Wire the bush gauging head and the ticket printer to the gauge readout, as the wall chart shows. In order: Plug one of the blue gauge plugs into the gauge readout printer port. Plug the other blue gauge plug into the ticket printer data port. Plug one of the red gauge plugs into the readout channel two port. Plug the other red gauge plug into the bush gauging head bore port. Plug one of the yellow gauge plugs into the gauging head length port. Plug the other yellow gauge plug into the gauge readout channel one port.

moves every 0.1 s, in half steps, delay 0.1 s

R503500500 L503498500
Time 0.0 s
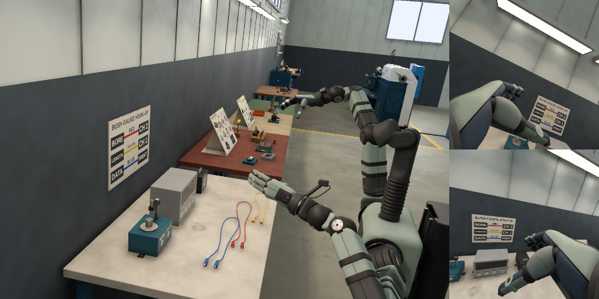C517 R580575641435571472438473574081t513490603i518589604m503590605r489590602e652583591 L546603510471503596589537526081t513510603i518411604m503411605r489410602e603644415

R503496500 L503494500
R503486500e498486501 L503486500e500486500
R504472502e499472498 L503472500e500472500
R504460502e499460498 L504460502e500460500
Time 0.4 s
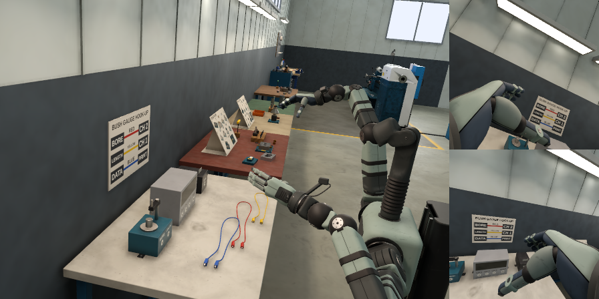C517 R580573641435571472438473574081t513490603i518589604m503590605r489590602e652582591 L545601510471503596589537526081t513510603i518411604m503411605r489410602e602643415

R503450500e502458506 L503450500e498454501
R503444500e503458513 L503444500e497450502
R504450502e502458509 L504448502e497452502
R504458502e498458501 L504456502e498456501
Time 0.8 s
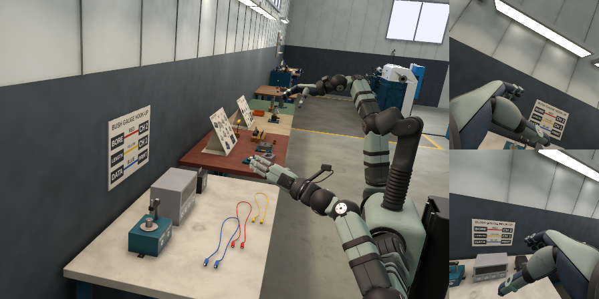C517 R580563641435571472438473574081t513490603i518589604m503590605r489590602e652573592 L546591510471503596589537526081t513510603i518411604m503411605r489410602e602634415

R503458500e499458498 L503458500e500458500
R503458500e499458498 L503458500e500460500
R503458500e499458498 L503458500e500458500
R503458500e499458498 L503458500e500458500
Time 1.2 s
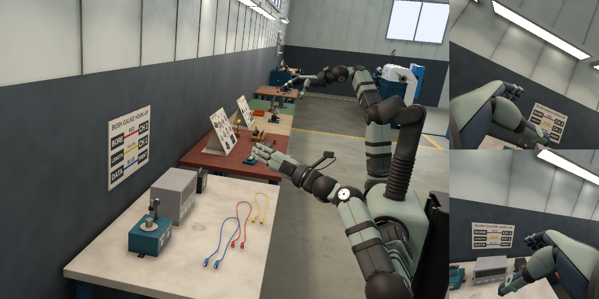C517 R580554641435571472438473574081t513490603i518589604m503590605r489590602e652564592 L545582510471503596589537526081t513510603i518411604m503411605r489410602e602624415

R503456500e498458501 L506456501e500458500
R504456499e498458501 L503456500e500458500
R504458502e498458501 L503456500e500458500
R504458502e498458501 L503458500e500458500
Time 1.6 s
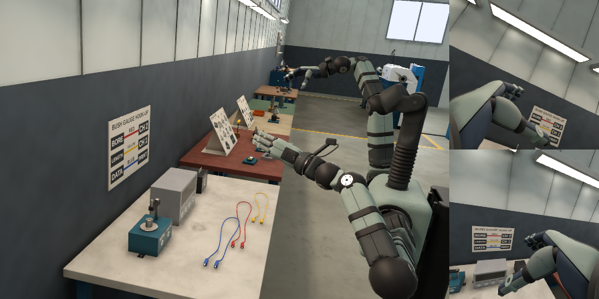C517 R580545640435571472438473574081t513490603i518589604m503590605r489590602e652555592 L546573510471503596589537526081t513510603i518411604m503411605r489410602e602615415

R503462500e496458495 L504462502e500460500
R503474500e493460488 L504472502e503468498
R503488500e494478489 L503486500
hold
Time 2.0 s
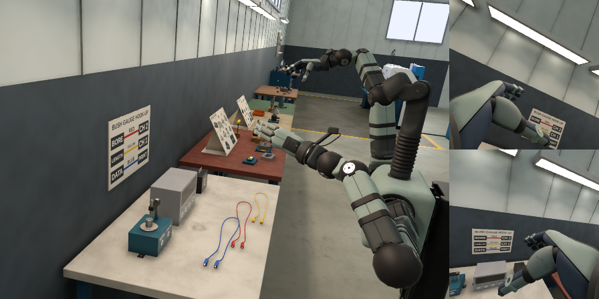C517 R580538641435571472438473574081t513490603i518589604m503590605r489590602e652546591 L546566510471503596589537526081t513510603i518411604m503411605r489410602e602607415

hold
R504498502
hold
hold
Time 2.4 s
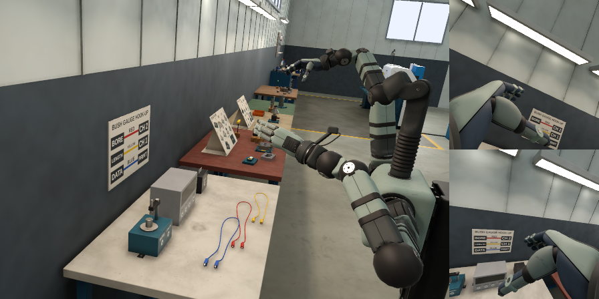C517 R580538641435571472438473574081t513490603i518589604m503590605r489590602e651545591 L545566510471503596589537526081t513510603i518411604m503411605r489410602e603607415

Rm500497500
Ri498500500m500480498r500487501
Ri496500500m501457483r500463494
Ri496500500m502453463r502447471
Ri497500500m501470463r502459456
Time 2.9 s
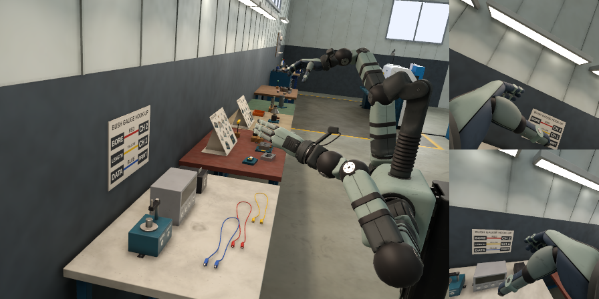C517 R580538641435571472438473574076t513490603i516589604m504567602r489574603e652545591 L546566510471503596589537526081t513510603i518411604m503411605r489410602e603607415

Rm501489477r502483463
Rr501496482
Rm500499495r500499494
Rr500499496
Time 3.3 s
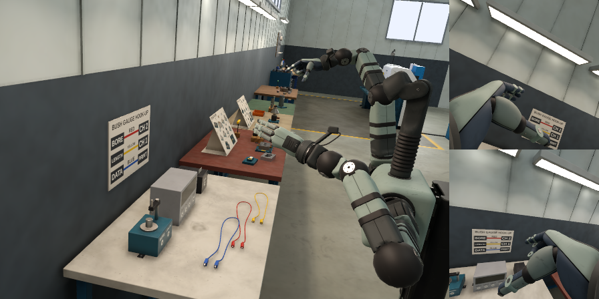C517 R580538641435571472438473574061t513489603i513589604m505537566r491534559e652545591 L546566510471503596589537526081t513510603i518411604m503411605r489410602e603607415

B503497501
B509490503
B518482505
B526474507
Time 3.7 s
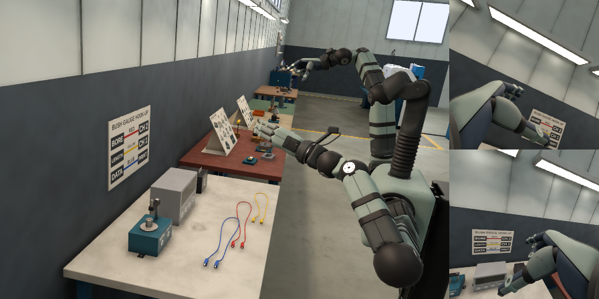C517 R579537641435571472438472574061t513489603i513589604m505537562r491533556e650545593 L545566510470502595589537527081t513510603i518411604m503411605r489410602e602607417

B533466510
B538461512
B543456513
B546454513
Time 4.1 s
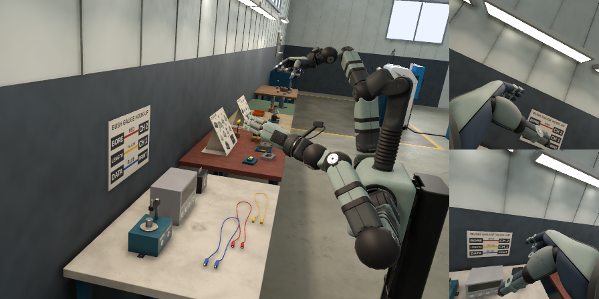C517 R567538657436571470436473572061t513489603i513589604m505537562r491533555e640545610 L537566526468503595588537529081t513510603i518411604m503411605r489410602e596606432

B547452514
B547453514
B545454513
B541457512
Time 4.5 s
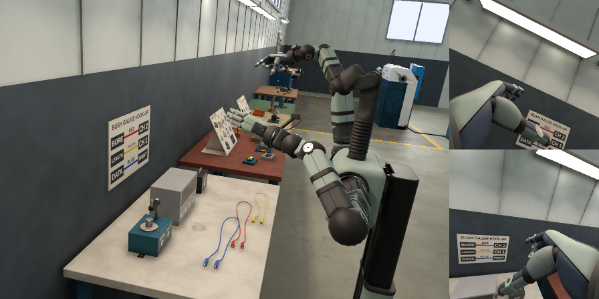C517 R549538677437571467433473569061t513489603i513589604m505537562r491533555e624545633 L524566545464503593587537533081t513510603i518411604m503411605r489410602e588607454

B538461511
B533467510
B525475508
B517482505
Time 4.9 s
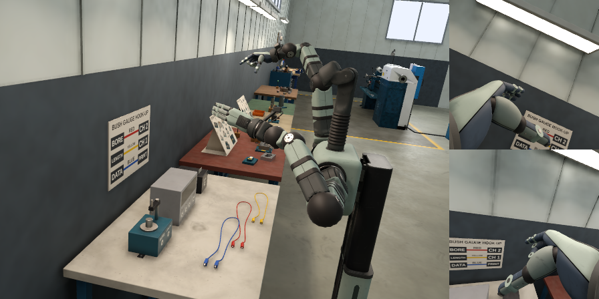C517 R533538696438571465431473567061t513489603i513589604m505537562r491533555e610545652 L513566562461503592586537535081t513510603i518411604m503411605r489410602e580607472

B509490503
hold
hold
hold
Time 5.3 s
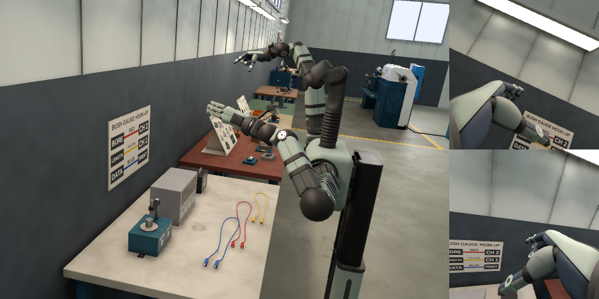C517 R528538700439571464430473566061t513489603i513589604m505537562r491533555e606545658 L509566567460503591585537536081t513510603i518411604m503411605r489410602e577607478

hold
hold
hold
hold
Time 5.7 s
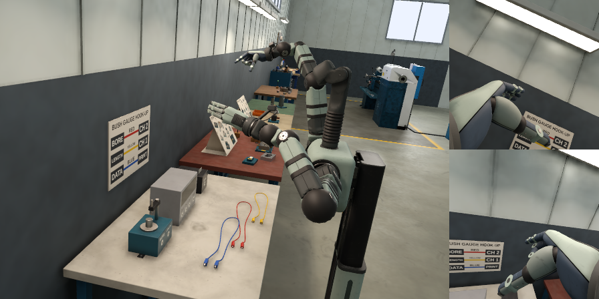C517 R529538699439571465430473566061t513489603i513589604m505537562r491533555e605545658 L509566565460503592585537536081t513510603i518411604m503411605r489410602e577607478

hold
hold
hold
R476512496500494500500t500502500i500499500e492502503 L500498477
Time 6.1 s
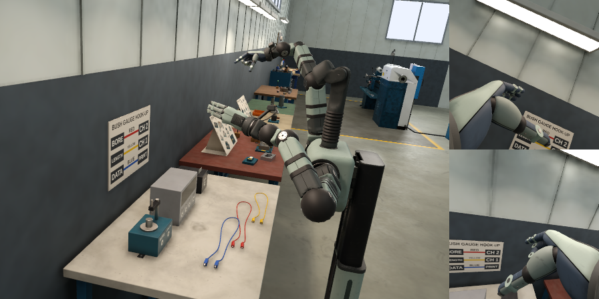C517 R529538699439571465430473566061t513489603i513589604m505537562r491533555e606545658 L510566566460503592585537536081t513510603i518411604m503411605r489410602e577607478

R449528490500488500500t500505501i500496501e487504506 L497500450
R422544480500484500500t500508501i500492501e470508509 L495500420
R408552470500482500500t500510501i500490501 L495498402
R401562465498480501500t500511500i500489500 L496496392
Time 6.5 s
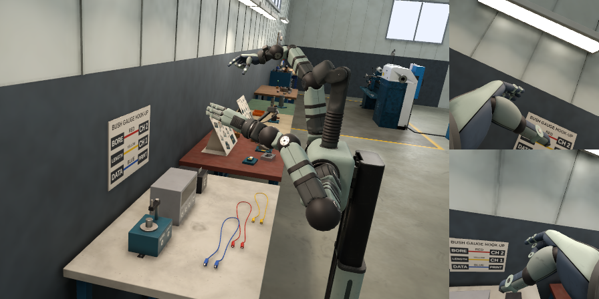C517 R519543697441571460426473561054t513494604i513584605m505537562r491533555e602546659 L509566556460503591585537536081t513510603i518411604m503411605r489410602e582614475

R401568463498478501500t500511500i500490500 L496498399
R406574462497480502500t500511500i500490500 L497498419
R410578462497480502500t500511500i500489500 L500498443
R415582459496482500500t500511500i500489500 L502498473
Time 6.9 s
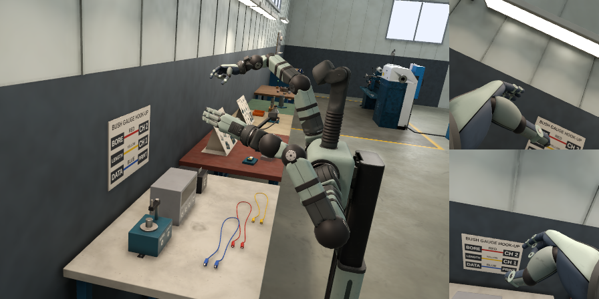C517 R498557688448570451417473549034t513507604i513571605m505537562r491533555e590551661 L507566535460502592585537536081t513510603i518411604m503411605r489410602e589624474

R420582455494484501500t500499500i500498500 L503498493
R424586451494484501500t500508499i500491499m500500499r500501499
R429590447494486501500t500499500i500499500m501500500r500501500
R439592444494488501500t500503500i500496500
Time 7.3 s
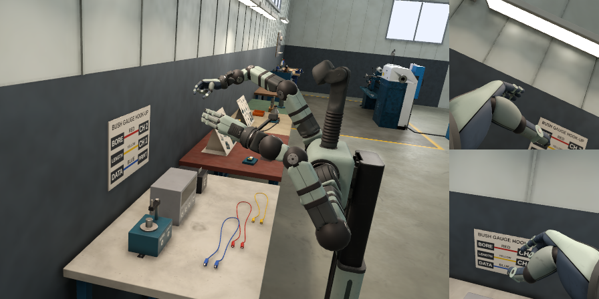C517 R479575678455568442411475539023t513514605i513562605m505537562r491533555e577558662 L507566531460503592585537536081t513510603i518411604m503411605r489410602e589625474

R447594441492488503500t500501500m500500501e447546479
R454596437492490503500t501516496i502485496m500500499r500500499
R460598433493490500500t500501500i499500500m499500500r500499500
R470598429493492500500t500501500i499500500
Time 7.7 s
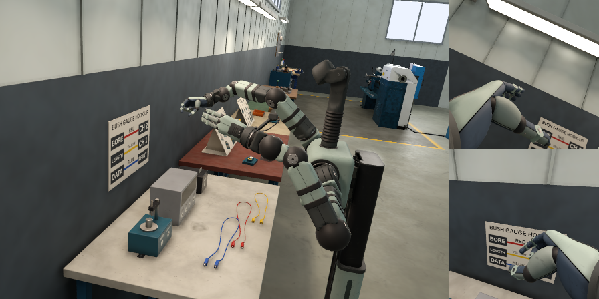C517 R467596665460564435409475532013t513520604i514556605m505536562r491534555e566568658 L507566531460503591585537537081t513510603i518411604m503411605r489410602e590625474

R478596427493494500500t499495502i498507502m500500501r500500501
R488596420494496499500e478530464
R499594416493496497500e488518477
R510590414493496497500i500501500e495508489
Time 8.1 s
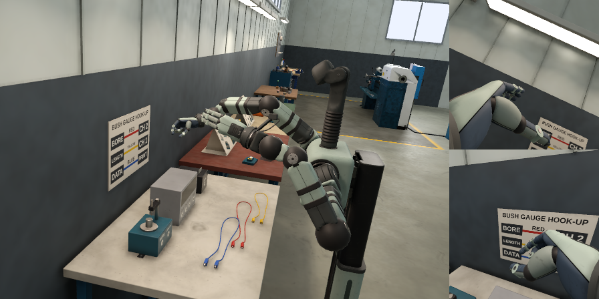C517 R461617648464562430407478529014t513520605i512558605m505536562r491534556e560575651 L507566531460503591585537536081t513510603i518411604m503411605r489410602e589625474

R519586413495498496500e499502498
R529580411497500495500e501500502
R539574407497500495500e500500504
R548568404499498494500e498500501
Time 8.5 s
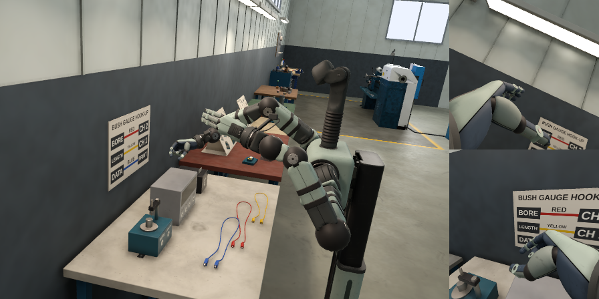C517 R464636629467560427406482528015t512520605i513558605m505536563r491534556e559575650 L507566531460503592585537536081t513510603i518411604m503411605r489410602e589625474

R554564402499498494500e497504495
R561558405500500493500e496506493
R568556405502500492500e494508494
R572550408502500492500e495510484
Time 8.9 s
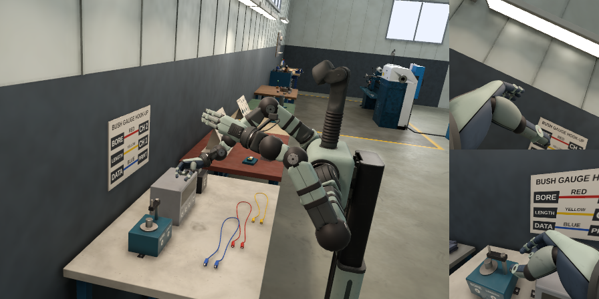C517 R475650608470561426405486528015t512520605i513559605m505536563r491534556e559575649 L507566531460503591585537536081t513510603i518411604m503411605r489410602e589625474

R576550410502500492500e491516482
R579552411504500491500e484526486
R580552412505498492500e478536488
R580556420505498492500e471554492
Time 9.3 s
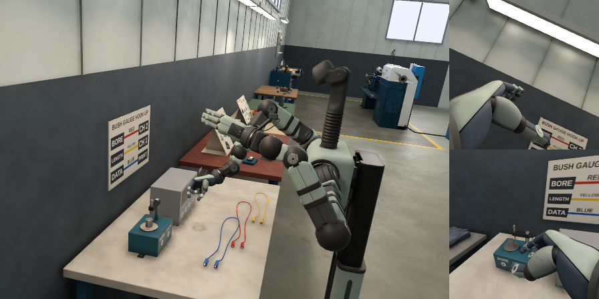C517 R490661588474564428404492528015t512520605i513559605m505536563r491534556e557578647 L507566531460503591585537536081t513510603i518411604m503411605r489410602e589625474

R579562422506498491500e467572488
R576572429506498491500e462594488
R571580437507498493500e463614490
R563590449507498493500e471624487
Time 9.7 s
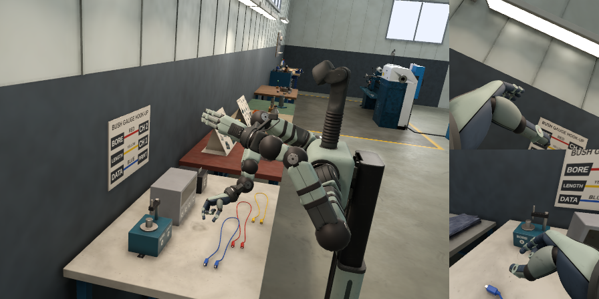C517 R506675571479568430403497526015t512520605i513559605m505536563r491534556e551593644 L507566531460503591585537536081t513510603i518411604m503411605r489410602e589625474

R552592463508498495500e485620488
R540580477507498496500e495604496
R526560489505500497500e501576497
R512532497503500498500
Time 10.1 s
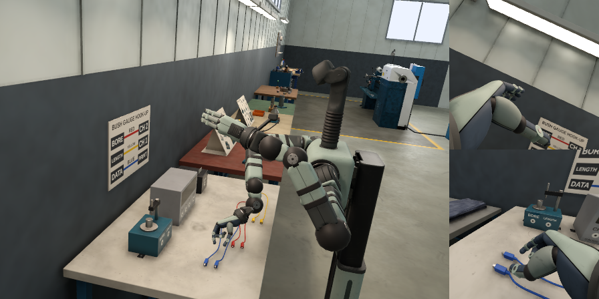C517 R517694563483573434403500524015t512520605i513559605m505536563r491534556e547617643 L507566531460503591585537536081t513510603i518411604m503411605r489410602e589625474

hold
R503500501
hold
hold
hold
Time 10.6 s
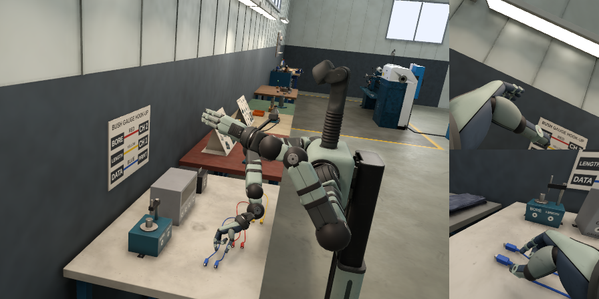C517 R519698562484574435403500524015t512520605i513559605m505536563r491534556e547622642 L507566531460503591585537537081t513510603i518411604m503411605r489410602e589625474

R502498503 L505496504
R505496504 L506496506
hold
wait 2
R498504497t500504500i500497500
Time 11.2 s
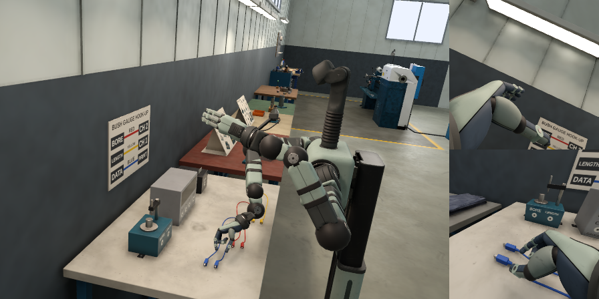C517 R519698562484574435403500524015t512520605i513559605m505536563r491534556e547622643 L507566532460503591585537536081t513510603i518411604m503411605r489410602e589625474

R493512485500498500500t500505499r500500499
R491520475500496500500t500502500i500499500r500500499
R491524470500494500500t500501500i500499500
R490528473t501504499i501495499m500500499
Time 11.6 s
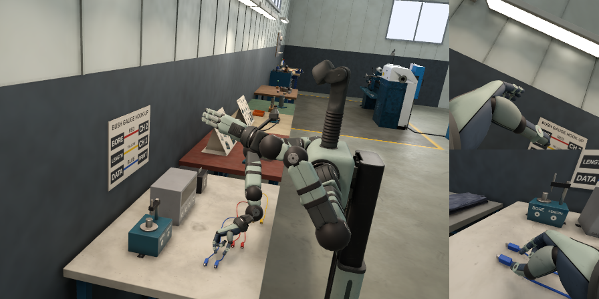C517 R517701559485574435403500523010t513524604i513556605m505536563r491534555e547623640 L507566532460503591585537536081t513510603i518411604m503411605r489410602e589625474

R495528484t500501500i500499500m499500500r500500501
R499526494t500503500i500497500m499500500
R500522500t500503500i500497500m500500501
R501514502t500504500i500496500
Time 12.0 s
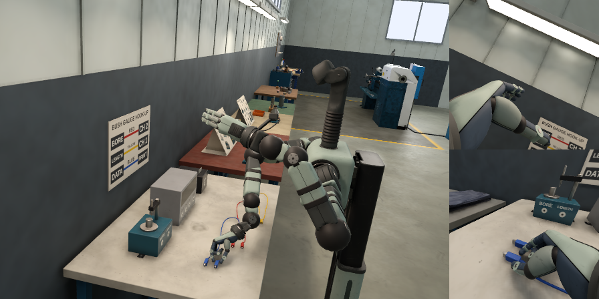C517 R516707555486574435402500521008t513525604i513554605m505536562r491534556e549627635 L507566531460503591585537537081t513510603i518411604m503411605r489410602e589625474

R501508502t499504500i500496500
R503506501t499504500i500496500
Rt499503500i500496500
R504506500500498500500t499504499i500496499m500500499r500500499
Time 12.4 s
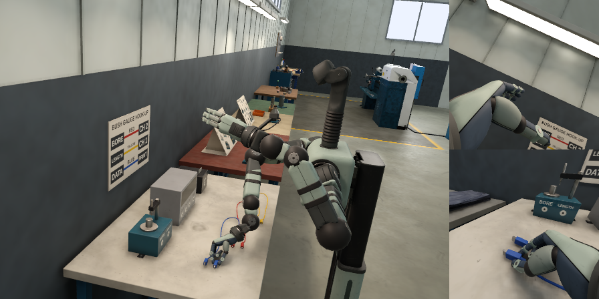C517 R515708555485574434402500522003t514528605i513551606m505536563r491534556e549628634 L508566532460503592585538536081t513510603i518411604m503411605r489410602e589625474

Rt499509497i501491497m500500498r500500498
Rt500512496i502489496m500500497r500500497
R506506501502500499500
Rm500500497r500500498
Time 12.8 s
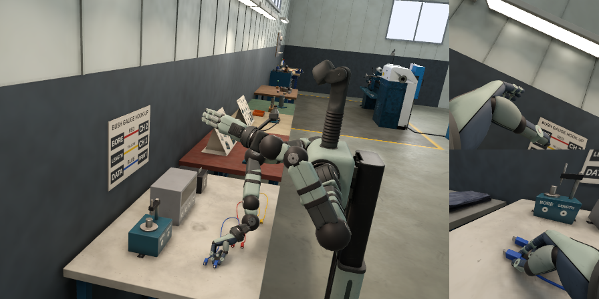C517 R515708555485574434402500521001t514529605i514549605m505537561r491534554e549628634 L507566532460503591585537536081t513510603i518411604m503411605r489410602e589625474

Rr500500498
hold
Rm500500497r500500498
hold
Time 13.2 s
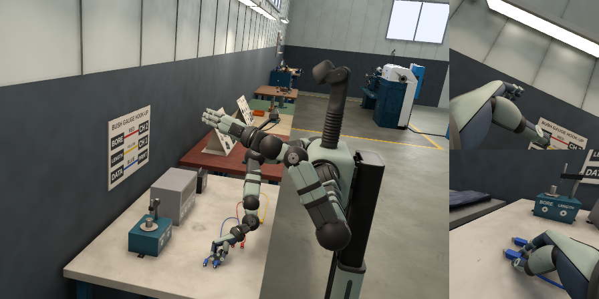C517 R515708555485574434402499521001t515530604i514549605m505537558r491534551e549628634 L507566532460503591585537536081t513510603i518411604m503411605r489410602e589625474

R503492501r500500498e499502506
R503472501m500500498r500501498e497496514
R500442512495504496500t500509497i501491497m500500498r500501498
R502420529489510493500t500506498i500494498m500501498
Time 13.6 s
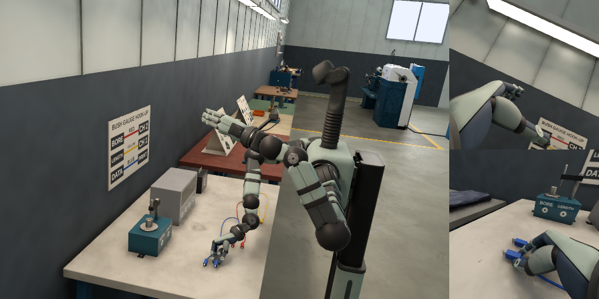C517 R515706555486574435402500521001t514530604i514549605m505537556r491534549e549627636 L507566531460503591585537537081t513510603i518411604m503411605r489410602e589625474

R500424557481516488500t500505499i500495499m500501500r500501500
R499448581473522484500t500506498m500500501r500500501
R498474598469526481500t500507498i501493498
R498492603468526480500t500508498i501491497
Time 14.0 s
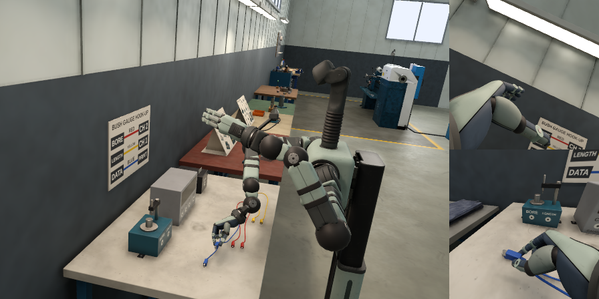C517 R515692565484567427406511531002t513529605i513550606m505537554r491535549e546621652 L507566531460503592585537536081t513510603i518411604m503411605r489410602e589625474

R499500600467528478500t500505499i501494498
R501502596465530477500m500500501r500500501
R502504593465530477500e535520601
R501504592464530476500m500500501e544524600
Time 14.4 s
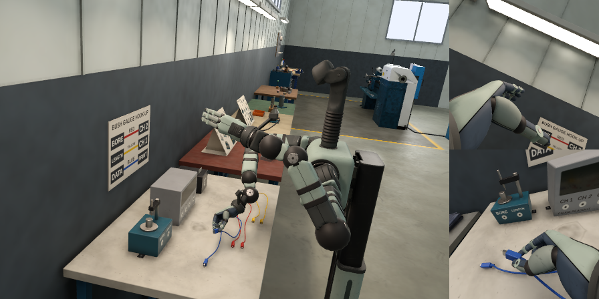C517 R514691586477550417417535544002t513529605i513550606m505537555r491535549e550622674 L507566532460503592585537536081t513510603i518411604m503411605r489410602e589625474

R500504590464530476500e549522590
R500502590464530476500e553512585
R501502589464530476500
R502502586463530478500
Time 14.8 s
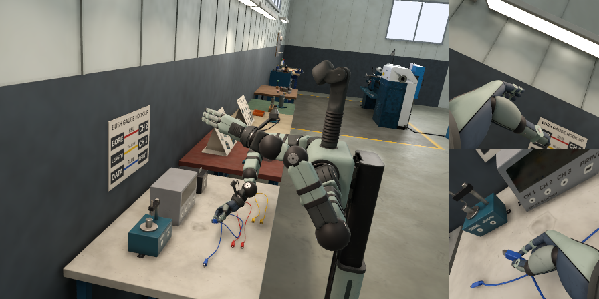C517 R513691605465532412437561548002t513529605i514550606m505537556r491535550e560626694 L507566532460503591585537536081t513510603i518411604m503411605r489410602e589625474

R501504589463532478500
R501504589464530476500
R500502590464530476500
R501502592465530477500
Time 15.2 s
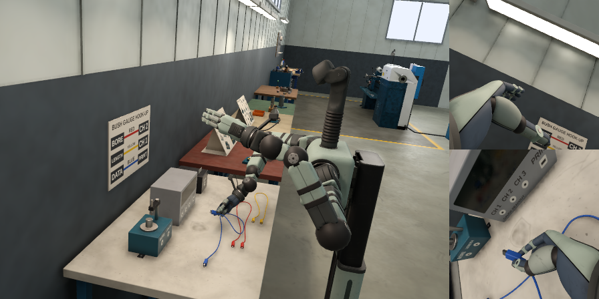C517 R512691624449516415459582540002t513529605i514550606m505537556r491535550e573628708 L507566532460503592585537536081t513510603i518411604m503411605r489410602e589625474

R502502593465530477500
R500502594466528476500
R497502596468528480500
R494504600468526480500m500500501e556496526 L503498501
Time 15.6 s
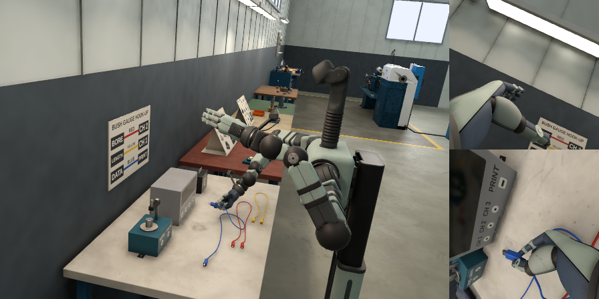C517 R512692644433505426482596523002t513529605i514550606m505537556r491535550e586626717 L507566532460503592585537536081t513510603i518411604m503411605r489410602e589625474

R482514596472524482500e538502516
R464526586475522483500e508510502
R452532563483516487500t500507498
R453532534t500508498i500493498m500500499
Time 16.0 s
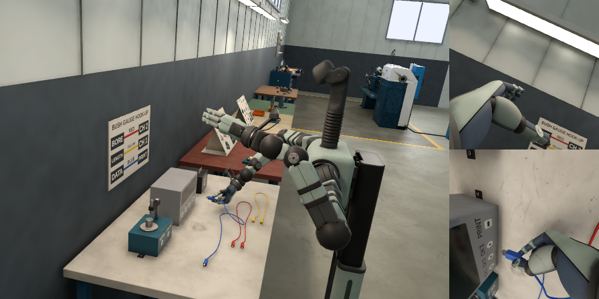C517 R507695665421501438498600504002t513529605i514550606m505537557r491535550e594627721 L508565532460503591585537536081t513510603i518411604m503411605r489410602e589625474

R466522514i501492497r500500499
Ri501493498
Rt501505498i501494498
Rt501506498i501495499r500500501
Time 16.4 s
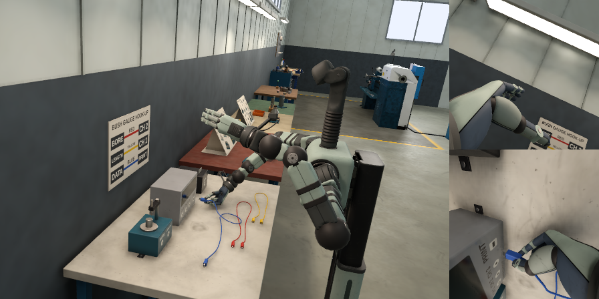C517 R499700669420501441501600501001t513529605i513550605m505537556r491535549e589629718 L507566532460503591585537536081t513510603i518411604m503411605r489410602e589625474

Rm500500501
R500500500
hold
hold
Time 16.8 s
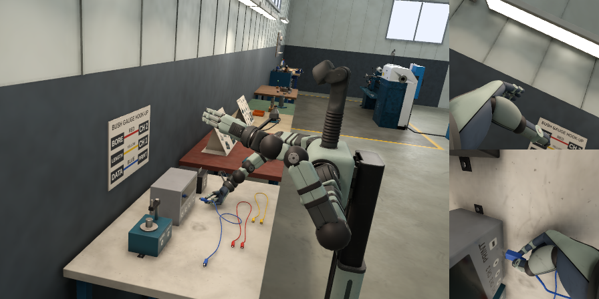C517 R500699669419501441501600501001t513530605i514550606m505537557r491535550e589629718 L507566532460503591585537536081t513510603i518411604m503411605r489410602e589625474

Rt501507498i501492497
R501498502t501508498i501491497m500500499r500500499
Rm500500498
R500498500t501509497r500501498
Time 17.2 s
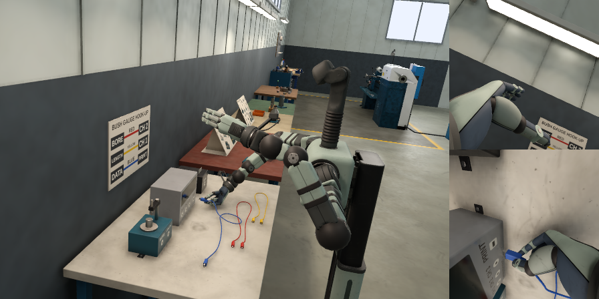C517 R500700669419501441501600501001t513529605i514550606m505537557r491535550e589629718 L507566532460503591585537536081t513510603i518411604m503411605r489410602e589625474

Rm500500498
hold
hold
hold
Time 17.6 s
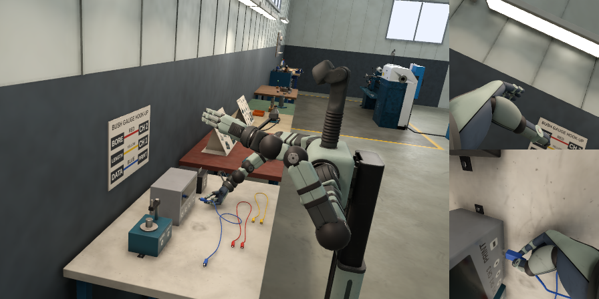C517 R499699669419501441501600501001t513530604i513550606m506537554r491536548e589629718 L507566532460503591585537536081t513510603i518411604m503411605r489410602e589625474

hold
hold
R502500499
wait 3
R493500504496500498500
R483502511494498494500
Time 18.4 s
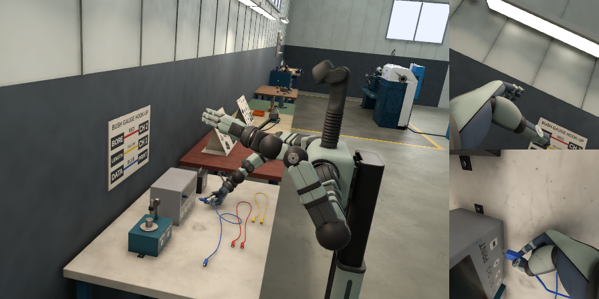C517 R499700669419501441501600501001t513530604i513550606m506537554r491536548e589629718 L507566532460503591585537536081t513510603i518411604m503411605r489410602e589625474

R479504511493498493500
R480502510494498494500
R485502507
R492500505499500498500
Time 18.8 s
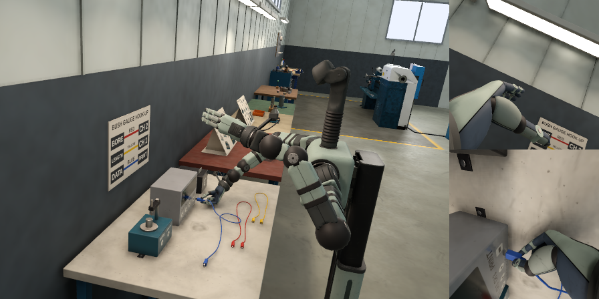C517 R494700671420502440505600496001t513530604i513550606m506537554r491536548e585629716 L507566532460503591585537536081t513510603i518411604m503411605r489410602e589625474

R497500502
R496498500
R494498501
R495498503
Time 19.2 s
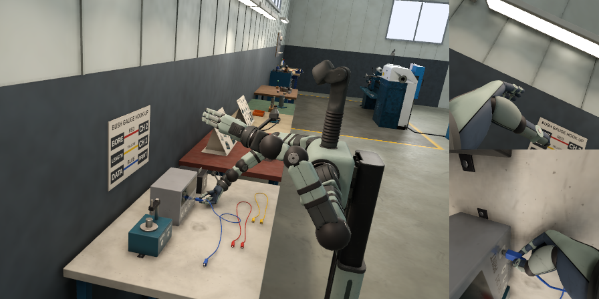C517 R493701672420502440506600496001t513530604i513550606m506537554r491536548e584630715 L507566532460503591585537536081t513510603i518411604m503411605r489410602e589625474

R493496504
R492496503t501510497i502489496m500501499r500500499
Rt501511496i502487495
Rt502513496i502486495
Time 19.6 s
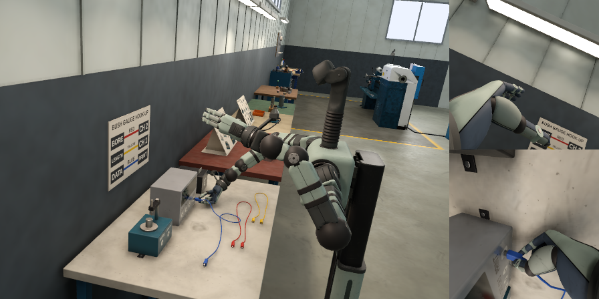C517 R492701672420502439506600496001t512530604i513550606m506538554r491536548e583630715 L508565532460503591585537536081t513510603i518411604m503411605r489410602e589625474

R497496502t503515495i503484494m500500499
Rt503516494i503483493
Rt504519492i504479491
Rt504522491i505476489
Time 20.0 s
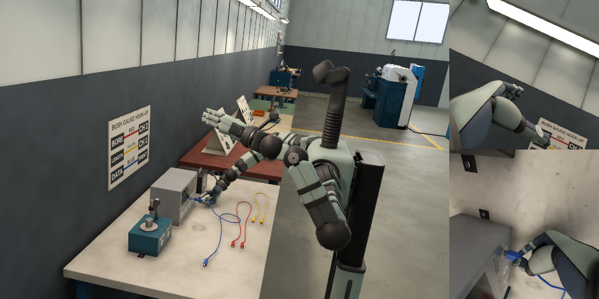C517 R492701672420502439506600496000t512531604i513550605m506538553r491536547e583630715 L507566532460503591585537536081t513510603i518411604m503411605r489410602e589625474

Rt504523490i505476488
R494498501
hold
R494496501
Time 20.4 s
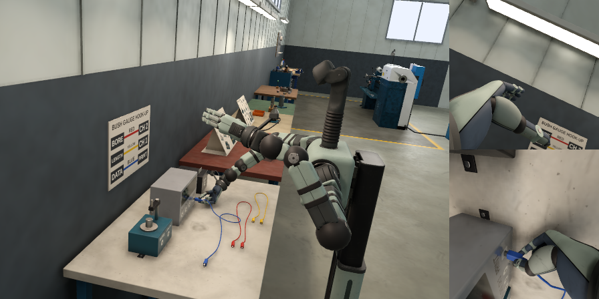C517 R492701672421502439506600496000t511531604i513549605m506538553r491536547e583630715 L508565532460503591585537536081t513510603i518411604m503411605r489410602e589625474

R492494503
R489494505
R486492504
R485490502
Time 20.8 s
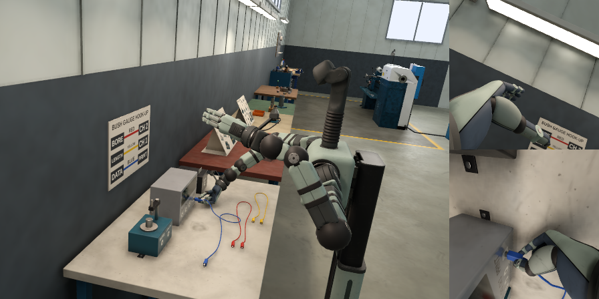C517 R491701672421503439507600496000t511531604i513549605m506538553r491536547e583630714 L508565532460503591585537536081t513510603i518411604m503411605r489410602e589625474

R483490503
R483490506
R480490506t507522490i505476489
R480490506
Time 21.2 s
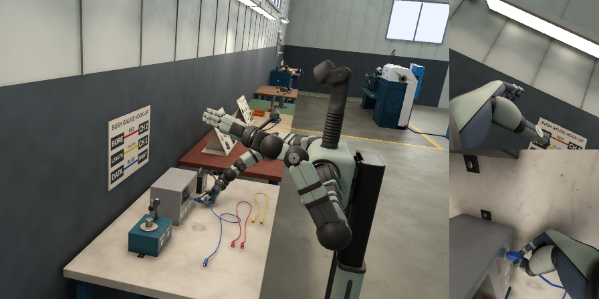C517 R491701673421503439507600496000t509532604i513550605m506538553r491536547e582630714 L508565532460503592585537536081t513510603i518411604m503411605r489410602e589625474

R478490507
R477490505
R482492504t509521491
hold
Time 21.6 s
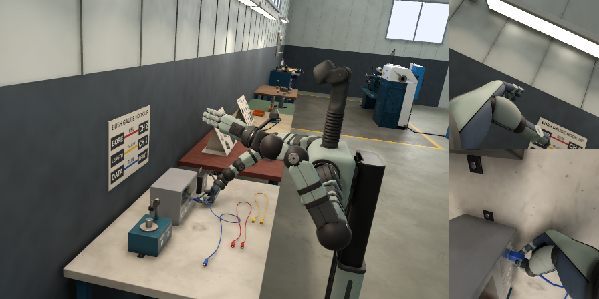C517 R489700673421503439507600496000t509533603i513550606m506538553r491536547e581630713 L508565532460503591585537536081t513510603i518411604m503411605r489410602e589625474

hold
hold
R491494501t511525488i506471485
R497496499t512531483i508465479
R503498498t511532482i508465478
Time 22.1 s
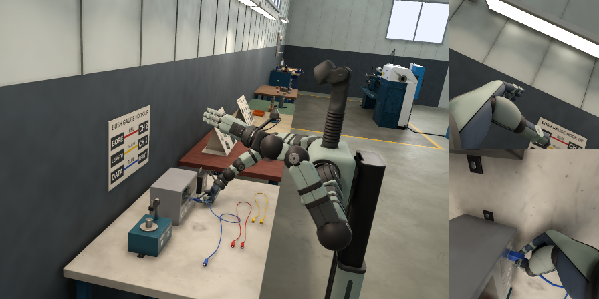C517 R489700673421503439507600496000t510532603i513550606m506538553r491536547e581630713 L508565531460503591585538536081t513510603i518411604m503411605r489410602e589625474

R506500499t508526487i506472485
Rt502510497i501490497
R502498499t499501499i500501500
R500498500t499500499i500502500
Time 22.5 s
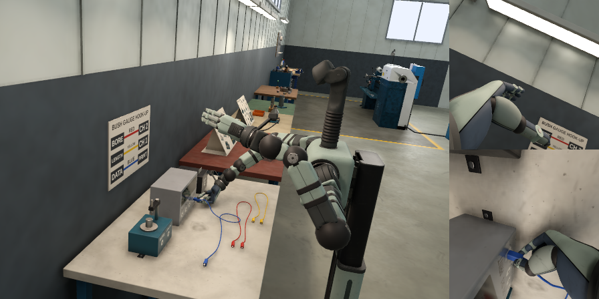C517 R490701672420502440506600496000t511531604i513549605m506538553r491536547e582630714 L507566532460503591585537536081t513510603i518411604m503411605r489410602e589625474

hold
Rt500500499i500501500
R506498501t500498500i499503500
R516494511t500497500i499503500
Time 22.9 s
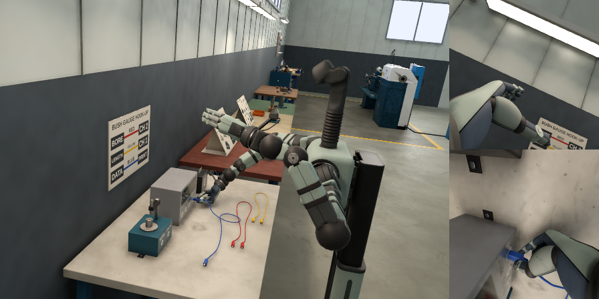C517 R490701672420502440506600496003t510530603i513552606m506538553r491536547e582630714 L507566532460503591585537536081t513510603i518411604m503411605r489410602e589625474

R529486520501500502500
R546472497506494506500t501498501i500500499m500499504r500499503
R555460463513488509500t501497501i500500499
R546460431521482515500t502494501i500503500r500499504
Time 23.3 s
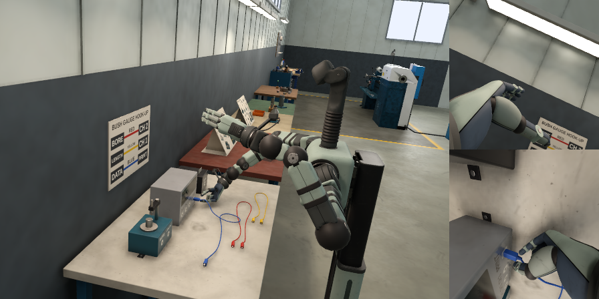C517 R495698674421502439504600498007t510527604i512555606m506537553r491536548e587627717 L507566532460503592585537536081t513510603i518411604m503411605r489410602e589625474

R534466411530474521500t502494500i500504500m500498503r500499504
R521472402535470525500m500498504r500499504e476494489
R516478405538468526500t501498500r500499503
R512486410539466528500m500502504r500500502
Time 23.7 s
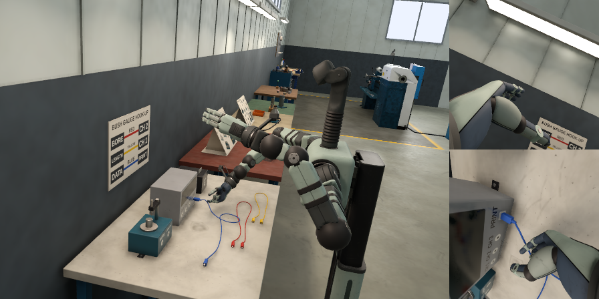C517 R503691656432505427489598518013t512521604i513558605m506535558r492534553e587623718 L507566532460503591585537536081t513510603i518411604m503411605r489410602e589625474

R510490414540466529500
R508496415540466529500r500500501
R505498417540466529500
R502498416539464528500
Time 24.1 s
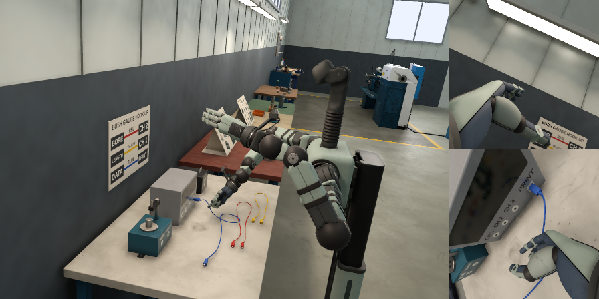C517 R505689637450517415462584539015t512520604i513559605m506537562r492534555e577622712 L507566532460503591585537536081t513510603i518411604m503411605r489410602e589625474

R502498416539464528500
R503498418540466529500
R504498415541466531500
R505498414540466529500e446490428
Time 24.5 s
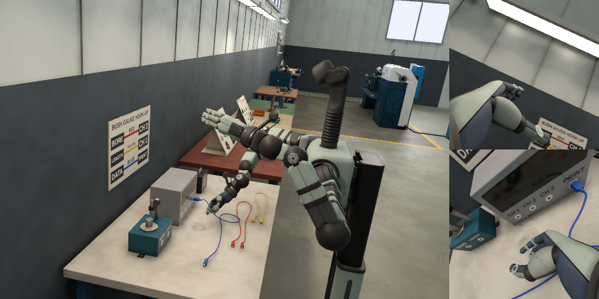C517 R506689618468534412435560547015t512520604i513559605m506537562r492534555e565620701 L507566531460503591585537537081t513510603i518411604m503411605r489410602e589625474

R504498412539466528500e448492424
R505498410539466528500
R504498405539468528500
R506500400539468528500
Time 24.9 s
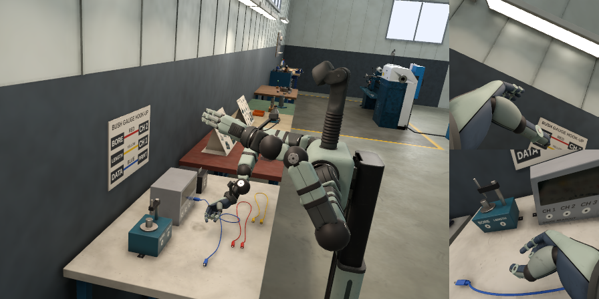C517 R507690599480554418414531541015t512520604i513559605m506537562r492534555e554618684 L507566531460503591585537537081t513510603i518411604m503411605r489410602e589625474

R507500394535470525500
R506508393530474521500
R506520400522482517500
R504532424513490509500
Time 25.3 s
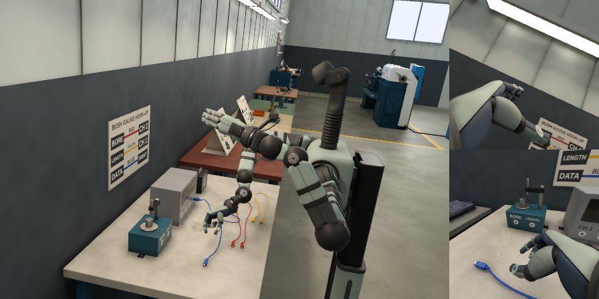C517 R507691577485571431403505526015t512520604i513559605m506537562r492534555e547615660 L507566531460503591585537537081t513510603i518411604m503411605r489410602e589625474

R501536457
R501524483
hold
R502500503
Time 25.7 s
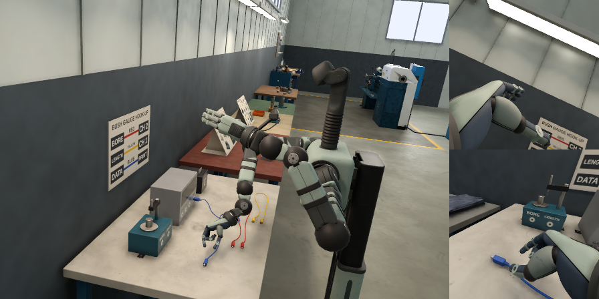C517 R508698566486574434402500521015t512520604i513559605m506537562r492534555e546621648 L507566531460503591585537536081t513510603i518411604m503411605r489410602e589625474

hold
R502500499t500502500i500499500
R499506491500498500500t500501500i500498500
R496512482501496502500t501505499i501496499r500500499
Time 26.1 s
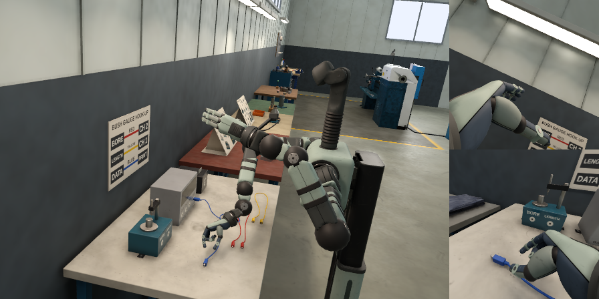C517 R508698566486574434402500522015t512521604i513559605m506537562r492534555e546621647 L507566531460503591585537536081t513510603i518411604m503411605r489410602e589625474

R493516474501496502500t500501500i500499500r500500501
R493518469500496500500t500499500r500500501
R495518473500496500500t500502500i500498500r500500499
R496520479t500500501i500500501r500500499
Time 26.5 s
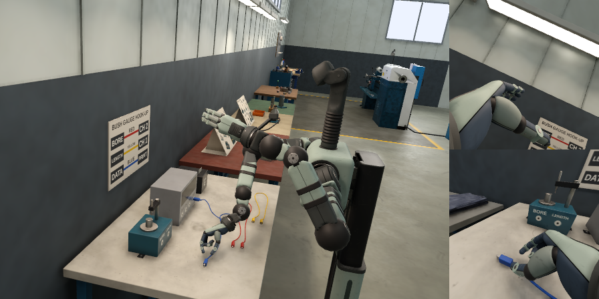C517 R506702560487574434402500519012t513523604i513557605m506537562r492534556e547624642 L507566531460503591585537537081t513510603i518411604m503411605r489410602e589625474

R500522488t500504500i500497500
R501520494t500504500i500496500r500500501
R502516499t500505500i500494500
R501512502t500505500
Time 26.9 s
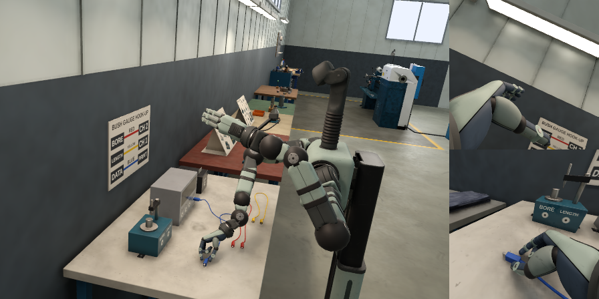C517 R505707557488574434402500518008t513525605i513554605m506537562r492534555e548628638 L507566531460503591585537536081t513510603i518411604m503411605r489410602e589625474

R503508501t500504500i501495500
Rt499505500i500494500
Rt499503499i500497499
Rt500507497i501493497m500500499r500500498
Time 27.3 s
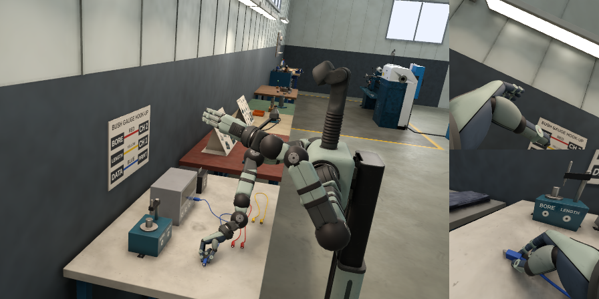C517 R505708557487574434402499518003t514528605i513550606m506537562r492534556e548629637 L508565532460503592585538536081t513510603i518411604m503411605r489410602e589625474

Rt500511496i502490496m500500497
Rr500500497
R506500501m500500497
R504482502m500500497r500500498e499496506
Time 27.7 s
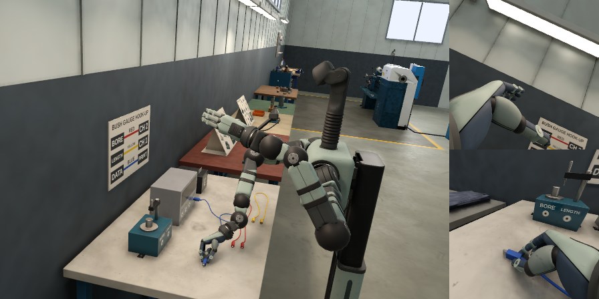C517 R505708557487574434402499518001t514529604i514549605m506537560r492534554e548630637 L507566531460503591585537536081t513510603i518411604m503411605r489410602e589625474

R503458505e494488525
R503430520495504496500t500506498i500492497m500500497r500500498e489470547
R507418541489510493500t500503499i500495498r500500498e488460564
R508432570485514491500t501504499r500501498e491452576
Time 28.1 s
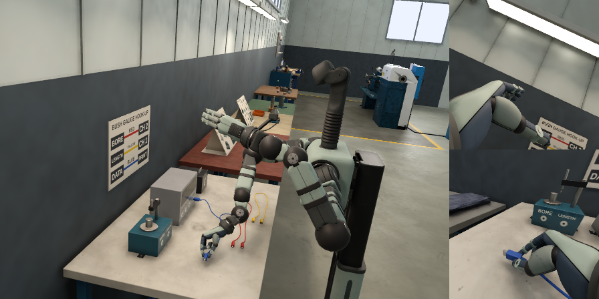C517 R505700558488574434402501519001t513530604i513550605m506537557r492534552e547626643 L507566531460503592585537536081t513510603i518411604m503411605r489410602e589625474

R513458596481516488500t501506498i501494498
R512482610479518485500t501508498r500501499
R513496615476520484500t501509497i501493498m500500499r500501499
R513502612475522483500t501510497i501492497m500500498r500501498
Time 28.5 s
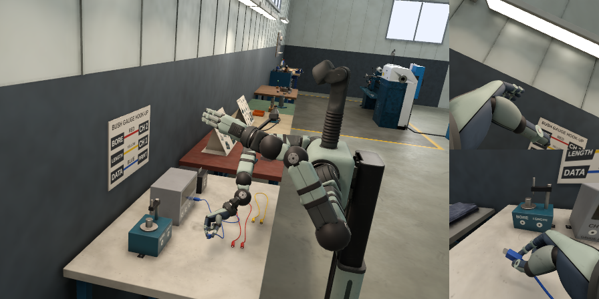C517 R507690576486566426405512529002t513529604i513549605m506537555r492535550e547619663 L507566531460503592585537536081t513510603i518411604m503411605r489410602e589625474

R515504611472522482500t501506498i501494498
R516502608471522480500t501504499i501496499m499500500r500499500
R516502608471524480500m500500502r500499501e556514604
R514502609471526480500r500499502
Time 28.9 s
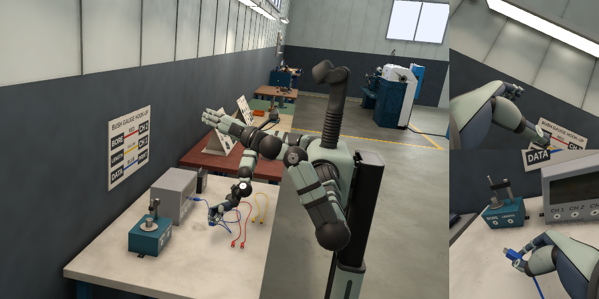C517 R509690599481552417414532540002t513529604i513550605m506537554r492536548e554619686 L507566531460503592585537536081t513510603i518411604m503411605r489410602e589625474

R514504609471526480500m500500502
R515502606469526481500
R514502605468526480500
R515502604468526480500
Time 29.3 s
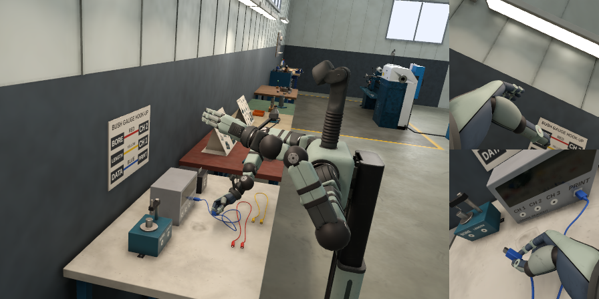C517 R511691622470537412429553546002t514529604i514550605m506537556r492535550e569622705 L507566532460503592585537536081t513510603i518411604m503411605r489410602e589625474

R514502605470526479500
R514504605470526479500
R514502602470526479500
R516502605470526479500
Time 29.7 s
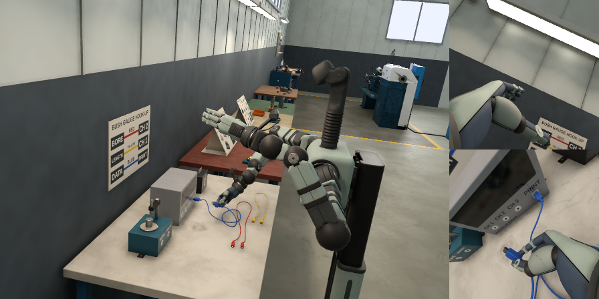C517 R514691644458522412447573544002t514529604i514550605m505537556r492535550e585621717 L507566532460503592585537536081t513510603i518411604m503411605r489410602e589625474

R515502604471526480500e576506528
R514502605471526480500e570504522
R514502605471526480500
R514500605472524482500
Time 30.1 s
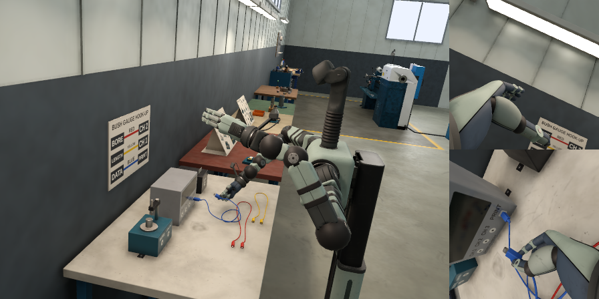C517 R516691667444511418468588534002t514529604i514550605m505537556r492535550e602621723 L507565532460503592585537536081t513510603i518411604m503411605r489410602e589625474

R514502605472524482500
R513502607475522483500
R513502607476520484500t501505499i500495499
R514502609476520484500
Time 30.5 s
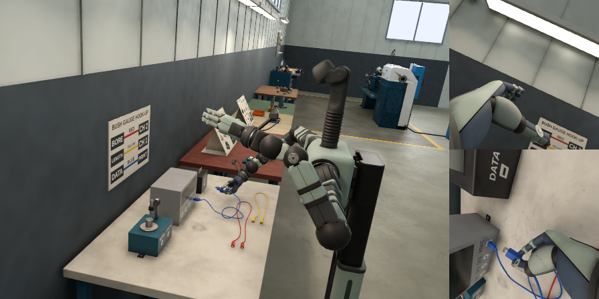C517 R519691690431504428485597519002t514529604i514550605m505537556r492535550e612621725 L507566532460503591585537536081t513510603i518411604m503411605r489410602e589625474

R508504608479520485500i501494498
R491516602483518487500t501506498i501493497
R469528586485512491500t500507498i501492498m500500499r500501499
R455534556491508494500t500509497i501492497m500500498
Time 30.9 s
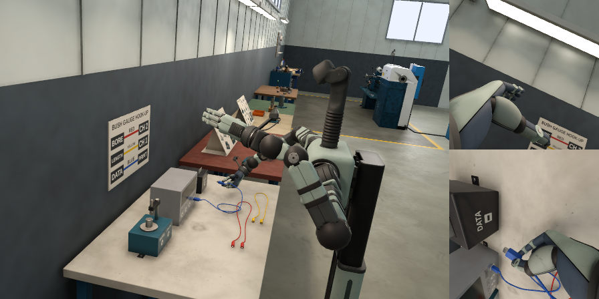C517 R519693713421501438497600505002t514529605i513550605m505537556r492535550e612622725 L508565532460503591585537536081t513510603i518411604m503411605r489410602e589625474

R456532528t501510497i502491497r500501498
R475518509500502500500i502490497m500500498
Rt501508497i501492497m500501498r500501498
Rt501507498i501493498
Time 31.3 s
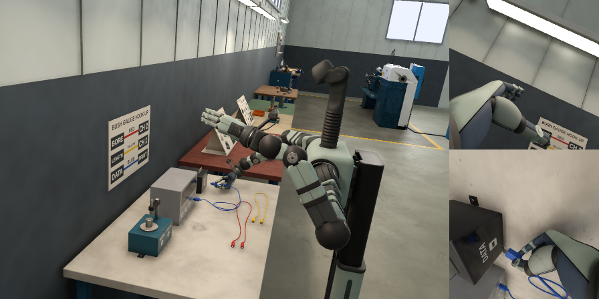C517 R511699721419500441500600500001t514529604i514549605m505537555r492536548e600627723 L507566532460503591585537536081t513510603i518411604m503411605r489410602e589625474

Rt500504499i500496499m500500501r500500501
Rr500499502
Rm500499502
Rt500507498i501492497
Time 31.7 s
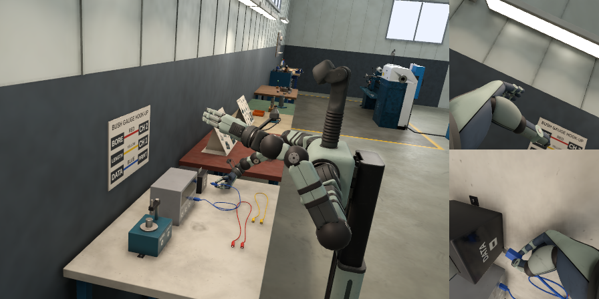C517 R511699721419500441500600500002t514529604i513550606m506538554r492536548e601627723 L508565532460503591585537536081t513510603i518411604m503411605r489410602e589625474

R500498500
R500498500t500508498i501491497m500500499r500500499
R500498500t501508498i501492498
hold
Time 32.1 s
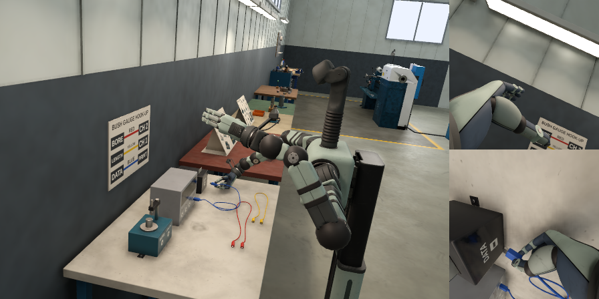C517 R510699721419500441500600501001t514529604i513549605m506537555r492535549e600627722 L507566532460503591585537536081t513510603i518411604m503411605r489410602e589625474

hold
hold
hold
R502498499504500500500
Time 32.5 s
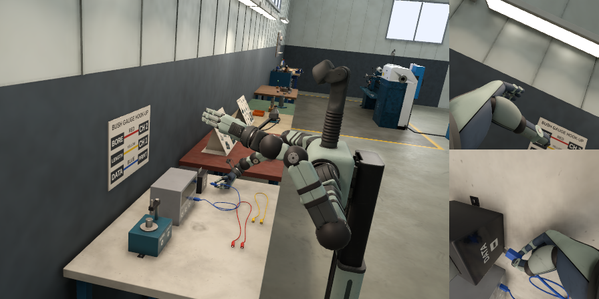C517 R510699721419500441500600501001t514529605i513550606m506537554r492535548e600627722 L507566532460503591585537536081t513510603i518411604m503411605r489410602e589625474

R502500499517498497500
R502502499527496497500
R502500499531496497500
R503502498533498496500
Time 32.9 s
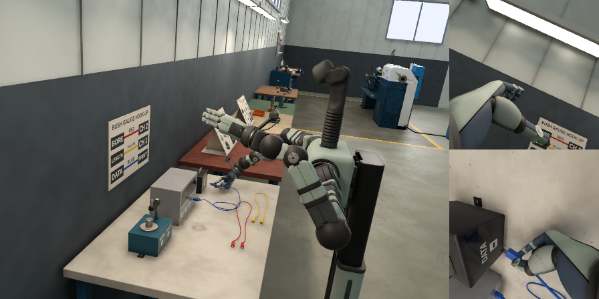C517 R510700721420510440502599514001t514529605i513550606m506537554r492535548e600625723 L507566532460503591585537536081t513510603i518411604m503411605r489410602e589625474

R503500498533498496500
R502500499533498496500
R502500499533496496500
R501500497533496496500
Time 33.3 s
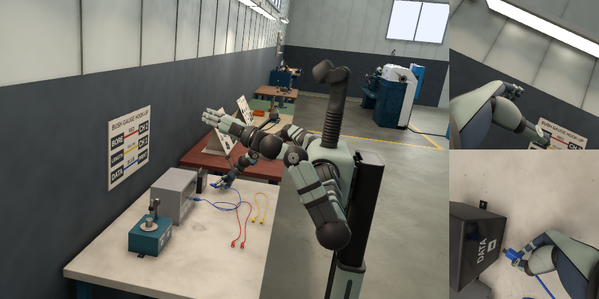C517 R510701721422526443504593537001t514529605i513550606m506537554r492535548e600619723 L507566532460503591585537536081t513510603i518411604m503411605r489410602e589625474

R502500499533498496500
R501500497533498496500
R501500497533496496500
R501500497534496498500
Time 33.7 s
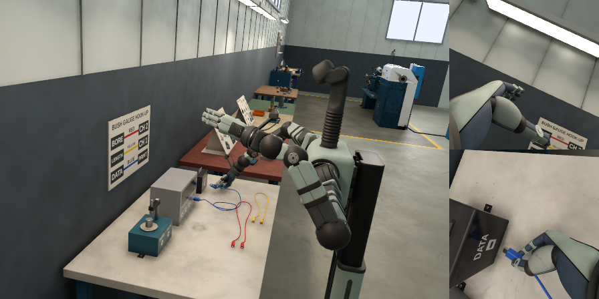C517 R511702721424542450506581559001t514529605i513550606m506537554r492535548e599616723 L507566532460503591585537536081t513510603i518411604m503411605r489410602e589625474

R503500498533498496500
R501500497533498496500
R501500497533496496500
R501500497533496496500
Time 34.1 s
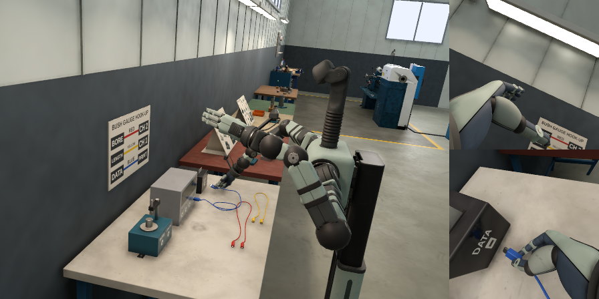C517 R511703721427555460506564577001t514529605i513550606m506537554r492535548e596613722 L507566532460503591585537536081t513510603i518411604m503411605r489410602e589625474

R501502497533498496500
R502504496533498496500
R503502498533498496500
R503502498534496498500t499507498m500501499
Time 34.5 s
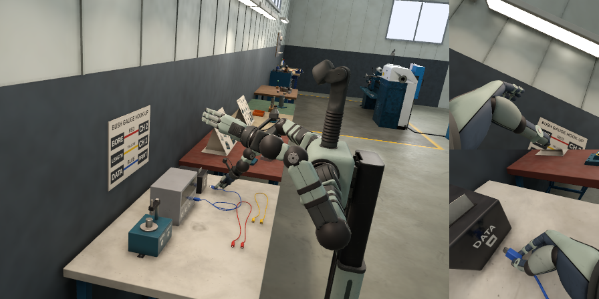C517 R511704721429566474506543590001t514529605i513550606m506537554r492535548e591612719 L507566532460503591585537536081t513510603i518411604m503411605r489410602e589625474

R502502496533496496500
R502504496533498496500
R501504497531498497500
R501506497531498497500
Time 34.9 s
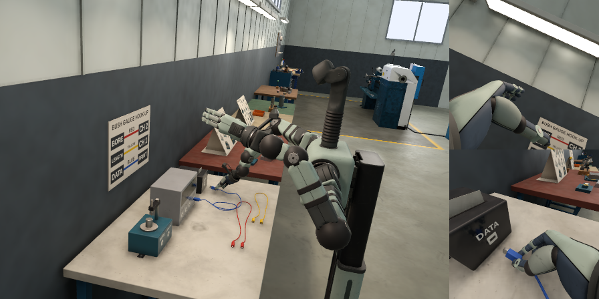C517 R511705721432572489505519598002t513529605i513550606m506538553r492535548e583611716 L507566532460503591585537536081t513510603i518411604m503411605r489410602e589625474

R501504497531498497500
R502510499524498497500
R502516499
R503518501503500501500
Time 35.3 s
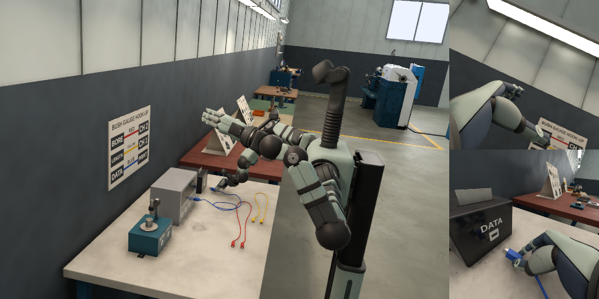C517 R511707721434575502503500600002t513529605i513550606m506538553r492535548e576614711 L507566532460503591585537536081t513510603i518411604m503411605r489410602e589625474

hold
Rt501510497i502490496r500501499
Rt501511496i502489496
Rt501513495i502488495
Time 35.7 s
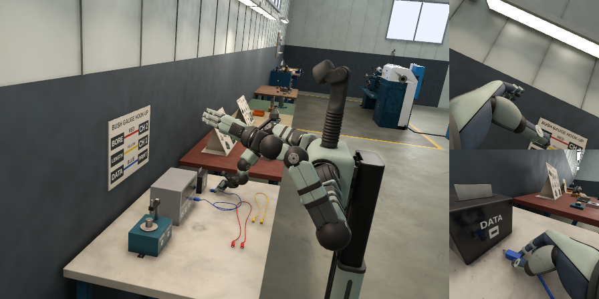C517 R511708721433574502503500600001t514529605i514548605m506538553r492536548e574616710 L508566531460503591585537536081t513510603i518411604m503411605r489410602e589625474

Rt500515495i502486495
R501500502500500500500t501517494i503485494
Ri503485494
hold
R503500501
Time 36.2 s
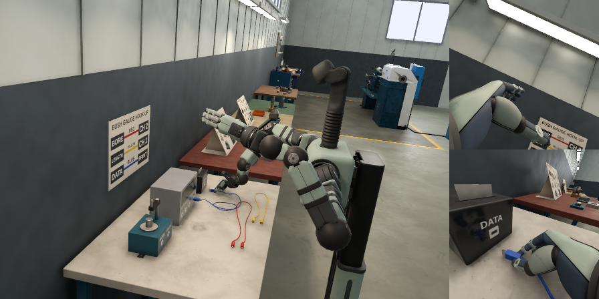C517 R510708721433574503503500600001t514530604i516549605m506538553r492536547e574616710 L507566531460503591585537536081t513510603i518411604m503411605r489410602e589625474

hold
Rt500509497i500491497
Rt500501500i500499500
Rt500499500i500501500
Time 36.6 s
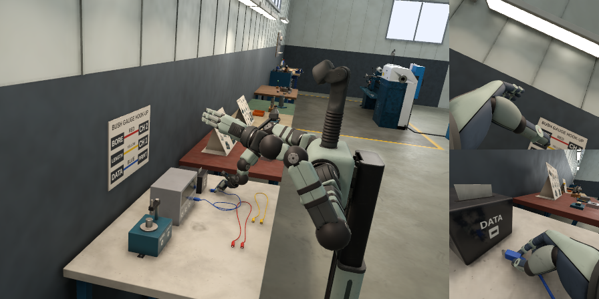C517 R510708721433574502503500600001t514530604i515549606m506538553r492536547e574616710 L507566532460503591585537536081t513510603i518411604m503411605r489410602e589625474

hold
Rt500499500i501500500
Rt500499500i501501500
Rt499495500i500504500
Rt498491499i498509499m500499504r500499504
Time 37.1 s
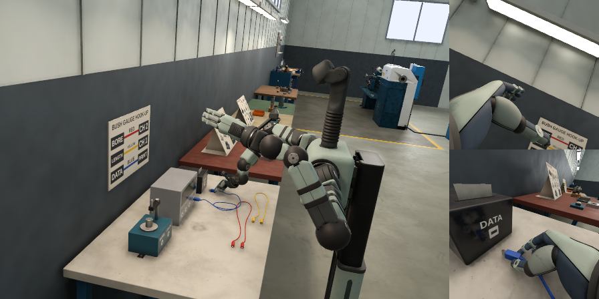C517 R511708721433574502503500600004t515528605i516551606m506538553r492536547e574616710 L507566532460503591585537536081t513510603i518411604m503411605r489410602e589625474

Rt498490499i498507499m500500505
Rt498491500i498504500m500500505r500499504
Rt498494500m500500505r500499504
Rt498498500m500499505r500498505
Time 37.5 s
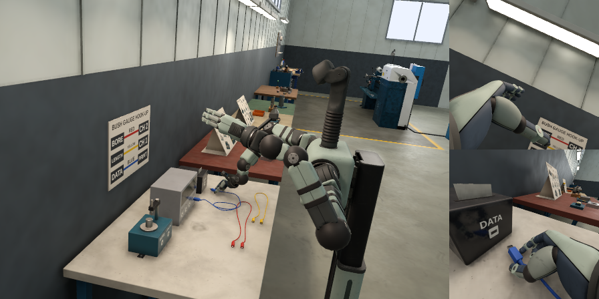C517 R511708721433574502503500600016t514519604i514558605m506538558r492535551e574616710 L507566532460503591585537536081t513510603i518411604m503411605r489410602e589625474

Rt500509499i500494499m500499502r500499503
Rt501516498i501489497m500500498r500500498
Rt501518496i501486495m500500497r500500497
Rt500510498i500493498m500500497
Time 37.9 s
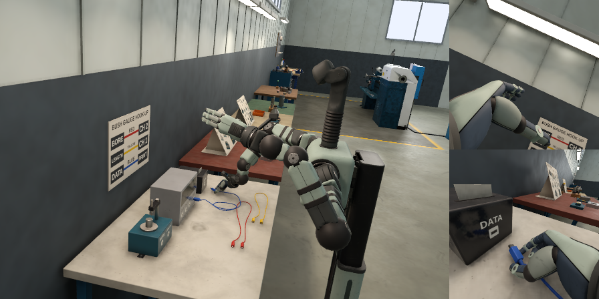C517 R511708721433574502503500600009t514523604i514554605m506537561r492534554e574616710 L507566532460503591585537536081t513510603i518411604m503411605r489410602e589625474

Rt499498501i499503501m500500497r500500498
Rt499496501i500505501
Rm499500500r500501500
Rt499495501i500504501m500500502r500500502
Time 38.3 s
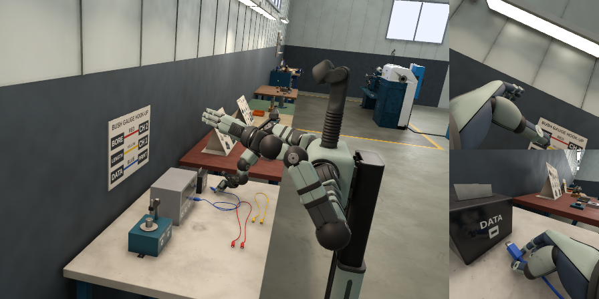C517 R511708721433574502503500600007t514526604i513554605m506537557r492534551e574616710 L507566532460503591585537536081t513510603i518411604m503411605r489410602e589625474

Rm500500503
Rt499495501i499502501r500499504
Rt499496500i499502500m500500502r500500503
Rt498496500m500500502
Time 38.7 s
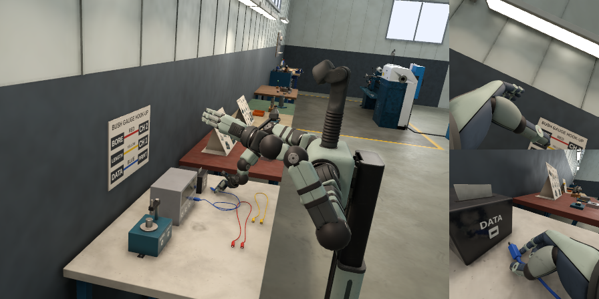C517 R511708721433574502503500600012t513522605i513557605m506537559r492534554e574616710 L507566532460503591585537536081t513510603i518411604m503411605r489410602e589625474

R503494501
R506482501m500500502
R513470501t500499500
R526468500t500501500
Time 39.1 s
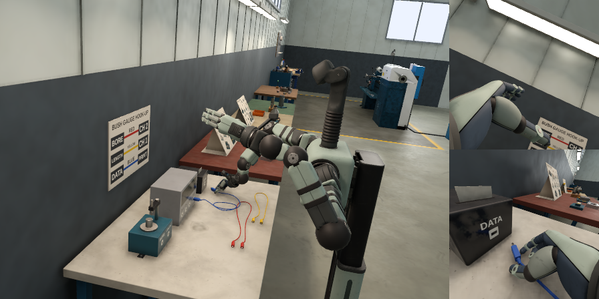C517 R511706721433574502503500600017t512519605i512559605m506537561r492534556e575614710 L507566532460503591585537536081t513510603i518411604m503411605r489410602e589625474

R537472498499500498500t501501500
R542482500i500499500
R536490501
R519496500t500501500
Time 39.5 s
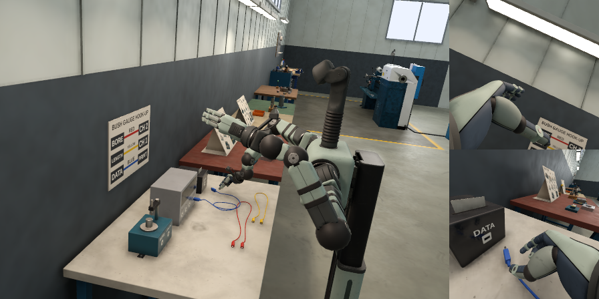C517 R517701720434575502503500600016t512519605i512559605m506537562r492534556e581610714 L507566532460503592585537536081t513510603i518411604m503411605r489410602e589625474

R504498500
hold
hold
R501496497500512500500
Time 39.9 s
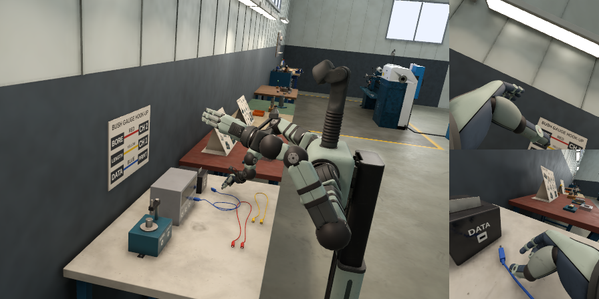C517 R520700720434575502503500600015t513520605i512559605m506537562r492534556e583610715 L507566532460503591585537536081t513510603i518411604m503411605r489410602e589625474

R497494492500526500500
R494494487500540500500
R493496485500550500500e409528430
R492496484503556501500e400514407
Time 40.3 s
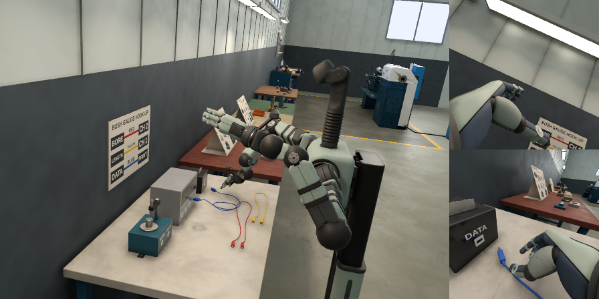C517 R519700719435575512520501598015t513520605i512558605m506537562r492534556e575615711 L508565532460503591585537536081t513510603i518411604m503411605r489410602e589625474

R490496485503560501500e407502393
R492498484503558501500e424502394
R492498486503552501500e440508403
R492498486500540500500e461508426
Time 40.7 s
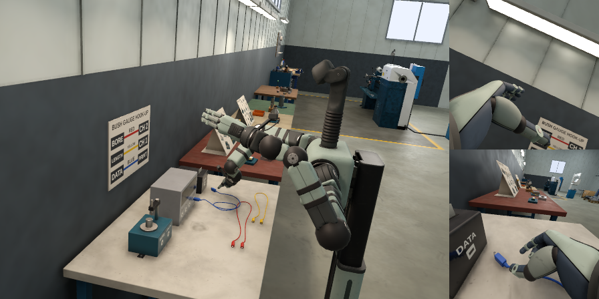C517 R517700717445574538557500582015t513520605i512558605m506537562r492534556e557616691 L507566531460503591585537537081t513510603i518411604m503411605r489410602e589625474

R493502488498530501500e474510443
R499506494500516500500
hold
hold
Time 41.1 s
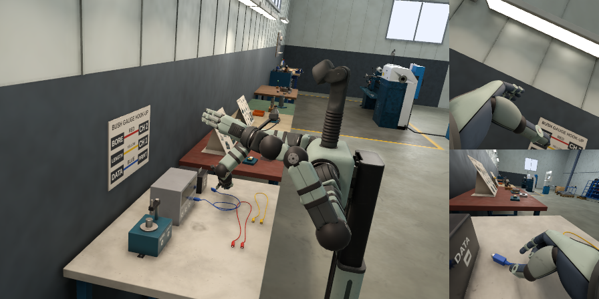C517 R516700714455574549574501567015t513520605i512558605m506537562r492534556e551618679 L507566531460503591585537537081t513510603i518411604m503411605r489410602e590625474

hold
hold
R499500503t500502500i500499500
R491506513
R483512522t501506499i501494499m500500499r500500499
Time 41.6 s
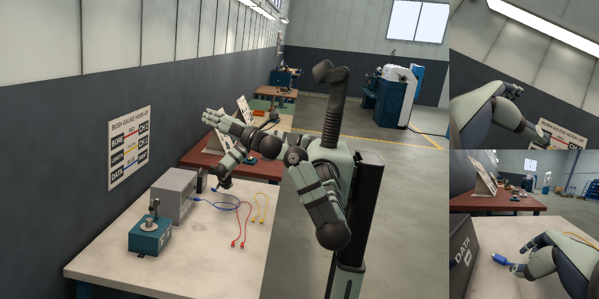C517 R515700715455574549574500567014t513521605i512558605m506537562r492534556e551618679 L507566531460503591585537536081t513510603i518411604m503411605r489410602e590625474

R479518527t500502500i500497500m499500500r500499500
R479520527500500500500t500503500i500498500r500500499
R487524520t500506499i501495499m500500498r500500498
R493524511t500501500i500498500m500500501r500501500
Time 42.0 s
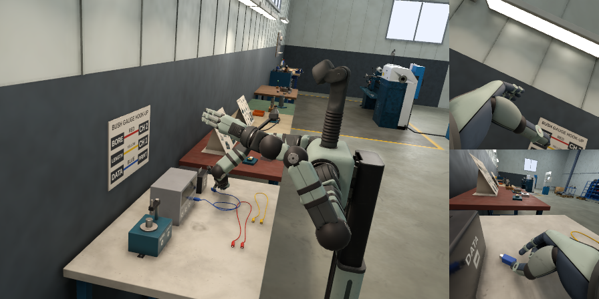C517 R511704720455574550574500567009t513524604i513555605m505536562r492533555e551623677 L507566531460503591585537537081t513510603i518411604m503411605r489410602e590625474

R499522506t500503500i500497500m500500501r500500501
R501518502t499502501i499498501
R503510501t500503500i500497500
Rt499504500i500496500
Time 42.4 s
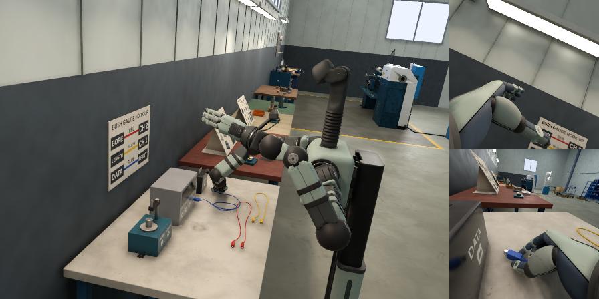C517 R509708721455574550574500567003t514528604i513552605m505536562r492534555e551628675 L507566531460503591585537536081t513510603i518411604m503411605r489410602e590625474

Rt499502499i500498499
Rt499506498i501494498m500500499r500500499
Rt499510497i501490497m500500497r500500497
hold
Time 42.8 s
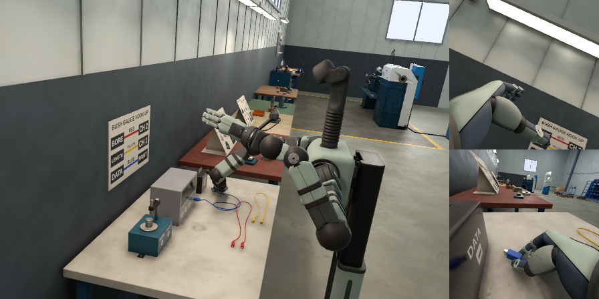C517 R510708721455574550574500567002t514529604i513551605m505536562r492534555e551628675 L507566531460503591585537536081t513510603i518411604m503411605r489410602e590625474

R503504501i501491497m500500497
R509492499496500500500m500500497r500500498
R514480500489498505500e501450525
R515476505476492515500t500508497i501493497m500500497r500500498
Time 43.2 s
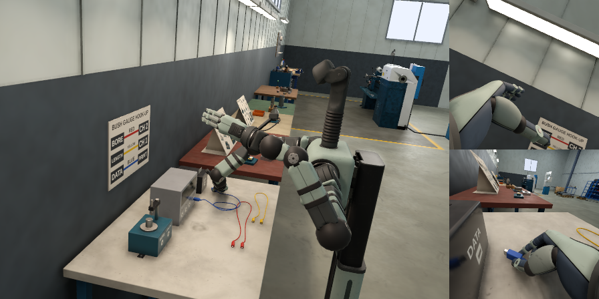C517 R510708721455575549574500567001t514529605i513549605m505537559r492534552e551627676 L507566531460503591585537536081t513510603i518411604m503411605r489410602e590625474

R514482508460488523500t501509497i501492497r500500498
R511490507451484528500t501510497m500500497r500500498
R509494506448482530500i501491497r500501498
R508496505445482529500m500500498r500501498
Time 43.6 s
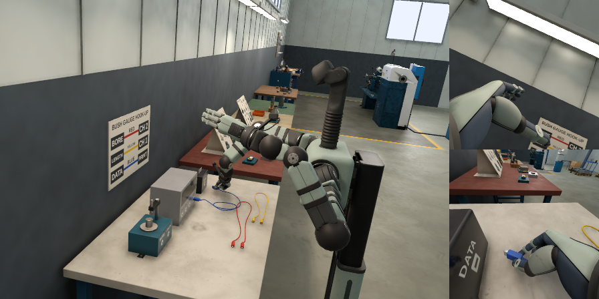C517 R512704721441576526566528569001t513530604i513550605m505537556r492534550e559610694 L507566531460503592585537536081t513510603i518411604m503411605r489410602e589625474

R506496506445480529500
R506496506448480530500
R506496506448482530500t501509497m500501499r500501499
R506498506448482530500
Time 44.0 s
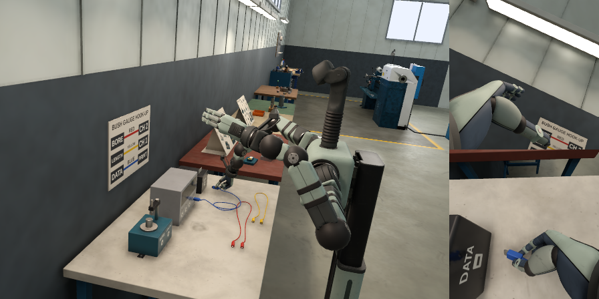C517 R512703721424564489547565559001t513530604i513550605m505537554r492535548e582606714 L507566532460503592585537536081t513510603i518411604m503411605r489410602e589625474

R504500507449480532500
R504500507449480532500
R504500507448482530500
R506500506450482529500
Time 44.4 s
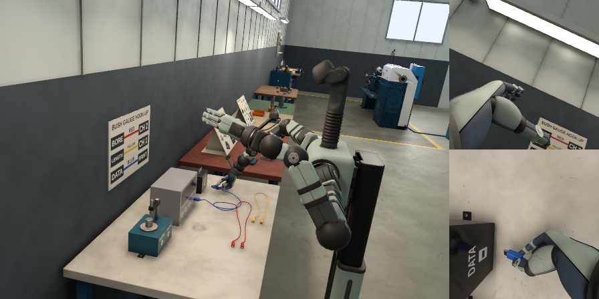C517 R512702721416536459523591533001t513530604i513550605m505538553r492536547e598614722 L507565532460503592585537536081t513510603i518411604m503411605r489410602e589625474

R505500504453482527500
R498496504466486521500
R490494504480492513500
R491494501490496506500t501508498i501492498
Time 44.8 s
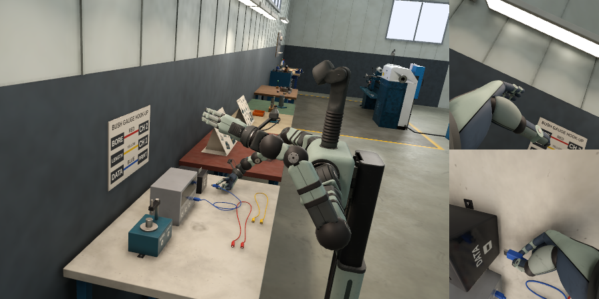C517 R512701721418504443503600504001t513530604i513550605m505538553r492536547e600624723 L507565532460503591585537536081t513510603i518411604m503411605r489410602e589625474

Rt501505499i501495499
Rt501503499i500496499m500499502r500500501
Rr500499502
Rt501506498i501494498m500499503
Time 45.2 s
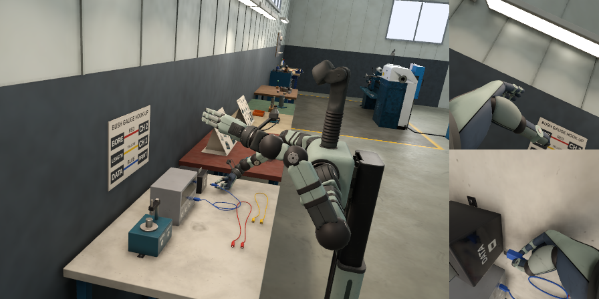C517 R511700721419500441500600499002t514530605i513550605m505538553r492536547e599627722 L507566532460503591585537536081t513510603i518411604m503411605r489410602e589625474

Rt501507498i501493498m500500501
R500498500t500508498m500501500
R499498498i501493498m500501499r500501499
R499498498m500501499
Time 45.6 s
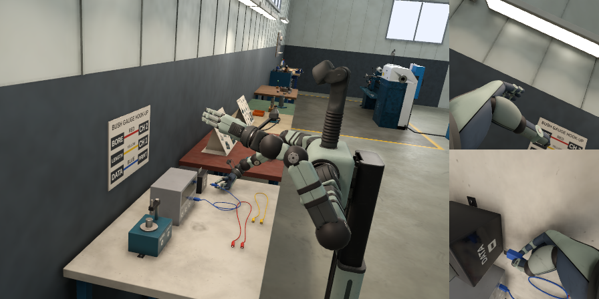C517 R511700721419500441500600499001t514530604i513550605m505537555r492535549e599627722 L507566532460503591585537536081t513510603i518411604m503411605r489410602e589625474

Rm500500499
hold
hold
R490500504501498502500
R481500507
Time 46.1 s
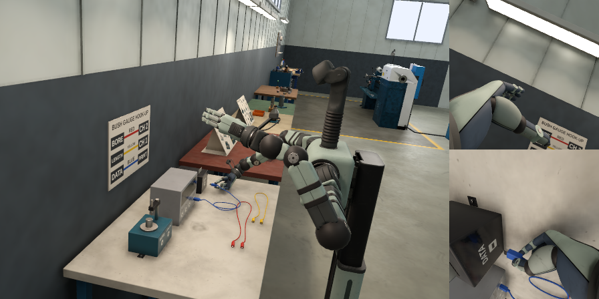C517 R510700721419500441500600499001t514530604i513550605m505537554r492536548e598627722 L507565532460503591585537536081t513510603i518411604m503411605r489410602e589625474

R476500508503496501500
R478500507503496501500
R484498505
R489498502
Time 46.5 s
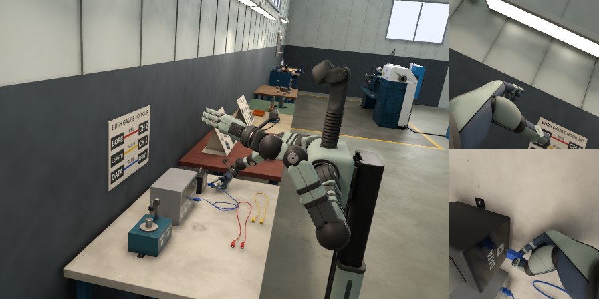C517 R505701723421500439499600501001t514530604i513550605m505537554r492536548e593630720 L507566532460503591585537536081t513510603i518411604m503411605r489410602e589625474

R494498501
R496498500
R496498500
R496498500
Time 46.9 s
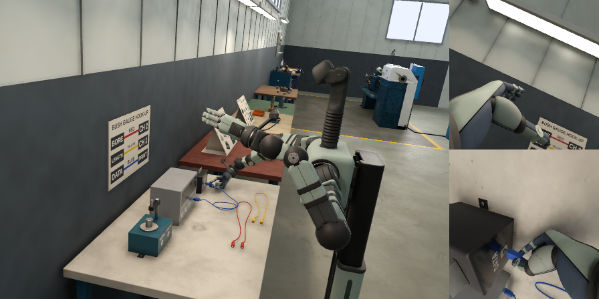C517 R503700723421500439499600501001t514530604i513550605m505537554r492536548e592632719 L507565532460503591585537536081t513510603i518411604m503411605r489410602e589625474

R494496501
R492494503t502508497i502491497m500500499r500500499
Rt503509497i502489497
R496498498t503511496i502488496
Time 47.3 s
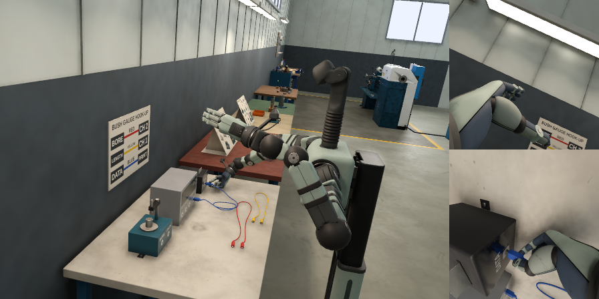C517 R502700724421500439499600501001t513530604i513550605m505537554r492536548e591632718 L508565532460503591585537536081t513510603i518411604m503411605r489410602e589625474

Rt503513496i502486495
Rt502514495i502485494
Rt503518493i504481492
Rt503522491i504478490
Rt504522490i505478489
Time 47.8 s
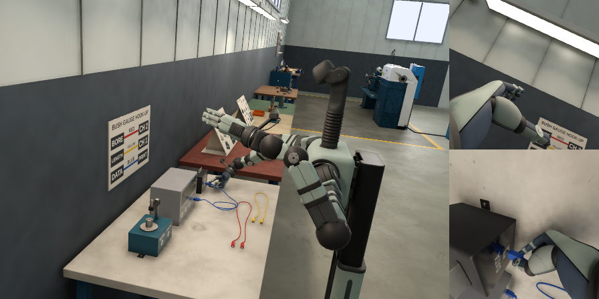C517 R502700724421500439500600501000t513531604i513549605m505537553r492536547e590632718 L507565532460503591585537536081t513510603i518411604m503411605r489410602e589625474

R496498498t504523490i505477489
hold
R493496497
R492494498
R490494499
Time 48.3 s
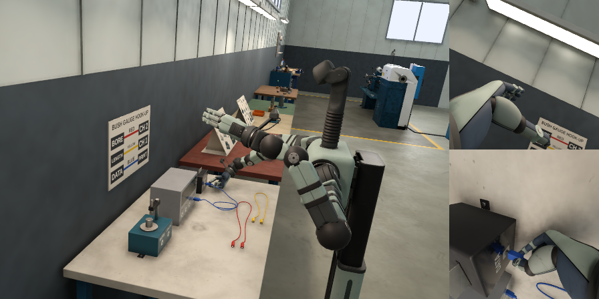C517 R502700724421500439500600501000t513531604i513549605m505537553r492536547e590633718 L508565532460503591585537536081t513510603i518411604m503411605r489410602e589625474

R486492500
R484492501
R484492501
R483492499
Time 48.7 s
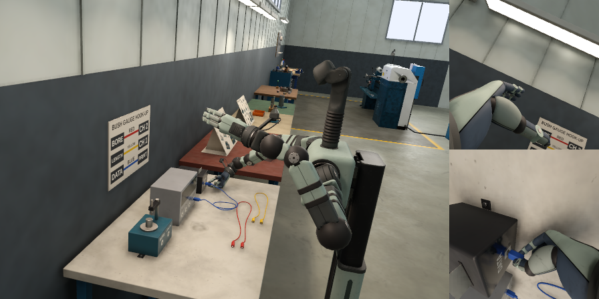C517 R502700724421500439500600501000t513531604i513549605m505537553r492536547e589633717 L508565532460503592585538536081t513510603i518411604m503411605r489410602e589625474

R480492498
R478492499
R478492499
R481490500
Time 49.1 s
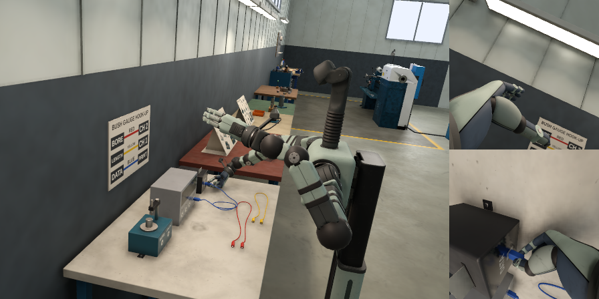C517 R500700724421501439500600500000t512531604i513549605m505537553r492536547e588634716 L508565532460503591585538536081t513510603i518411604m503411605r489410602e589625474

R481490500t508522490
R481490500
Rt505522490
hold
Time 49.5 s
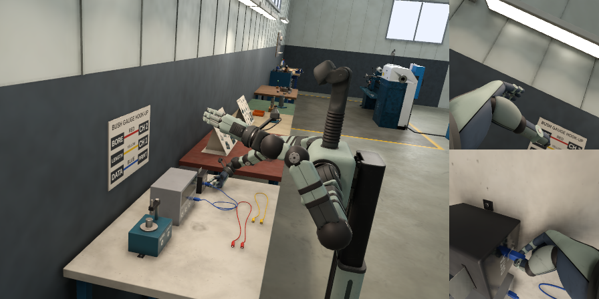C517 R500700724421501439501600500000t511532604i513550605m505537553r492536547e587635716 L508565532460503592585538536081t513510603i518411604m503411605r489410602e589625474

hold
R492494498t507530484i507468482
R498496497t508532482i508466479
R503496498t508532481
R505498497t506526487i506473486
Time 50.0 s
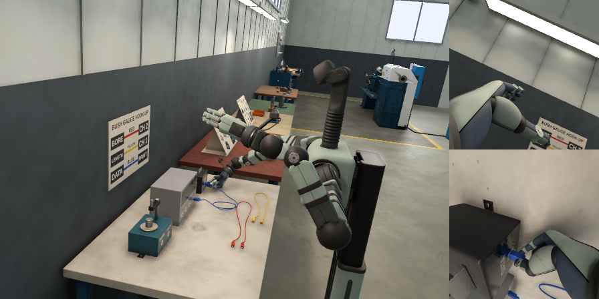C517 R500700724421500439500600501000t510532604i513550605m505537553r492536547e588634716 L508565532460503591585537536081t513510603i518411604m503411605r489410602e589625474

Rt501509497i501490497
Rt499500500i500501500
Rt499499500
R501498497i500501500
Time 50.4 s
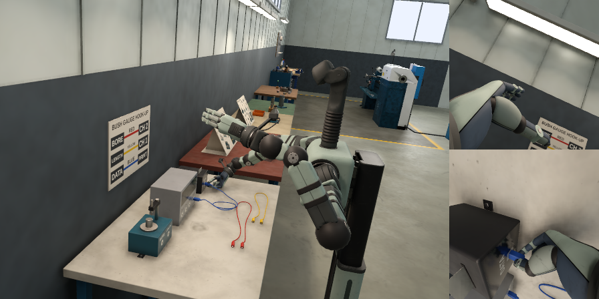C517 R500700724421500439499600501001t510531604i513551606m505537553r492536547e589634717 L507566532460503591585537537081t513510603i518411604m503411605r489410602e589625474

Rt500499500
R503498501t500498500i500502500
R514492510t500497499i500502499
R524486520501500502500i500502499
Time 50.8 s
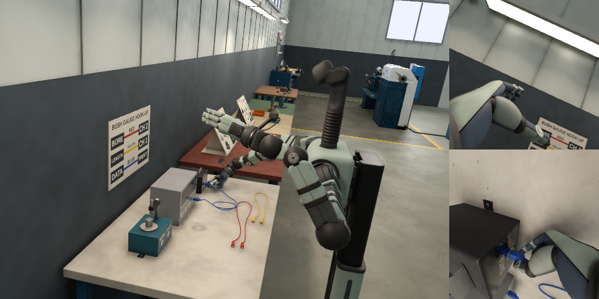C517 R500700724421500439499600501004t510529604i513554606m505537553r492536547e589634717 L507566532460503591585537536081t513510603i518411604m503411605r489410602e589625474

R542472521505496504500t500499500
R551460513511490507500
R547458499521480515500t501499500i500499500m500499502r500499502
R536464487527472521500t502498501m500500505r500499504
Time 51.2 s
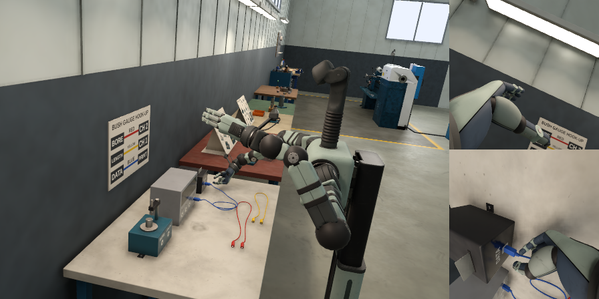C517 R509694728424501435495600507006t510527604i513555605m505537553r492536547e595627721 L507565532460503592585537536081t513510603i518411604m503411605r489410602e589625474

R527468479531468523500m500499506r500498505
R521468477531470523500m500500503r500499505
R521470477526474519500i500499500m500500502r500499504
R522474479520480516500t501500500m500500502r500500503
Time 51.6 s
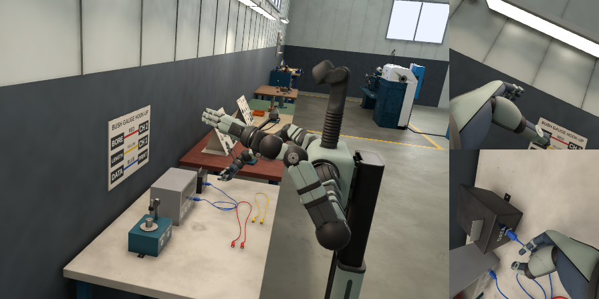C517 R515688723439506421476594525008t512525605i513555605m505536558r492534553e601619723 L507566532460503591585537536081t513510603i518411604m503411605r489410602e589625474

R515482486511488510500
R506492494m500500502
Rm500500502
hold
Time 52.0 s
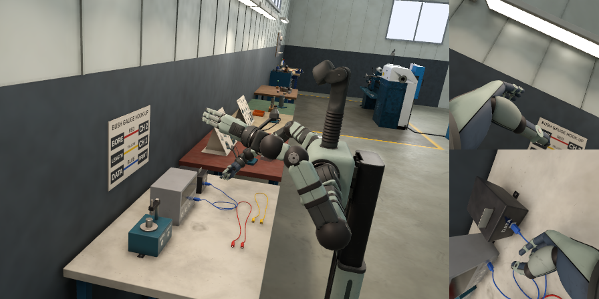C517 R517685720444508417469590530007t512525604i513554605m505536560r492534555e603615724 L508565532460503591585537536081t513510603i518411604m503411605r489410602e589625474

Rm500500502
hold
hold
R502496499
hold
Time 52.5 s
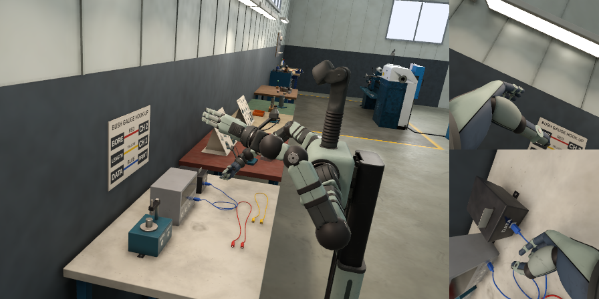C517 R517685720444508417469590530007t513525604i513554605m505536563r492534555e603615724 L507566532460503591585537536081t513510603i518411604m503411605r489410602e589625474

hold
hold
Rt500499500i499502501
Rt500491501i499510502
Rt500479502i499522502
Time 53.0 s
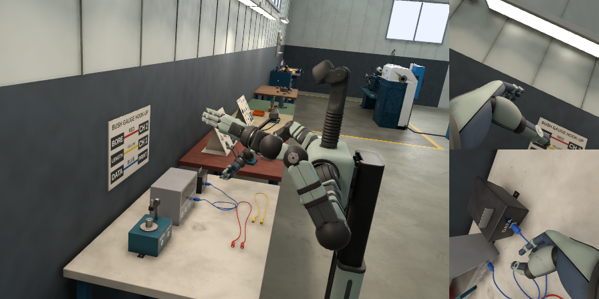C517 R517685720444508417469590530008t512525605i513555606m505536563r492534555e603615724 L507566532460503591585537536081t513510603i518411604m503411605r489410602e589625474

Rt500470500i500528499
Rt500472497i501524496
hold
Rt500492498
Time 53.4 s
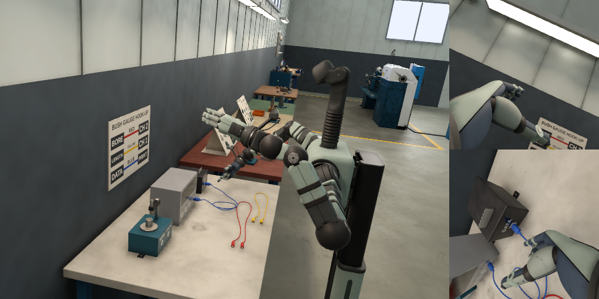C517 R517685720444508417469590530053t513494605i512584605m505536563r492534555e603615724 L507566532460503591585537536081t513510603i518411604m503411605r489410602e589625474

hold
hold
hold
R503498493i500501500
R508500471505496504500t500503501i500497500
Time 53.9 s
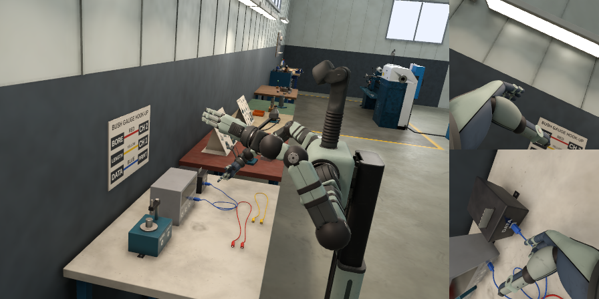C517 R517685720444508417469590530058t512490603i513585605m505536563r492534555e603615724 L507566532460503591585537536081t513510603i518411604m503411605r489410602e589625474

R514502447509492506500t500507501i500493496
R518504420514486510500t500509499i499490492
R523504401521480515500t500510494i500491488
R525504393525476517500t500511488i500491489
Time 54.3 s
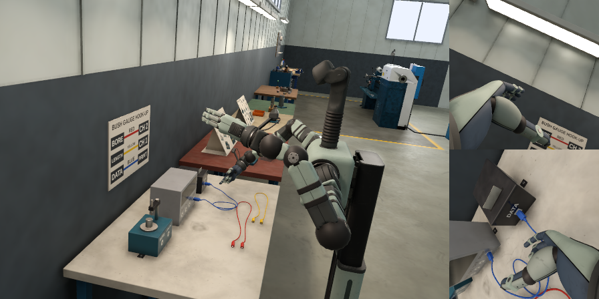C517 R520686707450511414461586534045t513498604i512575600m505536563r492534555e605612724 L507565532460503591585537536081t513510603i518411604m503411605r489410602e589625474

R524504391526474519500t500511488i501491494
R522506392528472522500t501510492i501490498
R521504395531470523500t501510496i501495499
R524504398531470523500t501510499i501495500
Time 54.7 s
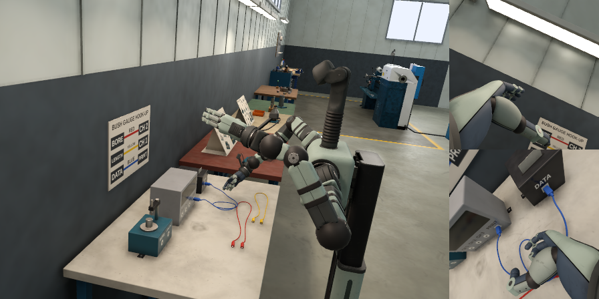C517 R525688684465524409442570541026t513511592i513563592m505536563r492534555e605607724 L507566532460503591585537536081t513510603i518411604m503411605r489410602e589625474

R522502396531468523500t500501499i501495499m500500499
R522504399531468523500t500505498i502489496m500500498r500500498
R522504399532468525500t500498500i500499500m500501500r500500501
R522504399532468525500t500502500m500500501r500500501
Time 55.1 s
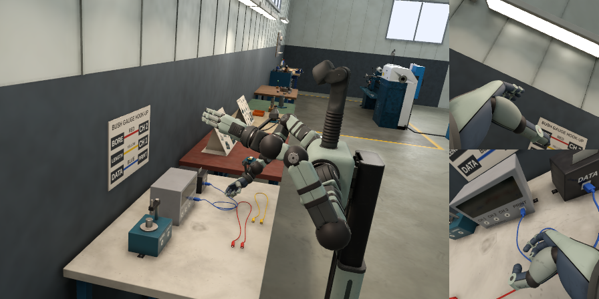C517 R529690662481541411422549539015t514518590i515555589m505536561r492534554e597605721 L507566532460503591585537536081t513510603i518411604m503411605r489410602e589625474

R522502396531468523500i499503502m500500501
R524504395531470523500t501508498i501493498m500500498r500500499
R524504395531470523500t500501500i500501500m499500500r500500499
R525504393531470523500t500500501r500500501
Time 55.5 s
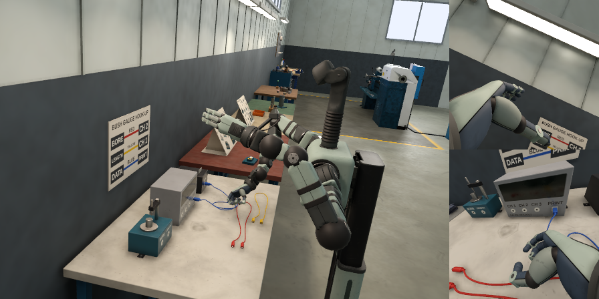C517 R534691640492559420408526528012t514521590i515554590m505537561r492534555e583605714 L507566532460503591585537536081t513510603i518411604m503411605r489410602e589625474

R524504391528472522500t500498501m500500501r500500501
R525506390524474520500
R529508388522476517500
R527516391518482514500e423532400
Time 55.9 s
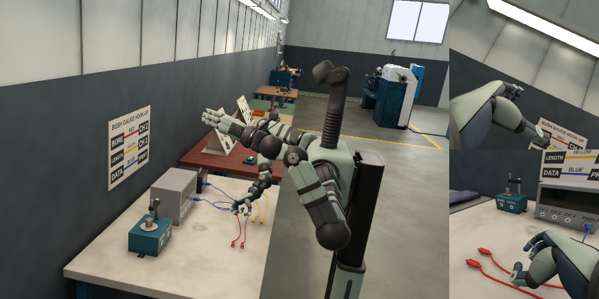C517 R539693617497573432401507512015t514520591i514559591m505536562r492534556e565610700 L507566532460503591585537537081t513510603i518411604m503411605r489410602e589625474

R523526401514486510500e441538398
R515536429509494506500e458544422
R508538457502498503500e478546450
R504524483e492530479
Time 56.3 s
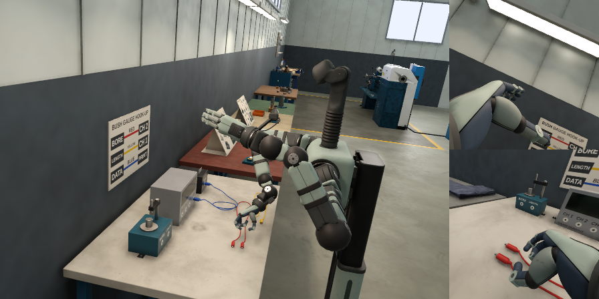C517 R543699598498579439400500504015t514520591i514559591m505536562r492534556e552617680 L507566531460502591585537537081t513510603i518411604m503411605r489410602e590625474

R502510499e500512496
hold
hold
hold
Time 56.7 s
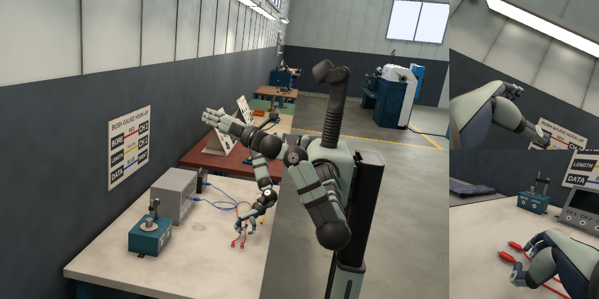C517 R543702597497579438400500504015t514520591i514559591m505536562r492534556e551621678 L507566532460503591585537536081t513510603i518411604m503411605r489410602e589624474

hold
R502500503
R503500505
hold
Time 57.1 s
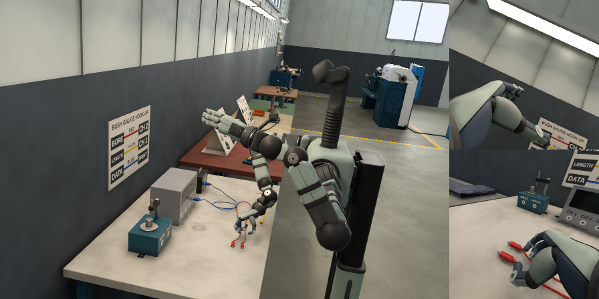C517 R543702597497579439400500504015t514520591i514559591m505536562r492534556e551622678 L507566531460503591585537537081t513510603i518411604m503411605r489410602e590625474

hold
hold
R502502499t500502500i500499500
R498508489500498500500t500501500
R493516478500496500500t500504499i500497499m500500499r500500498
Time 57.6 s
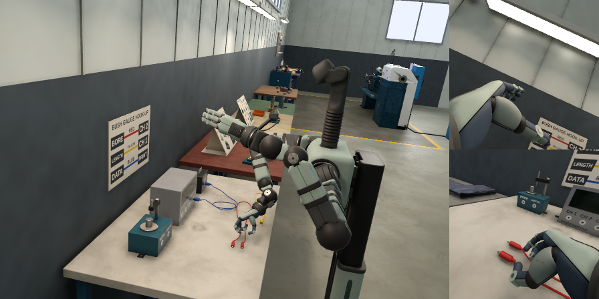C517 R543702597497579439400500504015t514520591i514559591m505536562r492534556e551622678 L507566531460503591585537536081t513510603i518411604m503411605r489410602e590624474

R492522472500494500500t500502500i500498500m500500501r500500499
R495526473500494500500i500498500m500500499
R497526480t500499501i500500501m500500501r500500501
R500526488t500502500i500496500
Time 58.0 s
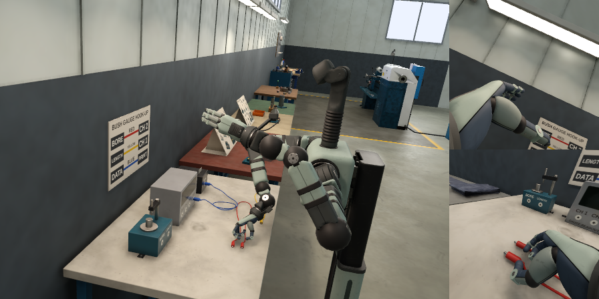C517 R541707592500579439400500500011t514523590i514557591m505536562r492534555e550625673 L507566531460503591585537537081t513510603i518411604m503411605r489410602e590624474

R501522497t500504500i500495500
R500518500i501495500
R501512502t500503500i500495501
Rt500502500i500496501
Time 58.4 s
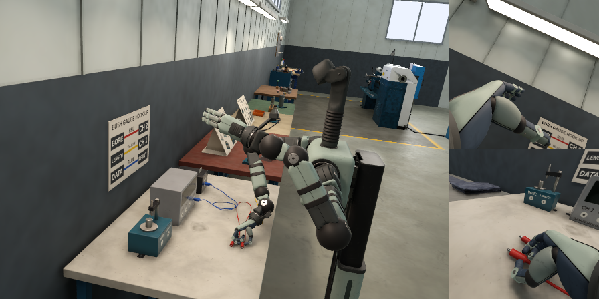C517 R540711590500579439400499500006t514526591i515552591m505536563r492534555e549628670 L508565532460503591585537536081t513510603i518411604m503411605r489410602e589624474

Rt500498500i500499500
Rt501502499i501497498m500500499
Rt501505497i501494496m500500497r500501498
Rt501507497i501493497r500500497
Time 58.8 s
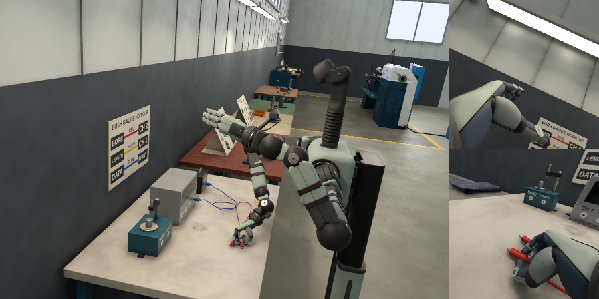C517 R540711590499579439400499500005t514525591i515550592m505536563r492533555e549628670 L507566531460503591585537536081t513510603i518411604m503411605r489410602e590624474

Rm500500497
Rm500500497r500500498
Ri501494497r500500498
R506498501t501510496i502491495m500500497r500500498
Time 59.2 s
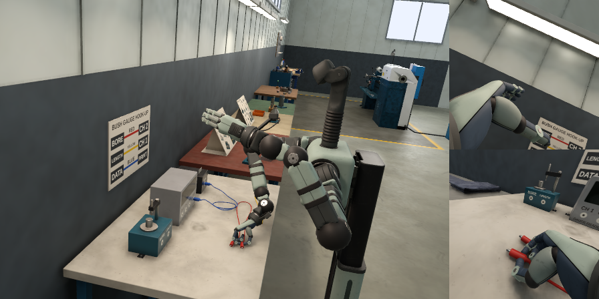C517 R540711590499579439400499500003t515527590i515548591m505536559r491534552e549628670 L507566532460503591585537536081t513510603i518411604m503411605r489410602e590624474

R506480501t502514493i503487492r501500498
R500454504495506496500t502515493i503486492m500500497r501500498
R492430514493520493500t502514493i503487492r500501498
R481426531489532490500t501509496i502491495m500500498r500500498
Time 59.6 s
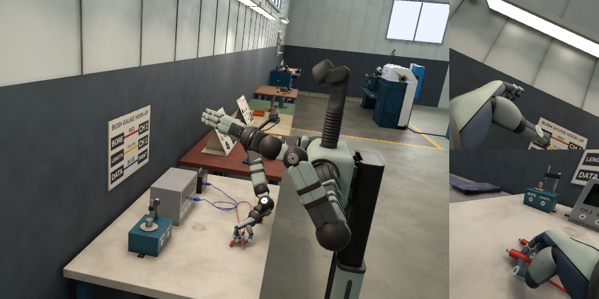C517 R540707590500579438400500501003t514527590i515548592m505536556r492534550e549625672 L507566531460503591585537537081t513510603i518411604m503411605r489410602e590625474

R469444545485542488500t501507497i502493496m500501498r500501498e521488556
R458466554484548486500e523510552
R454486559483552485500i501493496r500501499
R458498557483554485500r500501499
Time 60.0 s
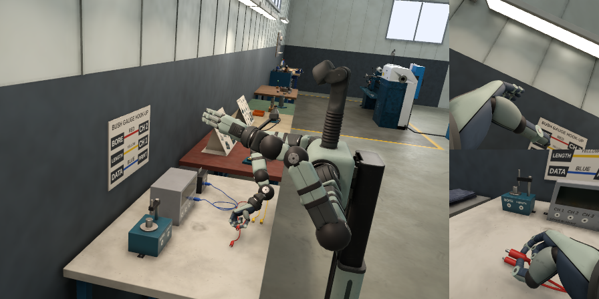C517 R533694598487573433405510529003t514527590i517548592m505537553r492535548e553621683 L507566531460503591585537536081t513510603i518411604m503411605r489410602e589625474

R460504553483554485500
R461504550483554485500t501508496i500492495
R461506550483554485500t502510496i501491495
R461506550483554485500t502511495i502489494
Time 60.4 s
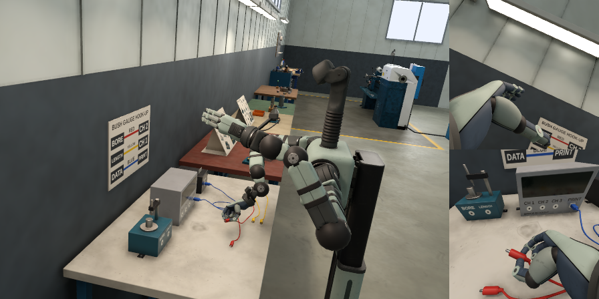C517 R523694609469566432425527561003t514527590i515548592m505537553r492536547e556628686 L507566531460503591585537536081t513510603i518411604m503411605r489410602e589625474

R462504549483554485500t502513494i503488493
R462504549483554485500t502514493i502487492e487480475
R460504553483556485500t502513494i502488493r500501500e479452478
R456504554483554485500t502514493i503487492e485444479
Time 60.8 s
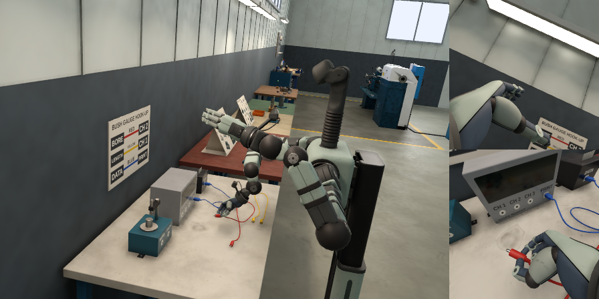C517 R514695620451562439457543579003t514527590i515548592m505537553r492536547e554629684 L507566532460503591585537536081t513510603i518411604m503411605r489410602e589625474

R453506553485554483500t502515492i503486491e487456482
R446512550483550485500e495480489
R437522546484546486500t502512494i502489493e496506490
R434530541488538489500t501507497i501493496
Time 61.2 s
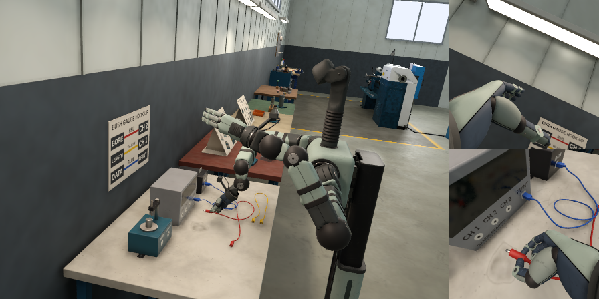C517 R503697631437562454495556583003t514527590i515548592m505537553r492537547e552620681 L507566531460503591585537537081t513510603i518411604m503411605r489410602e590624474

R441530527494522494500
R459524514t502509496i499491495
R481512507t502511495i502490494
R498502504
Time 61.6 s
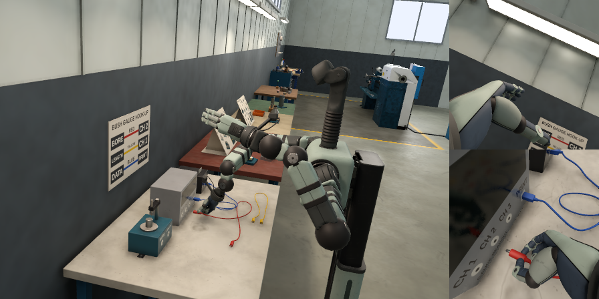C517 R490703638432563462513560579003t514527590i515548592m505537553r492537547e551624677 L507566531460503591585537536081t513510603i518411604m503411605r489410602e589625474

hold
Rt502508496i501492495
Rt502507497i500493496
R499498503499502498500
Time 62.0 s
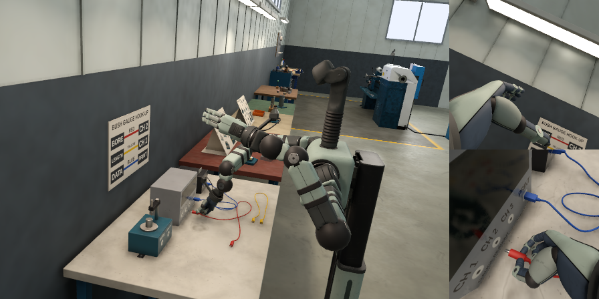C517 R490704638432563462512560579003t514527591i517548592m505537553r492537547e551624677 L507566531460503591585537536081t513510603i518411604m503411605r489410602e589625474

R493496504499506494500
R487492506498510489500
R485490507497512488500
R487492506498510489500
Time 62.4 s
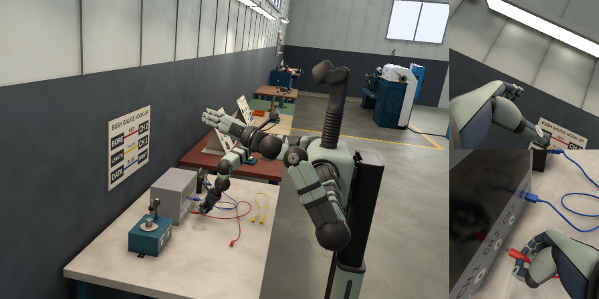C517 R488703639434566464518560578003t515527591i516548592m505537553r492537547e550624675 L507566531460503591585537536081t513510603i518411604m503411605r489410602e589625474

R489496505
R490496504
R492496505
R492498505
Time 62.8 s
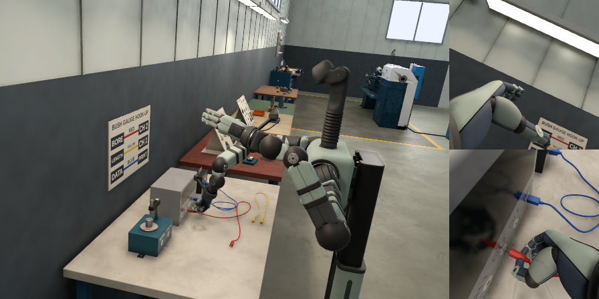C517 R485702639436569467524560576003t515527591i516548592m505537553r492537547e549623672 L507566531460503591585537537081t513510603i518411604m503411605r489410602e589625474

R493498504
R493498504
R493498504t502509496i502491495
Rt502511495i502490494
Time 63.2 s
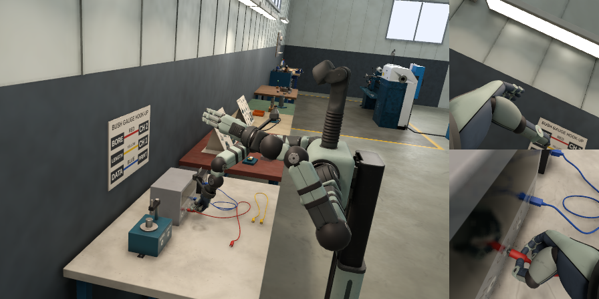C517 R484702640436569467524560576003t514527590i515548592m505537553r492537547e549623672 L508565531460503591585537536081t513510603i518411604m503411605r489410602e589625474

Rt502512494i502489493
R497498502498500501500t502513494i501487492
Rt503515493i502486491
hold
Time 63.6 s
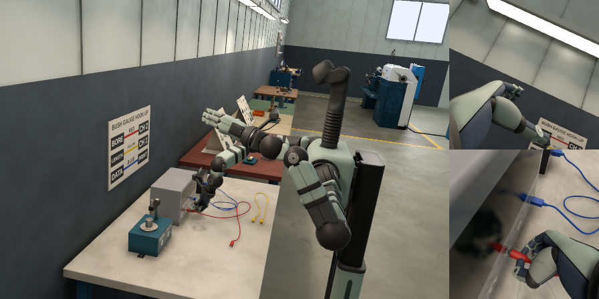C517 R483702640436569466524560576003t514527590i515548592m505537553r492537547e549623671 L507566531460503591585537536081t513510603i518411604m503411605r489410602e589625474

Rt504519489i504483487
Rt504521488i504481486
R499498506t504521487
R497500507
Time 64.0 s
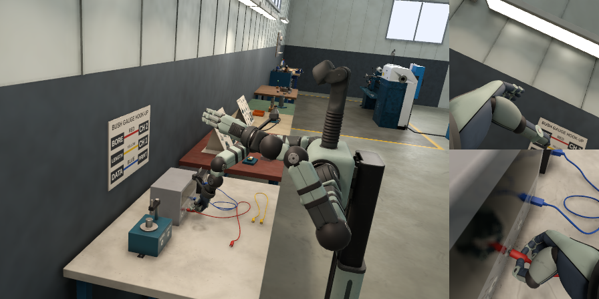C517 R483702640436569466524560576003t514527590i515548592m505537553r492537547e549623672 L507566531460503591585537536081t513510603i518411604m503411605r489410602e589625474

R494500506
R493498507
R488498507
R485498507
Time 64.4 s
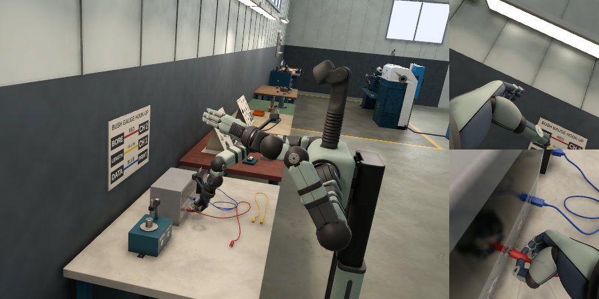C517 R483702640436569466524560576003t514528590i515548592m505537553r492537547e549623672 L508565531460502591585537537081t513510603i518411604m503411605r489410602e589625474

R484498508
R484498508
R484498508
hold
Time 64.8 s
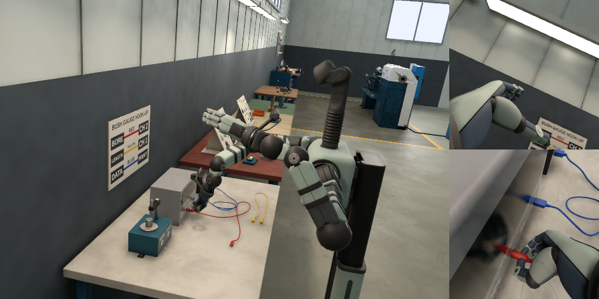C517 R481702640436569466524560576002t513528590i515548592m505537553r492537547e549623671 L508566531460503591585537536081t513510603i518411604m503411605r489410602e589624474

R490498506
hold
hold
R496498505
R499498503
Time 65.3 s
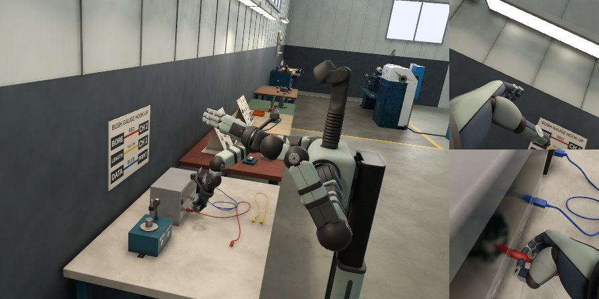C517 R481702640436569466524560576002t513528590i515549592m505537553r492537547e549623670 L508565531460502591585537537081t513510603i518411604m503411605r489410602e589624474

R504500502t506520488i505480485
R507500500t505516492i504484489
R506500501t501506498i501494497
Rt499500500i500501500
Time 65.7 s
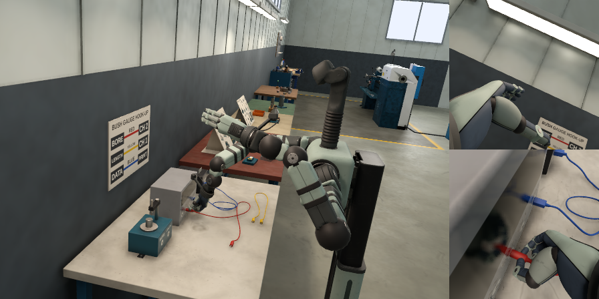C517 R482702640435568466524560576003t514528590i515548592m505537553r492537547e549623671 L507566531460503591585537536081t513510603i518411604m503411605r489410602e589625474

R501498502t499499499
Ri500501500
Rt500499500i500501500
R504498502t500497500i500503500
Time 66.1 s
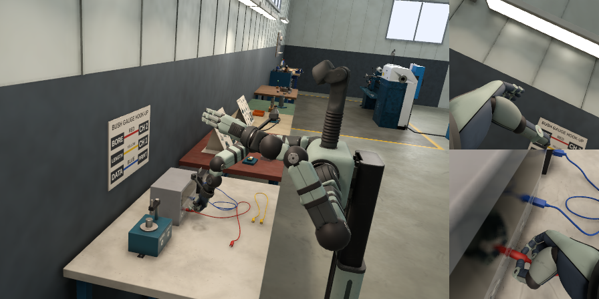C517 R482702640435569466524560576005t513526590i515550593m505537553r492537547e549623671 L507566531460503591585537536081t513510603i518411604m503411605r489410602e589625474

R513486509t500493501i499509499m500499503r500499502
R526472519500498500500t500491501i499509499m500499506r500498505
R541462531502490503500t501496500i499506499m500499507r500498505
R552458538507476507500t501500500m500500505r500498505
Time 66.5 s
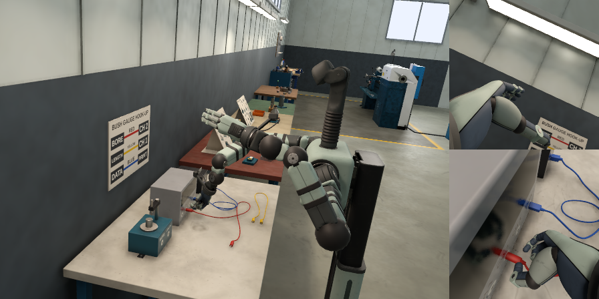C517 R485698643436568465523560577016t513519591i514558592m505536557r492535550e550621675 L507566531460503592585537536081t513510603i518411604m503411605r489410602e589625474

R553462540510460513500m500500504r500499504e541476588
R549470538513448518500
R543480535514442519500
R537486533514440519500
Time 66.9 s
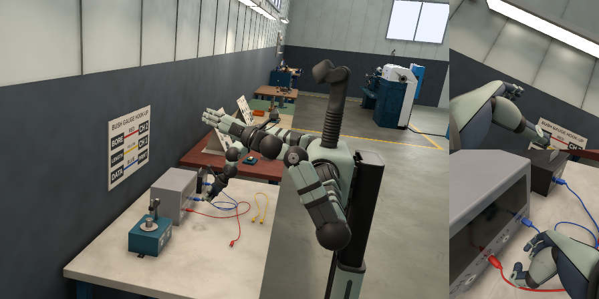C517 R496691650442566452492554584015t514520591i514559591m505536562r492534555e558616693 L507566532460503592585537536081t513510603i518411604m503411605r489410602e590625474

R534492535516440518500
R529496536514442519500
R528498537514440519500
R528500537514440519500e583518557
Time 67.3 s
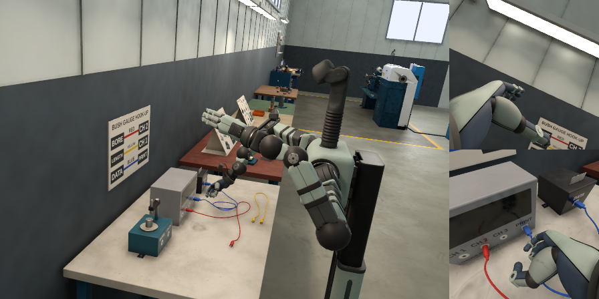C517 R502690657457565438451541577015t514520591i514559591m505536562r492534555e574615709 L507566531460503592585537536081t513510603i518411604m503411605r489410602e590625474

R525500536515440521500
R523504537515440521500
R522504538515440521500
R523504540516440518500
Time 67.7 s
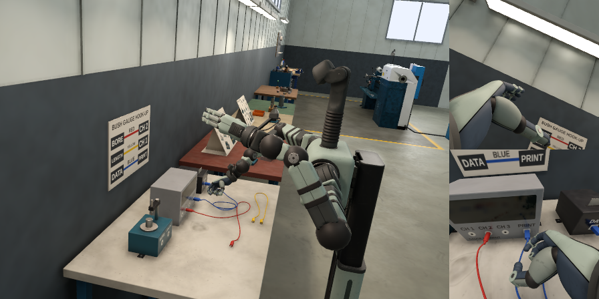C517 R508691665476568431418523552015t514520591i514559591m505536562r492534555e589617719 L507565532460503592585537536081t513510603i518411604m503411605r489410602e589625474

R525504541516440518500
R526506542514440519500
R530508545514442519500
R533512545513448518500
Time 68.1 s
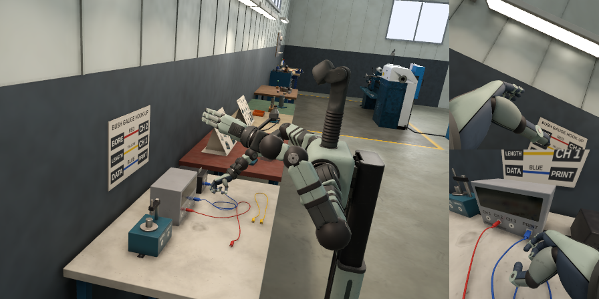C517 R514692673497575433401507513015t514520591i514559591m505536562r492534555e596618722 L507566532460503591585537536081t513510603i518411604m503411605r489410602e589625474

R533520534509466511500
R527524516503484505500
R518516506501494502500
hold
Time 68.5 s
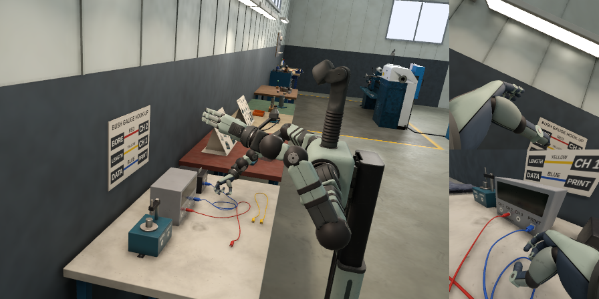C517 R520697679505578438400500491015t514520591i514559591m505536562r492534555e598618723 L507566532460503591585537536081t513510603i518411604m503411605r489410602e589625474

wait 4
R502500499
hold
hold
hold
B499502500
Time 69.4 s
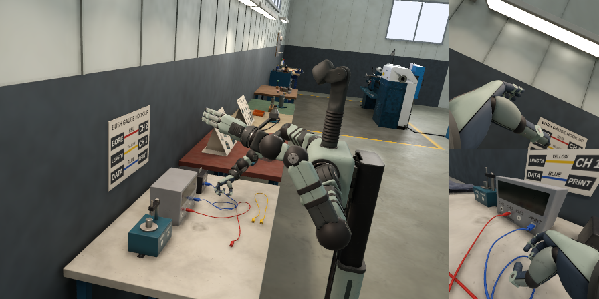C517 R520697679505578438400500491015t514520591i514559591m505536562r492534555e598619723 L507566532460503591585537536081t513510603i518411604m503411605r489410602e589625474

B497509498
B495519496
B492529494
B488539493
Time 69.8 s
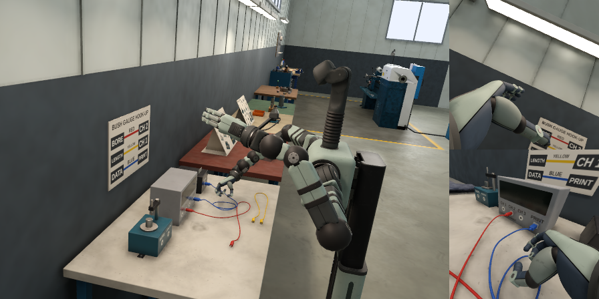C517 R521698676505578438400500492015t514520591i514559591m505536562r492534555e600619719 L507565529460503592586538536081t513510603i518411604m503411605r489410602e589625471

B486547491
B484554490
B483558489
B482562488
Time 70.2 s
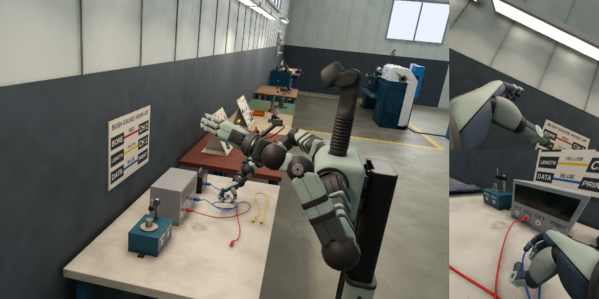C517 R525697656503578438400500495015t514520591i514559591m505536562r492534555e604618700 L508565509463503593586537534081t513510603i518411604m503411605r489410602e588625452

B482564488
B481564488
B482563488
B483560488
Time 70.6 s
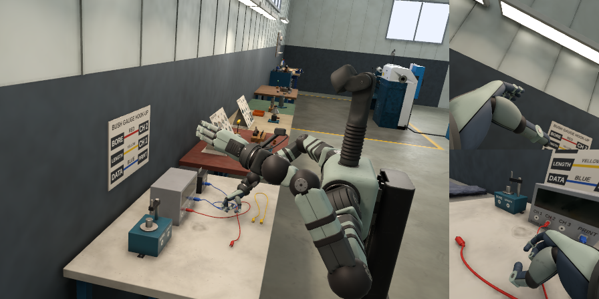C517 R530697632501578438400500498015t514520591i514559591m505536562r492534555e610619673 L506566485466503594588537530081t513510603i518411604m503411605r489410602e585625426

B484555489
B485548491
B488541492
B491532494
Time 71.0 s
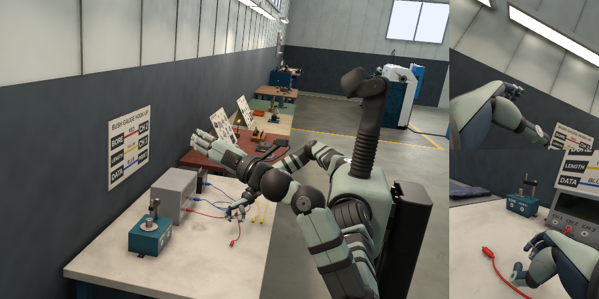C517 R533697611499579438400500501015t514520591i514559591m505536562r492534555e615619648 L505566465469502595589537528081t513510603i518411604m503411605r489410602e581625402

B493523496
B496513498
hold
hold
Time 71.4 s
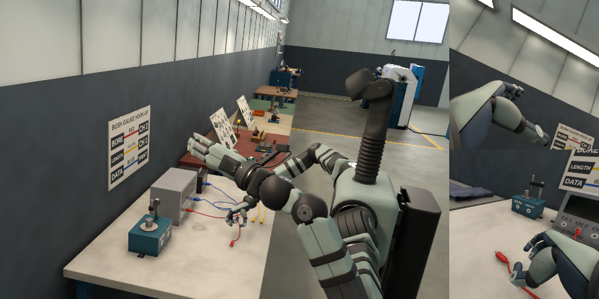C517 R534697603498579438400500503015t514520591i514559591m505536562r492534555e616619638 L504566457470502595589537527081t513510603i518411604m503411605r489410602e580624392

hold
hold
hold
R502498496t500501500i500499500 L503500495
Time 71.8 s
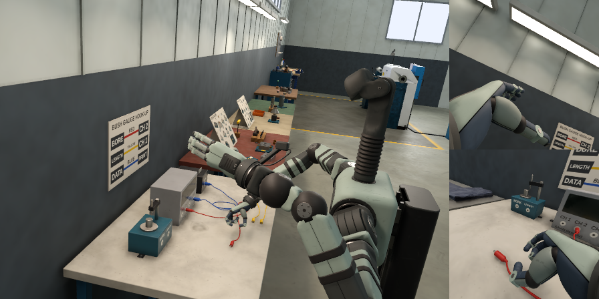C517 R534697604498578438400500503015t514520591i514559591m505536562r492534555e616619638 L504565459470503595589537527081t513510603i518411604m503411605r489410602e580625392

R500508487500504500500
R497518477500510500500t500503499i500497499m500500499r500500499
R494524467500514500500t500502500i500498500m500500501r500500501
R493526462503516500500t500501500m500501500r500500501 L503498500
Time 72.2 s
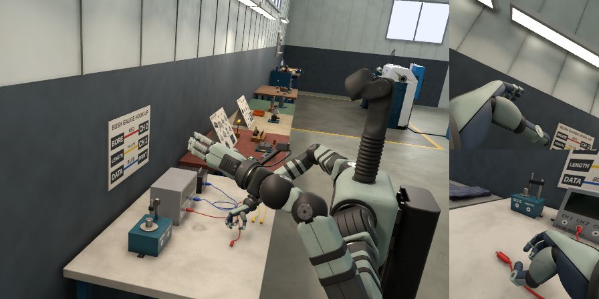C517 R533700600496578438400500507013t514522590i514557591m505536562r492534555e616619637 L505566458470503595589537527081t513510603i518411604m503411605r489410602e580625392

R495528461503512500500t500499500m500500501r500500501
R494528464500508500500t500500499i500499500
R494528474t501503499i501496499m500500499r500500499
R498528484t500502500i500498500m499500500r499500500
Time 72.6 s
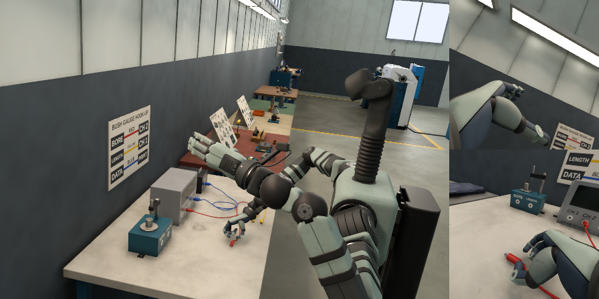C517 R531706592491579439401501515012t514522590i514556591m505536562r492534556e611623636 L505566458470503595589537527081t513510603i518411604m503411605r489410602e580625392

R499524493t501504501i501495501r499500500
R503518498i500496501m500500501r500500501
R503510500t500503500i500495500r501500500
Rt500503500i500494500
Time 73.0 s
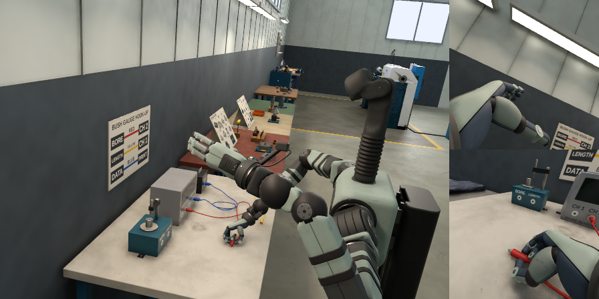C517 R530711591491579439401500515006t515526591i515551592m505536562r491534556e608626635 L504566458470503595589537527081t513510603i518411604m503411605r489410602e580625392

Rt500498500i500498500
Rt500500499i501498498m500500499
Rt500504497i501496496m500500498r500500498
Rt501507497i501495497m500500497r500500497
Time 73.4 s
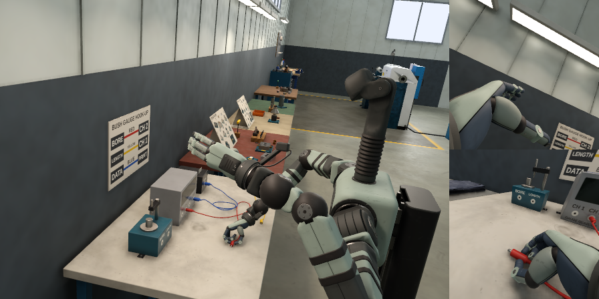C517 R530711591491579439401500515005t515525591i515549592m505536562r492534555e608626635 L505566458470503595589537527081t513510603i518411604m503411605r489410602e580625392

Rm500500497
Rt501506498i501495498m500500497r500500498
R503494500t501506498i501494498m500500497r500500498
R502476499t501509496i502491495r500500498
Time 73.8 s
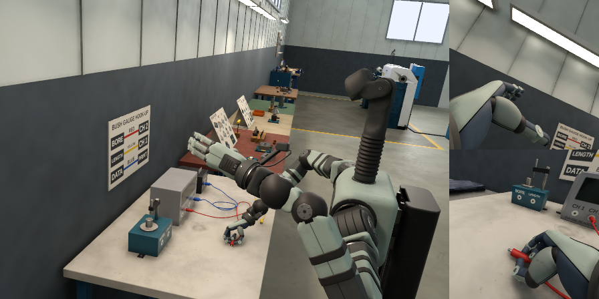C517 R530711591491579439401500515003t515527590i516549591m505536558r492534552e608626635 L504566458470503595589537527081t513510603i518411604m503411605r489410602e580625392

R499454498497504500500t501506497i501493497m500500497r500500498
R492434493492514496500t501505498i501494497r500500498
R482428486487526490500m500500498r500500498
R466440476480536485500m500501498r500500498
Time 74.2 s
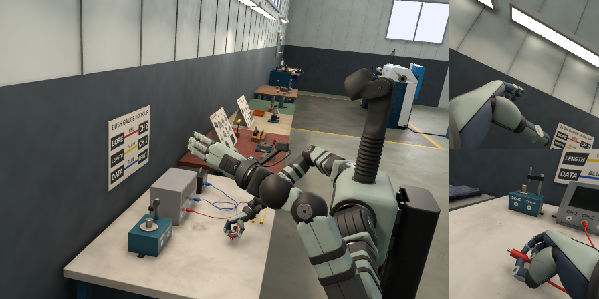C517 R529701590488577437402503522003t515527590i516548592m505537555r492534550e611622636 L505566458470503595589537527081t513510603i518411604m503411605r489410602e580625392

R452460469476542483500r500501498
R447480465476546483500t501507497
R450494466476546483500t501508497i501492496
R453500466475548481500t501510496i501491495m500500499r500501499
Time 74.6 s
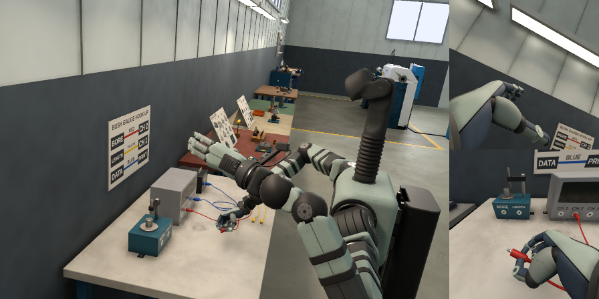C517 R518693583476568430415520549003t515527590i516548592m505537553r492535548e605618635 L504566458470503595589537527081t513510603i518411604m503411605r489410602e580625392

R454502468475548481500i501490494e441512470
R455502466475548481500t501508496i501491495
R457502468474548483500i502492496r499501500
R454502468474548483500i502491495
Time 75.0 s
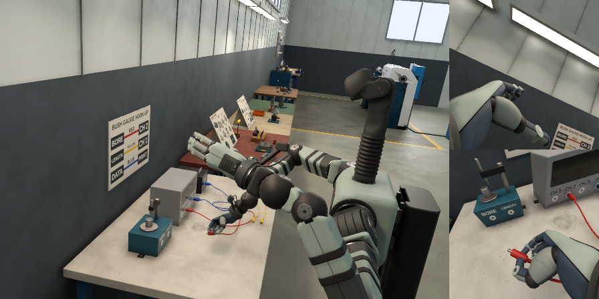C517 R508693576460558429440542568003t515527590i515548592m505537553r492536547e593620629 L504566458470503595589537527081t513510603i518411604m503411605r489410602e580625392

R454502468475548481500i502492496
R453502466475548481500t501506497i500493496
R450504466476546483500t502508497i501492495
R445506467476546483500t501506498i500493496
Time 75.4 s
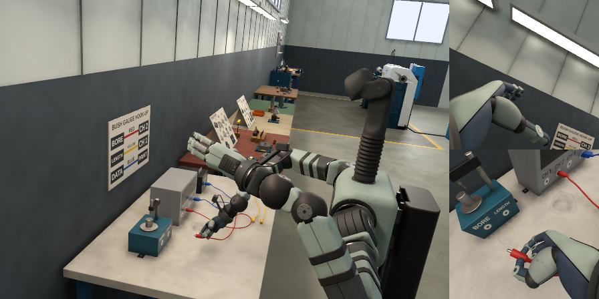C517 R496694569443552436472561574003t515527590i515548592m505537553r491536547e580621619 L504566458470503595589537527081t513510603i518411604m503411605r489410602e580625392

R441512470476546483500t501508497i501492496
R433520477476544483500t501509496i502491495
R432526485482536486500t501511495i502489494
R441528496489520493500t502512494i503488492
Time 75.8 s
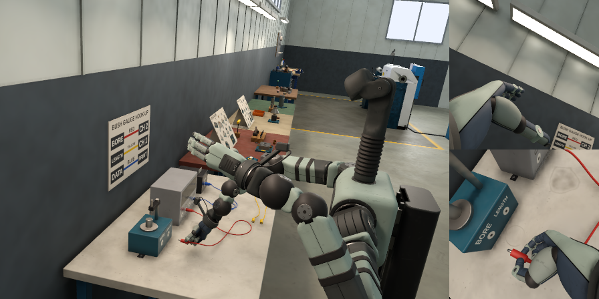C517 R482697564431549447503575566003t515527590i516548592m505537553r491536547e568625604 L504566458470503595589537527081t513510603i518411604m503411605r489410602e580625392

R458524505t502513493i501487491
R481512508
Rt502512495i502488493
Rt502508497i502492496
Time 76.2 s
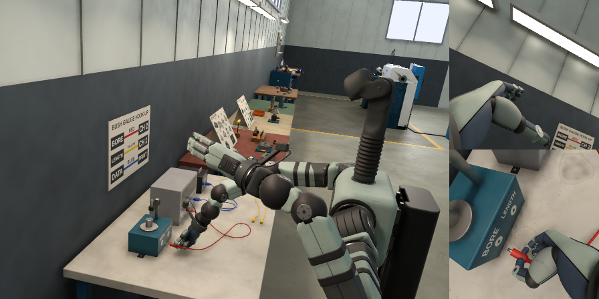C517 R474702564429549450509577563003t515527590i515548591m505537553r491536547e563629593 L504566458470503595589537527081t513510603i518411604m503411605r489410602e580625392

Rt502506498i501493497
hold
hold
R502498503
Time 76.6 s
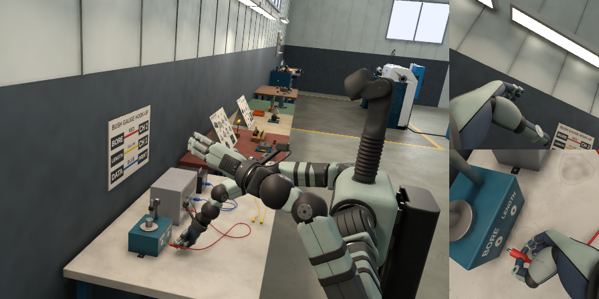C517 R474702564429549450508577564003t516527590i516548592m505537553r491536547e563629593 L504566458470503595589537527081t513510603i518411604m503411605r489410602e580625392

hold
hold
R504498502
hold
hold
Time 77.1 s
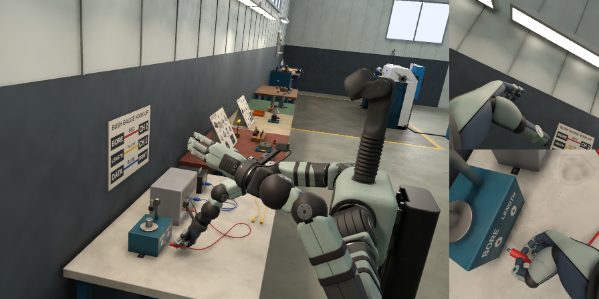C517 R474702564429549450508577564003t516527590i516548592m505537553r491536547e563629593 L504566458470503595589537527081t513510603i518411604m503411605r489410602e580625392

R495500504500500497500
R488500507499498493500
R486500508498498491500
R485500510498498491500
R487500510498498494500
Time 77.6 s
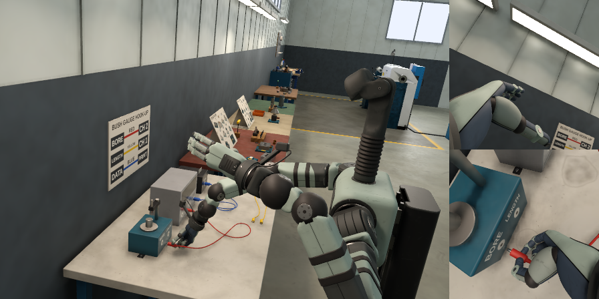C517 R472702565431552449511577563003t516527590i516548592m505537553r491536547e561629589 L504566458470503595589537527081t513510603i518411604m503411605r489410602e580625392

R491498505
R492496503
R494496502
R494496505
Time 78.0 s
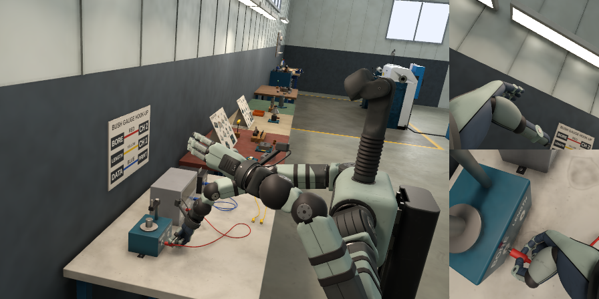C517 R469702566433553448512577563003t516527590i516548592m505537553r491536547e559630583 L504566458470503595589537527081t513510603i518411604m503411605r489410602e580625392

R492496503t501507498i501492496
Rt501508497i501491495
R497498502t502510496i502489494
R497498502t502512495i502488493
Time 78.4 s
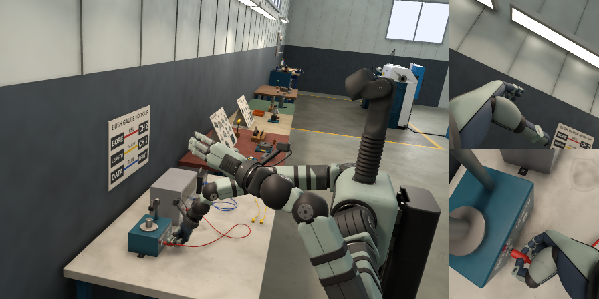C517 R468702567433553448513577563003t515527590i515548592m505537553r491536547e559630580 L505566458470503595589537527081t513510603i518411604m503411605r489410602e580625392

Rt503513495i503487492
Rt503514493i503486490
Ri501485489
Ri503485490
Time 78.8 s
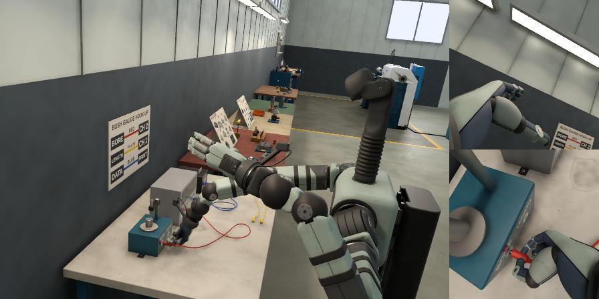C517 R467702567433553448513577563003t514528590i515548592m505537553r491536547e559631579 L505566458470503595589537527081t513510603i518411604m503411605r489410602e580625392

Rt504517492i504484489
Rt504520489i504481486
Ri504480485
R498494501i505480485
R497494502
R492494503
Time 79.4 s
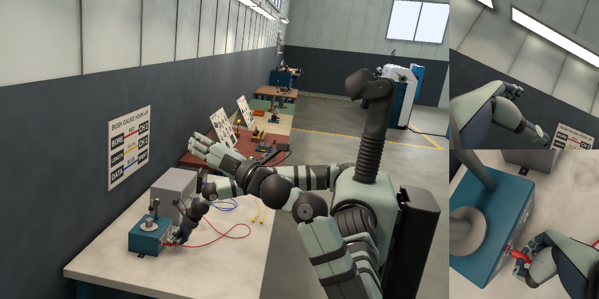C517 R467702567433554448513577563003t514528590i515548592m505537553r491536547e558631578 L505566458470503595589537527081t513510603i518411604m503411605r489410602e580625392

R491494505
R489494506
R487494506
R488496504
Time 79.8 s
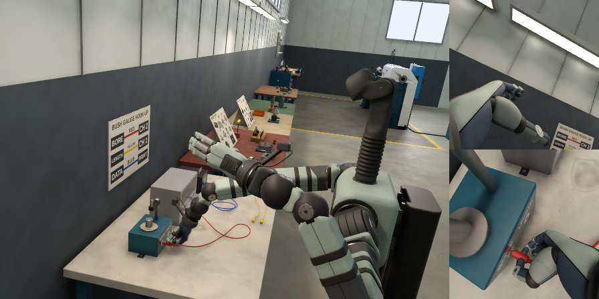C517 R466702567434554448513577563003t514528590i515548592m505537553r491536547e558632574 L505565458470502595589538527081t513510603i518411604m503411605r489410602e580624392

R491494505
R491492505t504520488
R491492505501500502500
hold
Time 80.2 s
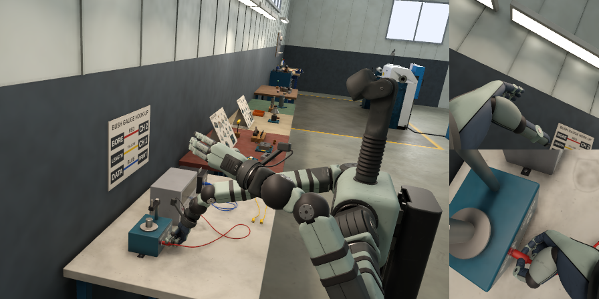C517 R466702567434554448513577562002t513528590i515548592m505537553r491536547e558634568 L505565458470502595589538527081t513510603i518411604m503411605r489410602e580624392

hold
R499498506
R502498503
R505498503
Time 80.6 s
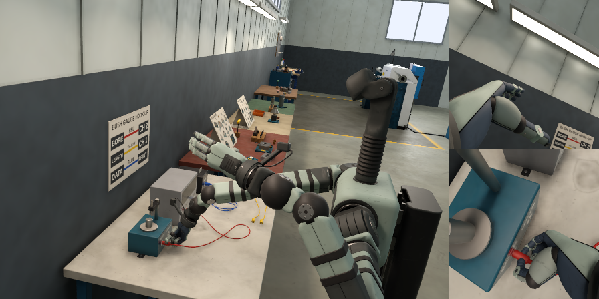C517 R465702567434554448513577563002t513528590i515548592m505537553r491536547e558634568 L505565458470503595589537527081t513510603i518411604m503411605r489410602e580624392

R508498501t503516492i503484490
R507496502t501506498i501494497
R504496502t499500500i499500500
Rt500499500i500501500
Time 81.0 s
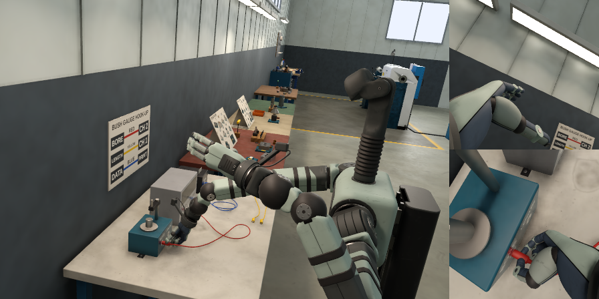C517 R466702567434554448513577563002t513528590i516548592m505537553r491536547e558632575 L504566458470503595589537527081t513510603i518411604m503411605r489410602e580624392

R503498500t500499500i500501500
Rt501499499i500501499
R507498502t500497499i499503499
R517490512t500492501i499508499m500499503r500499502
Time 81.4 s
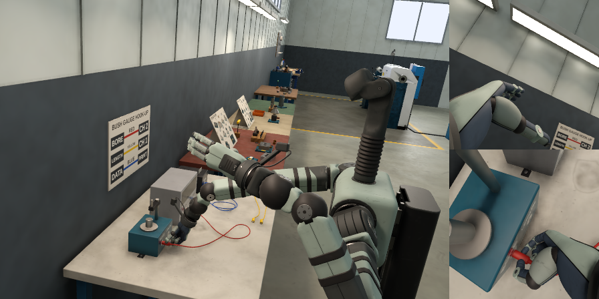C517 R465702567433554448513577563005t512526590i515550592m505537553r491536547e558632573 L504566458470503595589537527081t513510603i518411604m503411605r489410602e580625392

R531478526t501491501i499509499m500499506r500499504
R549468540501496502500t501495501i499506500m500499507r500499504
R564464549504490505500t501500500i500502500m500500505r501499505
R578466556506482508500m500500504r501499504
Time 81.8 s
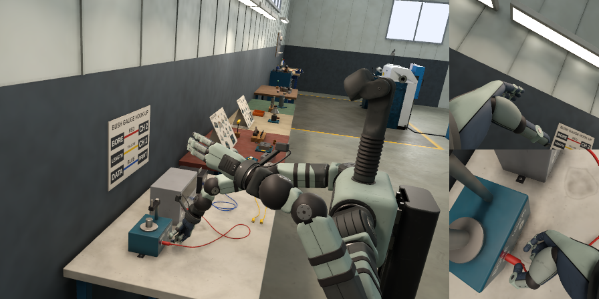C517 R471698572434554448512576564017t513518591i514559591m505536558r491535550e561628591 L504566458470503595589537527081t513510603i518411604m503411605r489410602e580625392

R588468560512474511500r500499504
R597472564516466513500
R595476565518460516500r500500501
R592482568519456518500
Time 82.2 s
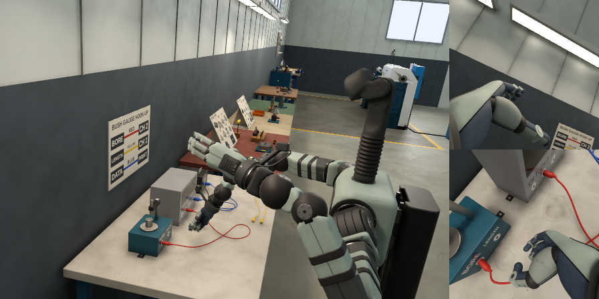C517 R488692585439554442495571571016t513519590i514559592m505536562r491534555e577622616 L504566458470503595589537527081t513510603i518411604m503411605r489410602e580625392

R589488567519456518500m500500501
R584494571519454518500
R580500572521454519500e604506545
R576502573521454519500e599508534
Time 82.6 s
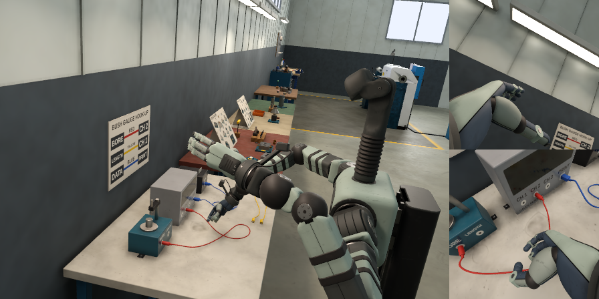C517 R507689599452556432463557574015t514520590i514559592m505536562r492534555e600619632 L505566458470503595589537527081t513510603i518411604m503411605r489410602e580625392

R576504573522452521500
R574502571522452521500
R576504573522454521500
R577506572522454521500
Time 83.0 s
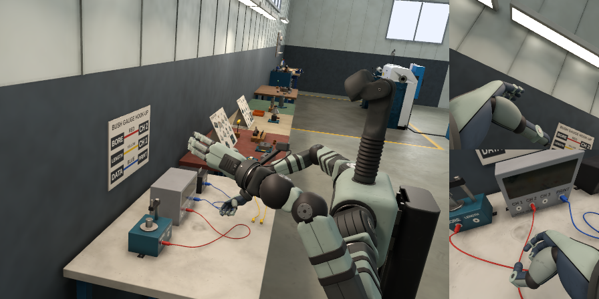C517 R524690614468562428432538563015t514520590i514559592m505536563r492534555e620620638 L505566458470503595589537527081t513510603i518411604m503411605r489410602e579625392

R577504572522454518500
R580504575522456518500
R581504576521456519500
R584506577519458518500
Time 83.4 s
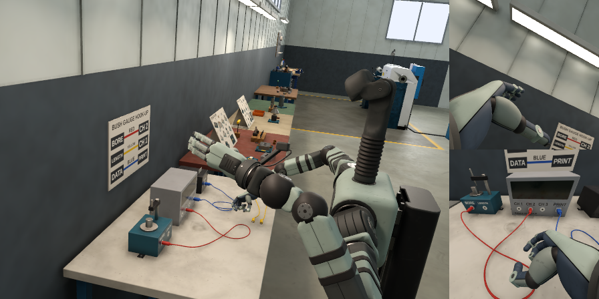C517 R541692630482570431411518541015t514520590i514559592m505536563r492534555e633620639 L505566458470503595589537527081t513510603i518411604m503411605r489410602e579625392

R586506580518462516500
R584510577516470513500
R584516574512476508500
R567528549507484505500
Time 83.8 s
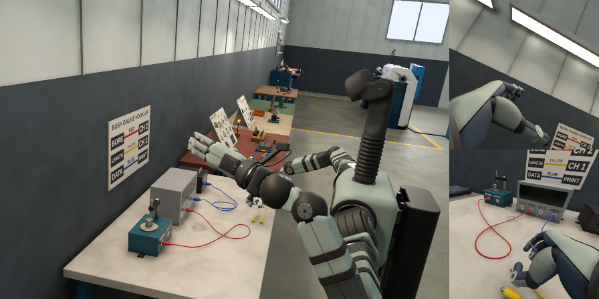C517 R559694647491577437402503517015t514520590i514559592m505536563r492534555e638621638 L505566458470503595589537527081t513510603i518411604m503411605r489410602e579625392

R539542517
R517538499
R505518496
hold
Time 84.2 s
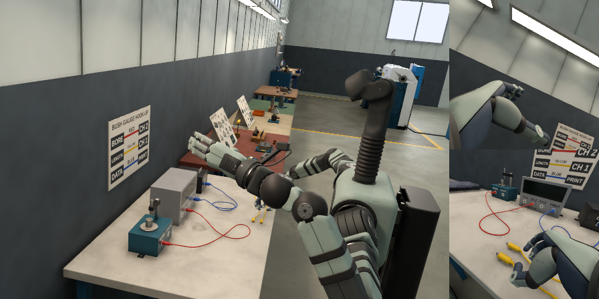C517 R568701654494579439401501510015t514520590i514559592m505536563r492534555e636623638 L505566458470503595589537527081t513510603i518411604m503411605r489410602e579625392

hold
hold
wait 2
R500498497
hold
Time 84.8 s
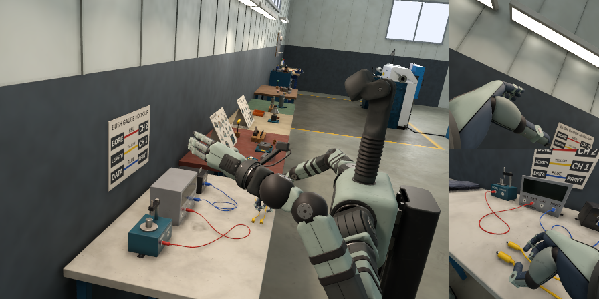C517 R568702653494579439401501510015t514520590i514559592m505536563r492534555e636623638 L505566458470503595589537527081t513510603i518411604m503411605r489410602e579625392

hold
R503500498
R500504490t501501500
R498512478501498502500t500503499i500497499m500500499
R495520471t501502500i500498500m500501500
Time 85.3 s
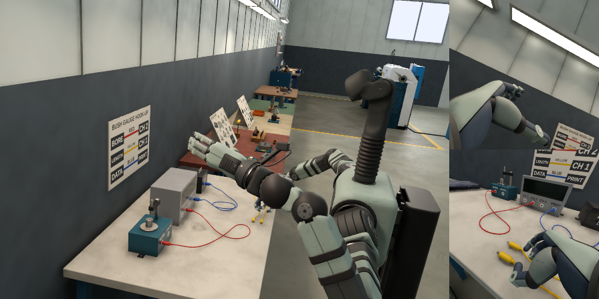C517 R568702652494579439401501510015t514520590i514559592m505536563r492534555e636623638 L505566458470503595589537527081t513510603i518411604m503411605r489410602e579625392

R495524468500498500500t500501500i500499500
R496524472t500503499i500497499m500500499r500500499
R498526481t500502500i500497500m499500500r500499500
R500524490t500503500i500496500m500499500r500500501
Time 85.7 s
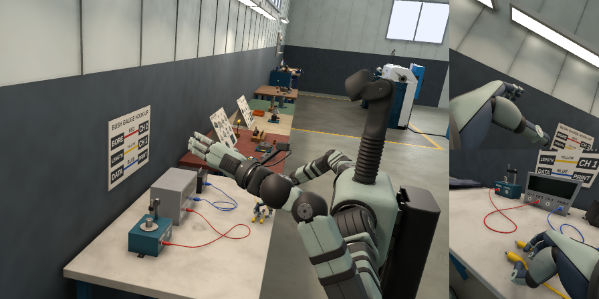C517 R567707647495579439400500509012t514522590i514557591m505537562r492534555e636625638 L505566458470503595589537527081t513510603i518411604m503411605r489410602e579625392

R498520497t500503501i500496501m500500501r500500501
R497512500i500496501
Rt500503500i500496500
Ri501495500
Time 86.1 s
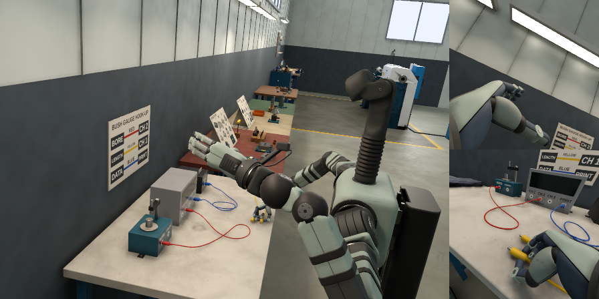C517 R566711646494579439400500509006t514526591i515552592m505536562r492533555e633627638 L505565458470503595589538527081t513510603i518411604m503411605r489410602e579625392

Rt500499500i500499500
Rt501501499i501497498m500500499r500501500
R503504498497498500500t501505498i501494497m500500498r500501498
Rt501507497i501493496m500500497r500500497
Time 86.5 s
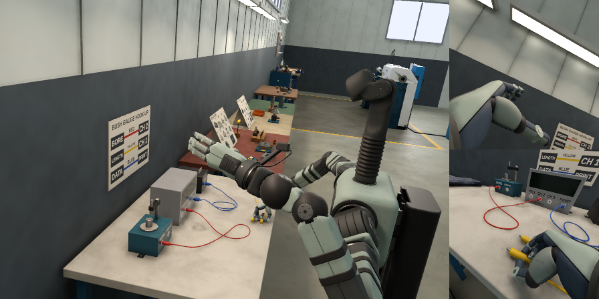C517 R566711646494579440400499509005t514526591i515550592m505536562r492533555e633627638 L505566458470503595589537527081t513510603i518411604m503411605r489410602e579625392

Rm500500497
Ri501494497m500500497r500500498
Rm500500497r500500498
Rr500500498
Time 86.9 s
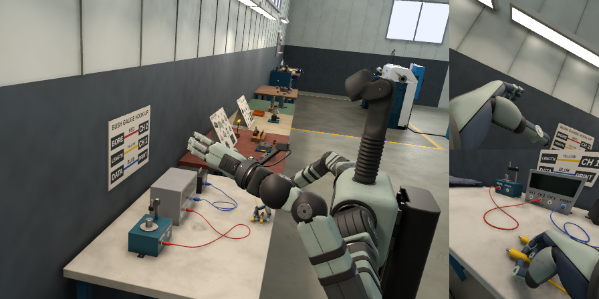C517 R566711646494579439400499508003t515527590i515548591m505537559r492533552e633627638 L504566458470503595589537527081t513510603i518411604m503411605r489410602e579625392

Rm500500497r500500498
hold
Rm500500498r500501498
R506502498t501507497i502492497m500501498
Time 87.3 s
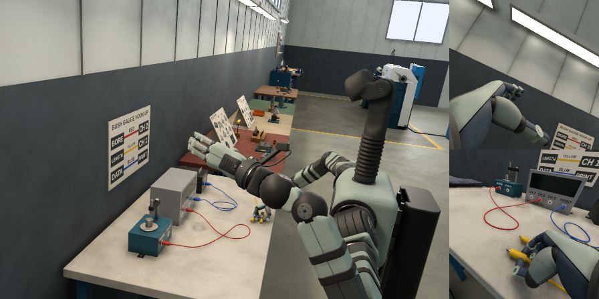C517 R566711646494579439400499508003t515527590i515548591m505537555r491534550e633627638 L505566458470503595589537527081t513510603i518411604m503411605r489410602e579625392

R506486498t501512495i502488494
R503466498499502498500t502514493i503486492r500501498
R491436492498508497500t502515492
R479420481493516495500i501486491
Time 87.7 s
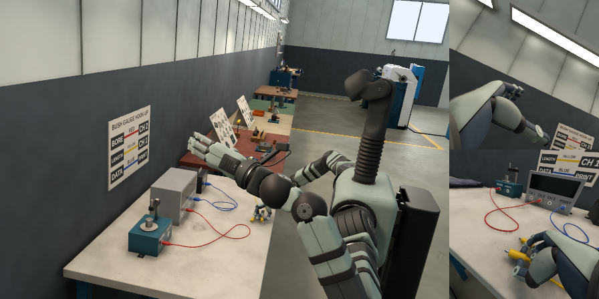C517 R566708646494579439400499509003t514527590i517548592m505538553r491535548e635625638 L504566458470503595589537527081t513510603i518411604m503411605r489410602e579625392

R460430460491524492500m500500499r500501499
R442454444487530490500
R429476436486536488500
R426492436486540488500
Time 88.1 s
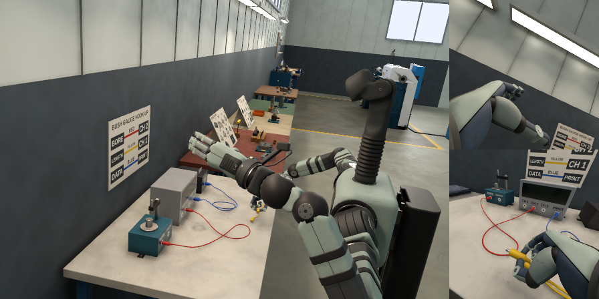C517 R558694638488575435403506525003t514527590i515548592m505538553r491536547e643621638 L505565458470503595589538527081t513510603i518411604m503411605r489410602e579625392

R429502436486542488500
R433502435486544488500
R435502437484544487500
R436502439484546487500
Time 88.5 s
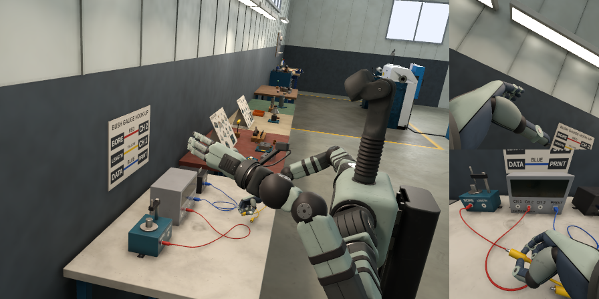C517 R541694624474570433416518551003t514527590i516548592m505538552r491536547e636620639 L504566458470503595589537527081t513510603i518411604m503411605r489410602e579625392

R436502439484546487500
R436502439483546488500
R437502440484546487500e413502487
R436502439484546487500e403502480
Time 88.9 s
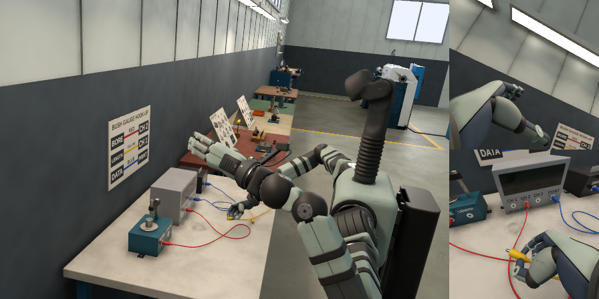C517 R527694612459565436440533573003t514527590i516548592m505538552r491536547e621619638 L504566458470503595589537527081t513510603i518411604m503411605r489410602e579625392

R435502437484546487500
R432502437484546487500
R431500435484544487500
R431502435484544487500
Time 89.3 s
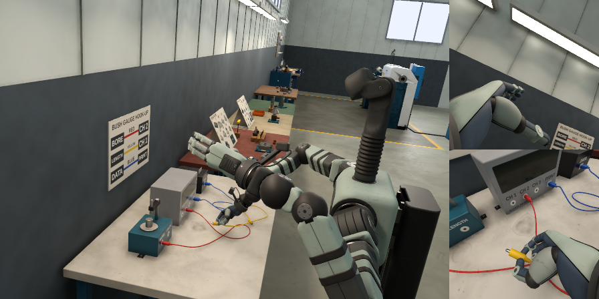C517 R512695599445563445469547583003t514527590i515548592m505538552r491536547e599619632 L505566458470503595589537527081t513510603i518411604m503411605r489410602e580625392

R426502436486542488500
R422506437487538490500
R419518449490534490500
R416528465491530492500
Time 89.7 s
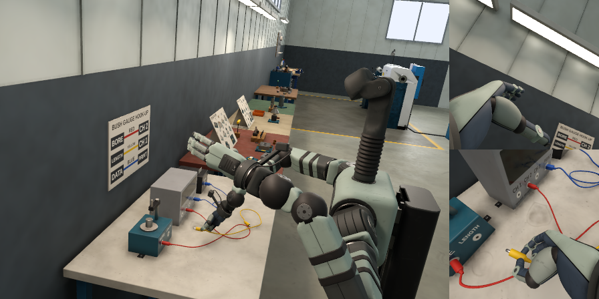C517 R495696585435562456499557582003t514527590i515548592m505538552r491536547e576620616 L504566458470503595589537527081t513510603i518411604m503411605r489410602e580625392

R429530485493518495500
R446528499
R473518508
R494504505
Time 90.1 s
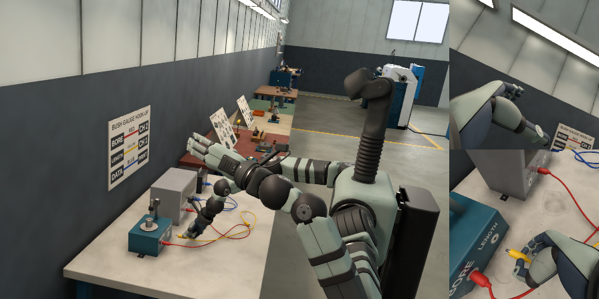C517 R479702580433563462513561578003t514527590i515548592m505538552r491536547e564626598 L504566458470503595589537527081t513510603i518411604m503411605r489410602e580625392

R502498503
hold
R501498502
R495496507500504497500
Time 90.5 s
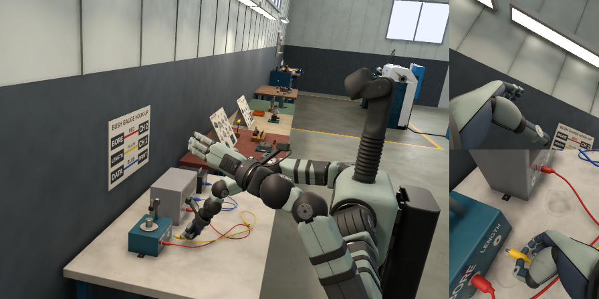C517 R478703581432563462512561579003t514527590i515548592m505538552r491536547e564626596 L505566458470503595589537527081t513510603i518411604m503411605r489410602e580625392

R489494512498506494500
R486492511498506491500
R486492511498506491500
R489494509
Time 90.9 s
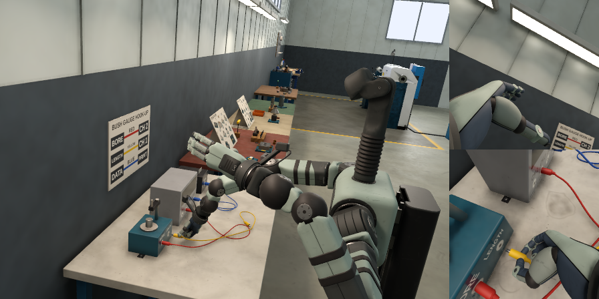C517 R476702583434565464517561578003t514527590i515548592m505538552r491536547e562626592 L504566458470503595589537527081t513510603i518411604m503411605r489410602e580625392

R491496505
R492498503
R492496503
R494496505
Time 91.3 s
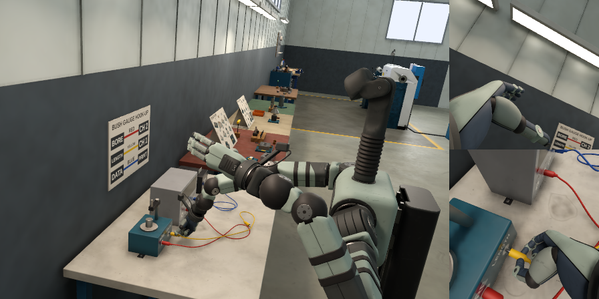C517 R473702584435567464520561577003t514527590i515548592m505538552r491536547e560627586 L504566458470503595589537527081t513510603i518411604m503411605r489410602e580625392

R492494503
R494496502
hold
hold
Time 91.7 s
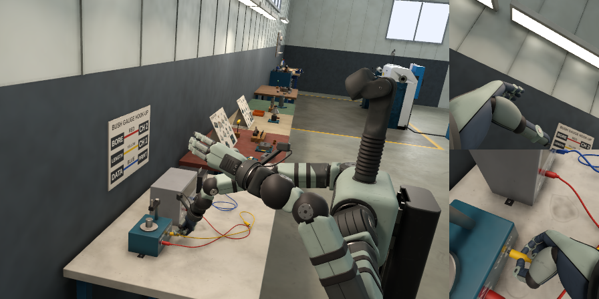C517 R472702584435567464520561577003t513527590i515548592m505538552r491536547e559628582 L505565458470503595589537527081t513510603i518411604m503411605r489410602e580624392

hold
R497496500
hold
hold
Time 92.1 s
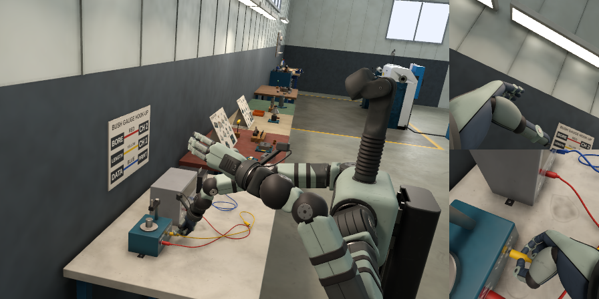C517 R472702584435567465520561577003t513528590i515548592m505538552r491536547e559628582 L505566458470503595589537527081t513510603i518411604m503411605r489410602e580624392

Rt504517492i504483489
R497498500t505520489i505481486
R496498498t505521488i505480485
R494496499
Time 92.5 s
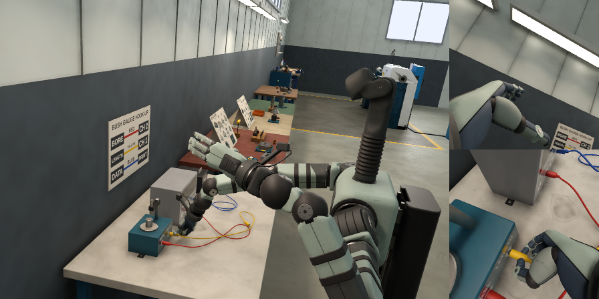C517 R472702584435567465520561577003t513528590i515548592m505538552r491536547e559628581 L505566458470503595589537527081t513510603i518411604m503411605r489410602e580624392

R491496502
R488496502
R488496502
R487494503
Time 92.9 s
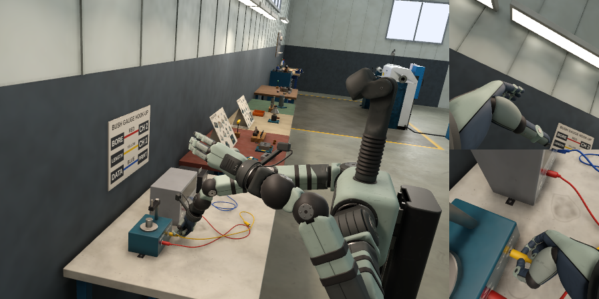C517 R471702584435567465521561577003t513528590i515548592m505538552r491536547e558629578 L505565458470503595589538527081t513510603i518411604m503411605r489410602e580624392

R488496502
R488494502
hold
R490494503
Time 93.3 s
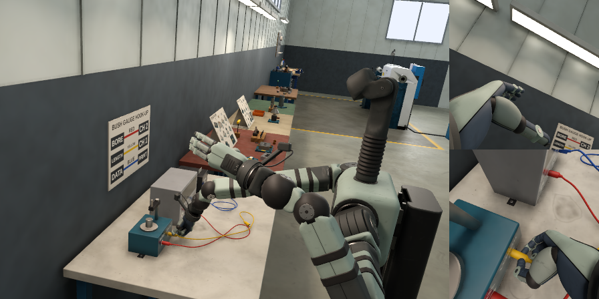C517 R470702584435567465521561577002t512528590i515548592m505538552r491536547e558633570 L505565458470502595589538527081t513510603i518411604m503411605r489410602e580624392

hold
hold
R498500504e499492521
R502498503e499484544
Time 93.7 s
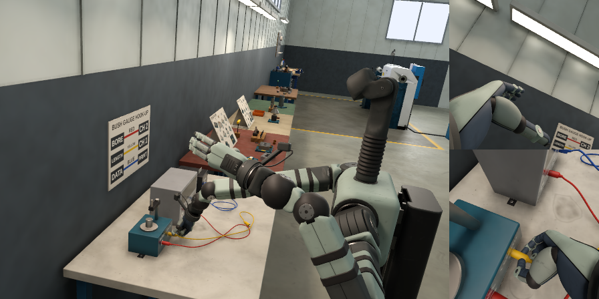C517 R470702584435567465521561577002t512528589i515548592m505538552r491536547e558633570 L505565458470503595589538527081t513510603i518411604m503411605r489410602e580624392

R504498502e502482544
R506498501
hold
R506498501
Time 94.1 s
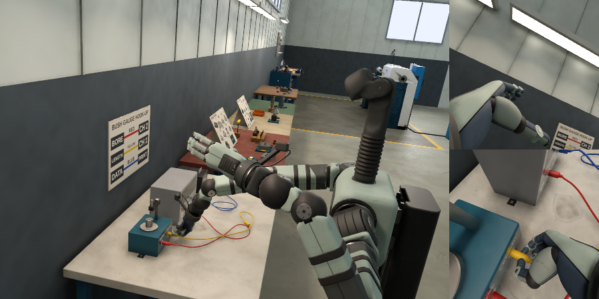C517 R470702584435567464520561577002t513528590i515548592m505538552r491536547e558630578 L504566458470503595589537527081t513510603i518411604m503411605r489410602e580624392

Rt504519489i504482487
R504498502t502509496i502491495
R501498502t499500500i500499500
Rt500499500i500501500
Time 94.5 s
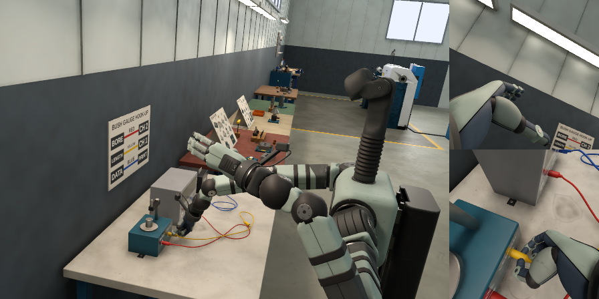C517 R470702584435567464520561577003t513528590i516548592m505538552r491536547e558629579 L504566458470503595589537527081t513510603i518411604m503411605r489410602e580625392

R501498502t500499500
Rt501499500i500501500
Rt500498500i499502500
R513490507t500494501i499507499m500500502r500499501
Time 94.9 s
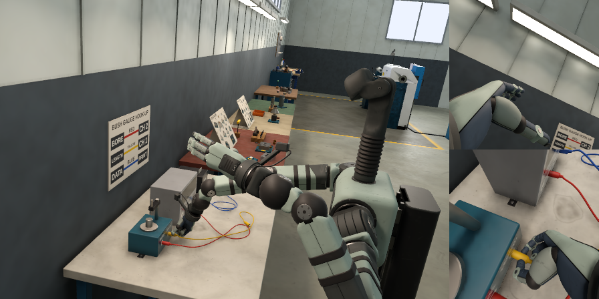C517 R470702584434567465520561577005t512526590i515550593m505538552r491536547e558630578 L504566458470503595589537527081t513510603i518411604m503411605r489410602e580625392

R527476514t501490500i499510499m500499505r500499504e513482568
R541468526501496502500t501494500i499507499m500498506r500498505
R552466533501488504500t501498500m500499506r500498505
R558466538502484506500t501502500m500500505r500499505
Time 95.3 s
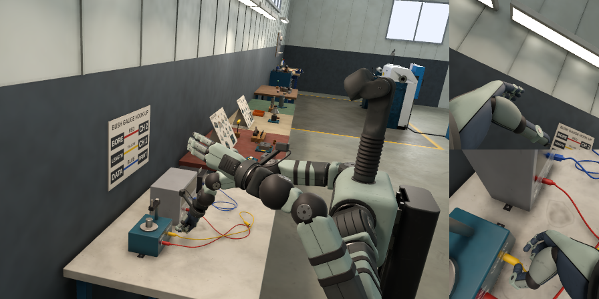C517 R475698588435567464518560578017t513518590i514559592m505536558r491534551e561626591 L504566458470503595589537527081t513510603i518411604m503411605r489410602e580625392

R568468541505470509500
R577474546507456512500
R581478548508446517500
R579484547509442518500m500500501
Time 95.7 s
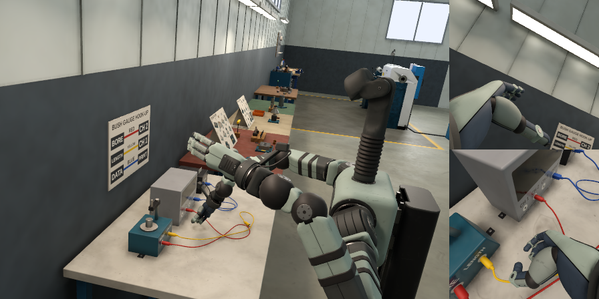C517 R490691597440564451494557582016t514520590i514559592m505536562r491534555e576620615 L504566458470503595589537527081t513510603i518411604m503411605r489410602e580625392

R572488545511440520500
R564492546511440520500
R560496547511440520500
R557498549511440520500
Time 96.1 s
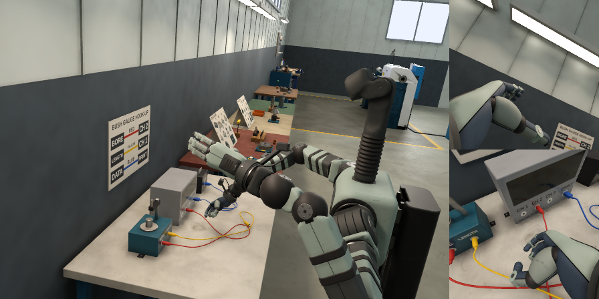C517 R505689606457561434452546574015t514520590i514559592m505536562r491534555e598619631 L505566458470503595589537527081t513510603i518411604m503411605r489410602e580625392

R557502549511440520500
R554502549512440521500e540512515
R553504547512440521500
R554504546512440518500
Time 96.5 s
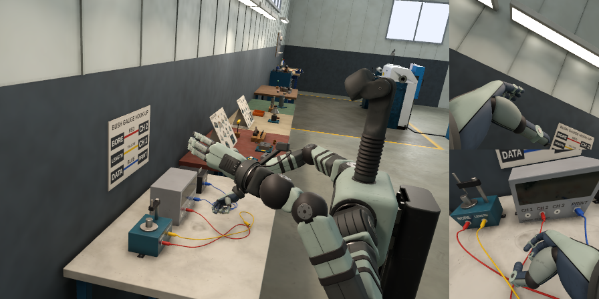C517 R517690616479563425419531549015t514520590i514559592m505536562r491534555e610620636 L505566458470503595589537527081t513510603i518411604m503411605r489410602e580625392

R556502548512440518500
R556502548511440520500
R557504546511440520500
R561504548511440520500
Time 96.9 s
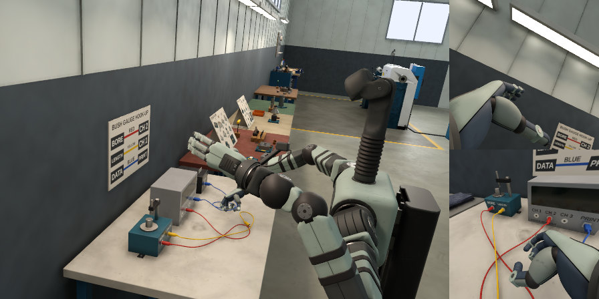C517 R529691627503568427402516511015t514520590i514559592m505536562r491534555e611620636 L505566458470503595589537527081t513510603i518411604m503411605r489410602e580625392

R567504552512442518500
R571504554511444517500
R576504557510448515500
R579508557507456512500
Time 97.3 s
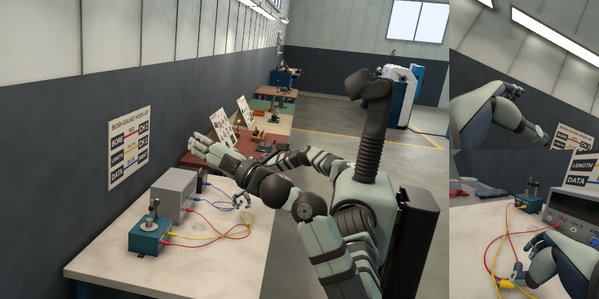C517 R543693639522576439404503471015t514520590i514559592m505536562r491534555e606621635 L504566458470503595589537527081t513510603i518411604m503411605r489410602e580625392

R571514541505472509500
R555520518
R534516504
R514506499
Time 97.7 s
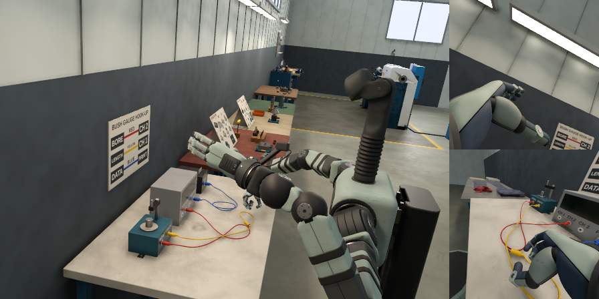C517 R557696646527579445411500455015t514520590i514559592m505536562r491534555e606626635 L505566458470503595589537527081t513510603i518411604m503411605r489410602e580625392

hold
hold
hold
B501497508
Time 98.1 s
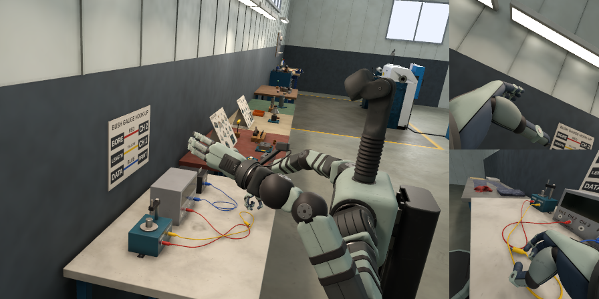C517 R557697646527579445411500455015t514520590i514559592m505536562r491534555e607626635 L504566458470503595589537527081t513510603i518411604m503411605r489410602e580625392

B503491523
B505486536
B505486536
B503491523
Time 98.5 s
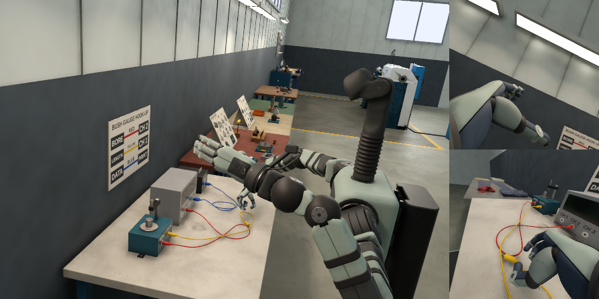C517 R547696644531579447414500449015t514520590i514559592m505536562r491534555e600626637 L509566453463503593587537533081t513510603i518411604m503411605r489410602e587625392

hold
hold
hold
hold
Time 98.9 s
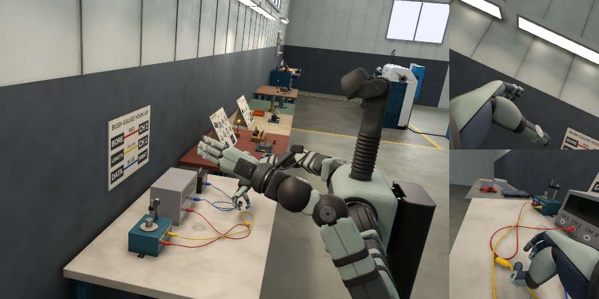C517 R544697644533579448415500447015t514520590i514559592m505536562r491534555e595626638 L510566452461503592586537535081t513510603i518411604m503411605r489410602e591625393

hold
hold
hold
hold
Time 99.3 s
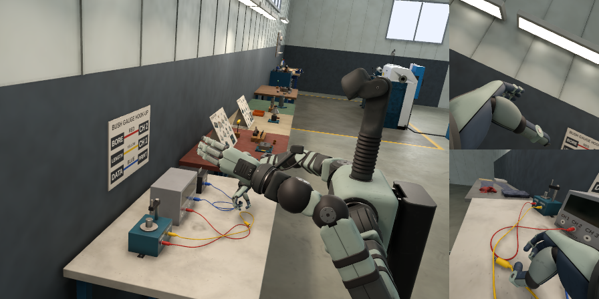C517 R544697644533579448415500447015t514520590i514559592m505536562r491534555e595626638 L510566452461503592586537535081t513510603i518411604m503411605r489410602e591625393

hold
R502500496t500502500i500498500
R507510488500496500500t500501500
R510522482500494500500t500504499i500496499m500500498r500500499
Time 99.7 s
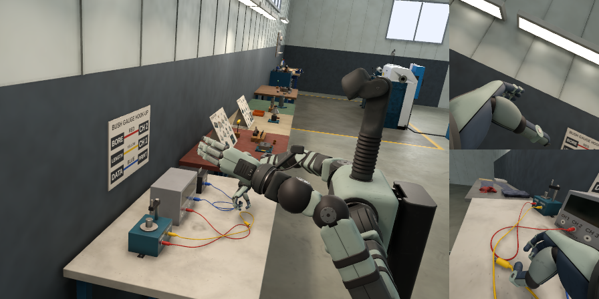C517 R544697644533579448416500446014t514521590i514558592m505536562r491534555e595626638 L510566452461503592586537535081t513510603i518411604m503411605r489410602e591625393

R512530478500492500500t500501500i500499500m500501500r500500501
R514532474500492500500t500502499i500498499r501500500
R515530476500494500500t500499501i500500501m500500501r500500501
R513528480t501500500i500499500
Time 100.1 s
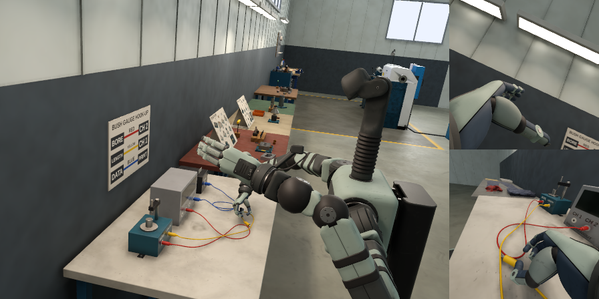C517 R546704639536579450419500442011t514523590i514556591m505537562r492534555e594627637 L510566452461503592586537535081t513510603i518411604m503411605r489410602e591625393

R510526486t501503499i501496499m500500498r500500499
R506524491t500503500i500497500m499500500r501500500
R502520496t500504501i500496501m500500501r501500500
R502516499t500503501i500496501m500500501r500500501
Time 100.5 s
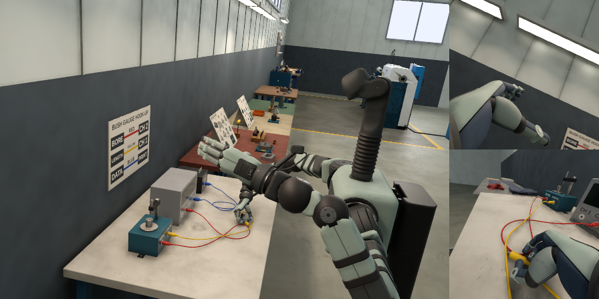C517 R548709636536579450419500441007t515525590i515553591m505537561r492534555e594630637 L510566452461503592586537535081t513510603i518411604m503411605r489410602e591625393

Ri501495500
Rt500502500i501495500
Rt500498499i500499499
Rt500502498i500497498m500500499r500500499
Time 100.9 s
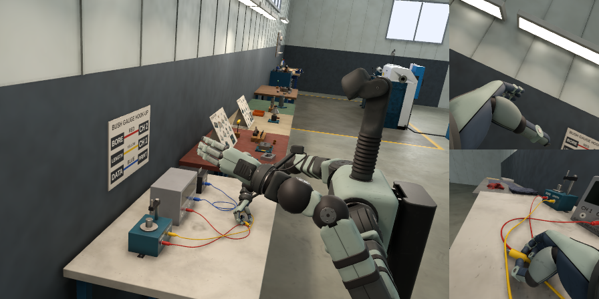C517 R547711636536579450419500441004t515527591i515550592m505537562r492534556e594632636 L510566452461503592586537535081t513510603i518411604m503411605r489410602e591625393

Rt501505497i501494497m500500497r500500497
Rt501507497i501493497
Rm500500497
R502496499t500508497i501492496m500500497r500500498
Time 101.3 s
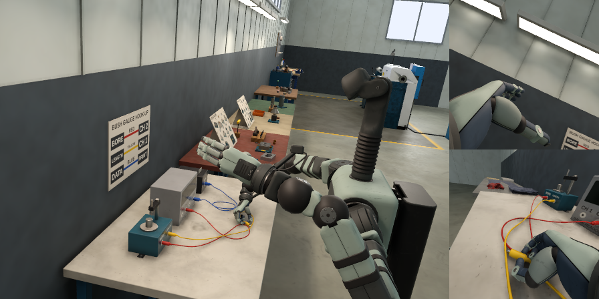C517 R548711636536579450419500441003t515527590i515549591m505537559r492534553e594632636 L510566452461503592586537535081t513510603i518411604m503411605r489410602e591625393

R502478499t501512494i502488493r500500498
R500456500500504500500t501512495i502488494m500500497r500500498
R493436500499520498500t501507497i501492496r500500498
R485430495497536495500t501506498i497494497m500500498r500500498
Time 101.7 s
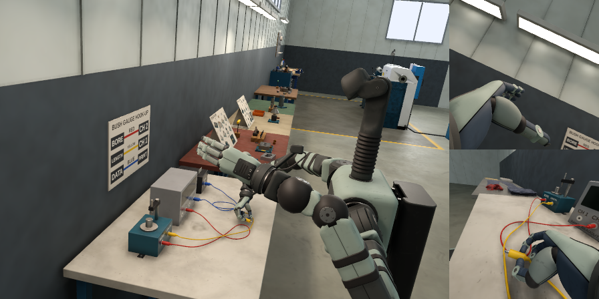C517 R547705636535579449417500444003t514527590i520548592m505537556r492534551e595628638 L510566452461503592586537535081t513510603i518411604m503411605r489410602e591625393

R473440491496550493500t501506497m500500498r500500498
R462458489496556493500r500501498
R456476488496558493500t501508496i502492495m500501498
R456488488497558492500t501506497i502494496r500501499
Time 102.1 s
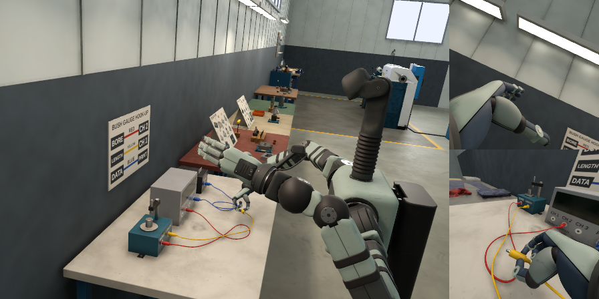C517 R540694634517576437403503477003t514527590i515548592m505537554r492534548e607618642 L510565452461503592586538535081t513510603i518411604m503411605r489410602e591625393

R456494488497560492500r500501499
R458498487496560493500t501508497i501492496
R461500487496560493500t500507497i500493496
R461502487497558492500t500508496i500492495r500501499
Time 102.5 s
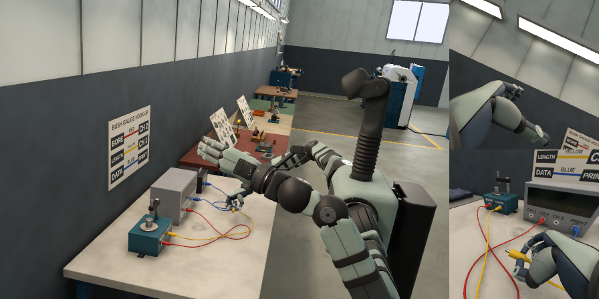C517 R530693632493573432403509521003t514527590i516548592m505538553r492535547e615618644 L510566452461503592586537535081t513510603i518411604m503411605r489410602e591625393

R461502487498558494500t500510495i501490494
R463502486497560492500t501508496i502491495
R463502486496562493500t501510495i502490494
R460502485497560492500t500508496i502491495
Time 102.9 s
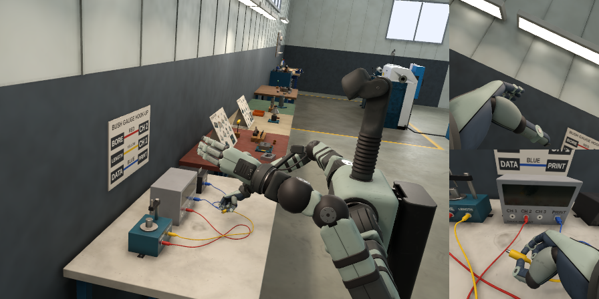C517 R520694629468573439421516559003t513527590i515548592m505538553r492536547e616618644 L510566452461503592586537535081t513510603i518411604m503411605r489410602e591625393

R460502485497560492500t500507497i502493496
R460500485497560492500t500508497i502491495e436494486
R457504485497560492500t500510496i501490494e419498478
R454506484497560492500t501511495i501489493
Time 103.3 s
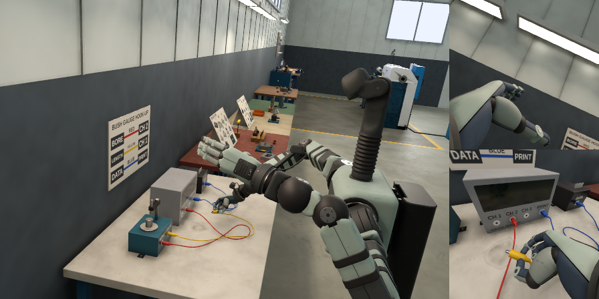C517 R511694626449574455455521587003t513527590i516548592m505538553r492536547e606616642 L510566452461503592586537535081t513510603i518411604m503411605r489410602e591625393

R449508487497558492500t501512494i502487492
R444510491497558492500t502514493i503486491
R439518494497558492500
R437522495498552494500i501487492
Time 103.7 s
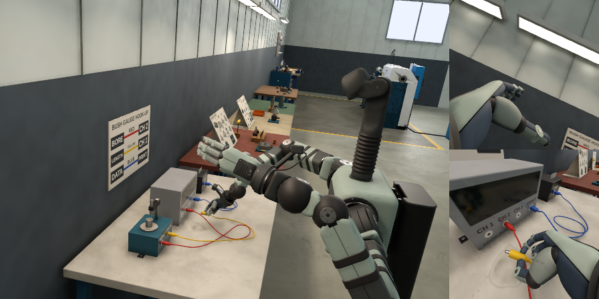C517 R499697625439576478495525597003t512527590i517548592m505538553r492536547e584616633 L510566452461503592586537535081t513510603i518411604m503411605r489410602e591625393

R445526500498532497500i502487491
R456526505499514498500
R477516508
Rt501511494i503488492
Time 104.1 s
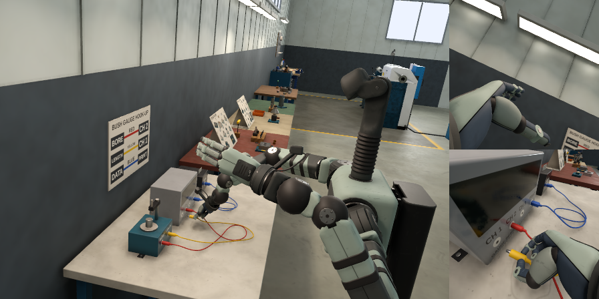C517 R487702625437577489515526595003t512527590i515548592m505538553r492536547e568622618 L510566451461503592586537535081t513510603i518411604m503411605r489410602e591625393

Rt503509496i502491495
Rt503508497i501493496
hold
hold
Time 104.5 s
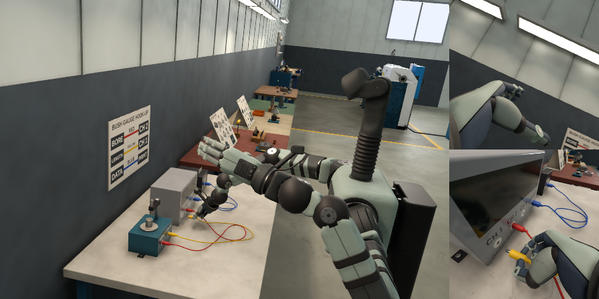C517 R487702625437577489515526595003t513527590i515548592m505538553r492536547e567622617 L510566451461503592586537535081t513510603i518411604m503411605r489410602e591625393

hold
R502500503
hold
hold
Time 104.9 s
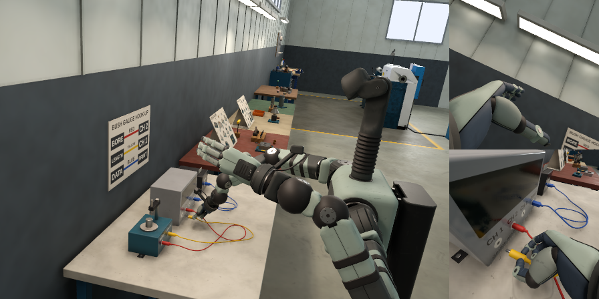C517 R487702626437577489515526595003t514527591i515548592m505538553r492536547e567622617 L510566451461503592586537535081t513510603i518411604m503411605r489410602e591625393

R501498502500502500500
R495498503501504497500
R489496505498506494500
R485494507497508492500
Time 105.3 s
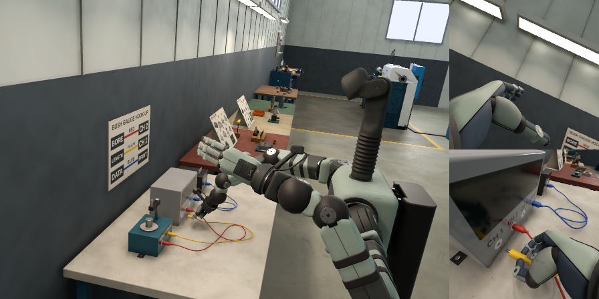C517 R486702626438578491517525595003t514527591i515548592m505538553r492536547e566623616 L510566452461503592586537535081t513510603i518411604m503411605r489410602e591625393

R487494506497508492500
R489496505
R491496504
R492498503
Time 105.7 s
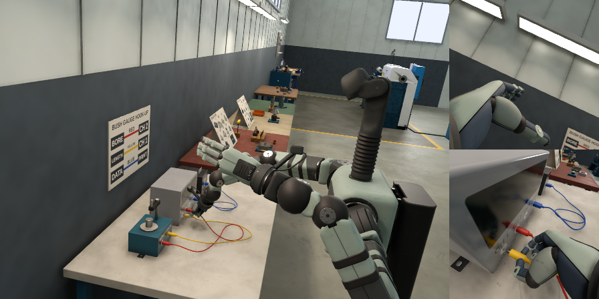C517 R483702627441581492523526594003t514527591i515548592m505538553r492536547e562624610 L510566451461503592586537535081t513510603i518411604m503411605r489410602e591625393

R492498503
R492498503
R491496501i502492496
Rt502510496i502490495
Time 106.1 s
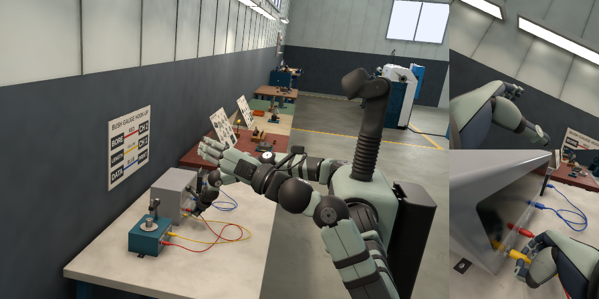C517 R481702627441581492523526594003t513527590i515549592m505538553r492536547e561624608 L510566451461503592586537535081t513510603i518411604m503411605r489410602e591625393

R496498500t502511495i502489494
Rt503512494i502487492
Rt503514493i503486491
Rt504517491i504483489
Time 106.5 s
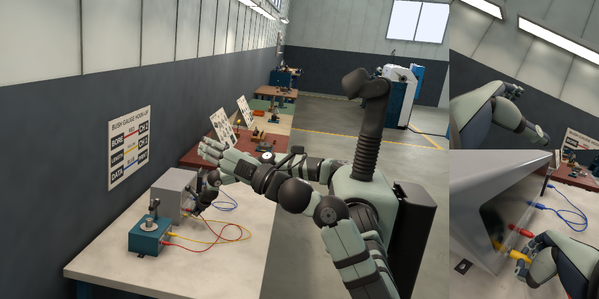C517 R481702627442581492523526594003t513528590i516549592m505538553r492536547e561625607 L510566451461503592586537535081t513510603i518411604m503411605r489410602e591625393

R496498500t504520488i504480485
Rt505521487
R496498500i505479484
R493498500
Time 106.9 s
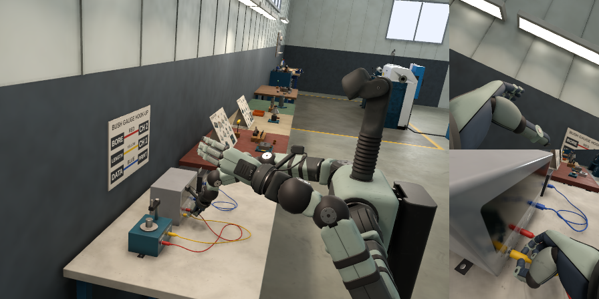C517 R481701627441581492523526594003t513528590i515549592m505538553r492536547e560625607 L510566451461503592586537535081t513510603i518411604m503411605r489410602e591625393

R490498499
R488498500
R486498500
R484498501
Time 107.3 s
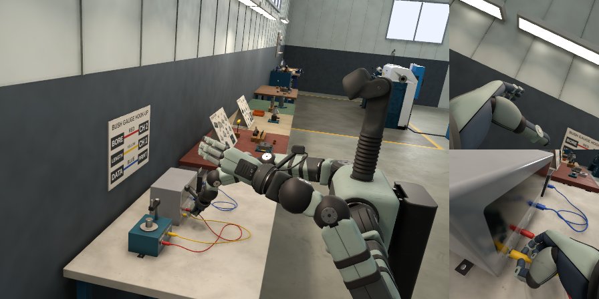C517 R480701628442581492523526594003t512528590i515549592m505538553r492536547e560625606 L510565451461503592586538535081t513510603i518411604m503411605r489410602e591625393

R482496502
R484498501
hold
hold
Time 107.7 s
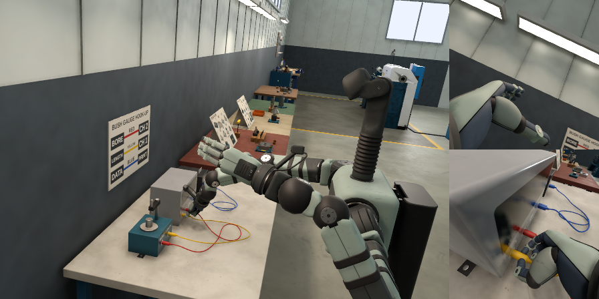C517 R479702628442581492523526594002t512528590i515549592m505538553r492536547e559626604 L510566451461503592586537535081t513510603i518411604m503411605r489410602e591625393

hold
hold
R496496500
R500498500
R504500500
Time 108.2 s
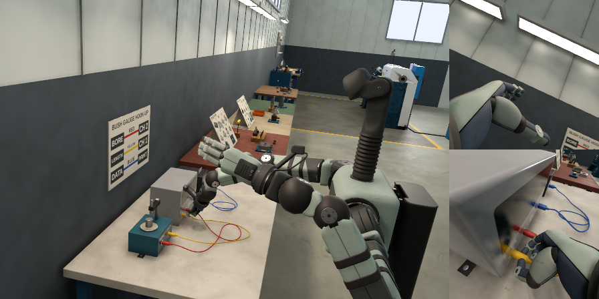C517 R479702628442581492523526594002t512528590i515549593m505538553r492536547e559626604 L510566451461503592586537535081t513510603i518411604m503411605r489410602e591625393

R507502500t505516492i504483489
Rt501506498i501494497
R503500501t499500500i500501500
Rt499499500
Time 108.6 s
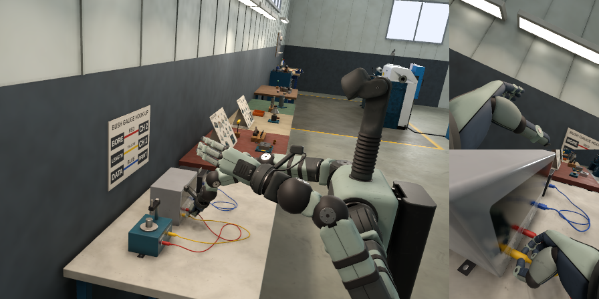C517 R479702628441580492523526594003t513528590i515549593m505538553r492536547e560625606 L510566451461503592586537535081t513510603i518411604m503411605r489410602e591625393

Ri500501500
R503502501t500499500i500501500
R503500501t500497500i500503500
R511486502t500492500i499508499m500499503r500499502
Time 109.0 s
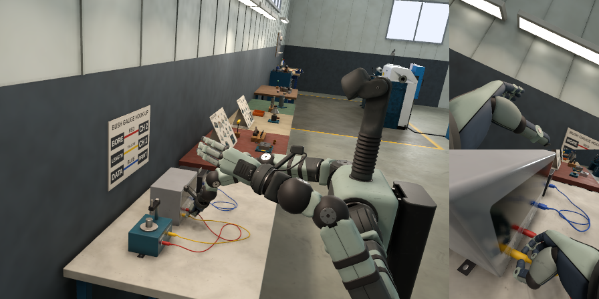C517 R479702627441580492523526594005t512526590i515551593m505538553r492536547e560625606 L510566451461503592586537535081t513510603i518411604m503411605r489410602e591625393

R525468505t501490500i499509499m500500505r500498505
R545446511t501495500i499506499m500500505r500498506
R562434512497496502500t502500500i500501500m500500505r500498505
R576432515487486506500t501499500i500503500m500500504r500499504e590456599
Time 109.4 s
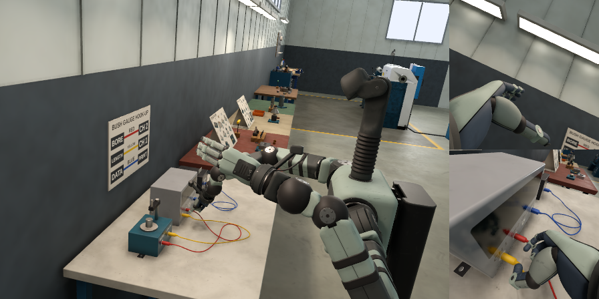C517 R485694629441580492522526594018t513518590i514559592m505537558r492534552e563620613 L510566451461503592586537535081t513510603i518411604m503411605r489410602e591625393

R584438515479478511500t500495500i499506500m500499504r500500503e616466606
R585444517471472514500t498491501i498509500e635480599
R580446513469468515500t499491502i499509501
R579448511470468517500
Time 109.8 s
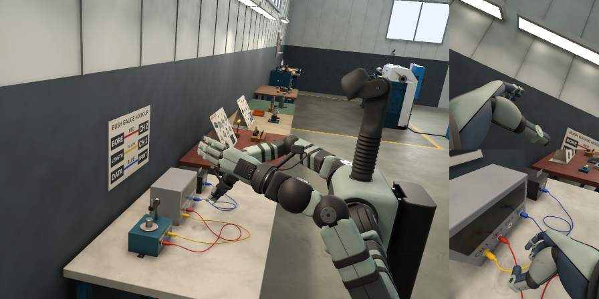C517 R502681631438572469504542591026t513513591i513566592m505536562r492534555e587612634 L510565452461503592586537535081t513510603i518411604m503411605r489410602e591625393

R575448509474472515500
R563456509479478511500
R547466506485484507500
R525482503
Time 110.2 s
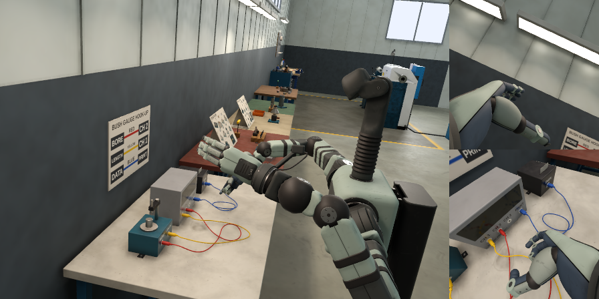C517 R517671632439559447484556581032t513508592i513570593m505536562r492534555e613613643 L510565452461503592586538535081t513510603i518411604m503411605r489410602e591625393

R510492501
hold
hold
hold
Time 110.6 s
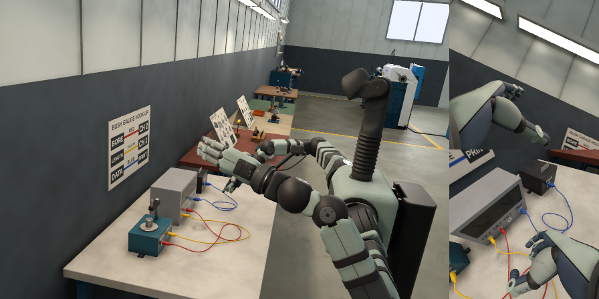C517 R519670632440558445482557580032t513508592i513570593m505536562r492534555e618613644 L510566452461503592586537535081t513510603i518411604m503411605r489410602e591625393

hold
hold
hold
hold
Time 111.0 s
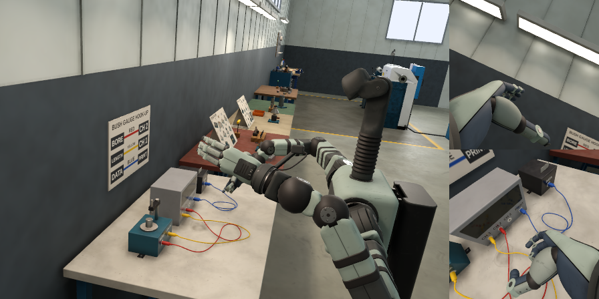C517 R519670632440558445482557580032t513508592i513570593m505536562r492534555e618613644 L510566452461503592586537535081t513510603i518411604m503411605r489410602e591625393

hold
hold
hold
hold
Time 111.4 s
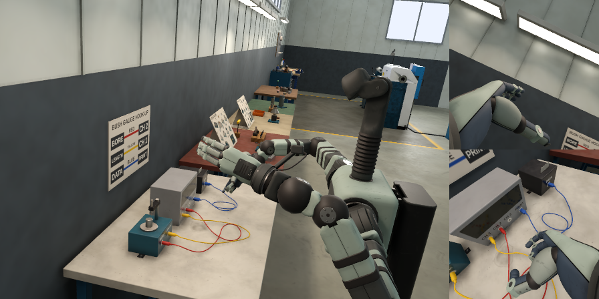C517 R519670632440558445482557580032t513508592i513570593m505536562r492534555e618613644 L510566452461503592586537535081t513510603i518411604m503411605r489410602e591625393

hold
hold
hold
hold
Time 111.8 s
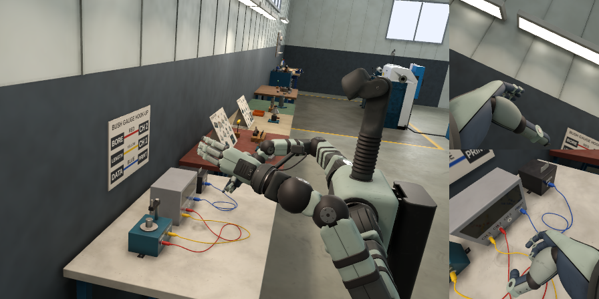C517 R519670632440558445482557580032t513508592i513570593m505536562r492534555e618613644 L510566452461503592586537535081t513510603i518411604m503411605r489410602e591625393

done
